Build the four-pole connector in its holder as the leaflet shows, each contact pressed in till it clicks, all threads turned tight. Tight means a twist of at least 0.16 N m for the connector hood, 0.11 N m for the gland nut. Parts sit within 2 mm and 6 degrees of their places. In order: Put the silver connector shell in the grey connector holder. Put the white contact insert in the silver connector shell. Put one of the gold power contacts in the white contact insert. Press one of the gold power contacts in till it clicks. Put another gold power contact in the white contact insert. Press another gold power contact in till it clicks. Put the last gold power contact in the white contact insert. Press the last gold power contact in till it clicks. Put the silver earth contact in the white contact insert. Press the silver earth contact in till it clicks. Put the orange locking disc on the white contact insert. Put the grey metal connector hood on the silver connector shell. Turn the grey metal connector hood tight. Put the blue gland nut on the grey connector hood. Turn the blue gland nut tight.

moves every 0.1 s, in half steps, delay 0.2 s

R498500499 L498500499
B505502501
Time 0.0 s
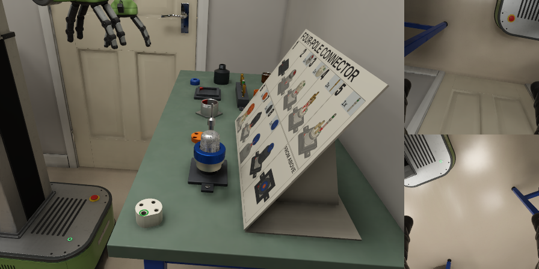C529 R428548460503600506592499461126t518426647i518574647m482574647r482426647e354514452 L431566534504600496400504492126t518574647i518426647m482426647r482574647e356526552

B516508503
B529516506
B538521509
B540522509
B534519508
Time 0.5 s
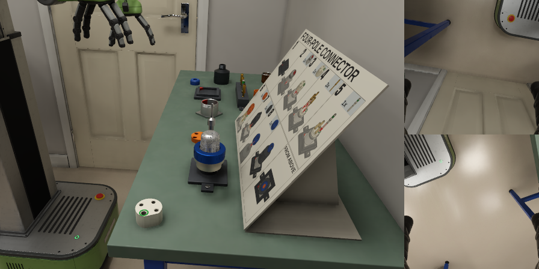C529 R437548465503600506593499462126t518426647i518574647m482574647r482426647e365514457 L439565540505600497401505491126t518574647i518426647m482426647r482574647e366526557

B520512504
hold
hold
hold
hold
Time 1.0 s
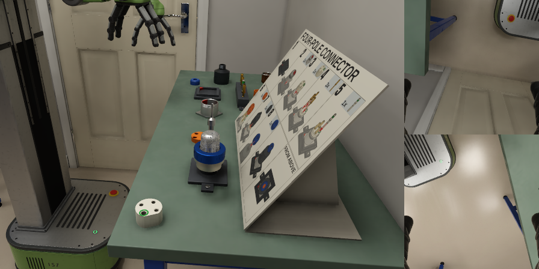C529 R448548472503600506593499464126t518426647i518574647m482574647r482426647e374514462 L449565547505600496401504489126t518574647i518426647m482426647r482574647e374526562

hold
hold
hold
hold
hold
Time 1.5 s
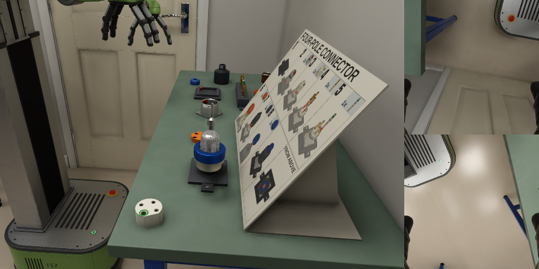C529 R450548473502600505593500464126t518426647i518574647m482574647r482426647e376514462 L451566547504600496401504489126t518574647i518426647m482426647r482574647e374526562

R490496497
R497496497t500503500i500498500m500498500r500502500
R511486497500498500500t500508500i500492500m500492500r500508500
R531474494t500512500i500488500m500488500r500512500
R559484489498494499500t500510500i500489500m500489500r500511500e559490505
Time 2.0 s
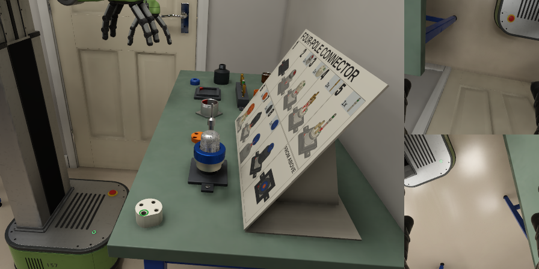C529 R449547472503600506593500464124t518430647i518570647m482570647r482430647e376513462 L449566546505600496401504489126t518574647i518426647m482426647r482574647e374526562

R583504483498488501500t500507500i500490500m500490500r500511500e583504505 Le500500500
R597516476496486501500t500505500i500489500m500489500r500511500e595508502 L500500500e500496500
R600518473496488499500t500505500i500489500m500489500r500510500e555502502 Le500498500
R602520473497488497500t500506500i500496500m500496500r500504500
R602520473499486498500t500507500i500497500m500497500r500503500
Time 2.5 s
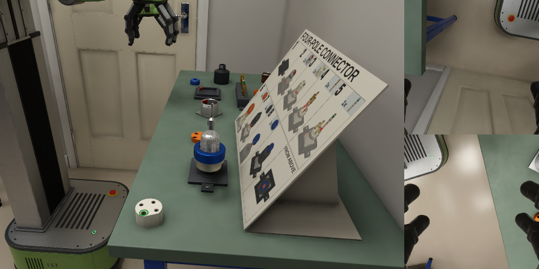C529 R470548467501600503596500472092t518444647i518552647m482552647r482448647e396511462 L450566547504600496401504489126t518574647i518426647m482426647r482574647e374526562

R602522475496486499500t500501500i500494500m500494500r500506500
R597528476497488497500t500511500i500476498m500476498r500524498
R590540478497488497500t500501500i500500499m500500499r500500499
R578554479499490496500t500501500i500507500m500507500r500493500
R558570484499492496500
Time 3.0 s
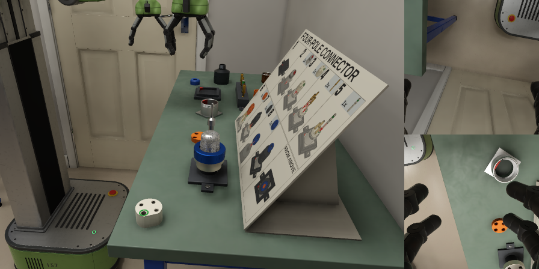C529 R498557459499600501599502485072t518452647i518540647m482540647r482460646e421510461 L450566547504600496401504489126t518574647i518426647m482426647r482574647e374526562

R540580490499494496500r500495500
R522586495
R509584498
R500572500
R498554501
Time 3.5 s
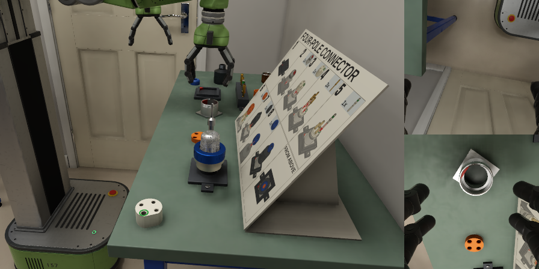C529 R506577457499600500599501488081t518451647i518548647m482548647r482451647e429516460 L450566546504600496401504489126t518574647i518426647m482426647r482574647e374526562

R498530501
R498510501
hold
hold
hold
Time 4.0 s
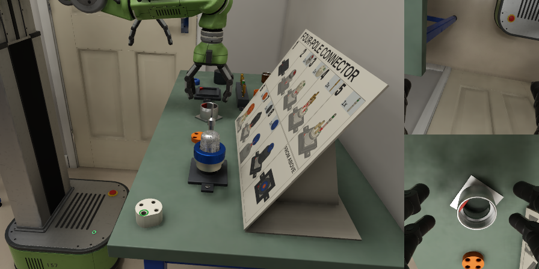C529 R506583457500600500599500488081t518451647i518548647m482548647r482451647e428519460 L450566547504600496401504489126t518574647i518426647m482426647r482574647e374526562

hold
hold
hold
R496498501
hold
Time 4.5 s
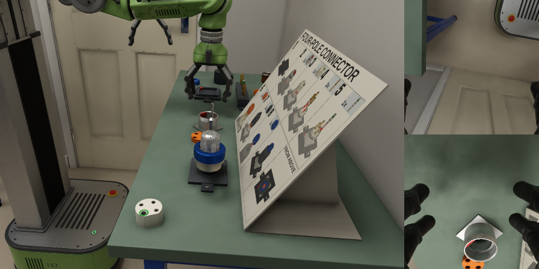C529 R506583457500600501599500488081t518451647i518548647m482548647r482451647e428519460 L450566547504600496401504489126t518574647i518426647m482426647r482574647e374526562

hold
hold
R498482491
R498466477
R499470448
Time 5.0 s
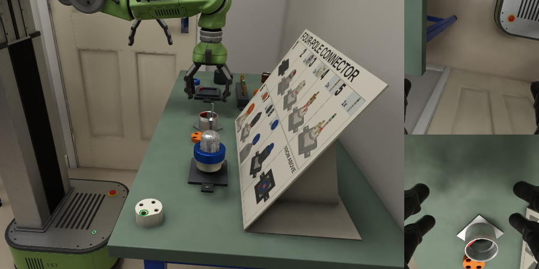C529 R505582457500600500599500488081t518451647i518548647m482548647r482451647e428519460 L450566547504600496401504489126t518574647i518426647m482426647r482574647e374526562

R498486421
R500498407
R498508413498500501500
R497520439
R497528470
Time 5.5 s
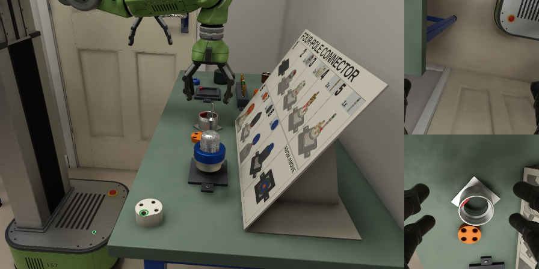C529 R505579438500600500599500488081t518451647i518548647m482548647r482451647e429517452 L450566546504600496401504489126t518574647i518426647m482426647r482574647e374526562

R498520491
R498506499
hold
hold
R499506502t500503500i500498500m500498500r500503500
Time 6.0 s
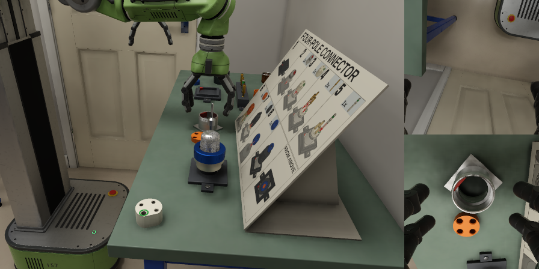C529 R505583434500600500599500488081t518451647i518548647m482548647r482451647e430517451 L450566547504600496401504489126t518574647i518426647m482426647r482574647e374526562

R501514502t500509500i500492500m500492500r500508500
R501522504t500512500i500489500m500489500r500512500
R499524504i500489500m500489500r500512500
R499524502t500509500i500488500m500488500r500512500
R498520501501500498500t500512500i500488500m500488500r500512500
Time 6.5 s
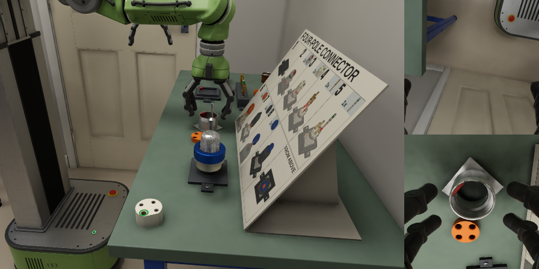C529 R506587435500600500599500488060t518463647i518539647m482539647r482462647e430518451 L450566546504600496401504489126t518574647i518426647m482426647r482574647e374526562

R498512501t500512500i500488500m500488500r500511500
R498506501t500505499i500493499m500493499r500507499
Rt500502500i500498500m500498500r500502500
R498500499t500507498i500494498m500494498r500506498
Rt500512497i500486496m500486496r500514496
Rt500516495i500479493m500478493r500521493
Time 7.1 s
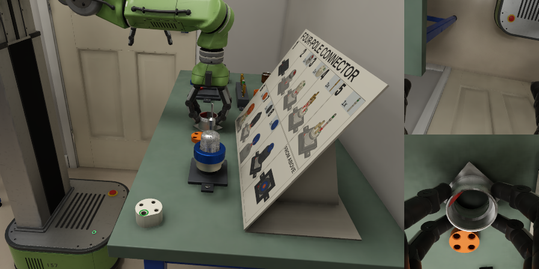C529 R506590435500600500599500488036t518474647i518527647m482527647r482474647e430519451 L450566546504600496401504489126t518574647i518426647m482426647r482574647e374526562

Ri500479493
hold
R498494501500498500500i500481494m500481494r500518494
R497476505500492500500t499514495
R499458512500478500500
R498458531500448500500t500513496i500482495m500482495r500517495
R498472547500418500500i500481494m500481494
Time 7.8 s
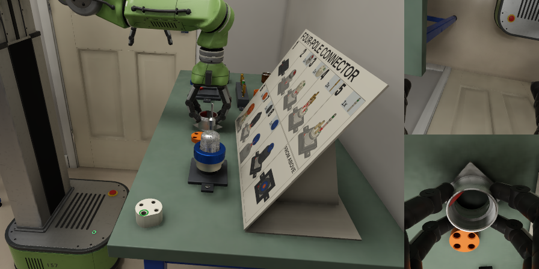C529 R506586436500600500600500495033t519476647i518525646m482525646r482476646e430519451 L450566546504600496401504489126t518574647i518426647m482426647r482574647e374526562

R497486557500400500500t500514495r500518494e498486522
R497490557500394500500
R497494559500392500500
R497496559501394502500
R497494557502394501500
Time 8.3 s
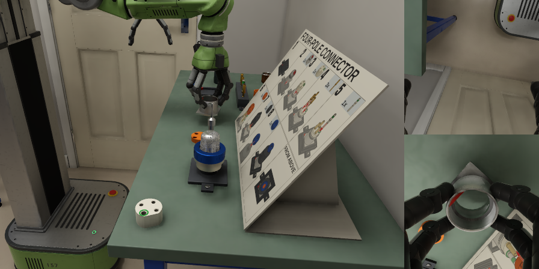C529 R506582448500600500576500565033t519476646i518525646m482525646r482476646e428516457 L450566547504600496401504489126t518574647i518426647m482426647r482574647e374526562

R497492557500394500500
R495494559500394500500
R499492560500394500500
R497494557502394501500
R497494557502394501500
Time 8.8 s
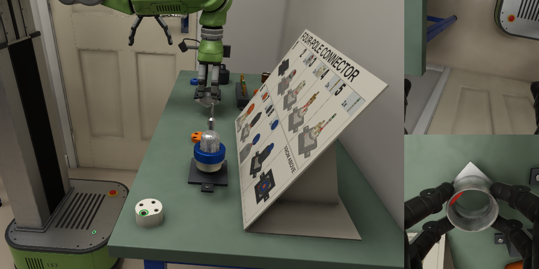C529 R506581464500600500481500598033t519476646i518525646m482525646r482476646e428514463 L450566546504600496401504489126t518574647i518426647m482426647r482574647e374526562

R497494557502392501500
R499494558501394498500
R497494557501394498500
R495494557502394501500
R497492557502394501500
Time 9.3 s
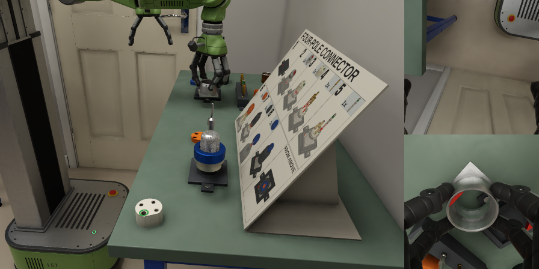C529 R506581478500600500413500550033t519476646i518525646m482525646r482476646e429511469 L450566547504600496401504489126t518574647i518426647m482426647r482574647e374526562

R497494557502394501500
R498496555501398498500
R497502551501404498500
R496516538502428501500e508502519
R496526522502456501500e507510512
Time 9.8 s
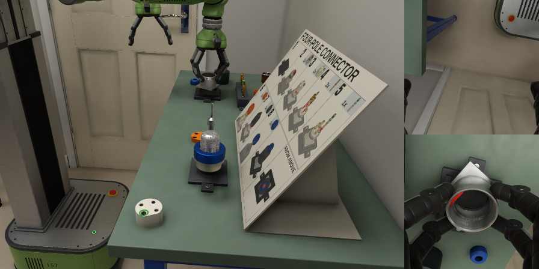C529 R506580494499600500412499452033t519476646i518525646m482525646r482476646e432507475 L450566547504600496401504489126t518574647i518426647m482426647r482574647e374526562

R498520508500480500500e505510505
R499506502501494498500
Rt499513496i501480494m501480494r501518495
Ri501480494m501480494r501518495
Ri501480494m501480494r501518495
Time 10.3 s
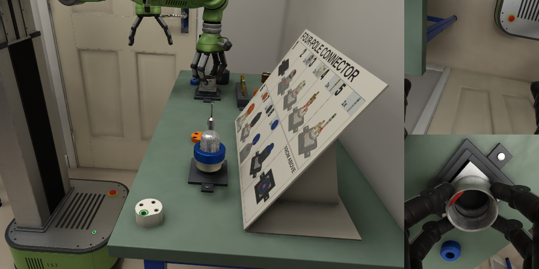C529 R506584497499600500424499435033t519476646i518525646m482525646r482476646e433508477 L450566547504600496401504489126t518574647i518426647m482426647r482574647e374526562

R498498499500500500500i501481494m501481494r501518494
Rt499513496i501482494m501482494r501517494
R499500502500498500500t499512496i501483495m501483495r501516495
R499502504i501483495m501483495r501515495
R497506503i501483495m501483495r501515495
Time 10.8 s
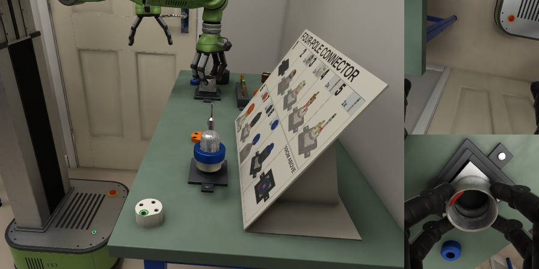C529 R506584497499600500424499435033t519476647i518525646m482525646r482476646e433508477 L450566547504600496401504489126t518574647i518426647m482426647r482574647e374526562

R498508501i501483495m501483494r501516495
R498510499i501482495m501482494r501516495
R498512499i501482494m501482494r501517494
R498514499t499513496i501482494m501482494r501517494
R498510499i501482494m501482494r501517494
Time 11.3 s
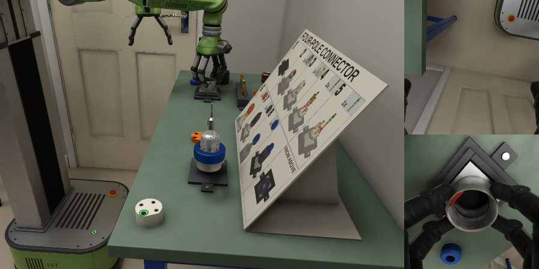C529 R506587498499600500424499434033t519476647i518525646m482525646r482476646e433509477 L450566547504600496401504489126t518574647i518426647m482426647r482574647e374526562

Ri501482494m501482494r501517495
Ri501481494m501481494r501517495
Ri501481494m501481494r501517495
Ri501481494m501481494r501517495
Rt500507498i501490497m501490497r501509497
Rt500499500i500499500m500499500r500501500
Ri500501500m500501500r500499500
Rt500498500i500501500m500501500r500499500
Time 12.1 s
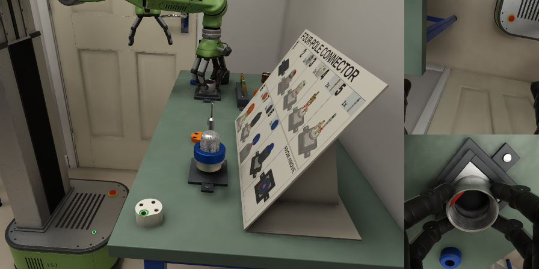C529 R506588498499600500424499435037t519475647i518527647m482527647r482475646e433510477 L450566547504600496401504489126t518574647i518426647m482426647r482574647e374526562

Rt500498500i500502500m500502500r500498500
Rt500498500i500502500m500502500r500498500
Rt500491500i500508500m500508500r500491500
Ri500508500
Ri500505500m500505500
hold
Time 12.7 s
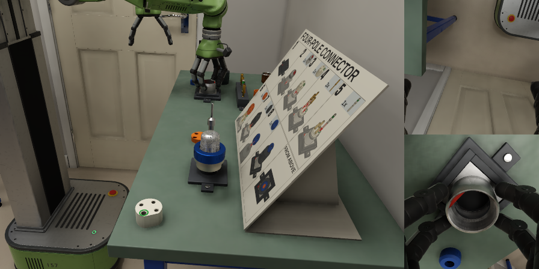C529 R506588498499600500424499434052t519466647i518534647m482534647r482467646e433510477 L450566547504600496401504489126t518574647i518426647m482426647r482574647e374526562

R498494499t500498500i500502500m500502500r500497500
R498474499t500492500i500508500m500508500r500492500
R497450495t500489500i500511500m500511500r500489500
R493436471497500497500
R488436443491502496500t500496500
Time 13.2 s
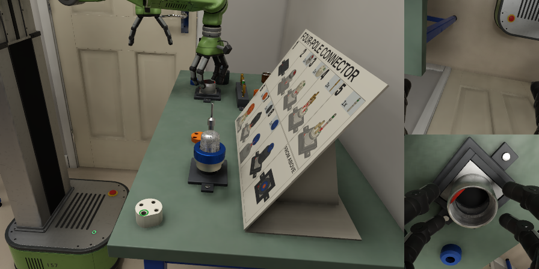C529 R506583498500600500424500434069t519457647i518542647m482542647r482459646e432508477 L450566547504600496401504489126t518574647i518426647m482426647r482574647e374526562

R483450415485504494500
R480464395484504492500
R478474387482504491500
R480474387482506491500
R480474387480506491500
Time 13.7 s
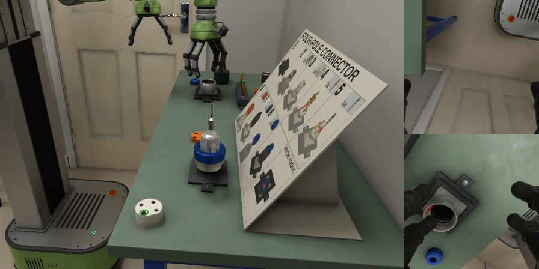C529 R502571476507599489423498437077t519453647i518546647m482546647r482454646e422509470 L450566547504600496401504489126t518574647i518426647m482426647r482574647e374526562

R478474387480506491500
R478474387480504491500
R480474387482504491500
R481476385482506489500
R480476387480506489500e466500479
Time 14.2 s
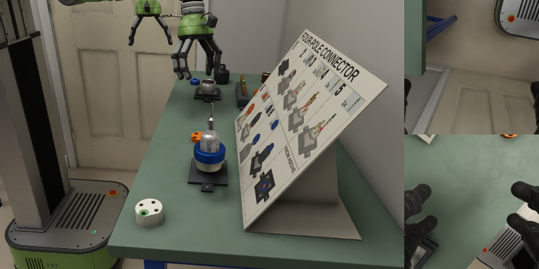C529 R497565447515595473420495441077t519453647i518546647m482546647r482454646e411510462 L450566547504600496401504489126t518574647i518426647m482426647r482574647e374526562

R478474387480504489500
R478474389480504489500
R478476387482504489500
R480474387482504489500
R481474390481506487500
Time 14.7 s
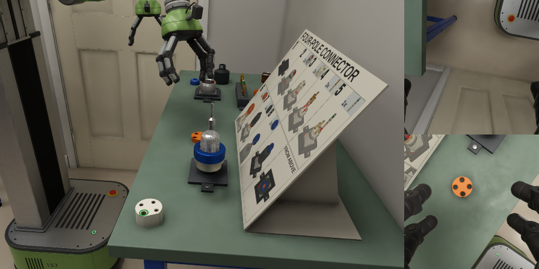C529 R492558414523587457417495445077t519453647i518546647m482546647r482454646e402512457 L450566546504600496401504489126t518574647i518426647m482426647r482574647e374526562

R479474389481506487500
R479474389481504487500
R479474389483504487500
R479474389483504487500
R479474389483504487500
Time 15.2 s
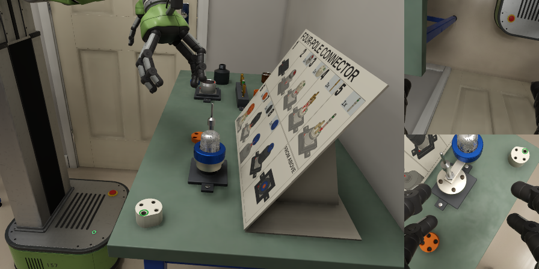C529 R487552388529578445414496449077t519453647i518546647m482546647r482454646e399514453 L450566546504600496401504489126t518574647i518426647m482426647r482574647e374526562

R479476389481504487500
R479478389481504487500
R479490391483502487500
R481510398485502488500
R484544419487502488500
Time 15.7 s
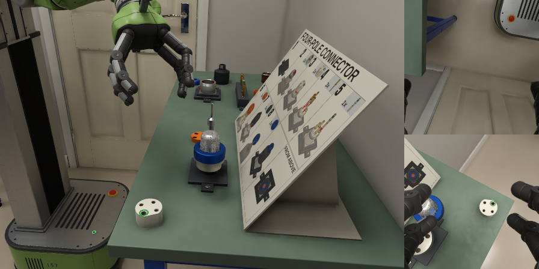C529 R482546358535565433412498452077t519453647i518546647m482546647r482454646e399516446 L450566546504600496401504489126t518574647i518426647m482426647r482574647e374526562

R488572445490502491500
R491590471
R497594489497500497500
R498596499
R499594504
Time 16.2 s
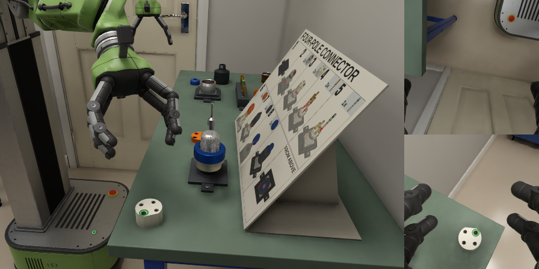C529 R480564344538559428412499453077t519453647i518546647m482546647r482454646e399523442 L450566546504600496401504489126t518574647i518426647m482426647r482574647e374526562

R498578506
R498560506
R499532504
hold
hold
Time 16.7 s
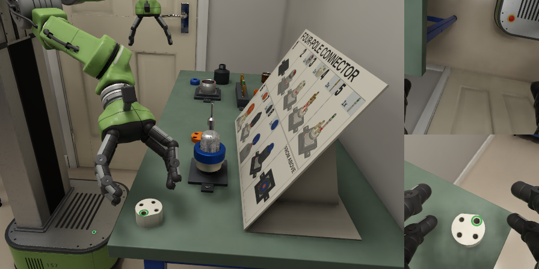C529 R480582345538558428412499453077t519453647i518546647m482546647r482454646e400527441 L450566546504600496401504489126t518574647i518426647m482426647r482574647e374526562

hold
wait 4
R501506502t500506500i500494500m500494500r500506500
R505518503t500511500i500489500m500489500r500512500
R505528503t500512500i500488500m500488500r500512500
R503528503t500512500i500488500m500488500r500512500
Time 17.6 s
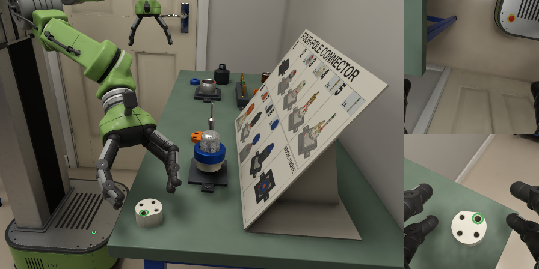C529 R480584345538558428412499453066t519459647i518541647m482541647r482459646e401528441 L450566546504600496401504489126t518574647i518426647m482426647r482574647e374526562

R499524502t500511500i500488500m500488500r500511500
R498514501t500504499i500494499m500494499r500506499
R498506501t500502500i500499500m500499500r500501500
Rt500501500i500499500m500498500r500501500
Rt500507499i500491498m500490498r500509498
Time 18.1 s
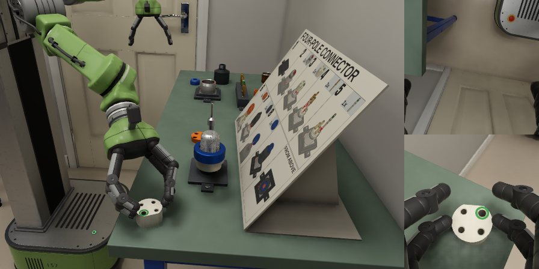C529 R481589345538558428412500453040t519472646i518528646m482529646r482471646e402529440 L450566546504600496401504489126t518574647i518426647m482426647r482574647e374526562

Rt500512497i500483496m500482496r500517496
Rt500513496i500481494m500479493r500521494
Rt500495501i500505502m500498500r500503500
R498494501t500491503i500512504m500498500r500503501
R498474501m500497500r500504501
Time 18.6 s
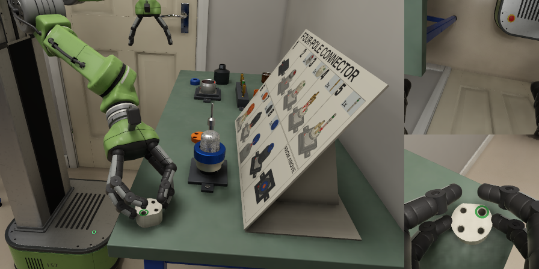C529 R481589345538558428412500453014t519483644i518513643m482528646r482472646e402529439 L450566546504600496401504489126t518574647i518426647m482426647r482574647e374526562

R498450501r500505500
R499426502m500495499r500506499
R498414501m500494499r500506499
R499406502m500493499r500507498e492472506 Le500502500
R499406502
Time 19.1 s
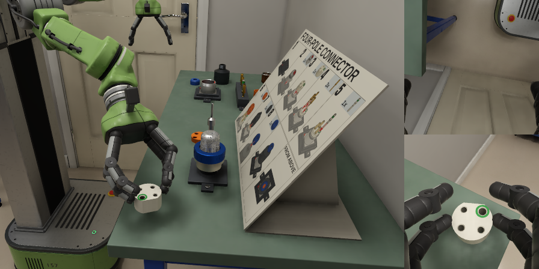C529 R481576345538558428412500453034t519475647i518525647m482529647r482472648e400526441 L450566546504600496401504489126t518574647i518426647m482426647r482574647e374526562

R500404500m500492499r500508498
R500406500r500508498
R499404504m500491498
R501406511m500490498r500509498
R509412527500494500500
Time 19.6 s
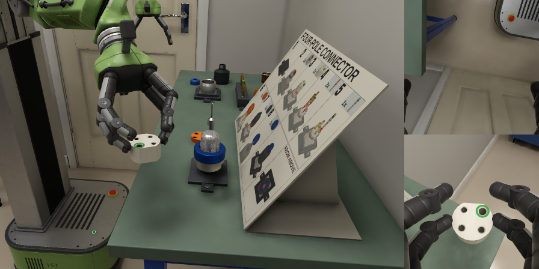C529 R481552345538558428412500453034t519475647i518525647m482529647r482472647e400519442 L450566546504600496401504489126t518574647i518426647m482426647r482574647e374526562

R519420546498490499500m500489498r500510498
R529446570500486500500m500489497r500510497
R537472586500482500500m500488497
R541498598500478500500r500511497
R542514600500478500500m500488497
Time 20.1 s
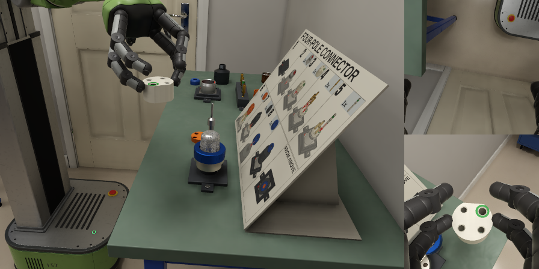C529 R487536359545558432417500444034t519475647i518525647m482528647r482472647e398516447 L450566546504600496401504489126t518574647i518426647m482426647r482574647e374526562

R544520600500478500500m500487497r500512497
R544520600500478500500m500487496
R542520600501478498500r500513497
R542522600502478499500m500486496
R542520600502476501500r500514496
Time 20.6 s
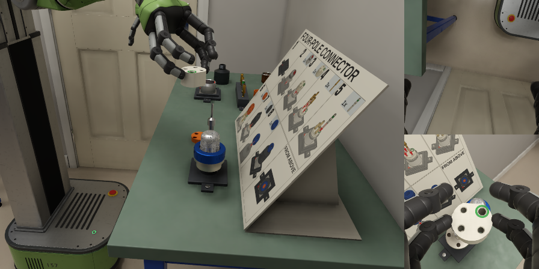C529 R500540385557558442429499430034t519475647i518525647m482528647r482472647e395518454 L450566546504600496401504489126t518574647i518426647m482426647r482574647e374526562

R542520600500476500500m500486496
R542522600500478500500m500485496r500515496
R542522600500478500500
R542520598501476498500r500516496
R542520598502476499500m500484496
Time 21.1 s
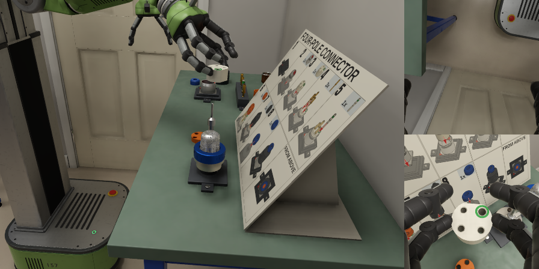C529 R512546411567558454444499417035t519475647i518525647m482528647r482472647e395520458 L450566546504600496401504489126t518574647i518426647m482426647r482574647e374526562

R538518601502478501500
R531520603500478500500r500517496
R520520605501476498500m500483495
R507522607500474500500r500518495
R491520605500476500500m500482495
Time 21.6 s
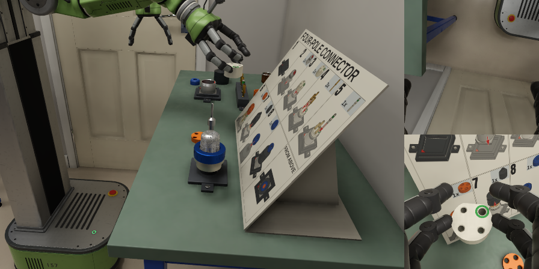C529 R522553440576558470464499407035t519475647i518525647m482528647r482472647e398522461 L450566546504600496401504489126t518574647i518426647m482426647r482574647e374526562

R479520604502476501500
R469520603502476499500r500519495
R465520602501476498500m500481495
R465522602500476500500
R465520602502476501500m500480494r500520494
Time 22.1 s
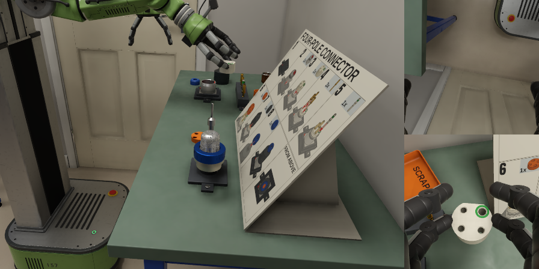C529 R517558468581557486484499401035t519475647i518525647m482528647r482472647e391524464 L450566547504600496401504489126t518574647i518426647m482426647r482574647e374526562

R465520602502476501500
R465524600500478500500r500521494
R468538589500480500500m500479494
R473552571500484500500
R484554543502490501500
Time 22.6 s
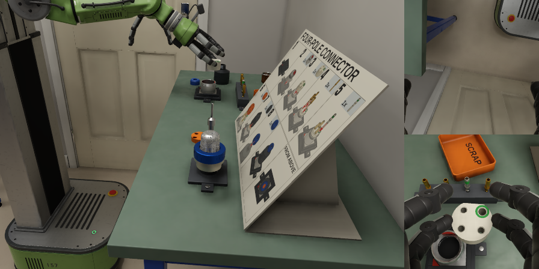C529 R509565492581558500501499400035t519475647i518525647m482528647r482473647e386526465 L450566547504600496401504489126t518574647i518426647m482426647r482574647e375526562

R493546519502494501500m500478493r500522493
R497528505
R496510499
Rm500477493r500523493
hold
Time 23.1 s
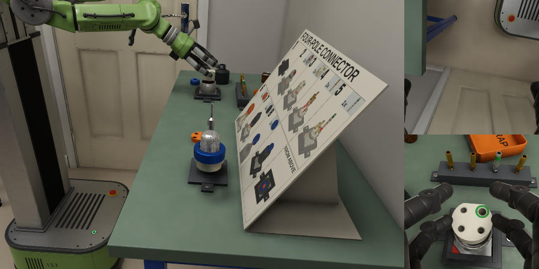C529 R508574498581558504506499400035t519475647i518525647m482527647r482473647e386529465 L450566547504600496401504489126t518574647i518426647m482426647r482574647e375526562

hold
Rr500524492
Rm500476492
hold
R499498498r500525492
Rm500475492
Rr500525491
hold
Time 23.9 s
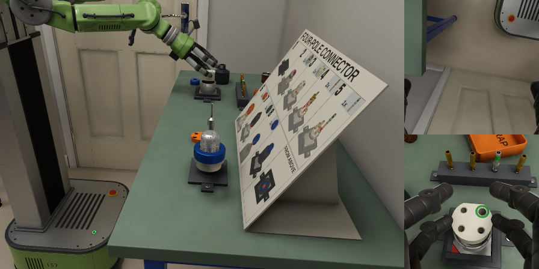C529 R508574498581558505506499400035t519475647i518525647m482527647r482473647e386529465 L450566547504600496401504489126t518574647i518426647m482426647r482574647e375526562

R496502499501500498500m500474491r500526491
R496506499501498498500
R496510499
R496512499501498498500m500473491r500526491
R498514501r500527491
R498514499
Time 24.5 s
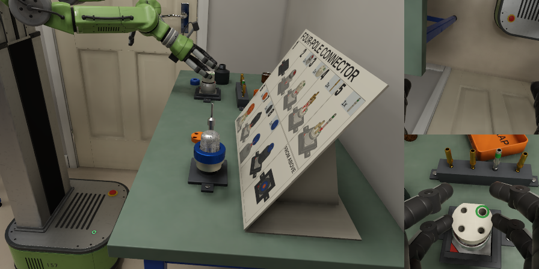C529 R507576498582557506507500400035t519475647i518525647m482527647r482473647e385529465 L450566547504600496401504489126t518574647i518426647m482426647r482574647e375526562

R498514499m500472490r500527490
R498512499
R498506499r500528490
R498502499
Rm500471490
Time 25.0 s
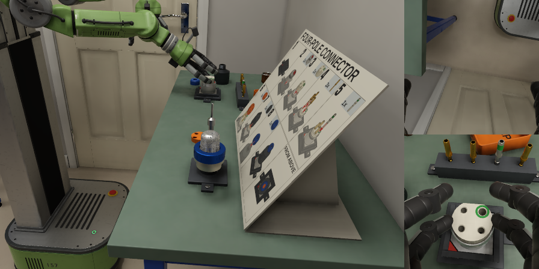C529 R507580498582557506507500400035t519475647i518525647m482527647r482473647e385530465 L450566547504600496401504489126t518574647i518426647m482426647r482574647e375526562

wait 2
Rt500494500i500506500m500476491r500523491
Rt500489500i500511500m500482493r500517493
Rt500488500i500512500m500486494r500513494
Rm500488495r500512495
Rm500490496r500510496
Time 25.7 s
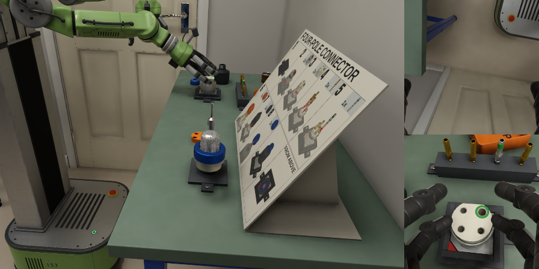C529 R507580498582557506507500400054t519465647i518534647m482527646r482472646e386530465 L450566547504600496401504489126t518574647i518426647m482426647r482574647e375526562

Rm500492497r500508497
Rm500494498r500506498
Rm500496499r500504499
Rm500498499r500502500
Rm500499500r500501501
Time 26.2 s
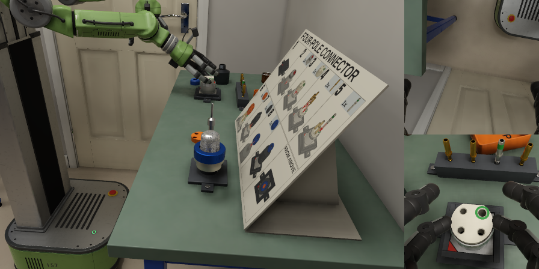C529 R507580498582557506507500400061t519462647i518538647m482528645r482471644e386530465 L450566547504600496401504489126t518574647i518426647m482426647r482574647e375526562

Rm500501500r500499501
Rm500503501r500498501
R498496499m500504501r500496501
Rm500506501r500494501
Rm500507501r500493501
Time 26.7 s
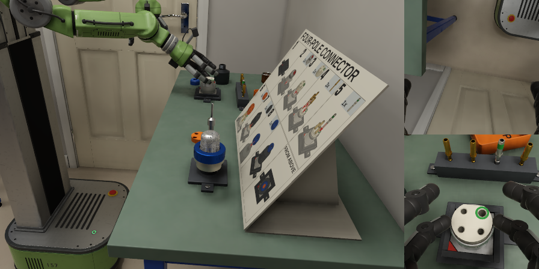C529 R507580498582557506507500400061t519462647i518538647m482532646r482468646e385530465 L450566547504600496401504489126t518574647i518426647m482426647r482574647e375526562

Rr500495500
hold
hold
R498488499
R498478501
R498474501
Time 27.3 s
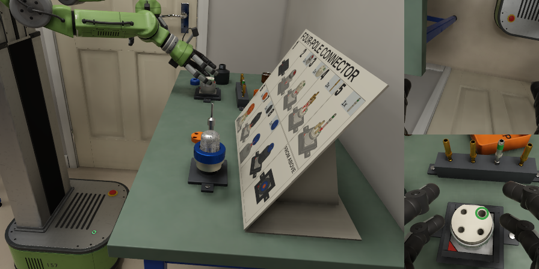C529 R507580498582557506507500400061t519462647i518538647m482538646r482462647e385530465 L450566547504600496401504489126t518574647i518426647m482426647r482574647e375526562

R496478499
hold
hold
R500498500
hold
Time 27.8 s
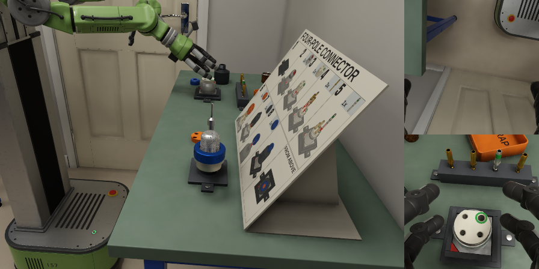C529 R507575498582557506507500400061t519462647i518538647m482538646r482462647e385529465 L450566547504600496401504489126t518574647i518426647m482426647r482574647e375526562

hold
hold
R498482499t500506500i500494500m500494500r500506500
R498468499t500511500i500489500m500489500r500511500
R498462499t500512500i500488500m500488500r500512500
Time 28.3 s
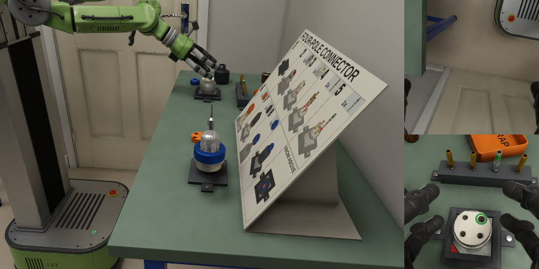C529 R507574498582557506507500400058t519463647i518537647m482537647r482463647e385529465 L450566547504600496401504489126t518574647i518426647m482426647r482574647e375526562

R498466499t500502500i500497500m500497500r500503500
R498478499t500507498i500490498m500490498r500510498
Rt500504500i500496500m500496500r500504500
Rt500506499i500493499m500493499r500507499
Rt500500501i500501501m500501501r500499501
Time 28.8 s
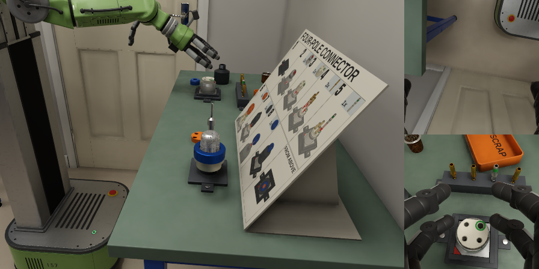C529 R507567498582557506507500400031t519476646i518523646m482523646r482477646e384527465 L450566547504600496401504489126t518574647i518426647m482426647r482574647e375526562

B501501500
B502507500
B505518500
B508530501
B510541501
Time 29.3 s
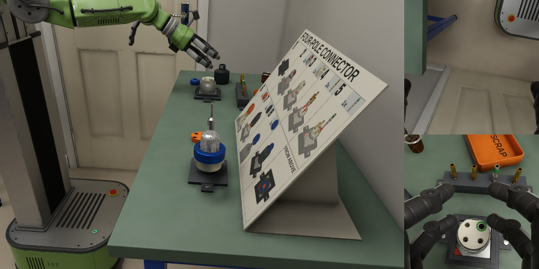C529 R508567501582557506507500400032t519476647i518524647m482524647r482476647e385527468 L451565549505600497401504489126t518574647i518426647m482426647r482574647e375526565

B512550501
B514556501
B515558501
B514557501
R497498495 B513552501
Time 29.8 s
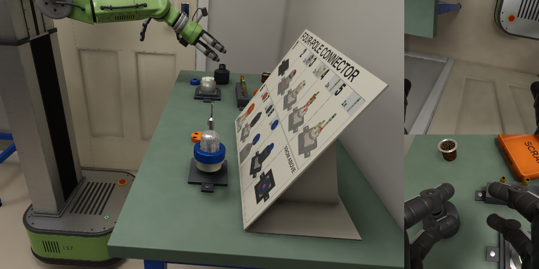C529 R516568527582557506508500400032t519476647i518524647m482524647r482476647e393527493 L458566576504600496401504489126t518574647i518426647m482426647r482574647e383526590

B511544501
B509534501
B506523500
hold
hold
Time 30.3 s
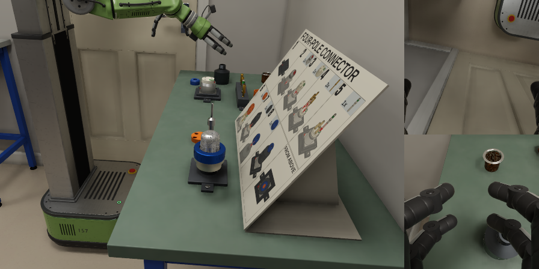C529 R522567549582557506508499400032t519476647i518524647m482524647r482476647e399527514 L464566597504600496401504489126t518574647i518426647m482426647r482574647e388526611

hold
hold
hold
hold
hold
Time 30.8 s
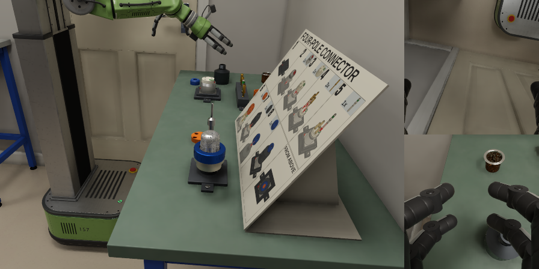C529 R521567547582557507508500400032t519476647i518524647m482524647r482476647e399527514 L464566596504600497401504489126t518574647i518426647m482426647r482574647e389526611

hold
hold
hold
R507498475500508500500
R517498453499516502500
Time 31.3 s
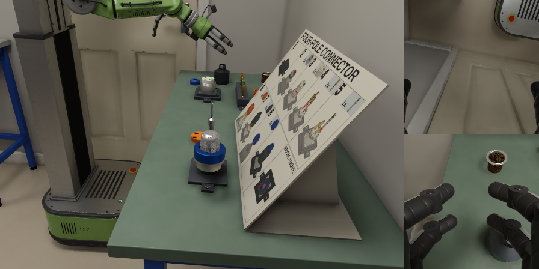C529 R522567548582557506508500400032t519476647i518524647m482524647r482476647e399527514 L464566597504600496401504489126t518574647i518426647m482426647r482574647e389526611

R529498427501524502500
R535498412501532504500
R540498401499536504500
R541498397499536504500
R540498397501536502500
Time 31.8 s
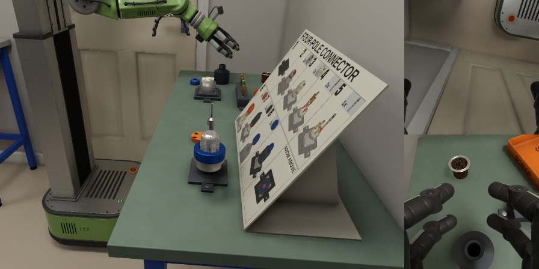C529 R530568526579560486483500402032t519476647i518524647m482524647r482476647e405527515 L464566597504600496401504489126t518574647i518426647m482426647r482574647e389526611

R535502406501534502500
R524518434499524502500
R512528464499514502500
R504524486
hold
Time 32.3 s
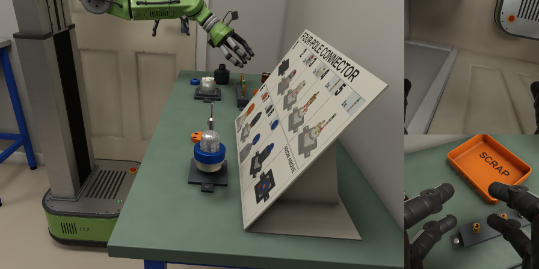C529 R537572508573561471463500407032t519476647i518524647m482524647r482476647e414527515 L464566596504600496401504489126t518574647i518426647m482426647r482574647e389526611

hold
hold
R496508501t500504500i500497500m500497500r500503500
R495520503t500506500i500494500m500495500r500505500
R495528503t500506500m500495500r500505500
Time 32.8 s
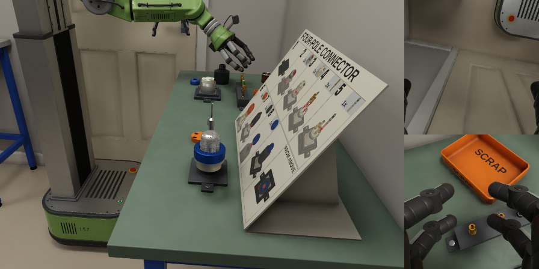C529 R537574508573561470462500407029t519478647i518523647m482523647r482477647e415527515 L464566596504600496401504489126t518574647i518426647m482426647r482574647e389526611

R496528501t500506500i500494500m500495500r500505500
R496522501t500506500i500494500m500495500r500505500
R496514499t500506500i500494500m500495500r500505500
R498506499t500506500i500494500m500495500r500505500
Rt500506500i500494500m500495500r500505500
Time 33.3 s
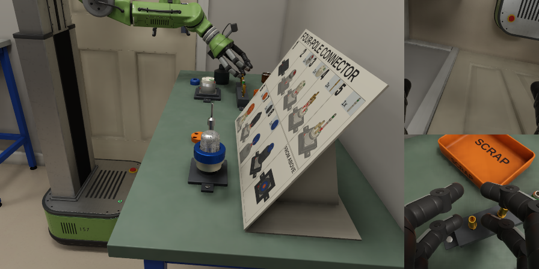C529 R537579508573561470462500407011t519487647i518515647m482516647r482484647e415529515 L464566596504600496401504489126t518574647i518426647m482426647r482574647e389526611

Rt500506500i500494500m500495500r500505500
Rt500505500i500494500m500495500r500505500
Ri500495500m500497500r500503500
Rt500504498i500494497m500494497r500506497
hold
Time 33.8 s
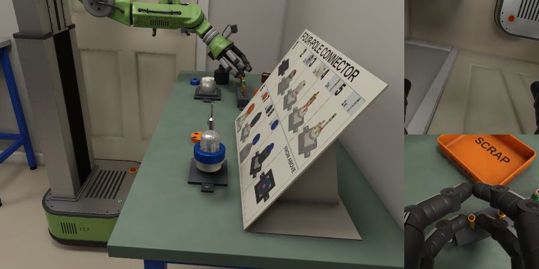C529 R537579508573561470462500407000t519494648i518508648m482511648r482489648e415529515 L464566596504600496401504489126t518574647i518426647m482426647r482574647e389526611

hold
Rt500503498r500505498
R498486499m500495498
R498466501
R494444498500502500500
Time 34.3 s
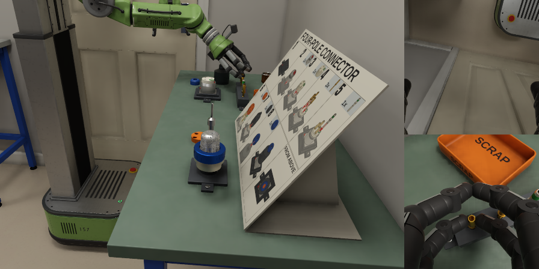C529 R537578508573561470462500407000t519495646i518507647m482510646r482489647e415529515 L464566596504600496401504489126t518574647i518426647m482426647r482574647e389526611

R487426495500506500500t500502499i500496498
R467428485498516499500
R435448473500530500500
R413468463500540500500
R405476459500544500500
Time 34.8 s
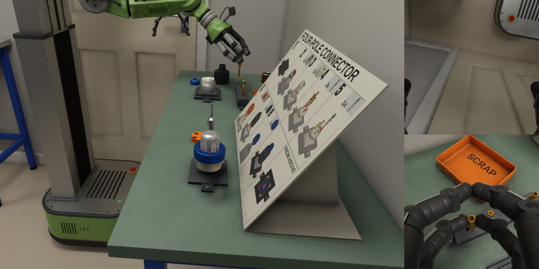C529 R530564505570561463453500412000t519494646i518507646m482510646r482489647e410526515 L464566597504600496401504489126t518574647i518426647m482426647r482574647e389526611

R407480459498546501500
R409484460498546501500
R428498467498538501500
R454518478500524500500
R478526490500512500500
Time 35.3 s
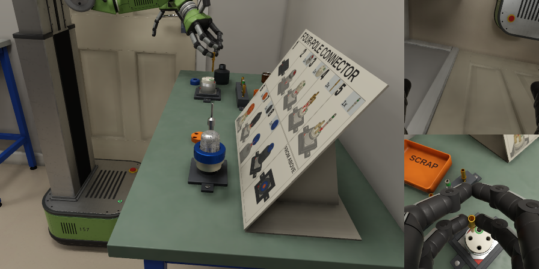C529 R507559495552561441425500434000t519494646i518507646m482510646r482489647e399525513 L464566596504600496401504489126t518574647i518426647m482426647r482574647e389526611

R491516496
hold
hold
hold
hold
hold
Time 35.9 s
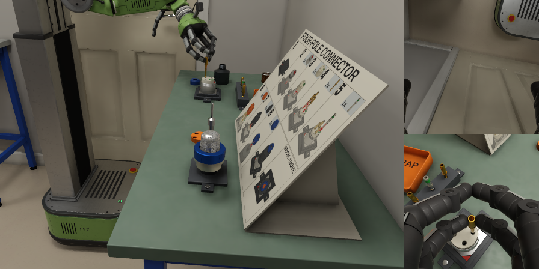C529 R504563494549561438421500438000t519494646i518507646m482510646r482489647e399526513 L464566596504600496401504489126t518574647i518426647m482426647r482574647e389526611

R496500501i500497498
hold
hold
R498498499
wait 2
R498504499
R498512499499500498500
R498514499
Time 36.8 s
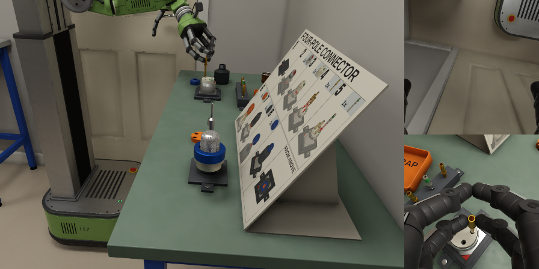C529 R504563494549561438421500438000t519495646i518508646m482510646r482489647e398526513 L464566596504600496401504489126t518574647i518426647m482426647r482574647e389526611

R500514500
R500522500i500496499
R498532499
R498536499
R498536499
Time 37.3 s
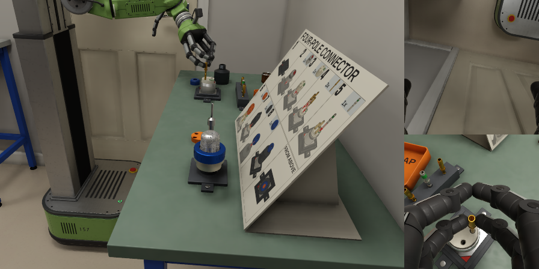C529 R504569494549560437421501438000t519495646i518508646m482510646r482489647e398528513 L464566596504600496401504489126t518574647i518426647m482426647r482574647e389526611

R496526499
R496516501
R498506501
hold
hold
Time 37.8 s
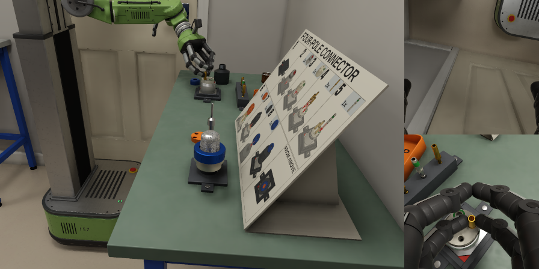C529 R504575494549560437421501438000t519494646i518507646m482510646r482489647e399529513 L464566596504600496401504489126t518574647i518426647m482426647r482574647e389526611

Rt500501499i500497498m500496498r500504498
R498498499t500496499i500502499m500500499r500500499
R498492499t500491500i500508500m500504500r500496500
R498484499t500490501i500509501m500505501r500495501
R500474500m500505501
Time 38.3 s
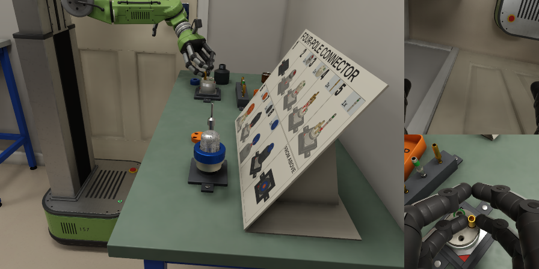C529 R504575494549561438421501438004t519490646i518510646m482512646r482488646e399529513 L464566596504600496401504489126t518574647i518426647m482426647r482574647e389526611

R496472499t500498500i500503500m500503500r500498500
R486480490i500501500m500501500
R477492484
R483506487
R491516494
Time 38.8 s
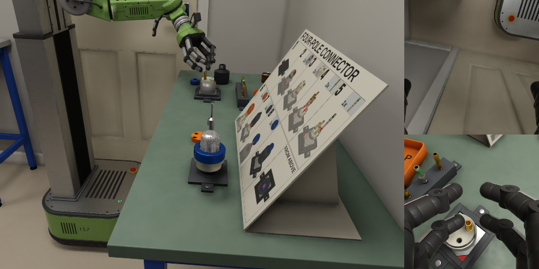C529 R502570492549561438421501438016t519484646i518516646m482516647r482484647e396528512 L464566597504600496401504489126t518574647i518426647m482426647r482574647e389526611

R496524499
R496530499
R494530498r500498502
Rr500496503
hold
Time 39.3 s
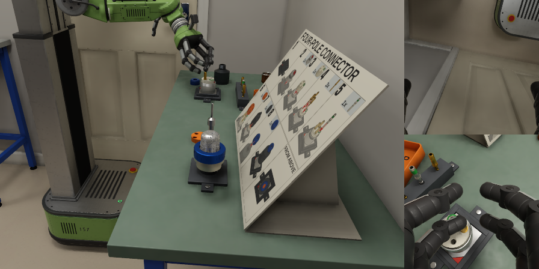C529 R502572492551559438421503438016t519484646i518516646m482516647r482487644e395529512 L463566597505600496401504489126t518574647i518426647m482426647r482574647e389526611

Rr500494503
R493524496t500496501i500503501m500503500r500490504
R493508496t500492501i500508501m500508500r500484504
R497488495t500493500i500507500r500482504
R517468490499504504500r500482503
R541454484499506502500r500492501
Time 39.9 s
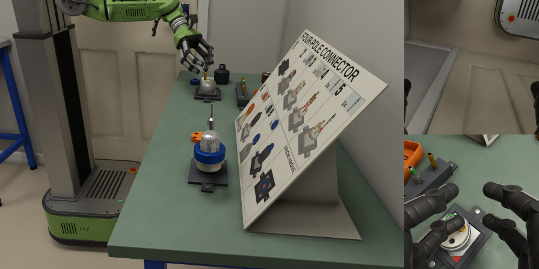C529 R501571491550560438421501438028t519478647i518522647m482522647r482478647e395528512 L464566596504600496401504489126t518574647i518426647m482426647r482574647e389526611

R566470476499510502500t500499500i500501500r500503499
R583490468500512500500r500507498
R592504464500514500500
R592508464500514500500
R587510467500512500500
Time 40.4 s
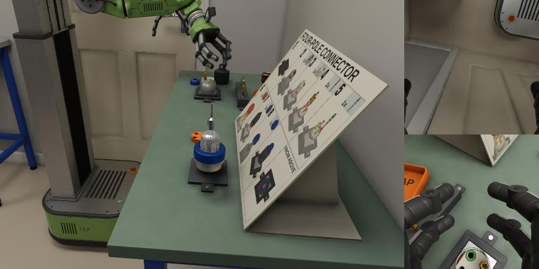C529 R521566483542561433415500447032t519476647i518524647m482524647r482475647e415526515 L464566597504600496401504489126t518574647i518426647m482426647r482574647e389526611

R574516470500510500500
R549524480502506501500
R523528492502504501500
R504522499
hold
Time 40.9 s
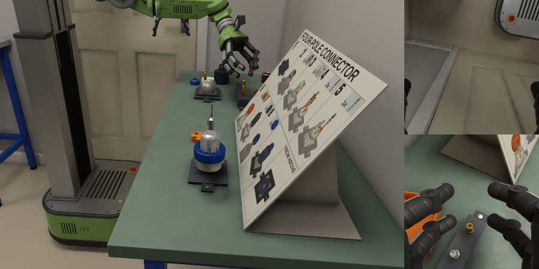C529 R534571477536561430411499454032t519476647i518524647m482524647r482476647e435521515 L464566596504600496401504489126t518574647i518426647m482426647r482574647e388526611

hold
hold
R498510499t500503500i500497500m500497500r500503500
R498520499t500505500i500495500m500495500r500505500
R498528499501498498500t500505500i500495500m500495500r500505500
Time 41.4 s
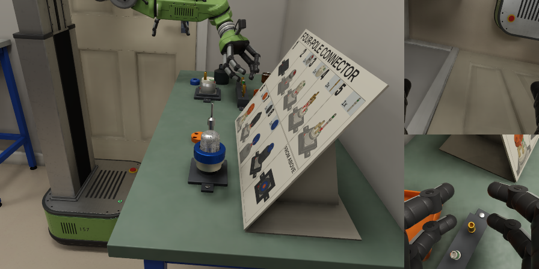C529 R534574477536561430411499454029t519478647i518522647m482523647r482477647e436522515 L464566596504600496401504489126t518574647i518426647m482426647r482574647e388526611

R499528502t500505500i500495500m500495500r500505500
R498524501t500505500i500495500m500495500r500505500
R498514501t500505500i500495500m500495500r500505500
Rt500505500i500495500m500494500r500505500
R498502499t500505500i500495500m500494500r500505500
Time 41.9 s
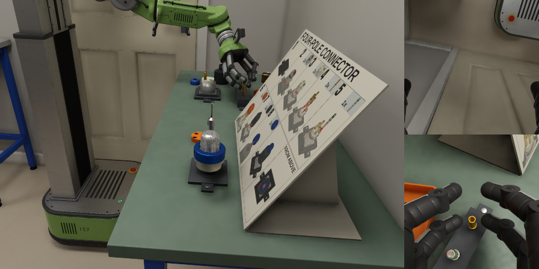C529 R535579477537561430412500453014t519485647i518515647m482516647r482484647e436523515 L464566596504600496401504489126t518574647i518426647m482426647r482574647e388526611

Rt500505500i500495500m500494500r500505500
Rt500505500i500495500m500494500r500505500
Rt500505500i500495500m500499500r500501500
Rt500504500i500495500
Rt500502499i500495498m500492497r500507498
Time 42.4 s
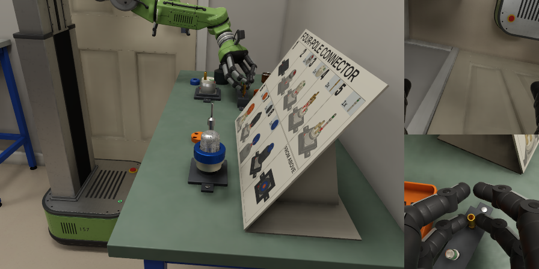C529 R535580477537561430412500453000t519494647i518508647m482511648r482488647e436523515 L464566596504600496401504489126t518574647i518426647m482426647r482574647e388526611

Rt500506496i500489494m500485493r500514494
Rt500502498i500496497m500492497r500507497
hold
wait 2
R498476499
R498454501
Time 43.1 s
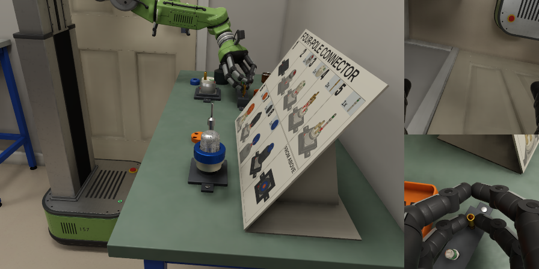C529 R535580477537561430412500453000t519494646i518507646m482509647r482489647e436523515 L464566596504600496401504489126t518574647i518426647m482426647r482574647e388526611

R495434505500502500500
R485428510500504500500
R461438529500508500500
R437456550498512499500
R424472561498516499500
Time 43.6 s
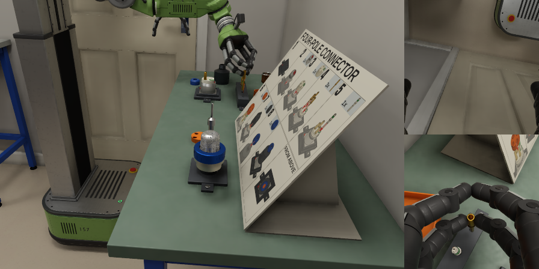C529 R531565480536561430411500455000t519494646i518507646m482509647r482489647e432521516 L464566596504600496401504489126t518574647i518426647m482426647r482574647e388526611

R422478562500516500500e464492519 Le502502501
R424484561499516502500
R432492554499516502500
R452512539499512502500
R474524520
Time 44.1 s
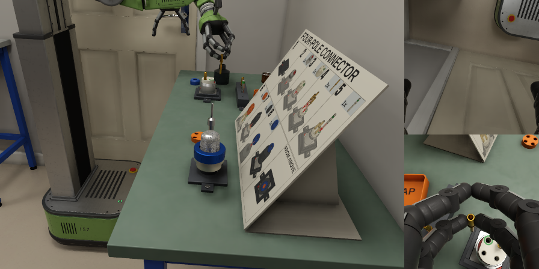C529 R512560496527561426406501466000t519494646i518507646m482509647r482489647e421520520 L464566597504600496401504489126t518574647i518426647m482426647r482574647e389526611

R488520507
R496508501500502500500
hold
hold
R496504501498500499500
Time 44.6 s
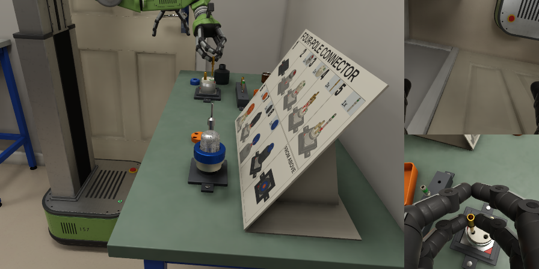C529 R509564498525561425405500469000t519494646i518507646m482509647r482489647e420521521 L464566596504600496401504489126t518574647i518426647m482426647r482574647e389526611

R495510503497500497500
R496514501
R498514501
R498524499
R498532499
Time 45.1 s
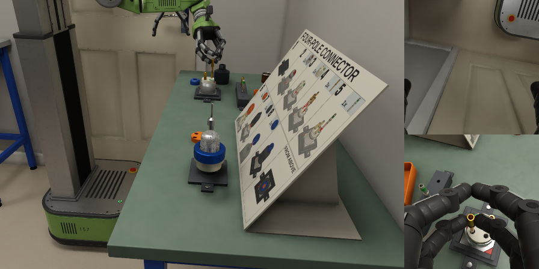C529 R509566499525560424405501469000t519494646i518507646m482509647r482489647e420522521 L464566597504600496401504489126t518574647i518426647m482426647r482574647e389526611

R498536499
R498534499
R498526499
R498516499
hold
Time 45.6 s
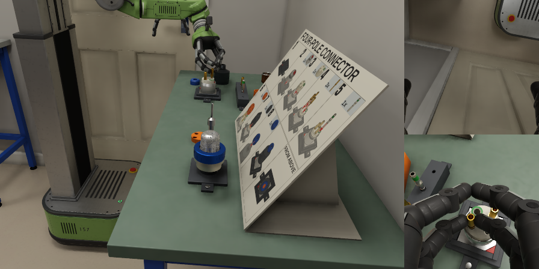C529 R509575499525560424405501469000t519494646i518507646m482509647r482489647e421525521 L464566597504600496401504489126t518574647i518426647m482426647r482574647e389526611

hold
hold
hold
Rt500501499i500498499m500494497r500505498
R496500499t500497500i500502500m500499499r500501499
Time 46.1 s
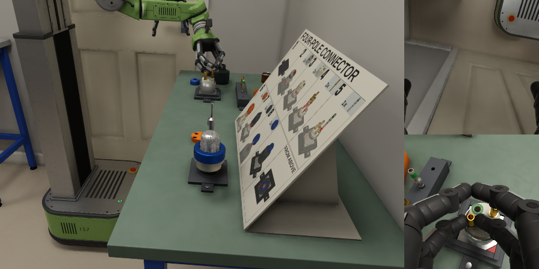C529 R509575499526560424405501469000t519494646i518507646m482509647r482489647e421525521 L464566597504600496401504489126t518574647i518426647m482426647r482574647e389526611

R496494499t500492501i500507501m500505500r500497500
R498486499t500491501i500509501m500506500r500496500
R498474499m500506500r500496500
R500470500
R514478504m500501500r500499500
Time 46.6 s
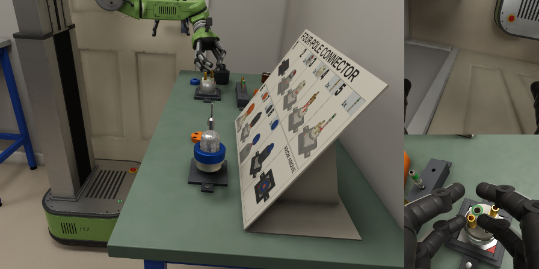C529 R509572499526560424405501469015t519484647i518515647m482515647r482485647e421524521 L464566597504600496401504489126t518574647i518426647m482426647r482574647e389526611

R527490507
R521506508
R507518504
R498524499
R494528498
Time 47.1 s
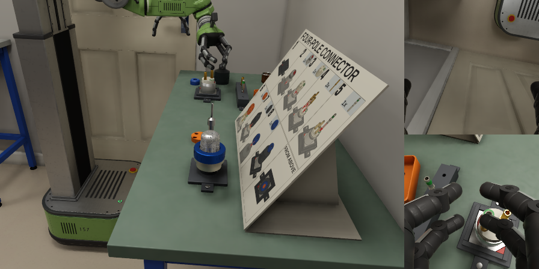C529 R513571500525559424405501469016t519484647i518516647m482516646r482484647e425523523 L464566597504600496401504489126t518574647i518426647m482426647r482574647e389526611

R494528498
hold
hold
hold
R494504498t500495500i500506500m500506502r500494500
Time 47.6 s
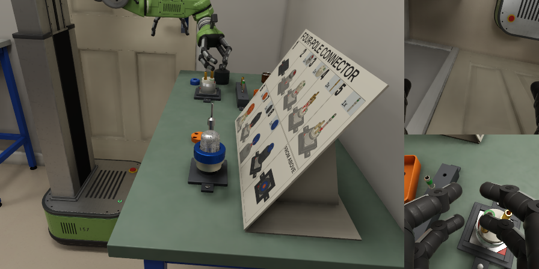C529 R513572500526559423405501468016t519484647i518516647m482516646r482484647e426523523 L463566596505600496401504489126t518574647i518426647m482426647r482574647e389526611

R501484498504498501500t500492500i500508500m500510502r500492500
R536478495502480499500m500512502
R575478491502458499500m500507500
R590488488502446501500m500500499
R588492488502446501500
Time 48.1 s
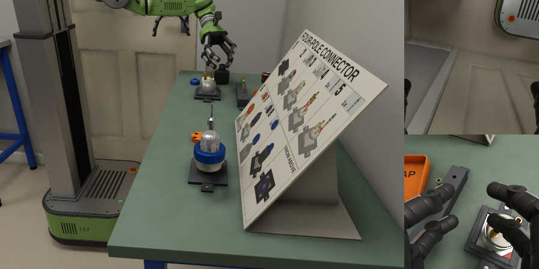C529 R521569499535561429410500455032t519476647i518524647m482526648r482477647e425523521 L464566597504600496401504489126t518574647i518426647m482426647r482574647e389526611

R562510492502462499500
R534526497502478499500
R513522499
R502508501
R498500501501498498500
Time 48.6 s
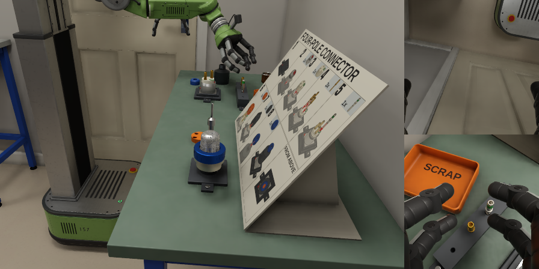C529 R536572498553562442426500433032t519476647i518524647m482525647r482476647e427524519 L464566596504600496401504489126t518574647i518426647m482426647r482574647e389526611

hold
hold
R499510498t500503500i500497500m500497500r500503500
R499520498t500506500i500494500m500495500r500505500
R498528499m500495500r500505500
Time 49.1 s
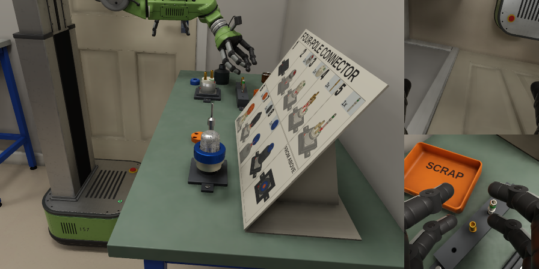C529 R536573498554562442427500432031t519476647i518523647m482524647r482477647e427524518 L464566597504600496401504489126t518574647i518426647m482426647r482574647e389526611

R498528499t500505500i500494500m500495500r500505500
R498524499t500505500i500494500m500495500r500505500
R498514499t500505500i500494500m500495500r500505500
Rt500505500i500494500m500495500r500505500
Rt500505500i500494500m500495500r500505500
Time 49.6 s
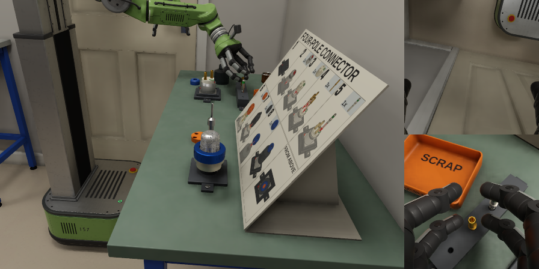C529 R536580498554562442427500432011t519486647i518514647m482515647r482485647e428525519 L464566597504600496401504489126t518574647i518426647m482426647r482574647e389526611

R498500501t500505500i500494500m500495500r500505500
Rt500505500i500494500m500495500r500505500
Rt500505500i500495500m500495500r500506500
Rt500502499i500496498m500496498r500504498
Rt500505497i500491495m500490495r500510495
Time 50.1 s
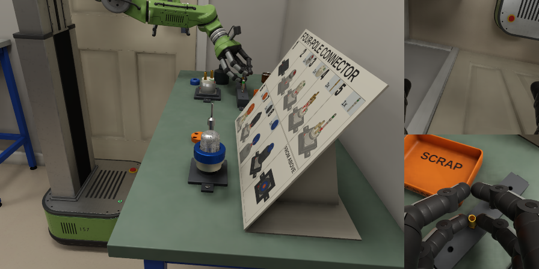C529 R536580498554561442427500432000t519493647i518507648m482511648r482489648e428526519 L464566597504600496401504489126t518574647i518426647m482426647r482574647e389526611

Ri500491495
Rt500502499i500497498m500495498r500505498
R498494499
R498474499t500502499
R496448499
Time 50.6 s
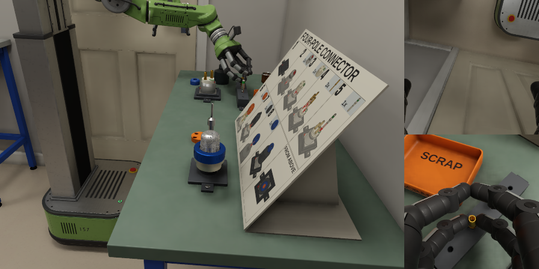C529 R536580498554562442427500432000t519493646i518506646m482511647r482490647e428526519 L464566596504600496401504489126t518574647i518426647m482426647r482574647e389526611

R488424499
R473414499
R444418502
R415430502
R398442502
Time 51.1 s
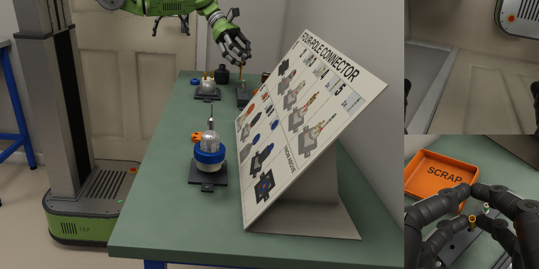C529 R530562498554562443427501432000t519493646i518506646m482511647r482490647e420523517 L464566597504600496401504489126t518574647i518426647m482426647r482574647e389526611

R398456502
R411494501
R427534502
R454556500
R479552501
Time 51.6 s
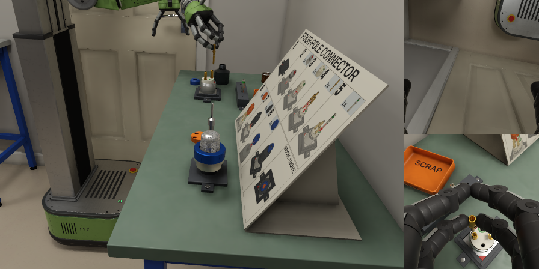C529 R507556499554562443427501432000t519493646i518506646m482511647r482490647e399524513 L464566596504600496401504489126t518574647i518426647m482426647r482574647e389526611

R496530501
R498510501
hold
R496500499
hold
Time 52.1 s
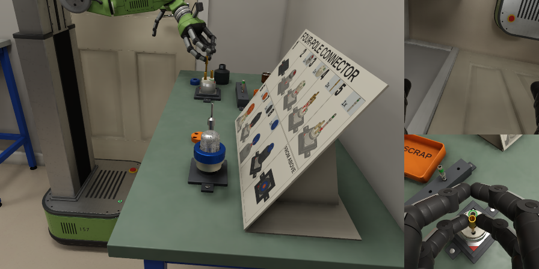C529 R504564499554562442427500432000t519493646i518506646m482511647r482490647e397526513 L464566596504600496401504489126t518574647i518426647m482426647r482574647e389526611

R498502499
R498508499502500501500
R498512499
R498514499
R498520501
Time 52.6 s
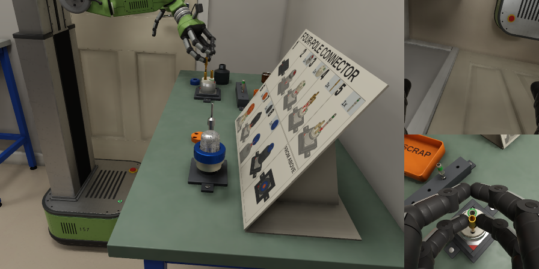C529 R504566499554562443427501432000t519493646i518506646m482511647r482490647e397527513 L464566596504600496401504489126t518574647i518426647m482426647r482574647e389526611

R496530501
R496536499
R498536499
R498528499
R498518501
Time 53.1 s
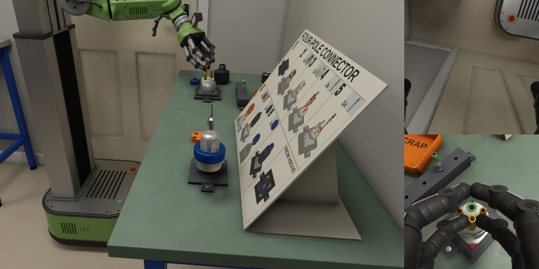C529 R504574499554562443427501432000t519493646i518506646m482511647r482490647e397528513 L464566596504600496401504489126t518574647i518426647m482426647r482574647e389526611

R498508501
hold
hold
hold
Rt500501499i500498499m500496498r500504498
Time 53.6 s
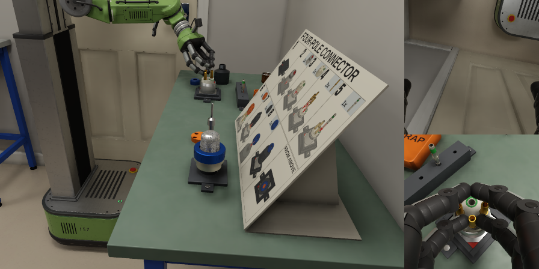C529 R504575499554562443427501432000t519493646i518506646m482511647r482490647e397529513 L464566596504600496401504489126t518574647i518426647m482426647r482574647e389526611

R498500499t500497500i500503500m500500499r500500499
R498492499t500492501i500508501m500504500r500495500
R498484499t500492500i500509500m500505500r500494500
R498474499t500495500i500507500
R497472497t500498500i500504500
R487480488
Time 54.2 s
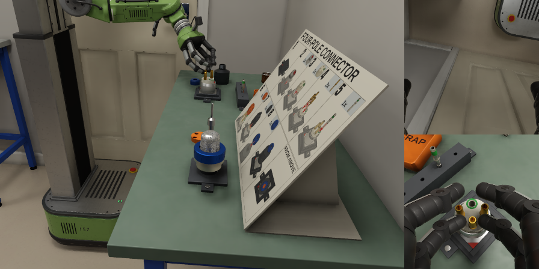C529 R504572499554562443427501432014t519485646i518515646m482516646r482484646e397528513 L464566596504600496401504489126t518574647i518426647m482426647r482574647e389526611

R478492480
R481508485
R491516494
R496522499
R496528499
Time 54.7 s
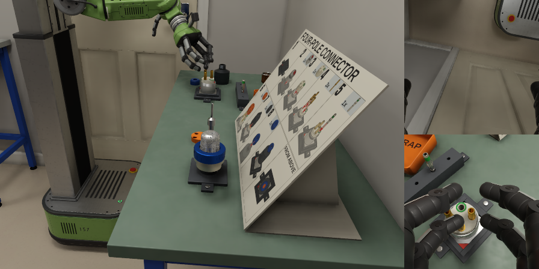C529 R501571496554562443427501432016t519484647i518516646m482516646r482484646e393528512 L464566596504600496401504489126t518574647i518426647m482426647r482574647e389526611

R494528498
Rr500498502
hold
Rr500497503
R492522498t500497500i500504500m500503500r500493503
R492506498t500492500i500508500m500508500r500486503
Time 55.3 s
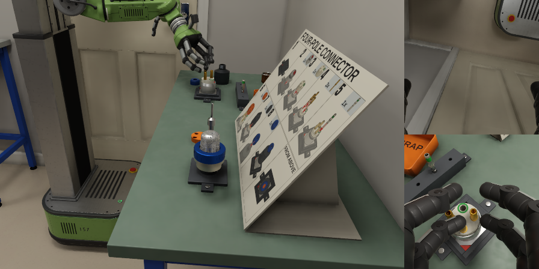C529 R502572497555561443427503432016t519484647i518516646m482516646r482486645e393528512 L464566597505600496401504489126t518574647i518426647m482426647r482574647e389526611

R495486497r500485503
R514466493r500485503
R540452490r500493501
R566466486r500502499
R583488483498500499500r500505498e579488515 Le500502500
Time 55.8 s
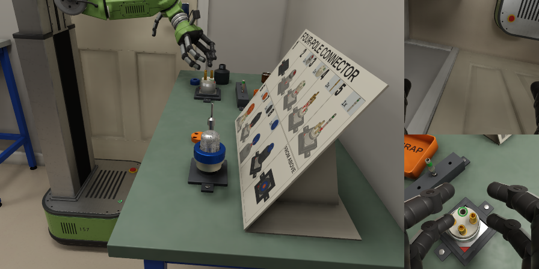C529 R505567495554562443427501432031t519476647i518524646m482524646r482471648e396527512 L464566596504600496401504489126t518574647i518426647m482426647r482574647e389526611

R592502479
R593504477
R589508478
R577514481
R549522488
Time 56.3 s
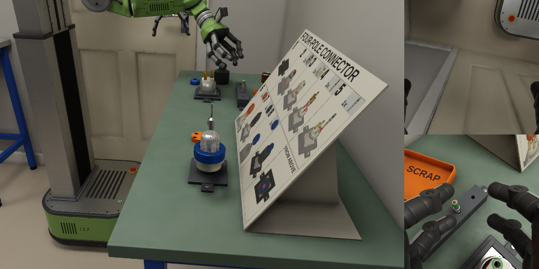C529 R530567489553562442426500432032t519476647i518524646m482524646r482476646e418524515 L464566596504600496401504489126t518574647i518426647m482426647r482574647e389527611

R522528495
R504522501
hold
hold
R498500499
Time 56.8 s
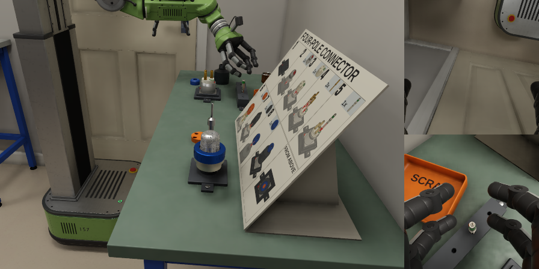C529 R535571488554562442427500432032t519476647i518524646m482524646r482476646e425524515 L464566596504600496401504489126t518574647i518426647m482426647r482574647e389527611

R498500499498500499500
hold
R498504499t500505500i500496500m500495500r500505500
R498514499
R498524499t500505500i500496500
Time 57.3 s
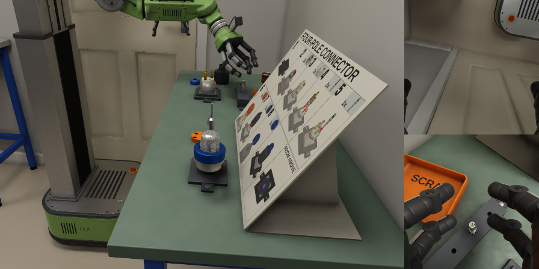C529 R535572488554561442427500432030t519477647i518523646m482523646r482477646e425524515 L464566596504600496401504489126t518574647i518426647m482426647r482574647e389527611

R498528499t500505500i500496500m500495500r500505500
R498526499t500505500i500496500m500495500
R498520499t500505500i500496500m500495500r500505500
R498510499t500505500i500496500m500495500r500505500
Rt500505500i500496500m500495500r500505500
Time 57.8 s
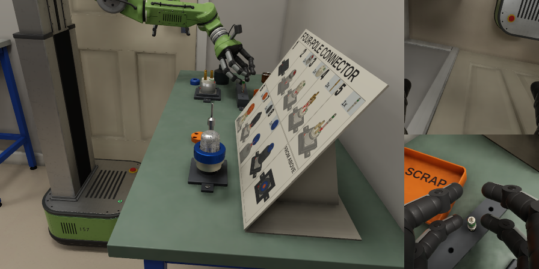C529 R536578488554561442427500432015t519486647i518517646m482516646r482484646e426525515 L464566596504600496401504489126t518574647i518426647m482426647r482574647e389527611

Rt500505500i500496500m500495500r500505500
Rt500505500i500495500m500495500r500505500
R498500499t500505500i500495500m500495500r500505500
Ri500495500m500500499r500500499
Ri500495500m500500499r500500499
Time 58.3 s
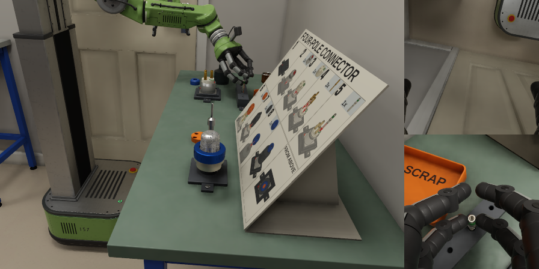C529 R535579487554561442427500432000t519495647i518510647m482511647r482489647e426526515 L464566596504600496401504489126t518574647i518426647m482426647r482574647e389527611

Ri500495500
Rt500504498i500495498m500493498r500507498
hold
Ri500496497m500493498r500507498
hold
R498498499
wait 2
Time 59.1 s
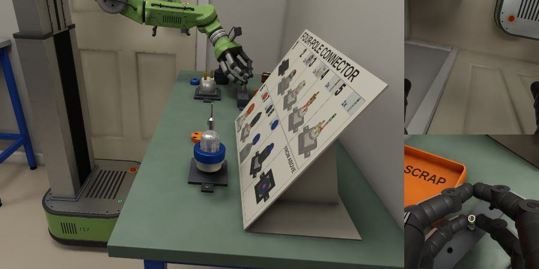C529 R535579487554561442427500432000t519496646i518508646m482510647r482489647e426526515 L464566596504600496401504489126t518574647i518426647m482426647r482574647e389527611

R498474499
R496450501
R489428503
R471424507
R441436513
R412456520
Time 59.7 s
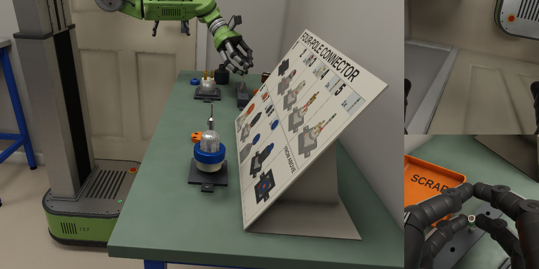C529 R533566488554561442427500432000t519496646i518508646m482510647r482489647e422524515 L464566596504600496401504489126t518574647i518426647m482426647r482574647e389527611

R397472523
R404480520498500501500t500503499
R430504513i500496499
R461524506
R485524502t500502498i500496498
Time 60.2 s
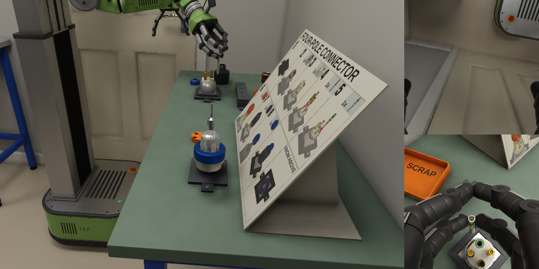C529 R511559493554561442427500431000t519496647i518508646m482510647r482489647e402525513 L464566596504600496401504489126t518574647i518426647m482426647r482574647e389527611

hold
hold
R496500501
Rt500503499
hold
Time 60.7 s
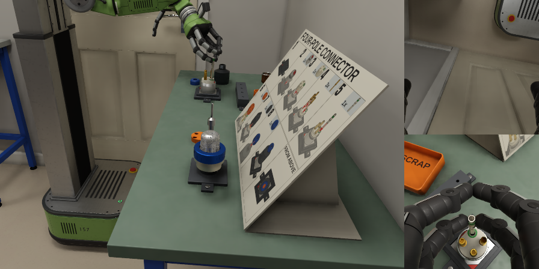C529 R510563494554561442427499432000t519495646i518508646m482510647r482489647e400526513 L464566596504600496401504489126t518574647i518426647m482426647r482574647e389527611

Ri500497499
hold
hold
R501502498501500498500
R501506498
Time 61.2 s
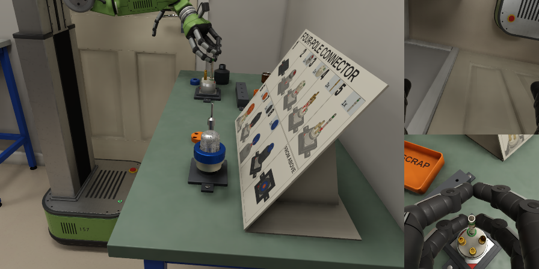C529 R509563494554561442427499432000t519495646i518508646m482510647r482489647e400526513 L464566596504600496401504489126t518574647i518426647m482426647r482574647e389527611

R500510500
R500512500t500502499
R498518499
R498524499
R498528501
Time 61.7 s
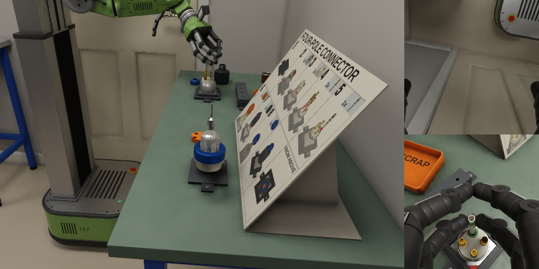C529 R510566493554561442427500432000t519495646i518508646m482510647r482489647e400526513 L464566596504600496401504489126t518574647i518426647m482426647r482574647e389527611

R498526501
R498526501
R498526499
R496522499
R496516499
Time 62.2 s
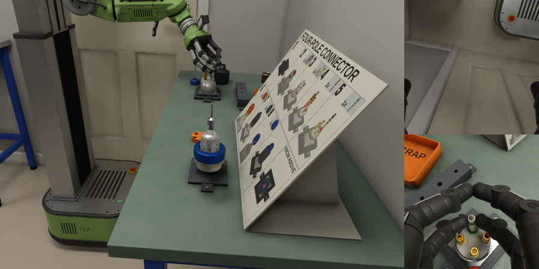C529 R510573494554561442427500432000t519495646i518508646m482510647r482489647e401528513 L464566596504600496401504489126t518574647i518426647m482426647r482574647e389527611

hold
hold
hold
Rr500506498
R498500499t500498499i500500499m500497498r500503498
R498494499t500492500i500505500m500502499r500498499
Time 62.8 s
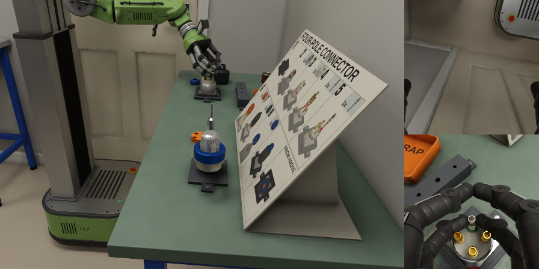C529 R510575493554561442427500432000t519494646i518508646m482511647r482489647e401529513 L464566596504600496401504489126t518574647i518426647m482426647r482574647e389527611

R498486499t500489501i500508501m500505500r500495500
R498474499i500508501m500505500r500495500
R499470502
R509478513i500502500
R517490521
R514506516i500499500
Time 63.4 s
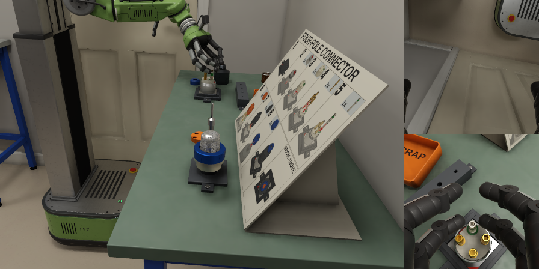C529 R510571494554561442427500432017t519484647i518516647m482516646r482484646e401528513 L464566596504600496401504489126t518574647i518426647m482426647r482574647e389527611

R504516507
R498524501
R494526498
R494526498
hold
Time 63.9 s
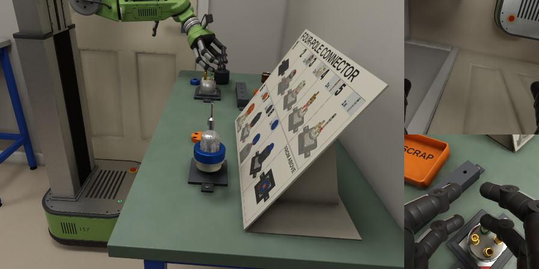C529 R513572497555560441427500432016t519484647i518516647m482517646r482484646e404528514 L464566597504600496401504489126t518574647i518426647m482426647r482574647e389527611

Rm500500502
hold
R494520498t500497500i500504500m500503502r500497500
R494500498t500491500i500509500m500510502r500491500
R496478493t500487500i500514500m500518502r500486501
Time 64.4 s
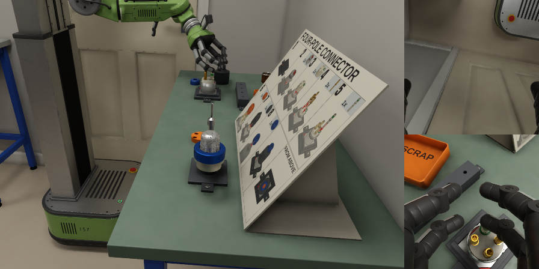C529 R513572497555560441427499431017t519483647i518516647m482516646r482484646e404528514 L464566597505600496401504489126t518574647i518426647m482426647r482574647e389527611

R503466464502504501500t500484500i500517500m500526500r500483500
R510466432502508499500t500483500i500518500m500521499r500482500
R510488406502510499500t500485500i500516500m500514499r500484500
R510508393501510498500i500511500
R505520386498512499500m500502500
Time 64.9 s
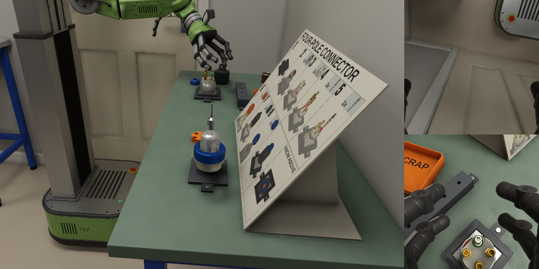C529 R514567487552561441425500434060t519461647i518537647m482542647r482462647e405527513 L464566597504600496401504489126t518574647i518426647m482426647r482574647e389527611

R497522385498512499500
R486522387500512500500
R476522388500510500500
R469520390500510500500
R464520391501510498500
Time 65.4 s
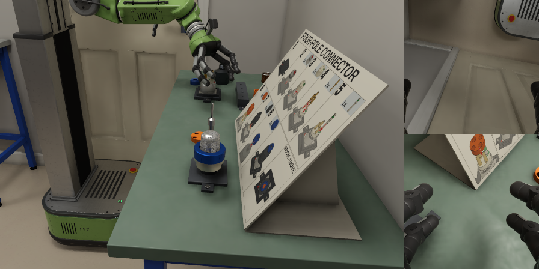C529 R514572458546562436419500442074t519455647i518545647m482545647r482455647e408528509 L464566596504600496401504489126t518574647i518426647m482426647r482574647e389527611

R462522391499512498500
R462522391498512499500
R465522396500510500500
R469524405500510500500
R476534434
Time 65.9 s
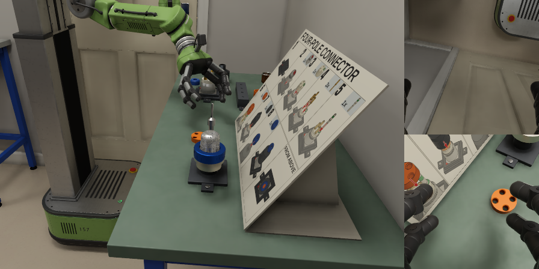C529 R504578426539562432413501450074t519455647i518545647m482545647r482455647e410529503 L464566596504600496401504489126t518574647i518426647m482426647r482574647e389527611

R484536465498504499500
R493526488
hold
hold
R497498503
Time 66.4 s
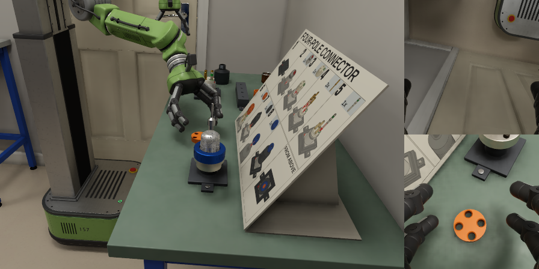C529 R500585416537561430412500453074t519455647i518545647m482545647r482455647e413530499 L464566596504600496401504489126t518574647i518426647m482426647r482574647e389527611

R498500501t500502500i500498500m500497500r500503500
R499508502t500508500i500492500m500492500r500508500
R504518501t500512500i500488500m500488500r500512500
R504526501t500512500i500488500m500488500r500512500
R501528502t500512500i500488500m500488500r500512500
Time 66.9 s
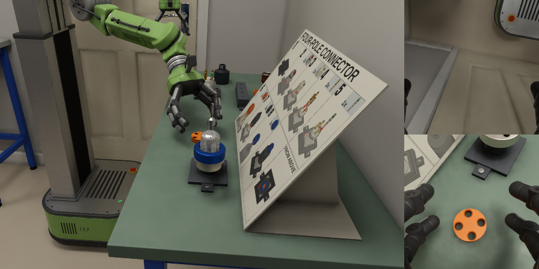C529 R501587417537561430412500453060t519462647i518539647m482538647r482462647e413530499 L464566596504600496401504489126t518574647i518426647m482426647r482574647e389527611

R499522502t500502499i500498499m500498499r500502499
R498514501t500506498i500491498m500492498r500508498
R498506501t500503500i500497500m500497500r500503500
Rt500504501i500496501m500496501r500504501
Rt500500501i500498500m500497500r500503500
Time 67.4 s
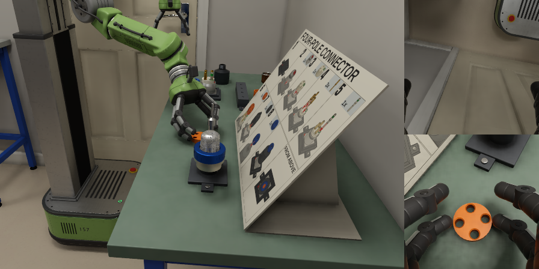C529 R501592417537561430412500453038t519473646i518527646m482528646r482472646e414531498 L464566596504600496401504489126t518574647i518426647m482426647r482574647e389527611

Rt500505498i500491497m500489497r500511497
Rt500510496i500484494m500482494r500518494
Rt500511496i500484495m500480494r500520494
R498496501t500506498i500490497m500481494r500519494
R498476506t500492504i500512505m500497501r500503501
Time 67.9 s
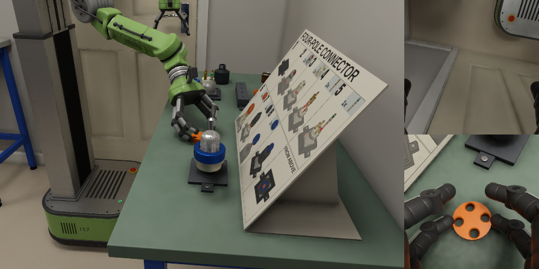C529 R501592417537561430412500453017t519482644i518515643m482527646r482473646e414531498 L464566596504600496401504489126t518574647i518426647m482426647r482574647e389527611

R502454515500498500500t500490504m500496501
R511448544r500504500
R519454577499496502500m500494499r500506499
R524462599499496502500m500493499r500507499
R526466606500496500500m500493498
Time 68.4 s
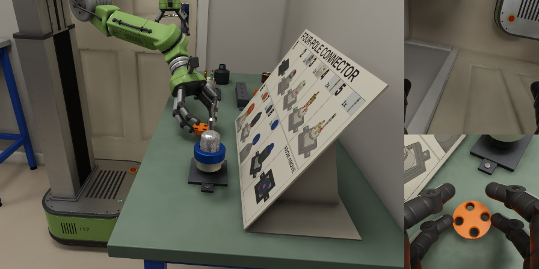C529 R503584425538562431412500452032t519476647i518523647m482528648r482472648e411530502 L464566596504600496401504489126t518574647i518426647m482426647r482574647e389527611

R528470607501494498500m500492498r500508498
R528472607500494500500
R523470607500496500500m500491498r500509498
R517470610500496500500r500510498
R508468610500494500500m500490497r500510497
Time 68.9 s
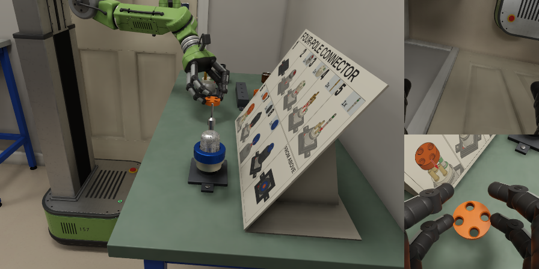C529 R511576453541561432414500448032t519476647i518524647m482527648r482473648e409529509 L464566596504600496401504489126t518574647i518426647m482426647r482574647e389527611

R498470609500494500500r500511497
R488468609501494498500m500489497
R480470608500496500500m500488497r500512497
R474470605500496500500
R475478597500496500500m500487496r500513496
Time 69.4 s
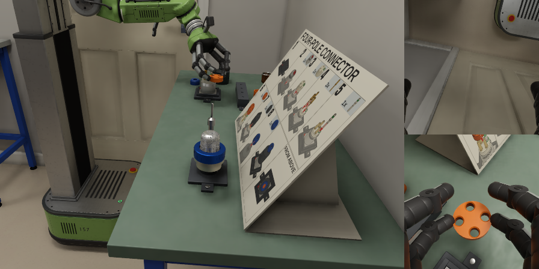C529 R511569478544561434417500444032t519476647i518524647m482527647r482473647e406528513 L464566596504600496401504489126t518574647i518426647m482426647r482574647e389527611

R480502567500496500500
R490520539m500486496r500514496
R494522515m500485496
hold
Rr500515496
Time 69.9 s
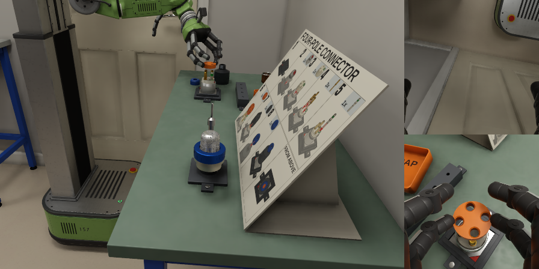C529 R507568497546561435419500442032t519476647i518524647m482527647r482473647e404528515 L464566597504600496401504489126t518574647i518426647m482426647r482574647e389527611

Rm500484495
Rm500483495r500516496
R498500499r500516495
R498504499498502499500m500482495r500517495
R498510499
R498512499r500518495
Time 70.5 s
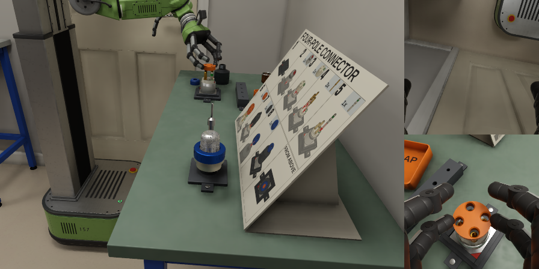C529 R507569497546561435418500442032t519476647i518524647m482527647r482473647e404528515 L464566596504600496401504489126t518574647i518426647m482426647r482574647e389527611

R498516499m500481494
R498518499m500480494r500519494
R496518501
R498516501r500520494
R498514499m500479494
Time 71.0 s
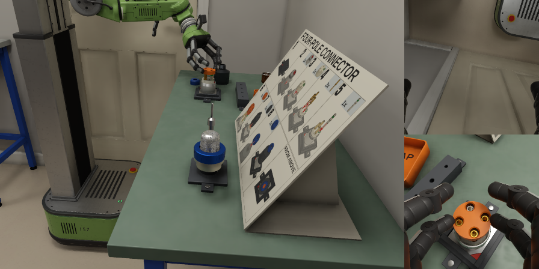C529 R507573497545560434418500443032t519476647i518524647m482527647r482473647e404529515 L464566596504600496401504489126t518574647i518426647m482426647r482574647e389527611

R498512499r500521494
Rm500478493
hold
Rm500477493r500522493
R498500499
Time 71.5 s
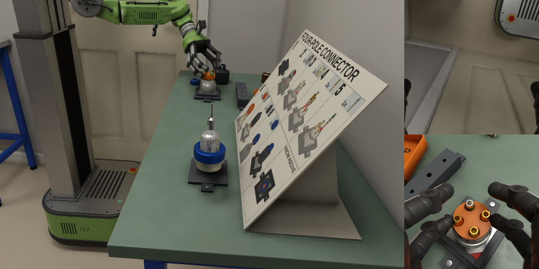C529 R507576497546560435418500443032t519476647i518524647m482526647r482473647e405529515 L464566596504600496401504489126t518574647i518426647m482426647r482574647e389527611

Rt500497500i500503500m500480493r500520493
Rt500491500i500509500m500486495r500514495
Rt500488500i500513500m500492496r500507496
Rm500494496r500505496
Rt500495500m500496497r500504497
Rm500498498r500502499
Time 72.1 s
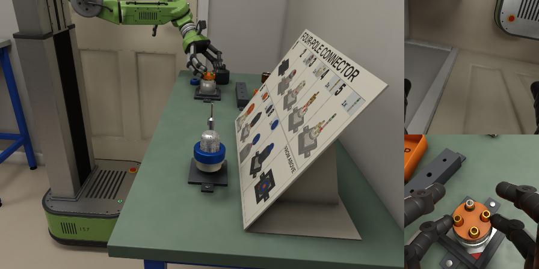C529 R507577497546560435418500443055t519464647i518535647m482527645r482472645e405529515 L464566596504600496401504489126t518574647i518426647m482426647r482574647e389527611

R498496501m500500499r500501500
Rm500501500r500499500
Rm500502501r500497501
Rm500504501r500496501
Rm500506502r500493502
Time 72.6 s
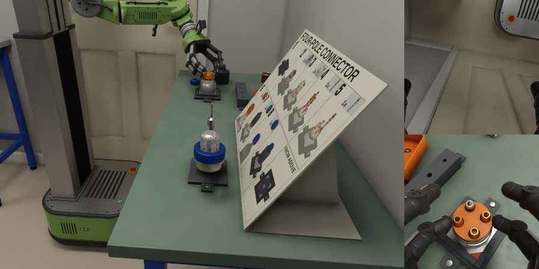C529 R507576497546560435418500443058t519463647i518537647m482529645r482471645e405529515 L464566596504600496401504489126t518574647i518426647m482426647r482574647e389527611

R498496499t500499500i500501500m500507501r500493501
R498476499t500493500i500507500m500511501r500489501
R498454501499498502500t500488500i500512500m500515500r500486500
R502442515502490517500t500485500i500515500m500517500r500484500
R510444532503478534500t500490500
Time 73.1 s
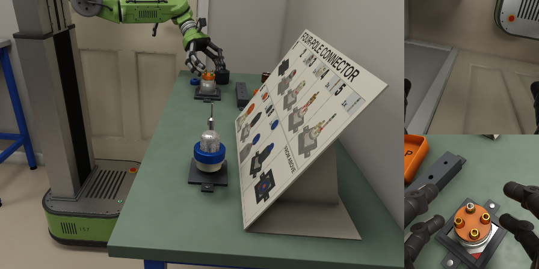C529 R507570497546561435419498441076t519453647i518546647m482545647r482455647e404528515 L464566596504600496401504489126t518574647i518426647m482426647r482574647e389527611

R517468546506466547500m500506500
R521492555510458556500
R522504559511452559500
R521506561514446557500
R519508561517442552500
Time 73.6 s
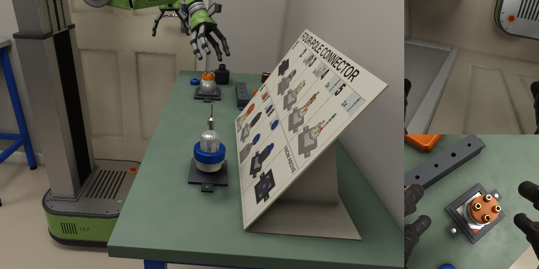C529 R511566509534581452446475420091t519446647i518554647m482554647r482447647e416520518 L464566597504600496401504489126t518574647i518426647m482426647r482574647e389527611

R519506561522442549500
R520506559526440544500
R520506557527438540500
R521510555528438534500
R519516553530442528500
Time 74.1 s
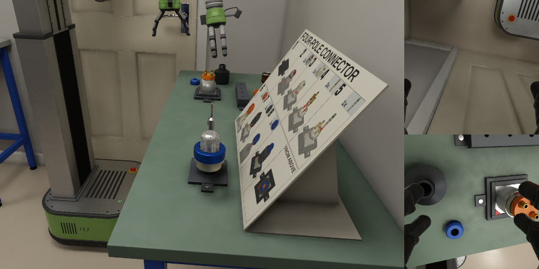C529 R517569527510598484512483402092t519446647i518554647m482554647r482446647e433510520 L464566597504600496401504489126t518574647i518426647m482426647r482574647e389527611

R513526538524458521500
R507532522514474510500
R500524508507488504500
hold
R496500499
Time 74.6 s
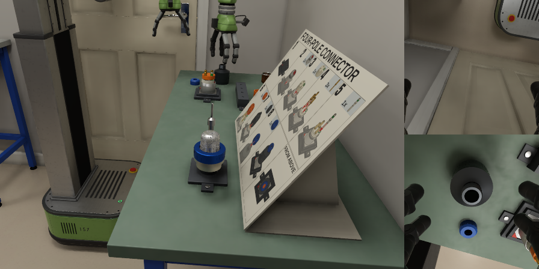C529 R519575535499600500539500408092t519446647i518554647m482554647r482446647e444506521 L464566597504600496401504489126t518574647i518426647m482426647r482574647e388527611

hold
hold
hold
R500500500
R501500498
hold
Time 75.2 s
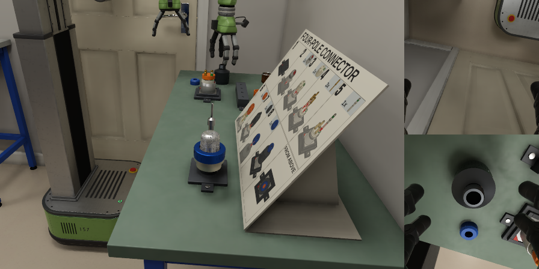C529 R519575535499600500539500408092t519446647i518554647m482554647r482446647e444506521 L464566597504600496401504489126t518574647i518426647m482426647r482574647e389527611

hold
hold
R496512499t500507500i500495500m500494500r500505500
R497530497t500513500i500489500m500489500r500511500
R497544497i500488500m500488500r500512500
R499548498501500498500i500488500m500488500r500512500
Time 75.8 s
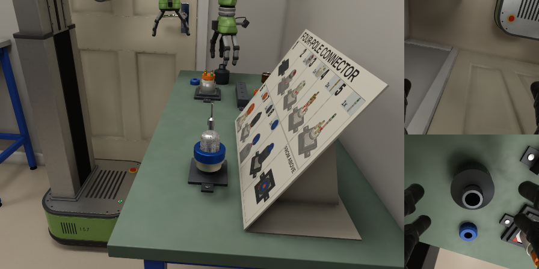C529 R519579535499600500539500408080t519453647i518549647m482549647r482451647e444507521 L464566597504600496401504489126t518574647i518426647m482426647r482574647e389527611

R497546497t500503500i500488500m500488500r500512500
R496538499t500503500i500488500m500488500r500512500
R498526499t500507500i500488500m500488500r500512500
R498514501t500511500i500495500m500495500r500505500
R498504499t500512500i500499500m500499500r500500499
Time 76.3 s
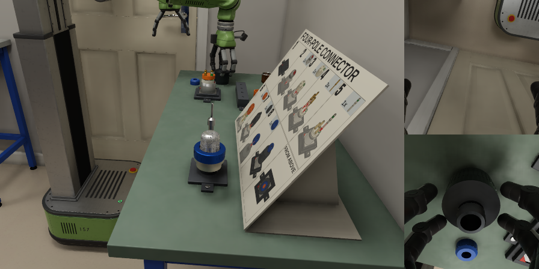C529 R519589534500600500539500408056t519461647i518532647m482532647r482468647e445511521 L464566597504600496401504489126t518574647i518426647m482426647r482574647e389527611

Rt500501499i500494498m500494498r500507498
Rt500503498i500486496m500486496r500515496
Rt500508497i500478494m500479494r500521495
Rt500510497r500522494
Ri500481495m500483495
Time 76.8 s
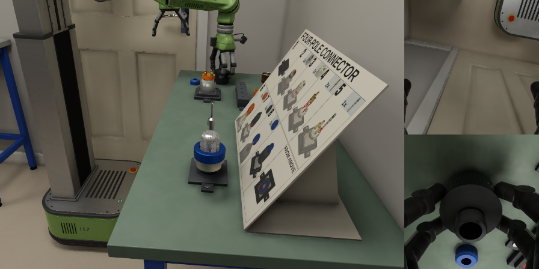C529 R519590534500600500539500408044t519469646i518528646m482527646r482470646e445511521 L464566597504600496401504489126t518574647i518426647m482426647r482574647e389527611

Ri500482495
hold
hold
R496498501
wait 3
R499474498
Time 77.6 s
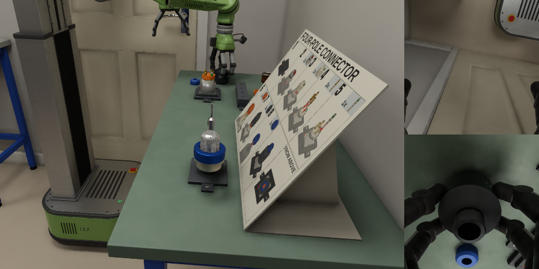C529 R519590534500600500539500408043t519469646i518528646m482526646r482470646e444511521 L464566597504600496401504489126t518574647i518426647m482426647r482574647e389527611

R496446493500502500500
R492422475500506500500
R481416454500512500500
R473422429500520500500
R467432413500524500500
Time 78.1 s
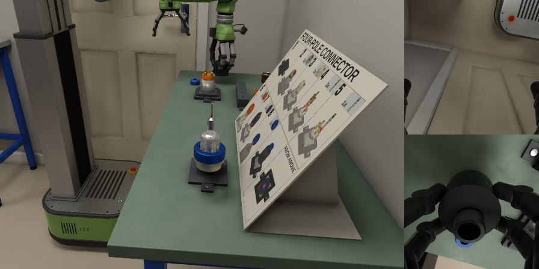C529 R517577530500600500535500406042t519469646i518528646m482526646r482470646e440509518 L464566597504600496401504489126t518574647i518426647m482426647r482574647e389527611

R465438404499526502500
R466442402499528502500
R468458403499528502500
R468478411499524502500
R476508440498516501500
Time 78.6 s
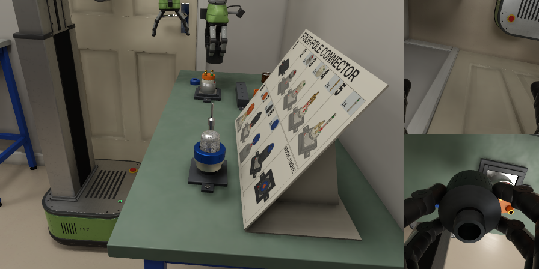C529 R509562506501600501513501401042t519469646i518528646m482526646r482470646e431506509 L464566596504600496401504489126t518574647i518426647m482426647r482574647e389527611

R487530470498508501500
R496526491
hold
hold
hold
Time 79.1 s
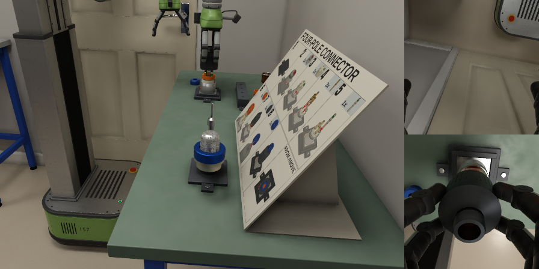C529 R506566498500600500505500400042t519469646i518528646m482526646r482470646e429508507 L464566596504600496401504489126t518574647i518426647m482426647r482574647e389527611

R497500497
R497502495
R497504495
R499504498
R498508499
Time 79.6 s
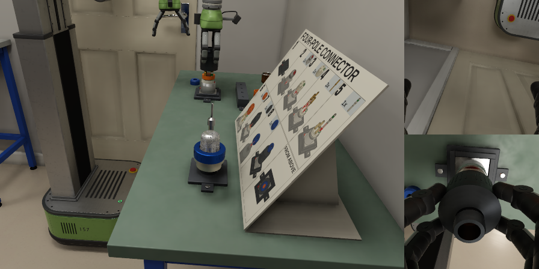C529 R506567497500600500505500400042t519469646i518528646m482526646r482470646e429508507 L464566596504600496401504489126t518574647i518426647m482426647r482574647e389527611

R498512501
R498520501
R498528501
R498534499
R498534499
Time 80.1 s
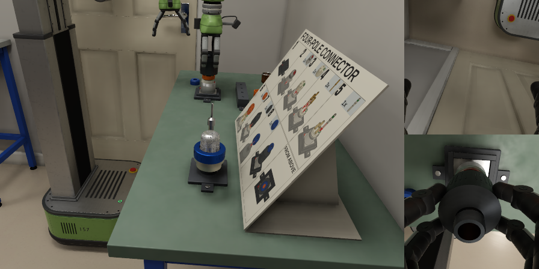C529 R506572497500600500505500400042t519469646i518528646m482526646r482470646e429510507 L464566596504600496401504489126t518574647i518426647m482426647r482574647e389527611

R498524499
R498512501
R496504501
hold
hold
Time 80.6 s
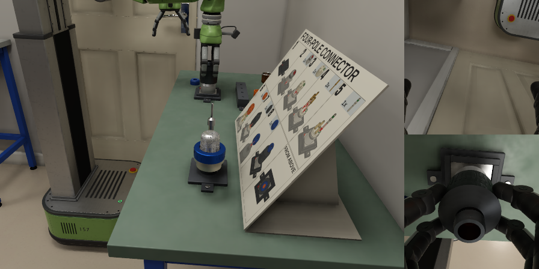C529 R506578497500600500505500400042t519469646i518528646m482526646r482470646e429512507 L464566596504600496401504489126t518574647i518426647m482426647r482574647e389527611

hold
R498500499500514500500
R498500499500530500500
R496498501500552500500
R496498501500574500500
R496500501500594500500
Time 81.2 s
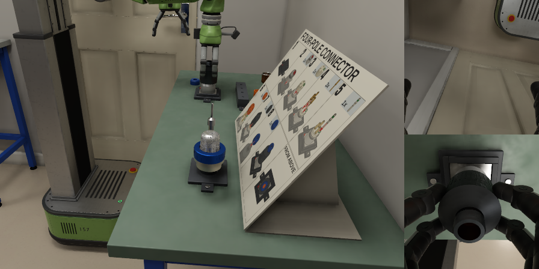C529 R506578497500600500491500400042t519469646i518528646m482526646r482470646e429513507 L464566596504600496401504489126t518574647i518426647m482426647r482574647e389527611

R498500501500608500500
R496500501500614500500
R496500501500614500500
R496500501500614500500
R498500501499614502500
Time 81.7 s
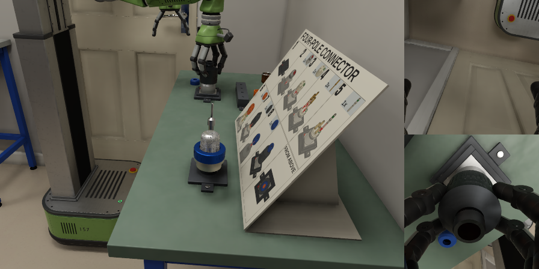C529 R505578497500600500411501453042t519469646i518527646m482526646r482470646e428517507 L464566596504600496401504489126t518574647i518426647m482426647r482574647e389527611

R497500503499614502500
R498500501499614502500
R498500501500616500500
R498500501500616500500
R498500501499614502500
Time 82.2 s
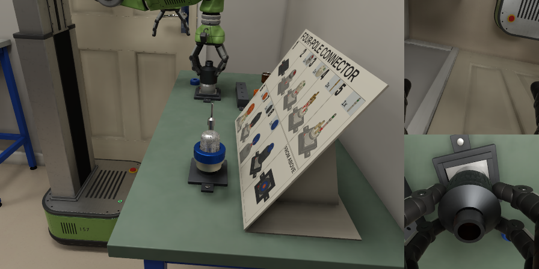C529 R505578498500600500409500542042t519469646i518527646m482526646r482470646e428521507 L464566596504600496401504489126t518574647i518426647m482426647r482574647e389527611

R498500501499614502500
R498500501500614500500
R498500501500614500500
R498500501502614501500
R498500499502614501500
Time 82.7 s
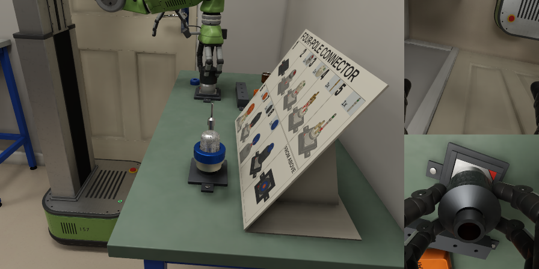C529 R506578498501600500500500600042t519469646i518527646m482526646r482470646e429525507 L464566596504600496401504489126t518574647i518426647m482426647r482574647e389527611

R498500499500616500500
R498500499499616502500
R498500499502616501500
R498500499502614501500
R498500499500614500500e504502499
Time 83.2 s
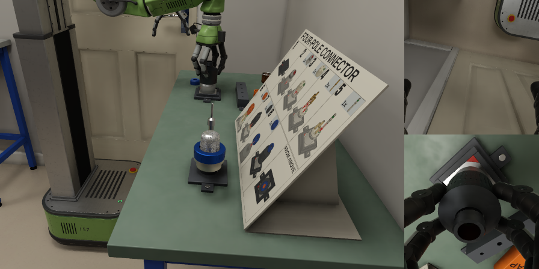C529 R506578498500600500586500551042t519469646i518527646m482526646r482470646e430527507 L464566596504600496401504489126t518574647i518426647m482426647r482574647e389527611

R496500499500614500500
R496500499500614500500
R496500499500608500500
R498500499500570500500
hold
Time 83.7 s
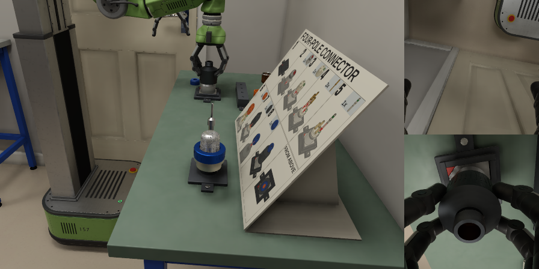C529 R506578497500600500593500463042t519469646i518527646m482526646r482470646e430529507 L464566596504600496401504489126t518574647i518426647m482426647r482574647e389526611

R498498501
hold
R498500501t499506499i501486496m501487497r501517496
Rt500502500i500495499m500496499r500506499
R498500501500498500500t500499500i500501500m500501500r500499500
R498500501500494500500t500499500i500501500m500501500r500499500
R498500501500486500500t500498500i500501500m500501500r500498500
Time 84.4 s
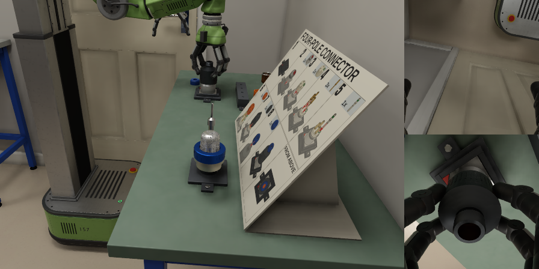C529 R506578497500600500583500445044t519469646i518528646m482527646r482469646e431529507 L464566596504600496401504489126t518574647i518426647m482426647r482574647e389526611

R498500501500468500500t500497500i500502500m500502500r500498500
R498498501500450500500t500496500i500503500m500503500r500496500
R496496501502426501500i500503500m500503500r500497500
R496496501502406499500t500500499m500502500
R496498501501396498500t500501500i500503500m500504500
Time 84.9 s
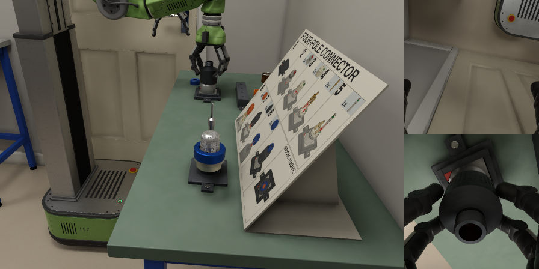C529 R506578497500600500598500478053t519464646i518533646m482531646r482465646e430528507 L464566596504600496401504489126t518574647i518426647m482426647r482574647e389526611

R498498501500394500500
R498498501500392500500t500500501m500503500
R500498500500392500500t500499500
R498498499500392500500t500499501
R498496499500394500500i500501501
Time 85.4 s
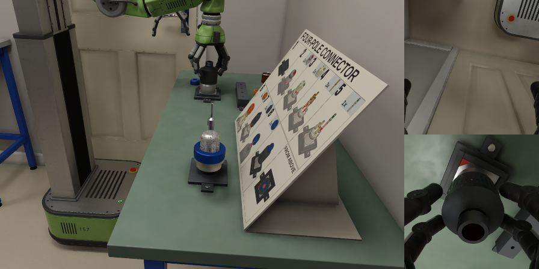C529 R506578497500600500574500567055t519465646i518535646m482535646r482464646e430527507 L464566596504600496401504489126t518574647i518426647m482426647r482574647e389526611

R498498501501394498500m500501501
R498498501501394498500i500501500
R498498499500394500500
R498496499500394500500
R500498500500392500500
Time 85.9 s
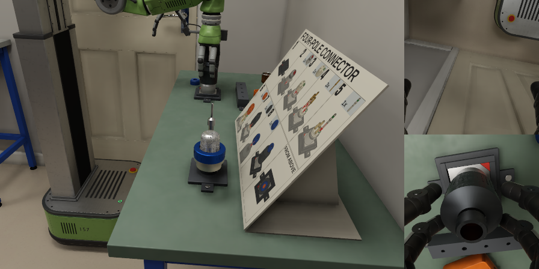C529 R506578498500600500498500600057t519464647i518536647m482537647r482464646e429524507 L464566596504600496401504489126t518574647i518426647m482426647r482574647e389526611

R498498501500392500500
R498498501500394500500r500499500
R498498501501394498500
R498498499501394498500
R498496499500392500500
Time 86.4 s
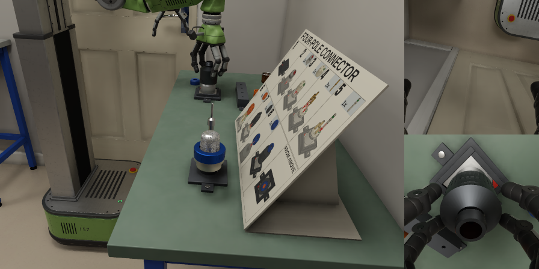C529 R506577498499600500417499556057t519464647i518537646m482537647r482464646e429521507 L464566596504600496401504489126t518574647i518426647m482426647r482574647e389526611

R498498499500392500500
R498498501501394498500
R498498501501394498500
R498496499500392500500
R498498499500394500500
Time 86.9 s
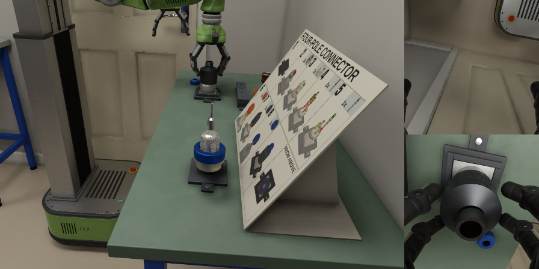C529 R506577498500600500407500464057t519464647i518537646m482537647r482464646e429518507 L464566596504600496401504489126t518574647i518426647m482426647r482574647e389526611

R498498499500400500500
R498498499500436500500
Re498478501
R498498501501496498500e498482499 Le502502501
hold
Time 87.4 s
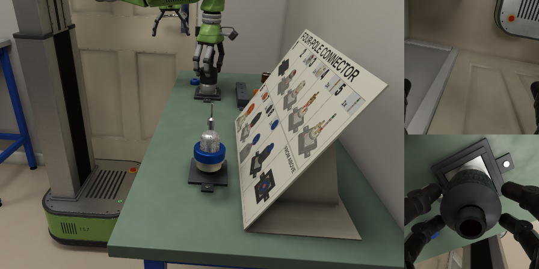C529 R506577497499600500458500409057t519464647i518537646m482537647r482464646e429515507 L464566596504600496401504489126t518574647i518426647m482426647r482574647e389526611

hold
R498498499500502500500t500503500i500497500m500497500r500502501
R498498499500504500500t500505500i500492500m500491500r500508501
R498498499500508500500t500505500i500490500m500494500r500510500
R498500499500514500500t500505500i500495500m500494500r500505500
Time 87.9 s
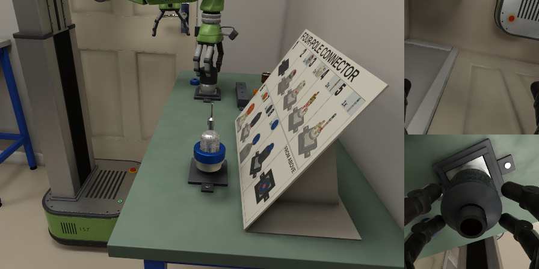C529 R506577497500600500458500409054t519465647i518535646m482535647r482465647e429514507 L464566596504600496401504489126t518574647i518426647m482426647r482574647e389527611

R498500499500530500500t500503499m500496499r500503499
R498500499500550500500t500508498i500490497m500489497r500511497
R498500499500574500500t499513497i500482495m500482495r500519495
R498500501500594500500t499514496i500479494m500481494r500521494
R498500501500606500500m500482495
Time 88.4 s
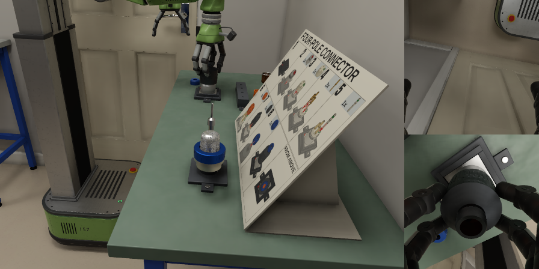C529 R506577497500600500428500430044t519470646i518530646m482528646r482471646e429515507 L464566596504600496401504489126t518574647i518426647m482426647r482574647e389527611

R498500499500608500500t500514496
R498500499499608502500
R496500499499608502500
R496500499500608500500
R496500499500606500500
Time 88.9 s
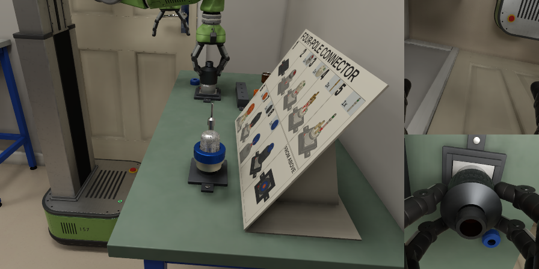C529 R506577498500600500400500509043t519470646i518529646m482527646r482471646e429519507 L464566597504600496401504489126t518574647i518426647m482426647r482574647e389527611

R496500499499608502500
R496500499499608502500
R496500501500608500500
R496500501500608500500
R496500499499606502500
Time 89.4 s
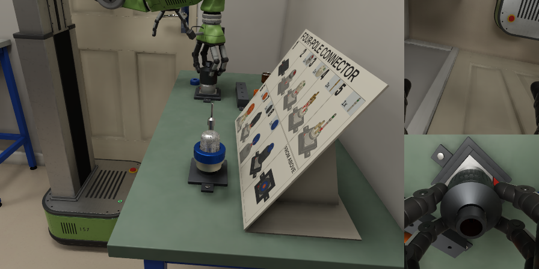C529 R506577498500600500451500587043t519470646i518529646m482527646r482471646e429522507 L464566596504600496401504489126t518574647i518426647m482426647r482574647e389527611

R496500499499606502500
R496500499500608500500
R496500501500608500500
R496500501502608501500
R496500501502606501500
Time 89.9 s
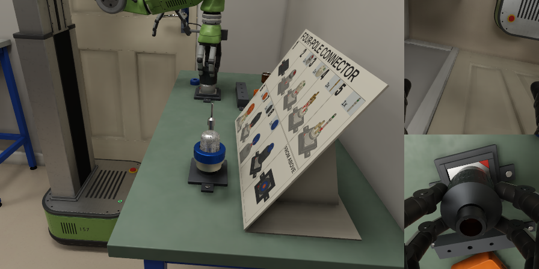C529 R506577497501600500543500590043t519470646i518530646m482527646r482471646e429525507 L464566596504600496401504489126t518574647i518426647m482426647r482574647e389527611

R496500501499606502500
R496500501499606502500
R497500503500608500500
R495500503500608500500
R495500503500608500500
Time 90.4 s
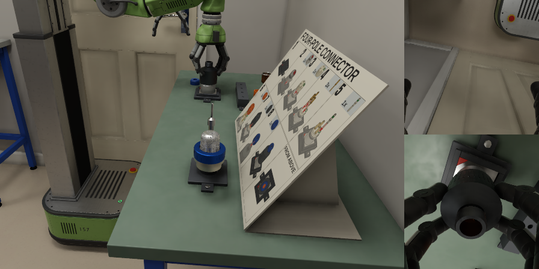C529 R506577497500600500599500516043t519470646i518530646m482527646r482471646e430528507 L464566596504600496401504489126t518574647i518426647m482426647r482574647e389527611

R498500501502600501500
R498500501502564501500
R498500501500526500500
hold
hold
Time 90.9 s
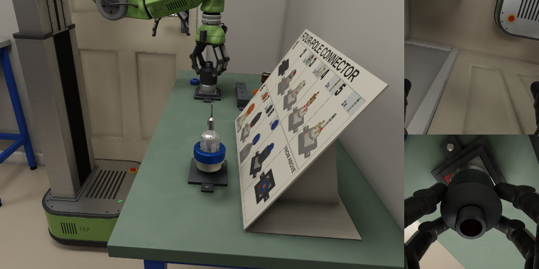C529 R506578497500600500582500442043t519470646i518530646m482527646r482471646e430529507 L464566596504600496401504489126t518574647i518426647m482426647r482574647e389527611

R497500503500498500500t499510498i500485497m500487497r500515497
R498500501500496500500t500503499i500495499m500495499r500505499
R498500501500492500500t500499500i500501500m500501500r500499500
R498500501502486501500t500499500r500499500
R498500501500470500500t500498500i500501500m500501500r500498500
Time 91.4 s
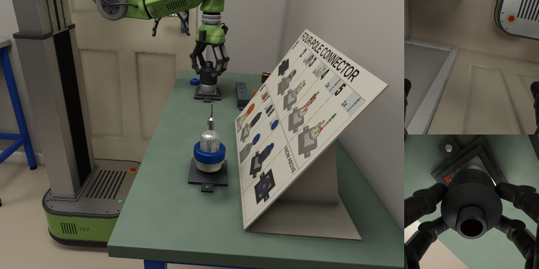C529 R506578497500600500583500444046t519469646i518531646m482529646r482470646e430529507 L464566596504600496401504489126t518574647i518426647m482426647r482574647e389527611

R499500502500450500500t500497500i500501500m500501500r500498500
R499498502500424500500t500495500i500504500m500506500r500494500
R498498501500404500500i500505500m500507500
R498498499500396500500t499498500i500503500m500506500
R498498499500394500500m500502500
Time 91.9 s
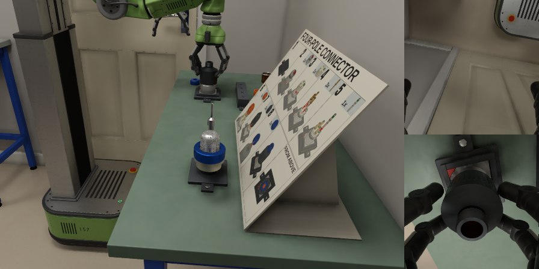C529 R506578498500600500600500504056t519464646i518536646m482536646r482465646e430529507 L464566596504600496401504489126t518574647i518426647m482426647r482574647e389527611

R498498499500392500500
R498498499500392500500
R498498501500394500500
R498498501500394500500
R500498500500392500500
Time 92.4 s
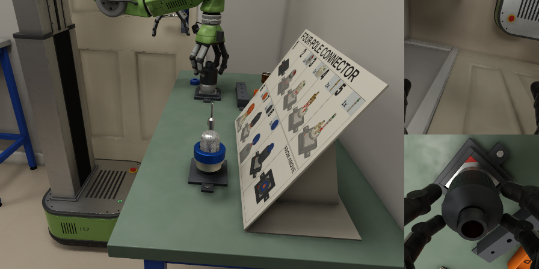C529 R506578498500600500554500584056t518464646i518536646m482537646r482464646e430527507 L464566596504600496401504489126t518574647i518426647m482426647r482574647e389527611

R498498499500392500500
R498498499500394500500
R498498501500394500500
R498498501500392500500
R498498499500392500500
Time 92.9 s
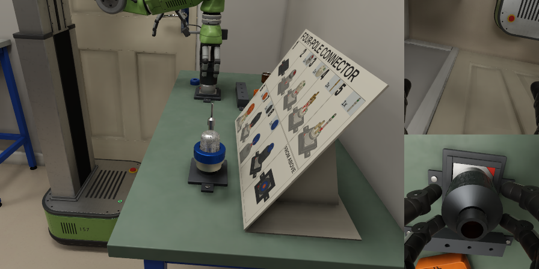C529 R506578497500600500471500596056t518464646i518536646m482537646r482464646e430524507 L464566596504600496401504489126t518574647i518426647m482426647r482574647e389527611

R498498499500394500500
R498498499502394501500
R498498501502392501500
R498498499501394498500
R498498501501394498500
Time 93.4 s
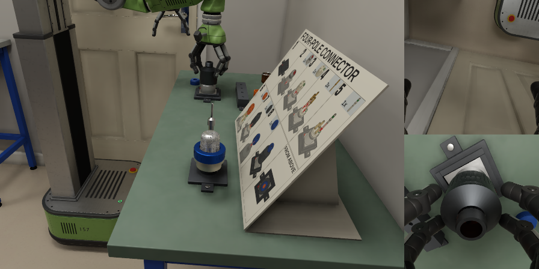C529 R506577497499600500402499521056t518464646i518536646m482537646r482464646e430521507 L464566596504600496401504489126t518574647i518426647m482426647r482574647e389527611

R498498501500392500500
R498498501500392500500
R498500499501392498500
R498500499501394498500
R498498499500402500500
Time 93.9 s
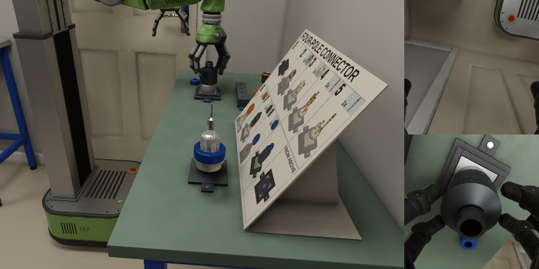C529 R506577497500600500421500439056t518464646i518536646m482537646r482464646e429519507 L464566596504600496401504489126t518574647i518426647m482426647r482574647e389527611

R498498499500436500500
R498498499500474500500
hold
R498498501
hold
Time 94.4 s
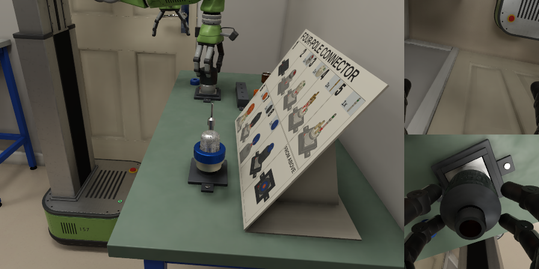C529 R506577497500600500458500409056t518464646i518536646m482537646r482464646e429517507 L464566596504600496401504489126t518574647i518426647m482426647r482574647e389527611

hold
R498498499500502500500t500505500i500495500m500495500r500505500
R498498499500504500500t500510500i500490500m500489500r500510500
R498500499500508500500t500503500i500495500m500495500r500505500
R498500501500514500500t500507499i500489498m500489498r500511498
R498500499500530500500t500512496i500483495m500484495r500517495
R498500499500548500500t500513496i500482495m500483495r500518495
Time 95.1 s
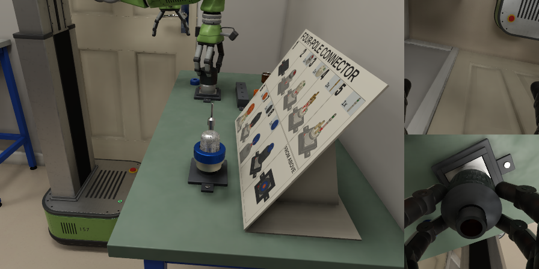C529 R506577497500600500452500412045t518469646i518530646m482529646r482470646e429517507 L464566596504600496401504489126t518574647i518426647m482426647r482574647e389527611

R498500499500574500500t500512497
R498500501498596499500m500485496
R498500501498606499500
R498500499500608500500
R496500499500608500500
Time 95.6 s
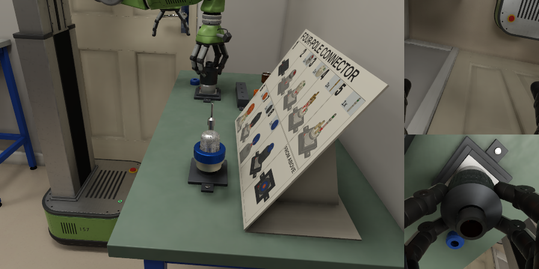C529 R506578498500600500411500454042t519471646i518529646m482528646r482471646e429520507 L464566596504600496401504489126t518574647i518426647m482426647r482574647e389527611

R496500499500608500500
R498500501500608500500
R498500499500608500500
R496500499499608502500
R496500499499608502500
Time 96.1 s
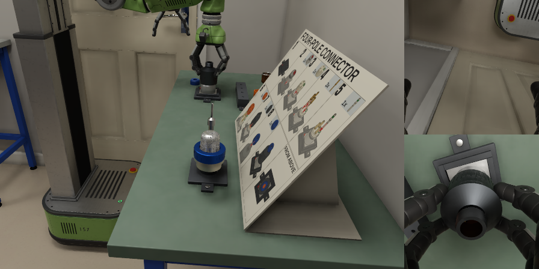C529 R506578498500600500412500547042t519471646i518529646m482528646r482471646e429523507 L464566597504600496401504489126t518574647i518426647m482426647r482574647e389527611

R496500501500608500500
R496500501500608500500
R496500501499608502500
R498500499499608502500
R498500499500608500500
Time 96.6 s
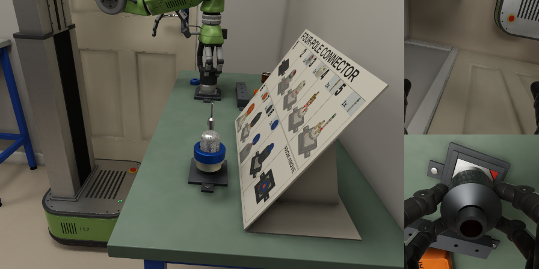C529 R506578497500600500489500599042t519471646i518529646m482528646r482471646e430526507 L464566596504600496401504489126t518574647i518426647m482426647r482574647e389527611

R496500501500608500500
R496500501500608500500
R496500501500608500500
R496500501500608500500
R498500501500608500500
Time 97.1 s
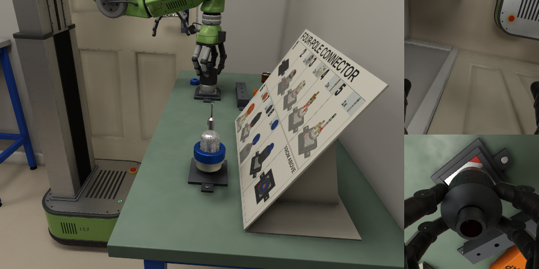C529 R506578497500600500576500566042t519471646i518529646m482528646r482471646e430528507 L464566596504600496401504489126t518574647i518426647m482426647r482574647e389527611

R498500501500608500500
R498500501500608500500
R498500501500608500500
R498500501500602500500
R498500501500566500500
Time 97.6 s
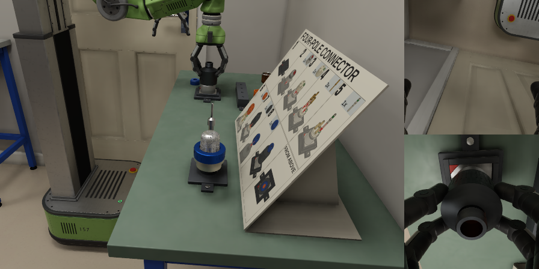C529 R506578497500600500597500475042t519471646i518529646m482528646r482471646e430530507 L464566596504600496401504489126t518574647i518426647m482426647r482574647e389527611

hold
R498500501500504500500
hold
hold
R498500501500498500500t500508498i500487497m500489497r500512497
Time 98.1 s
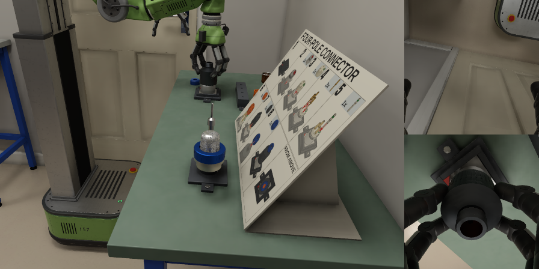C529 R506578497500600500580500440042t519471646i518529646m482528646r482471646e430531507 L464566596504600496401504489126t518574647i518426647m482426647r482574647e389527611

R498500501500496500500t500503499i500495499m500496499r500504499
R498500501500492500500t500499500i500501500m500501500r500499500
R498500501500484500500t500499500i500501500m500501500r500499500
R498500501502470501500t500498500i500501500m500501500r500498500
R498500499502450501500t500497500i500501500m500502500r500498500
R500498500500424500500t500495500i500504500m500505500r500495500
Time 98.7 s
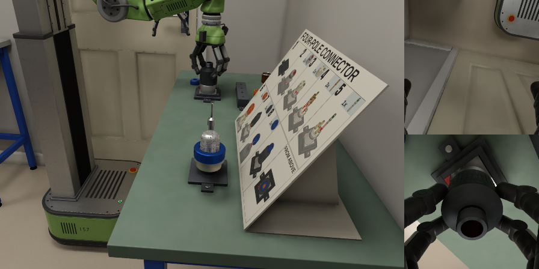C529 R506578497500600500584500446046t519470646i518532646m482530646r482470646e430531507 L464566596504600496401504489126t518574647i518426647m482426647r482574647e389527611

R499498502500404500500i500505500m500506500
R498498501500396500500t500497501m500505501r500496501
R498498501501394498500i500502501m500502501
R498496499501392498500
R498498499500392500500
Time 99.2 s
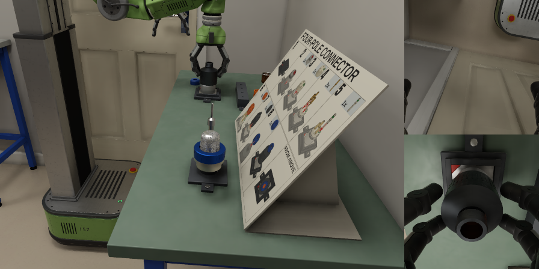C529 R506578498499600500598501519057t519464646i518537646m482537646r482464646e430529507 L464566596504600496401504489126t518574647i518426647m482426647r482574647e389527611

R498498499500394500500
R498498499500392500500
R498498499500392500500
R498498501500392500500
R498498501500394500500
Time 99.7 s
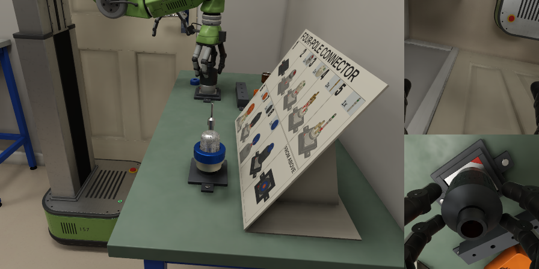C529 R506578497500600500539500592057t519464647i518537647m482537647r482464647e430527507 L464566596504600496401504489126t518574647i518426647m482426647r482574647e389527611

R498500501500392500500
R500498500500392500500
R498498499500392500500
R498498499500392500500
R498500501501394498500
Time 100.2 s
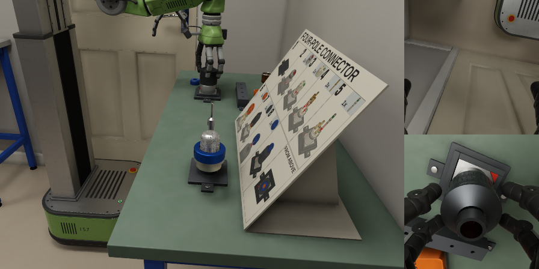C529 R506578497500600500447500585057t519464647i518537647m482537647r482464647e430525507 L464566596504600496401504489126t518574647i518426647m482426647r482574647e389527611

R498498501501394498500
R498498499500392500500
R498498499500392500500
R498498499500392500500
R498498499500394500500
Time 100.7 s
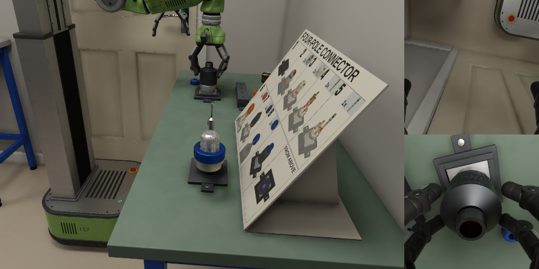C529 R506578497500600500400500494057t519464647i518537647m482537647r482464647e429523507 L464566596504600496401504489126t518574647i518426647m482426647r482574647e389527611

R498498501500394500500
R498498501500392500500
R498498501502400501500
R498498499502436501500
R498498499501474498500
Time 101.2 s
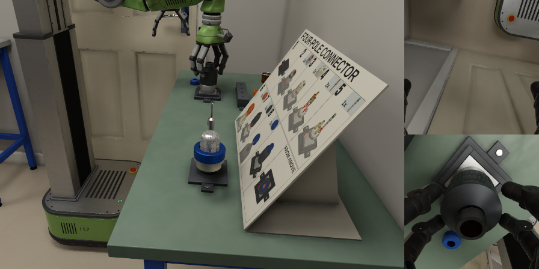C529 R506578498500600500439499421057t519464647i518537647m482537647r482464647e429520507 L464566596504600496401504489126t518574647i518426647m482426647r482574647e389527611

hold
hold
hold
hold
R498500499500502500500t500506500i500494500m500494500r500506500e502484501 Le502502501
R498500499500504500500t500510500i500489500m500489500r500510500
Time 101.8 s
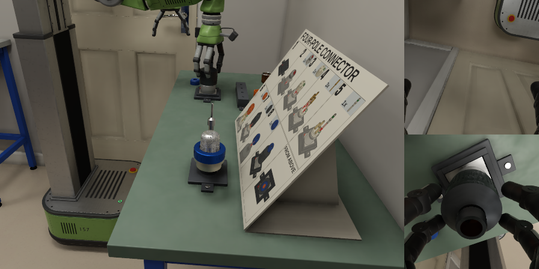C529 R506578498500600500456500410057t519464647i518537647m482537647r482464647e429519507 L464566596504600496401504489126t518574647i518426647m482426647r482574647e389527611

R498498499500508500500t500504499i500493499m500494499r500506499
R498500501500514500500t500501500i500498500m500499500r500502500
R498498501500530500500t500505499i500494499m500494499r500506499
R498498499500548500500t500512498i500486497m500486497r500514497
R498500499500574500500t500516496i500478494m500479494r500521494
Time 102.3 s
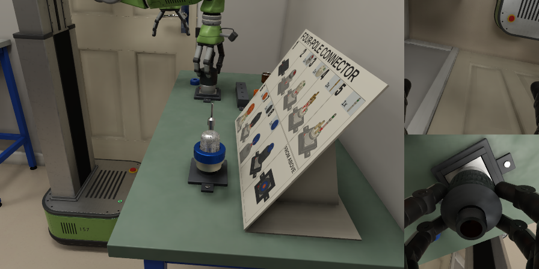C529 R506578498500600500445500416044t519470647i518530647m482530647r482470647e429518507 L464566596504600496401504489126t518574647i518426647m482426647r482574647e389527611

R498500499500594500500
R498500501500604500500
R498500501500604500500t499514496
R498500501499604502500
R496500501499606502500
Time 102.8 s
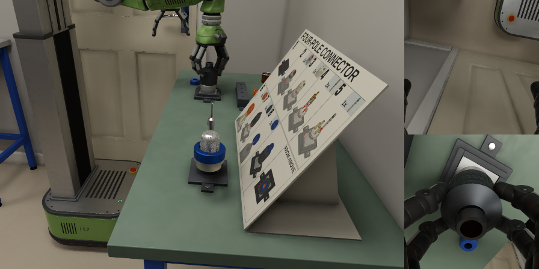C529 R506578497500600500404500472041t519472647i518529647m482528646r482472646e429521507 L464566596504600496401504489126t518574647i518426647m482426647r482574647e389527611

R496500501500606500500
R496500501500606500500
R496500501500606500500
R498500499499604502500
R498500499499604502500
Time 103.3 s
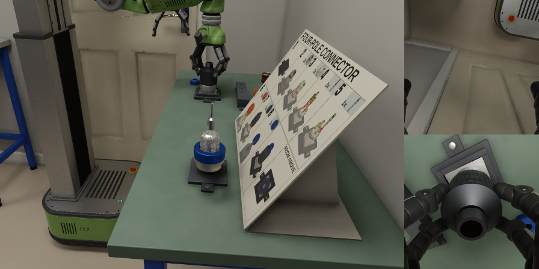C529 R506578498500600500421500562041t519472647i518529647m482528646r482472646e429524507 L464566596504600496401504489126t518574647i518426647m482426647r482574647e389527611

R498500499500606500500
R496500499500606500500
R496500499500602500500
R498500499500588500500
R498500501500570500500
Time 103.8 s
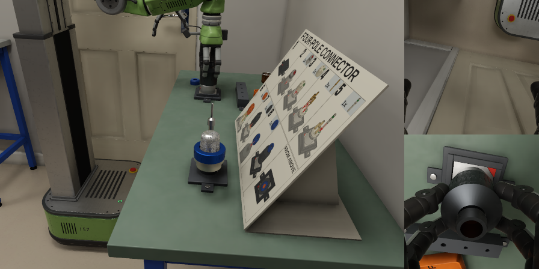C529 R506578497500600500503500600041t519472647i518529647m482528646r482472646e430526507 L464566596504600496401504489126t518574647i518426647m482426647r482574647e389527611

R496500501500554500500
R498500501500542500500
R498500499500536500500
R498500499500536500500
R496500501500536500500
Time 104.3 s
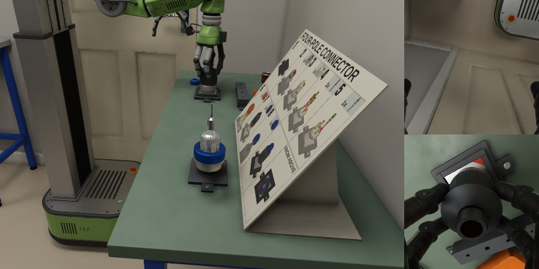C529 R506578497500600500557500582041t519472647i518529647m482528646r482472646e430527507 L464566596504600496401504489126t518574647i518426647m482426647r482574647e389527611

R496500501500536500500
R498500501500536500500
R498500499500536500500
R498500501500534500500
R498500501500534500500
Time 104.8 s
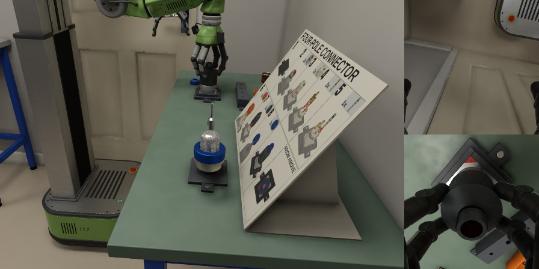C529 R506578497500600500579500562041t519472647i518529647m482528646r482472646e430528507 L464566596504600496401504489126t518574647i518426647m482426647r482574647e389527611

R498500501500536500500
R498500501500536500500
R498500501500526500500
R498500501500516500500
R498500501500512500500
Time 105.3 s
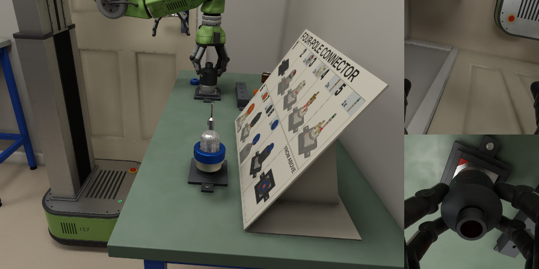C529 R506578497500600500594500533041t519472647i518529647m482528646r482472646e430528507 L464566596504600496401504489126t518574647i518426647m482426647r482574647e389527611

R498500501500512500500
R498500501500514500500
R498500501500514500500
R498500501500512500500
R498500501500512500500
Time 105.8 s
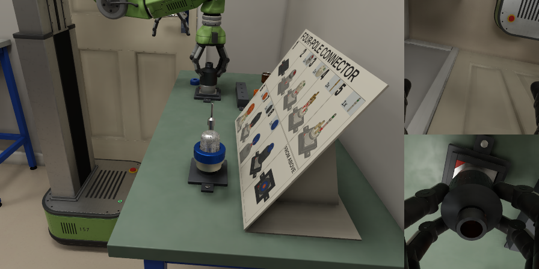C529 R506578497500600500597500523041t519472647i518529647m482528646r482472646e430529507 L464566596504600496401504489126t518574647i518426647m482426647r482574647e389527611

R498498501500500500500
hold
hold
hold
hold
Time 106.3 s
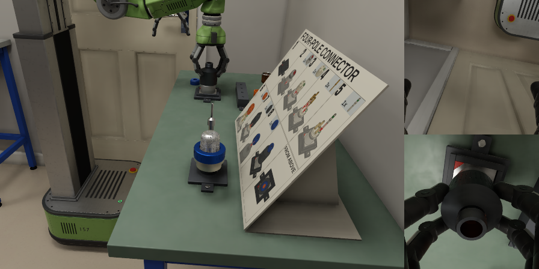C529 R506578497500600500598500520041t519472647i518529647m482528646r482472646e430529507 L464566596504600496401504489126t518574647i518426647m482426647r482574647e389527611

Rt500513496i500482494m500483495r500517495
Rt500506498i500491498m500492498r500508498
Rt500499500i500500501m500500501r500500501
Ri500501500m500501500r500499500
Rt500498500i500501500m500501500r500499500
Rt500498500i500502500m500502500r500498500
Rt500496500i500503500m500503500r500496500
Rt500491500i500509500m500510500r500490500
Rt499491500i500509500m500511500
Rm500507500
hold
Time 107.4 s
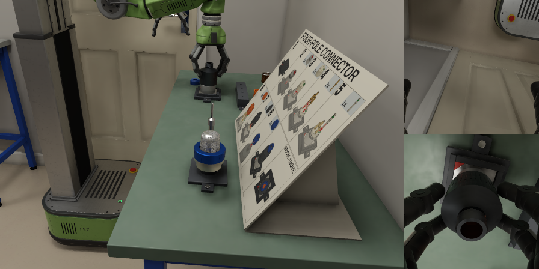C529 R506578498500600500598500521061t519461647i518538647m482539647r482462647e430529507 L464566596504600496401504489126t518574647i518426647m482426647r482574647e389527611

R498496499t500501500i500500499m500499500r500500499
R498480499t500501500r500501500
R498460499i500499500
R500438500
R499422502500498500500
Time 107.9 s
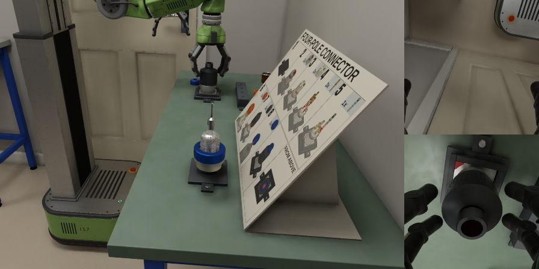C529 R506576497500600500598500521064t518460647i518540646m482540647r482460646e431528507 L464566596504600496401504489126t518574647i518426647m482426647r482574647e389527611

R496414507500490500500
R492416516500476500500
R485438533499450502500
R476466552499422502500
R471498563499406502500
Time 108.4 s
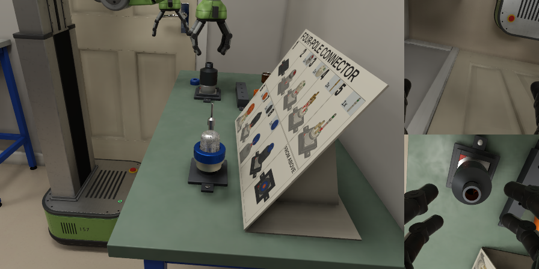C529 R505555501501600500592499538063t518460647i518540647m482540647r482461647e432519508 L464566596504600496401504489126t518574647i518426647m482426647r482574647e389527611

R471522565502400501500
R471542563502400501500
R473550563500402500500
R474562559500408500500
R474572553500418500500
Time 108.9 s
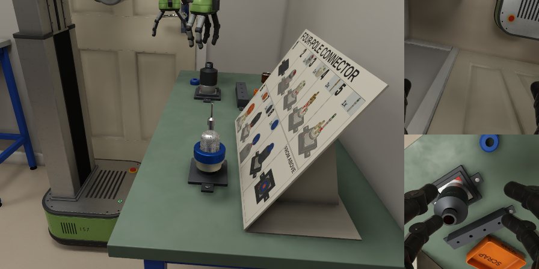C529 R498560516500600500538500592063t518460647i518540647m482540647r482461647e424521513 L464566597504600496401504489126t518574647i518426647m482426647r482574647e389527611

R479578540502436501500
R485580527502456499500
R492570516502476499500
R496554507501490498500
R498530501
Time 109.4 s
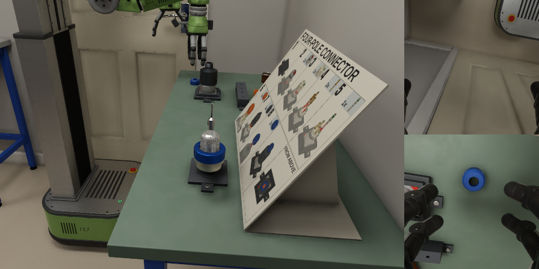C529 R494581527500600500479500598063t518460647i518540647m482540647r482461647e418528515 L464566597504600496401504489126t518574647i518426647m482426647r482574647e389527611

hold
R498500499500500500500
hold
Re496466499
hold
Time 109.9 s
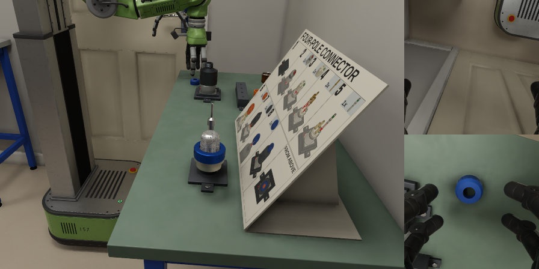C529 R494585527500600500477500597063t518460647i518540647m482540647r482461647e418529515 L464566596504600496401504489126t518574647i518426647m482426647r482574647e389527611

hold
R499510498t500502500i500498500m500498500r500502500
R497520497t500507500i500493500m500493500r500507500
R497530497t500512500i500488500m500488500r500512500
R499534498t500512500i500488500m500488500r500512500
R501534498501500498500t500512500i500487500m500488500r500512500
R499528498t500512500i500487500m500487500r500512500
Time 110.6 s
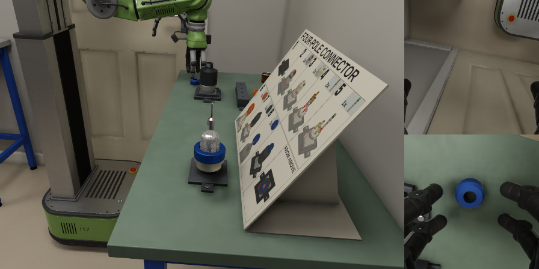C529 R494590527500600500477500597046t518469647i518531647m482532647r482469647e418531515 L464566596504600496401504489126t518574647i518426647m482426647r482574647e389527611

R498518499t500512500i500487500m500487500r500512500
R498508499t500502499i500497499m500497499r500503499
R498502499t500506498i500490497m500491497r500510497
Rt500511496i500485494m500485494r500516494
Rt500512496i500483494m500483494r500517494
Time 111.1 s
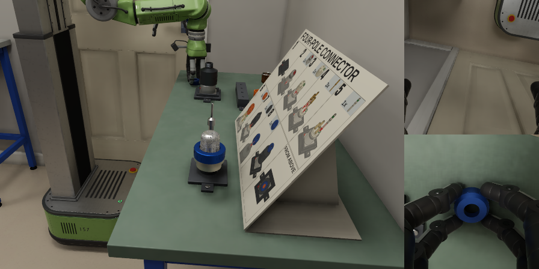C529 R494595527500600500477500597018t518483646i518517647m482518647r482482646e417532515 L464566596504600496401504489126t518574647i518426647m482426647r482574647e389527611

Ri500485494
hold
Ri500485493m500486494r500516493
R498494499t500509496i500484493r500517493
R498474499
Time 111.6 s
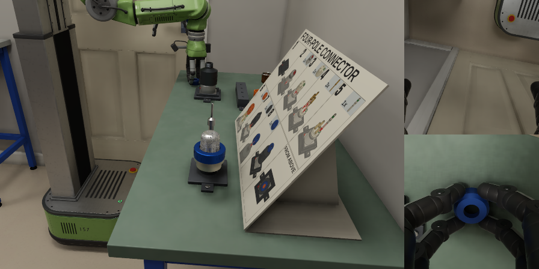C529 R494595527500600500477500597011t519487645i518513646m482514645r482485646e417532515 L464566596504600496401504489126t518574647i518426647m482426647r482574647e389527611

R500450500t500510496m500485494
R501426498500496500500i500483493m500484493r500519492
R499412496500490500500
R506406485500470500500
R511408472499446502500
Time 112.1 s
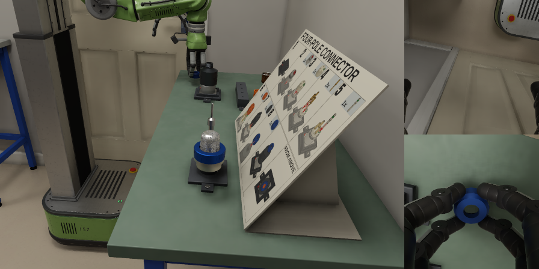C529 R494582526501600500474500597010t519488645i518513646m482514645r482485646e417529515 L464566596504600496401504489126t518574647i518426647m482426647r482574647e389527611

R516424457499420502500
R520440447499400502500
R522460442499392502500
R523474442498390499500
R521482443498390499500
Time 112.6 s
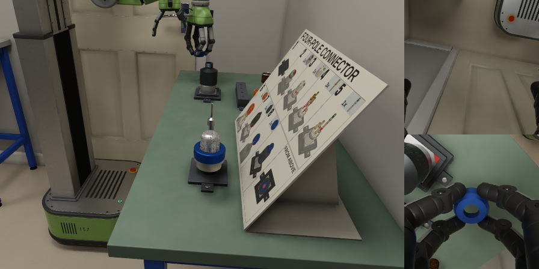C529 R498565517500600501423500563009t519488645i518513646m482513645r482485646e423518512 L464566597504600496401504489126t518574647i518426647m482426647r482574647e389527611

R521484443500392500500
R521488443501394498500
R520494449501402498500
R514510462499426498500
R508524477498452499500
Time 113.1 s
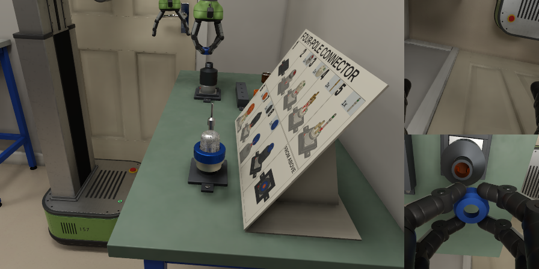C529 R504561501499600501406500465009t519488645i518513646m482513645r482485646e429511508 L464566596504600496401504489126t518574647i518426647m482426647r482574647e389527611

R501520490500476500500
R499506498
hold
Rt498509496i501483493m501485494r501519492
R498500501
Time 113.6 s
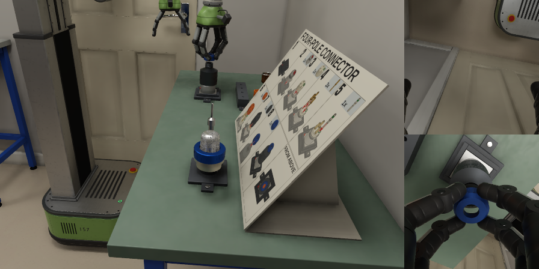C529 R506565497499600501417500445009t519488645i518513646m482513645r482485646e430511507 L464566596504600496401504489126t518574647i518426647m482426647r482574647e389527611

R500506500499500498500i501483493m501485494r501518492
R500512500i501483493m501485494r501518492
R498514499i501484493m501485493r501518492
R498512501i501484493m501484493r501518492
R498512501i501484493m501484493r501518492
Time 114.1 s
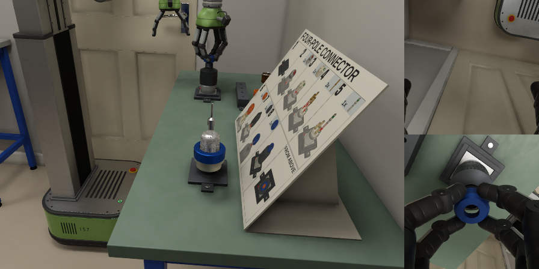C529 R506566497500600500416500445009t519488645i518513646m482514645r482486646e429512507 L464566596504600496401504489126t518574647i518426647m482426647r482574647e389527611

R498510499i501484493m501485494r501518492
Ri501484493m501485494r501518492
Ri501484493m501485493r501518492
Ri501484493m501485493r501518492
Ri501484493m501485494r501518493
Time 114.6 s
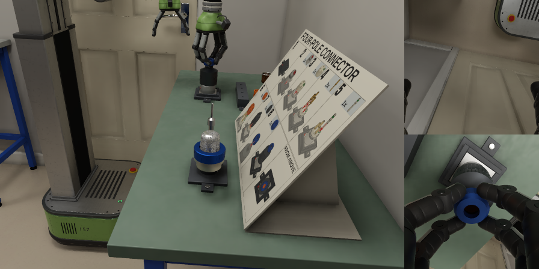C529 R506569497500600500416500445009t519488645i518513646m482513645r482486645e429513507 L464566597504600496401504489126t518574647i518426647m482426647r482574647e389527611

R498502501500504500500i501484493m501485494r501518492
R498502501500514500500i501484493m501485494r501518492
R496502501500528500500i501484493m501485494r501518492
R496502501500552500500i501484493m501485494r501518492
R496502501499574502500i501484493m501485494r501518492
R496502501499594502500i501484493m501485494r501518492
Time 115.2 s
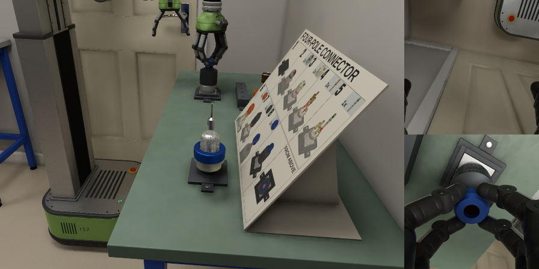C529 R506569497501600500405500469009t519488645i518513645m482513645r482486645e429514507 L464566596504600496401504489126t518574647i518426647m482426647r482574647e389527611

R496502501500606500500i501484493m501485494r501518492e502508499
R496504501500612500500i501484493m502485494r501518492
R496502501500614500500i502484493m502485494r502518492
R496502501500614500500i502484493m502485494r502518492
R498504501500612500500i502484493m502485494r502518492
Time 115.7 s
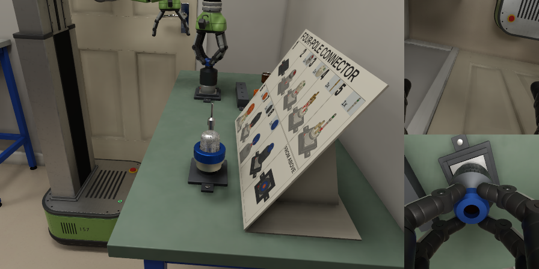C529 R506569497500600500414500551009t519488645i518513645m482513645r482486645e429517507 L464566596504600496401504489126t518574647i518426647m482426647r482574647e389527611

R498504501502612501500i502484493m502485494r502518492
R496502501502612501500i502484493m502485494r502518492
R495502503500614500500i502484493m502485494r502518492
R497504503499614502500i502484493m502485494r502518492
R498504501501614502500i502484493m502485494r502518492
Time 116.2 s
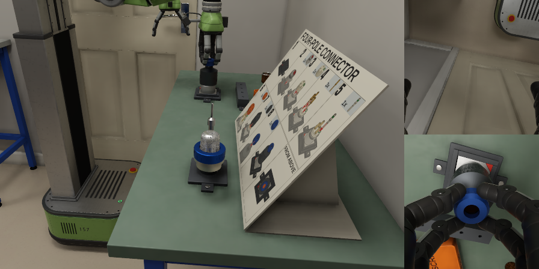C529 R506569498501600500496500600009t519488645i518513645m482514645r482486645e430521507 L464566596504600496401504489126t518574647i518426647m482426647r482574647e389527611

R498502501502614501500i502484493m502485494r502518492
R498502501500612500500i502484493m502485494r502518492
R497502503500612500500i502484493m502485494r502518492
R498504501500614500500i502484493m502485494r502518492
R498502501500614500500i502484493m502485494r502518492
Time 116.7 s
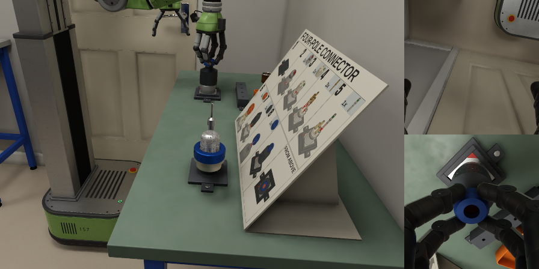C529 R506569498500600500582500557009t519488645i518513645m482513645r482486645e431524507 L464566596504600496401504489126t518574647i518426647m482426647r482574647e389527611

R498502501500614500500i502484493m502485494r502518492
R499502502502612501500i502484493m502485494r502518492
R498502501502612501500i502484493m502485494r502518492
R498504501500606500500i502484493m502485494r502518492
R498504501500570500500i502484493m502485494r502518492
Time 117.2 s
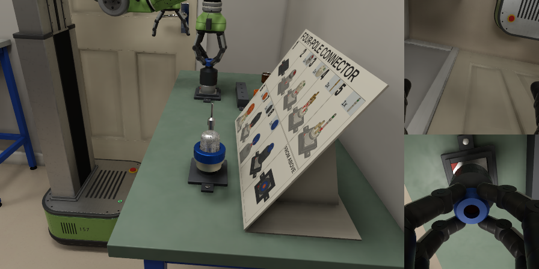C529 R506569498500600500593500462009t519488645i518513645m482514645r482486645e432527507 L464566596504600496401504489126t518574647i518426647m482426647r482574647e389527611

R498502501i502484493m502485494r502518492
Ri502484493m502485494r502518492
Ri502484493m502485494r502518492
R498498499i502484493m502485494r502518492
Ri502484493m502485494r502518492
Ri502484493m502485494r502518492
Ri502484493m502485494r502518492
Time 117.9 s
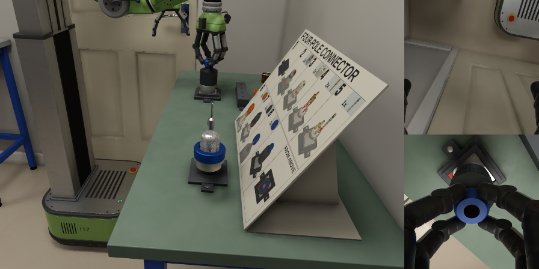C529 R506569498500600500577500436009t519488645i518513645m482513645r482486645e432528507 L464566596504600496401504489126t518574647i518426647m482426647r482574647e389527611

R498500501t499508496i502486494m502487494r502515493
Rt500503499i501494498m501494498r501507498
R498502501t500499500i500501500m500501500r500499500
R498504501500498500500t500499500
R498504501500496500500t500498500i500501500m500501500r500499500
R498502501499492502500t500498500i500502500m500502500r500498500
R498502501499484502500t500495500i500505500m500505500r500496500
R498502501500464500500t499492501i500507501m500508501r500493501
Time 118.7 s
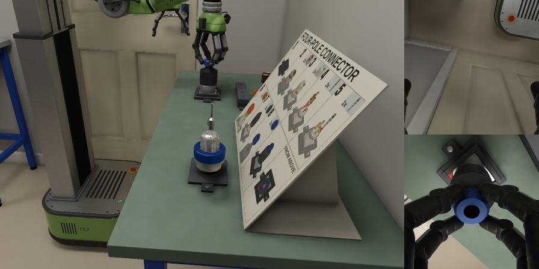C529 R506569498500600500579500438015t519485645i518516646m482516645r482483646e432527507 L464566596504600496401504489126t518574647i518426647m482426647r482574647e389527611

R498500499500444500500i500508501m500508501
R496498499500420500500i500504501m500505501r500497501
R496498501502402501500m500501500
R498498501502392501500m500499500
R500498500501390498500
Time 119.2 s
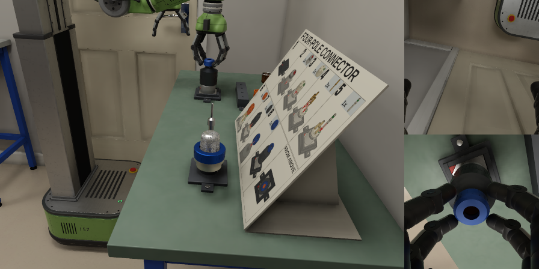C529 R506569498500600500600500491030t518477646i518523647m482524646r482477647e431526507 L464566596504600496401504489126t518574647i518426647m482426647r482574647e389527611

R500498500501388498500
R498500499500388500500
R498498499500388500500
R498498501500388500500
R498498501500390500500
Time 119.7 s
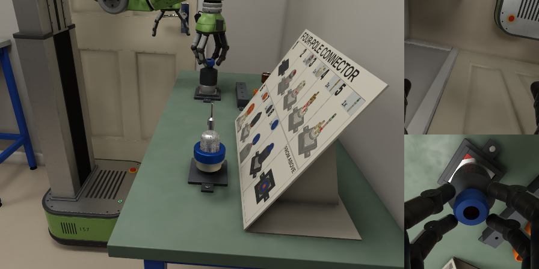C529 R506569498500600500569500572030t518477646i518523647m482523646r482477647e431524507 L464566596504600496401504489126t518574647i518426647m482426647r482574647e389527611

R498498501500390500500
R496500501500388500500
R498498499501388498500
R498498499500390500500
R498498499500388500500
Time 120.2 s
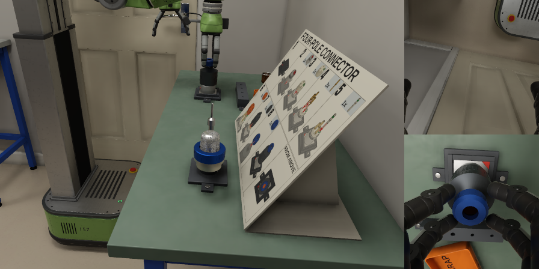C529 R506569498500600500476500597030t518477646i518523647m482523646r482477647e430521507 L464566596504600496401504489126t518574647i518426647m482426647r482574647e389527611

R498498501500388500500
R498500499501390498500
R498498501501388498500e498480501 Le502502501
R498498499500388500500
R498498501500388500500
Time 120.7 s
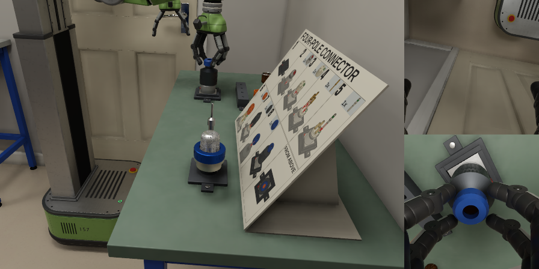C529 R506569498500600500406500533030t518477646i518523647m482523646r482477647e430517507 L464566596504600496401504489126t518574647i518426647m482426647r482574647e389527611

R498500499500390500500
R498498499501388498500
R498498501501388498500
R498498499500390500500
R498498501500392500500
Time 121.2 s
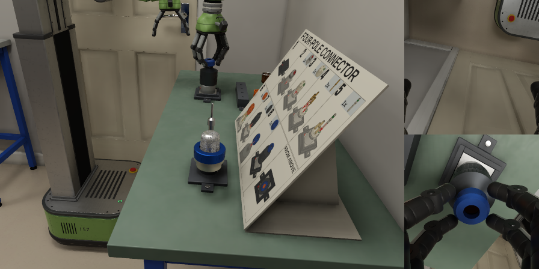C529 R506569498500600500421500438030t518477646i518523647m482523646r482477647e429513507 L464566596504600496401504489126t518574647i518426647m482426647r482574647e389527611

R498498499500424500500
R498500501500466500500
R498498499
hold
Rt500501500i500498499m500499500r500503499
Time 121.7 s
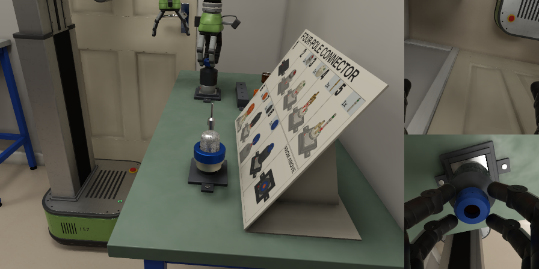C529 R506569498500600500474500403030t518477646i518523647m482523646r482477647e429511507 L464566596504600496401504489126t518574647i518426647m482426647r482574647e389527611

Rt500507500i500492499m500494500r500508499
R498500501500502500500t500508500i500492500m500492500r500508500
R498500501500506500500t500503499i500494499m500495499r500506499
R498498499500512500500t500507497i500488496m500489496r500511496
R498498499500528500500
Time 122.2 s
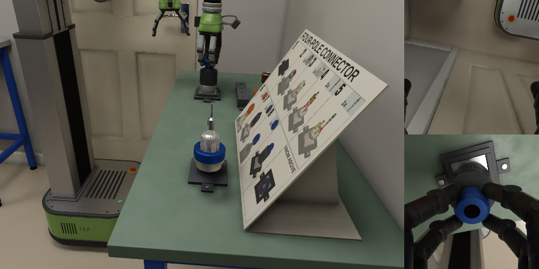C529 R506569498500600500472500404018t518483646i518517647m482517646r482484646e429511507 L464566596504600496401504489126t518574647i518426647m482426647r482574647e389527611

R498498499501546498500t500507498m500491497r500509496
R498498501501572498500i500490496r500510496
R498498501500594500500
R498498501500608500500t500508497i500488495m500490496r500511496
R498500501500612500500t500509496i500486494m500488495r500513494
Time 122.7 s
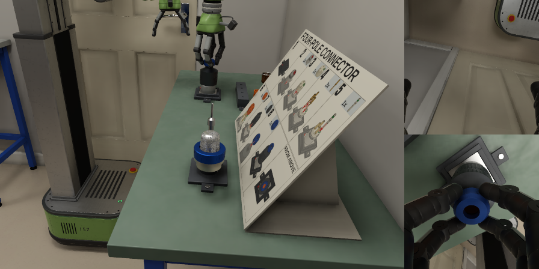C529 R506569498500600500429500430015t518484646i518515646m482514645r482486645e429514507 L464566596504600496401504489126t518574647i518426647m482426647r482574647e389527611

R498500501500614500500t500511495i500484493m500486494r500515493
R498498501499614502500
R498498501499612502500t500510496r500515494
R498498499500612500500
R498498499498612499500
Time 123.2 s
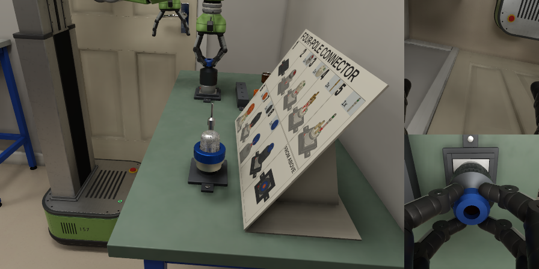C529 R506570498500600500403500523013t519485645i518515645m482513645r482487645e430517507 L464566596504600496401504489126t518574647i518426647m482426647r482574647e389527611

R498498499500614500500
R498498501500614500500
R496498501500612500500
R498500501500612500500
R498500499500612500500
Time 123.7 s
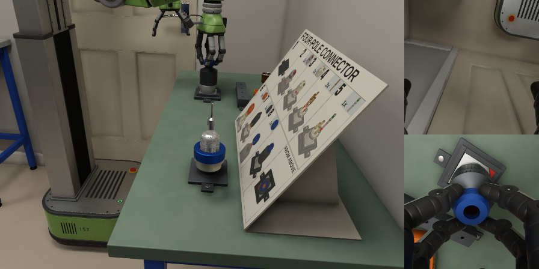C529 R506570498500600500468500595013t519485645i518514645m482513645r482487645e430521507 L464566596504600496401504489126t518574647i518426647m482426647r482574647e389527611

R498498501499614502500
R496498501499612502500
R498500501500612500500
R498500499500612500500
R498498501500612500500
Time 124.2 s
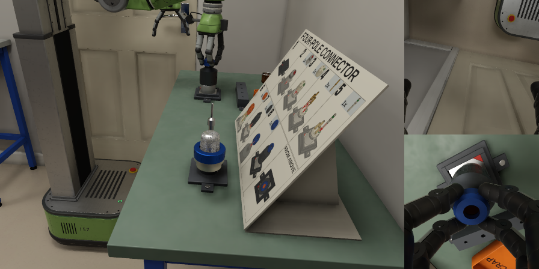C529 R506570498500600500563501578013t519485645i518514645m482513645r482487645e431524507 L464566596504600496401504489126t518574647i518426647m482426647r482574647e389527611

R496498501500612500500
R498498501500612500500
R498500501500614500500
R498500501500614500500
R498498501500610500500
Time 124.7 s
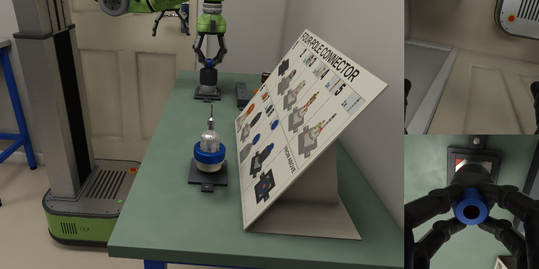C529 R506570498500600500598500478013t519486645i518514645m482513644r482487645e432527507 L464566596504600496401504489126t518574647i518426647m482426647r482574647e389527611

R498498501500576500500
R498498501500534500500
Rt499508497i501486494m501489496r501512495
Rt499505498i501490496m501493498r501508497
Rt500504498i501491497m501494498r501507497
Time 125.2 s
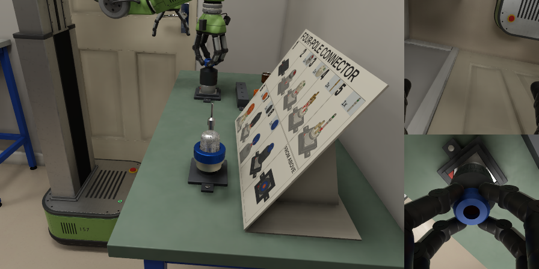C529 R506570498500600500578501438014t518485645i518515645m482514645r482487645e432528507 L464566596504600496401504489126t518574647i518426647m482426647r482574647e389527611

Rt500502499i500496499m500497499r500503499
R498500501500498500500t500501500i500499500m500500499r500501500
R498500501500496500500t500499500i500501500m500501500r500499500
R498500501500496500500t500499500i500501500m500501500r500499500
R498500501500492500500t500498500i500502500m500502500r500498500
R498498501500484500500t500496500i500503500m500503500r500496500
R498498501500464500500t500497500m500503500
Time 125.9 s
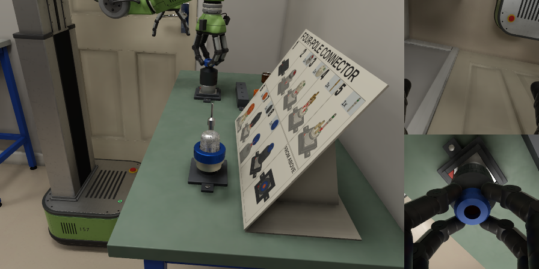C529 R506570498500600500581500441019t519483646i518518646m482516645r482485645e432528507 L464566596504600496401504489126t518574647i518426647m482426647r482574647e389527611

R498498499500444500500i500502499
R498498499500420500500i500500499m500502500
R500498500501400498500
R498498501500388500500i500501500r500498500
R498498499500386500500t500498501i500502501m500502501r500497501
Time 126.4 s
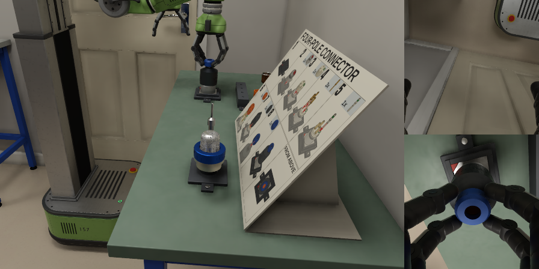C529 R506570498500600500600500504024t519480646i518520645m482520645r482481645e432527507 L464566596504600496401504489126t518574647i518426647m482426647r482574647e389527611

R498498499500386500500r500497501
R498500499502388501500t500498501i500502501m500502501
R498498501500388500500r500498501
R498498501500388500500t500499500
R498498501500386500500m500501500r500499500
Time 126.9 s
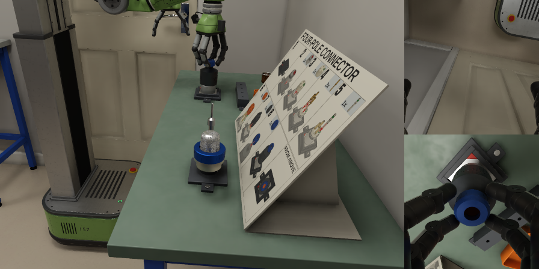C529 R506570498500600500558500582028t519478647i518522646m482522646r482478646e431525507 L464566596504600496401504489126t518574647i518426647m482426647r482574647e389527611

R498498499500386500500
R498498499500386500500
R498498499500388500500
R498498501500388500500
R498498501500386500500
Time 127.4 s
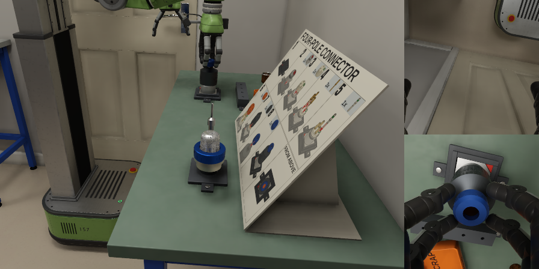C529 R506570497500600499452500588029t519477647i518522646m482523646r482477647e430522507 L464566596504600496401504489126t518574647i518426647m482426647r482574647e389527611

R498498499500386500500
R498498499502386501500
R498498499502386501500
R498498501501388498500
R498500501501388498500
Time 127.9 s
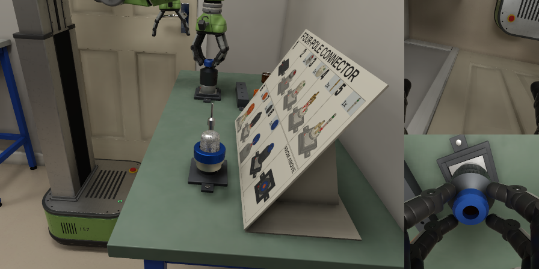C529 R506569497499600500401499514029t519477647i518522646m482523646r482477647e430518507 L464566596504600496401504489126t518574647i518426647m482426647r482574647e389527611

R498498501500386500500
R498498499500386500500
R498498499500386500500
R498498499501388498500
R498498501502390501500
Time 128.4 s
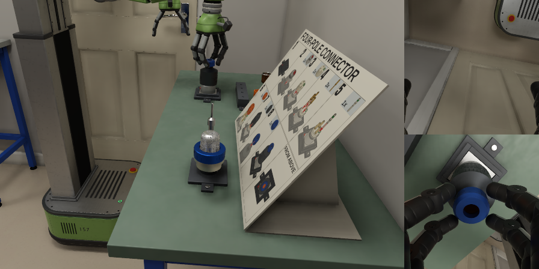C529 R506570498500600500444500417029t519477647i518522646m482523646r482477647e429515507 L464566596504600496401504489126t518574647i518426647m482426647r482574647e389527611

R498498499500424500500
R498498499500466500500
hold
hold
Rt500501500i500499500m500499500r500502500
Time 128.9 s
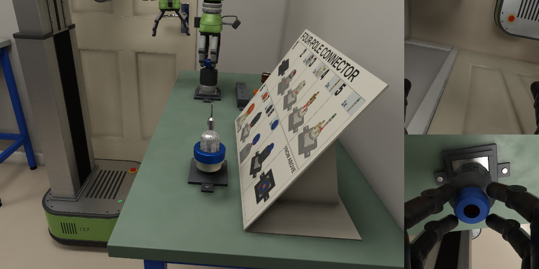C529 R506570498500600500485500401029t519477647i518522646m482523646r482477647e429513507 L464566596504600496401504489126t518574647i518426647m482426647r482574647e389527611

R498498501501504498500t500507500i500493500m500494500r500507500
R498498501501508498500t500508500m500492500r500508500
R498498499500514500500t500504499i500494499m500494499r500506499
R498500499500530500500t500507497i500488496m500489496r500511496
R498500501500550500500t500506497i500490496m500492497r500509496
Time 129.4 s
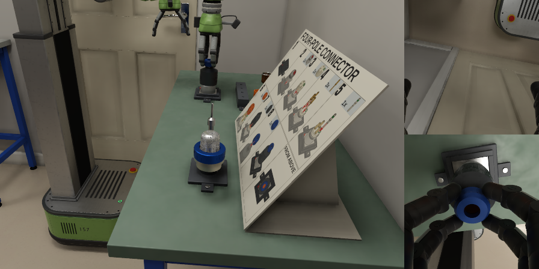C529 R506569497500600500478500403018t519483646i518517646m482516646r482485646e429513507 L464566596504600496401504489126t518574647i518426647m482426647r482574647e389527611

R498500501500574500500t500507497i500490496m500491497r500509496
R498498501500594500500t500508497i500489496m500490496r500510496
R498498499498606499500t500509497i500487495m500488496r500511496
R498500501498608499500t500511496i500485494m500487495r500513495
R498500501500608500500i500485493m500487494r500514494
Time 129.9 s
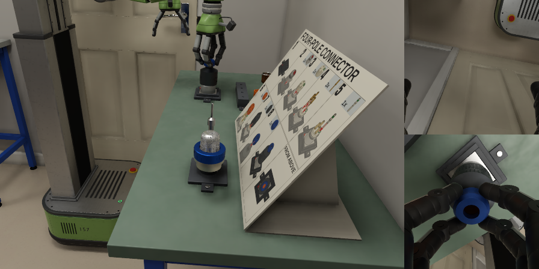C529 R506570498500600500422500437014t519485646i518515645m482513645r482487645e429516507 L464566596504600496401504489126t518574647i518426647m482426647r482574647e389527611

R498500499500608500500
R498500499500606500500
R498498501500606500500i500485494m500488495
R498498499500608500500
R496498499499608502500
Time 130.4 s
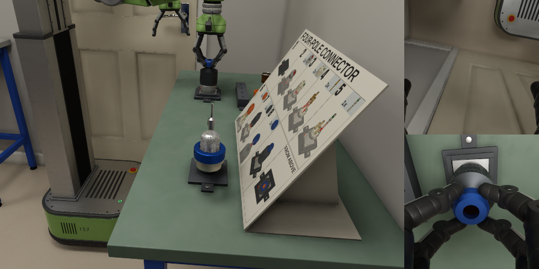C529 R506570498500600499404501527013t519485646i518514645m482513644r482487645e430520507 L464566596504600496401504489126t518574647i518426647m482426647r482574647e389527611

R496498499499606502500
R498500501500606500500
R498500499500608500500
R498500499500608500500
R496500501500606500500
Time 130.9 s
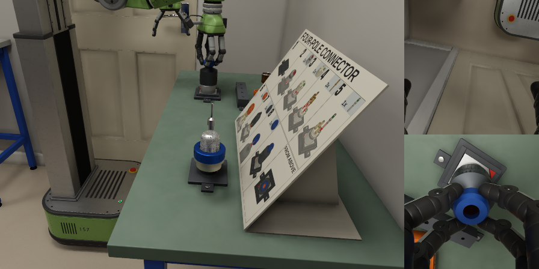C529 R506570497499600500477500597013t519485645i518514645m482513644r482487645e431523507 L464566596504600496401504489126t518574647i518426647m482426647r482574647e389527611

R498500501500606500500
R498500501500608500500
R498500501500608500500
R496500501500606500500
R496500501500606500500
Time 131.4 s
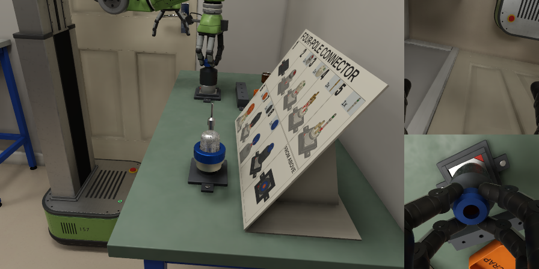C529 R506570498500600500559500580013t519485645i518514645m482513644r482487645e431525507 L464566596504600496401504489126t518574647i518426647m482426647r482574647e389527611

R498500501500606500500
R498500501500608500500
R498500499500608500500
R498500499500606500500
R498498501500606500500
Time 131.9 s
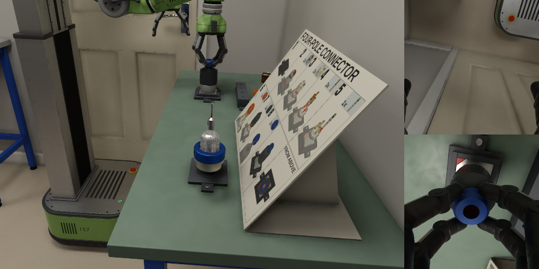C529 R506570497500600500599500488013t519485645i518514645m482513644r482488645e432528507 L464566596504600496401504489126t518574647i518426647m482426647r482574647e389527611

R498498501500600500500
R498500501500564500500
R498498501500526500500
Rt499509496i501487495m501491497r501510496
Rt499508497i501489496m501493498r501508497
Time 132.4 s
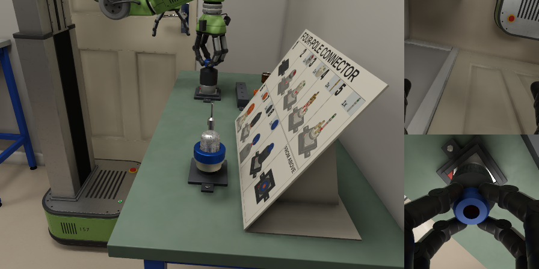C529 R506570497500600500577500436013t519485645i518514645m482513644r482487645e432529506 L464566596504600496401504489126t518574647i518426647m482426647r482574647e389527611

Rt499505498i501493497m501495498r501505498
Rt500502499i500497499m500498499r500502499
R498500501500498500500t501500500i500499500m500499500r500500499
R498500501500496500500t500499500i500501500m500500499r500499500
R498500501500496500500t500498500m500501500r500499500
R498500501500490500500t500497500i500502500m500502500r500498500
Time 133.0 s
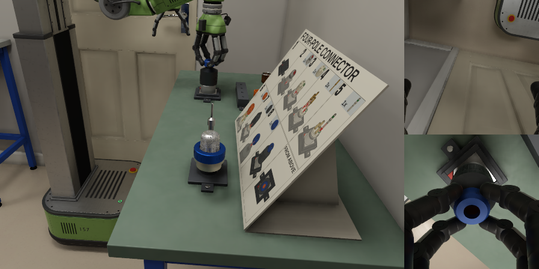C529 R506570497500600500577500437016t519484646i518516646m482515645r482486645e432529507 L464566596504600496401504489126t518574647i518426647m482426647r482574647e389527611

R498500501500480500500t500496500i500503500m500503500r500496500
R498498501500460500500i500503500m500503500r500496500
R499498502500440500500t500499500
R500496500500418500500m500502500r500499500
R498498499500402500500
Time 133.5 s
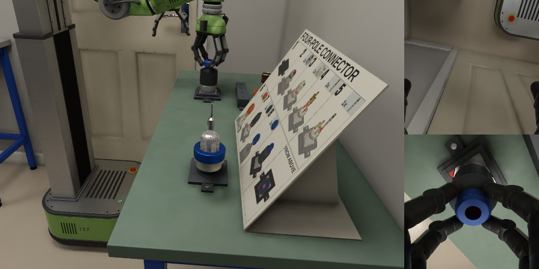C529 R506570498499600500592501461025t519480646i518520646m482519645r482482645e432528507 L464566596504600496401504489126t518574647i518426647m482426647r482574647e389527611

R498498499500396500500
R498498501502394501500t500499500i500501500m500501500r500498501
R498496501502394501500t500498500m500502501r500497501
R498498499500394500500i500502500
R498500499501394498500t499499501m500502501r500498501
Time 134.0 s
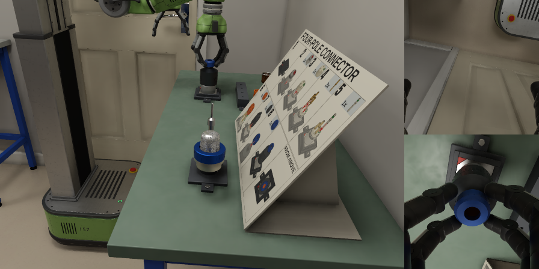C529 R506570498499600500591501540026t519479646i518521646m482520645r482481645e432526507 L464566596504600496401504489126t518574647i518426647m482426647r482574647e389527611

R498498499501392498500t499499501r500498501
R498500501500392500500i500501501
R498498501500394500500
R498498501500394500500
R498498499500394500500m500501500
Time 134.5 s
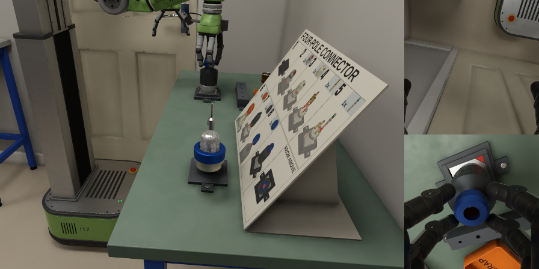C529 R506570498499600500520500598030t518477647i518523647m482522646r482478647e431524507 L464566596504600496401504489126t518574647i518426647m482426647r482574647e389527611

R498498499500392500500
R498498499500392500500e498482499 Le502502501
R498498501500394500500
R498498501500394500500
R498500501500394500500
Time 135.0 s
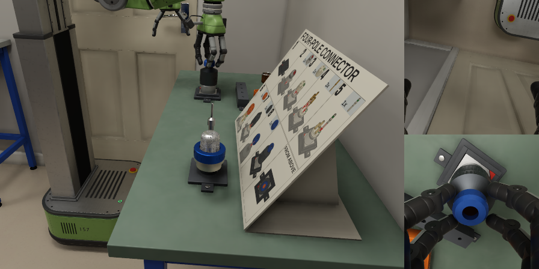C529 R506570498499600499424500565030t518477647i518523647m482523646r482478647e430521507 L464566596504600496401504489126t518574647i518426647m482426647r482574647e389527611

R498498499502394501500
R498498499502394501500
R498496499501394498500
R498498499501392498500
R498500501500392500500
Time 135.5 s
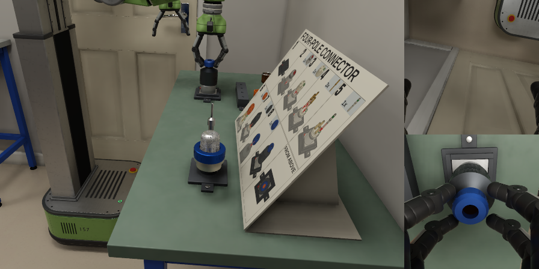C529 R506570498499600500401499485030t518477647i518523647m482523646r482478647e430518507 L464566596504600496401504489126t518574647i518426647m482426647r482574647e389527611

R498498499500394500500
R498498501500394500500
R498498499502394501500
R498498501502400501500
R498498499501436498500
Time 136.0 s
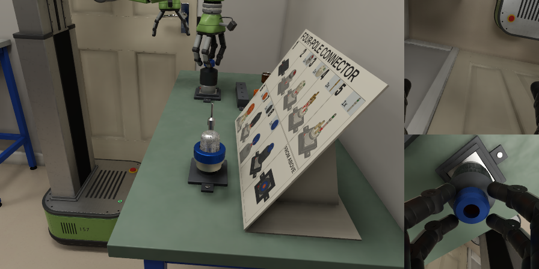C529 R506570498500600499455499410030t518477647i518523647m482523646r482478647e429515507 L464566596504600496401504489126t518574647i518426647m482426647r482574647e389527611

R498498499501474498500
hold
hold
R498500501500502500500t500503500i500496500m500498500r500503500
R498500501500504500500t500509500i500491500m500492500r500509500
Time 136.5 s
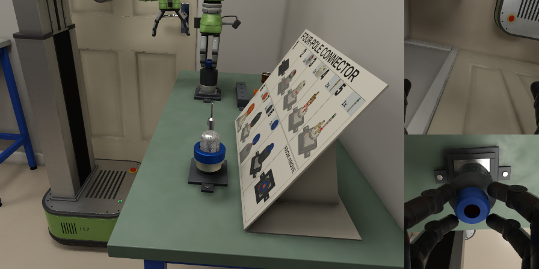C529 R506570498500600500493500400030t518477647i518523647m482523646r482478647e429514507 L464566596504600496401504489126t518574647i518426647m482426647r482574647e389527611

R498498501500508500500t500503499i500497499m500497500r500502499
R498498499500514500500t500505498i500492497m500492498r500508497
R498498499500530500500t500509496i500486494m500487495r500513495
R498500501500550500500t500507498i500489496m500490497r500510497
R498500501500578500500i500492498m500494498r500506499
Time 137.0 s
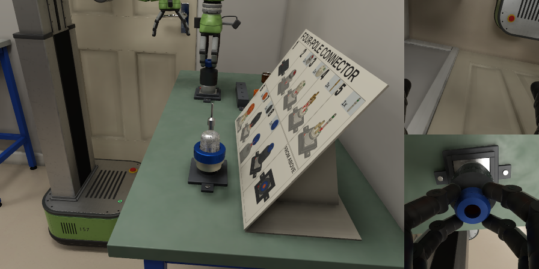C529 R506570498500600500485500401017t518484646i518516646m482516645r482485645e429514507 L464566596504600496401504489126t518574647i518426647m482426647r482574647e389527611

R498500501500600500500t500506498i500490497m500492497r500507498
R498500501500610500500t500508498i500488496m500490497r500510497
R498500501499612502500t500509497i500486495m500488496r500512496
R498500501499614502500t500510496i500485494m500486495r500513495
R496500501499614502500t500511495i500483493m500485493r500515493
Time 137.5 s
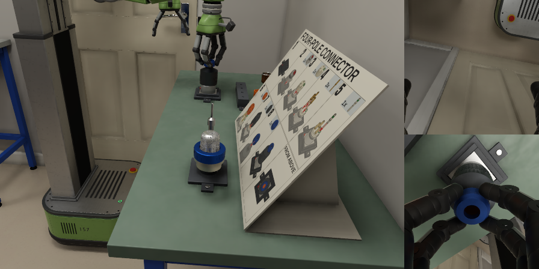C529 R506570498500600500413500450014t518485646i518515646m482514645r482487645e430517507 L464566596504600496401504489126t518574647i518426647m482426647r482574647e389527611

R496500501498614499500
R498500501498614499500m500486494
R498500499500614500500
R498500499500614500500
R496500499500614500500
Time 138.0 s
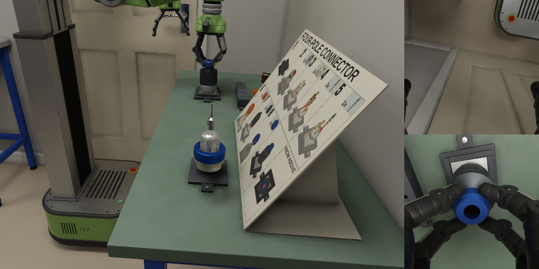C529 R506570498500600500408500538013t519486645i518514646m482513645r482488645e430521507 L464566596504600496401504489126t518574647i518426647m482426647r482574647e389527611

R498500501500612500500
R498500501502612501500
R498500501501614502500
R496500499499614502500
R498500501500610500500
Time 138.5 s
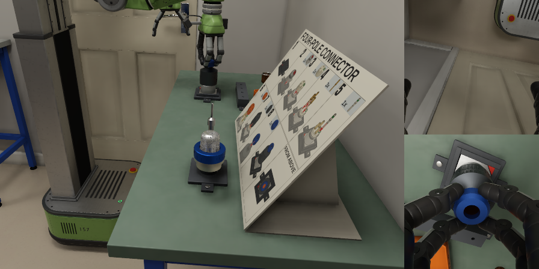C529 R506570498500600500484500599013t519486645i518514646m482513645r482488645e431524507 L464566596504600496401504489126t518574647i518426647m482426647r482574647e389527611

R498500501500592500500
R498500501500572500500
R498500501500554500500
R498500501500542500500
R498500501500538500500
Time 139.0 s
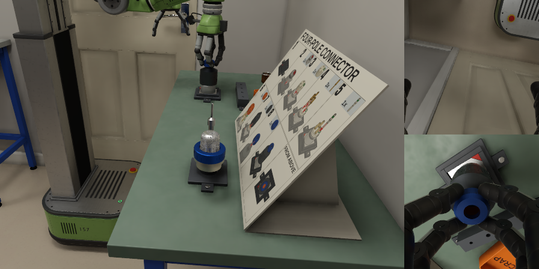C529 R506570497500600500565500576013t519486645i518514646m482513645r482488645e431526507 L464566596504600496401504489126t518574647i518426647m482426647r482574647e389527611

R498500501500536500500
R498500501500536500500
R498500501500536500500
R498500501500536500500
R498500501500536500500
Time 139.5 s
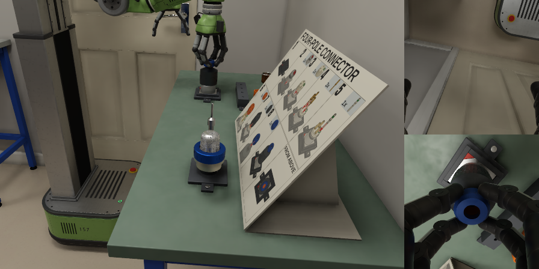C529 R506570497500600500584500554013t519485645i518514645m482514645r482488645e431526507 L464566596504600496401504489126t518574647i518426647m482426647r482574647e389527611

R498500501500536500500
R498500501500534500500
R498500501500526500500
R498498501500496500500
hold
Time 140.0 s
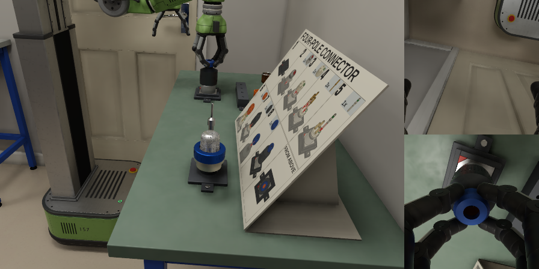C529 R506570498500600500597500524011t519486645i518513645m482513645r482488644e432527507 L464566596504600496401504489126t518574647i518426647m482426647r482574647e389527611

hold
hold
hold
R498498499500510500500t499506498i500489496m500491497r500510497
R498498499500522500500i500490496m500492497r500509497
R498498501500530500500t499506498
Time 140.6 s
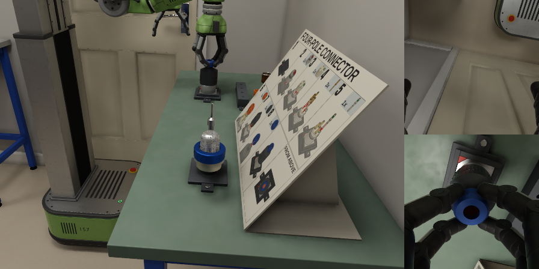C529 R506570498500600500596500529011t519487645i518513645m482513645r482488644e432527507 L464566596504600496401504489126t518574647i518426647m482426647r482574647e389527611

R498500501500534500500t499508497i500488495m500489496r500511496
R498500501500536500500t499509496i500486494m500487495r500513495
R498498501500536500500t500511495i500484493m500485493r500514493
R498498501500528500500
R498498501500520500500m500486494r500514494
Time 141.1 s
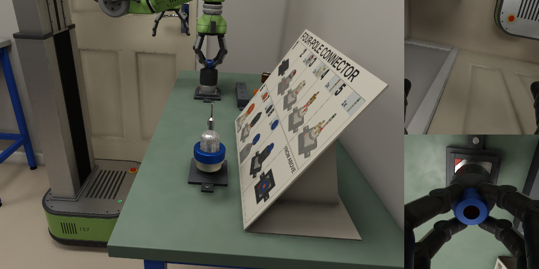C529 R506570497500600500600500499011t519486645i518513645m482513645r482488645e432527507 L464566596504600496401504489126t518574647i518426647m482426647r482574647e389527611

R498498501500496500500i500485493
hold
Rt499510496i500484493m500485494r500516493
hold
hold
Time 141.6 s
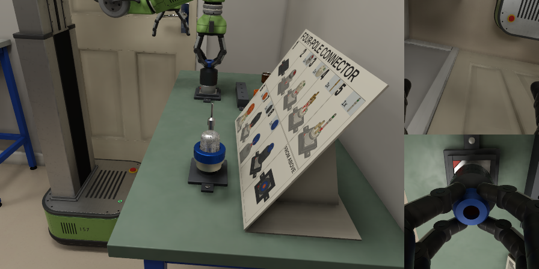C529 R506570497499600500600501497009t520488645i518513645m482512644r482488645e432527507 L464566596504600496401504489126t518574647i518426647m482426647r482574647e389527611

R498498501500502500500r500515494
Rt499504498i500491496m500492497r500508497
Rt499494501i500504500m500505501r500495501
Rt499487502i500513502m500513502r500486502
Rt499487502i500514502m500514502r500485502
Ri500513501m500513501r500486501
R498498499t500497500i500505500m500506500r500495500
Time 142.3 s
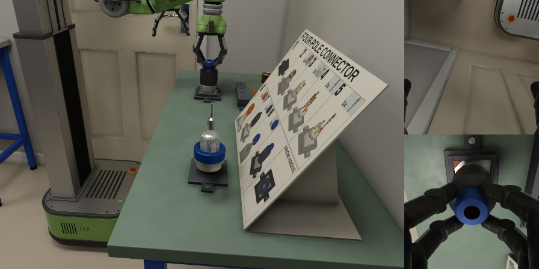C529 R506570498499600500600501496031t519476647i518523647m482523646r482477646e432527507 L464566596504600496401504489126t518574647i518426647m482426647r482574647e389527611

Ri500501500m500501500r500499500
Ri500499500
Rr500501500
R498486499t500494500i500505500m500505500r500495500
R498464501t500489500i500511500m500511500r500489500
R498442508500500492500i500510500m500510500r500490500
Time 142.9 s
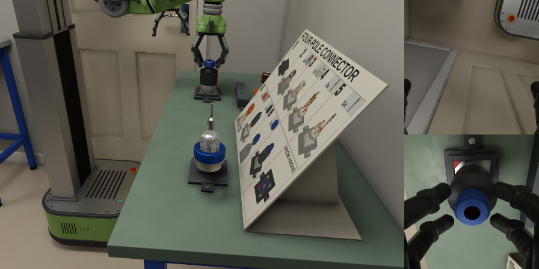C529 R506568497499600500600501496044t519470647i518530647m482530647r482470647e432527507 L464566596504600496401504489126t518574647i518426647m482426647r482574647e389527611

R499430520497500481500r500494500
R499434535496500468500
R498450547495500455500
R496464555493500447500
R497470557494500445500
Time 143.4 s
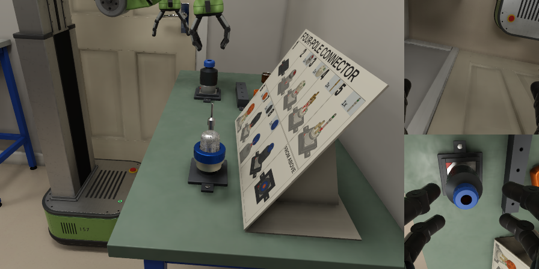C529 R507555504521598497598479496060t519462647i518538647m482538647r482462647e425529510 L464566596504600496401504489126t518574647i518426647m482426647r482574647e389527611

R500472556495500447500
R501474552495500447500
R500476546496500453500
R499482535497498464500
R498488522498498477500
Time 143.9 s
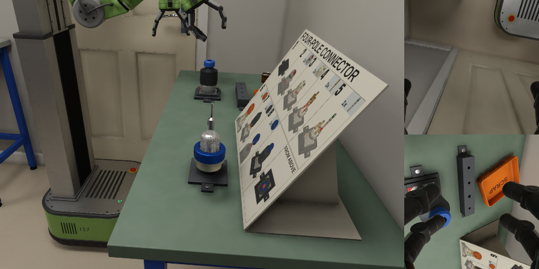C529 R508547517562578491578438499060t519462647i518538647m482538647r482462647e404538513 L464566597504600496401504489126t518574647i518426647m482426647r482574647e389527611

hold
R498498501501500496500
hold
R498500499
hold
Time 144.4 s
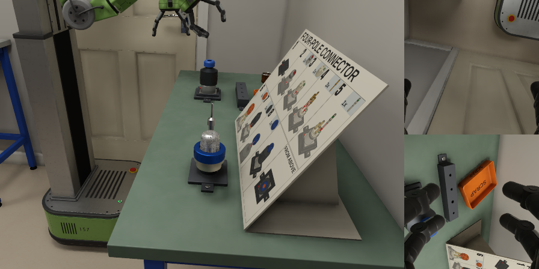C529 R509545520570571491571430499060t519462647i518538647m482538647r482462647e399539513 L464566596504600496401504489126t518574647i518426647m482426647r482574647e389527611

hold
hold
hold
hold
hold
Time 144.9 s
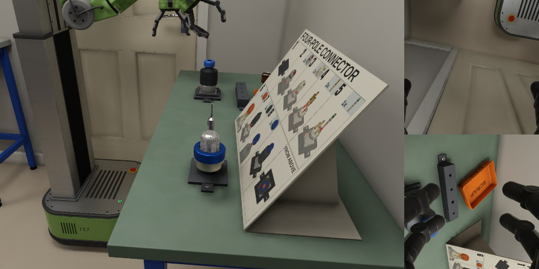C529 R509545520570571491571430499060t519462647i518538647m482538647r482462647e399539513 L464566596504600496401504489126t518574647i518426647m482426647r482574647e389527611

hold
hold
hold
hold
hold
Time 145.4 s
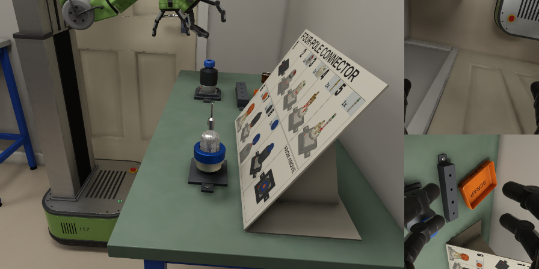C529 R509545520570571491571430499060t519462647i518538647m482538647r482462647e399539513 L464566596504600496401504489126t518574647i518426647m482426647r482574647e389527611

done
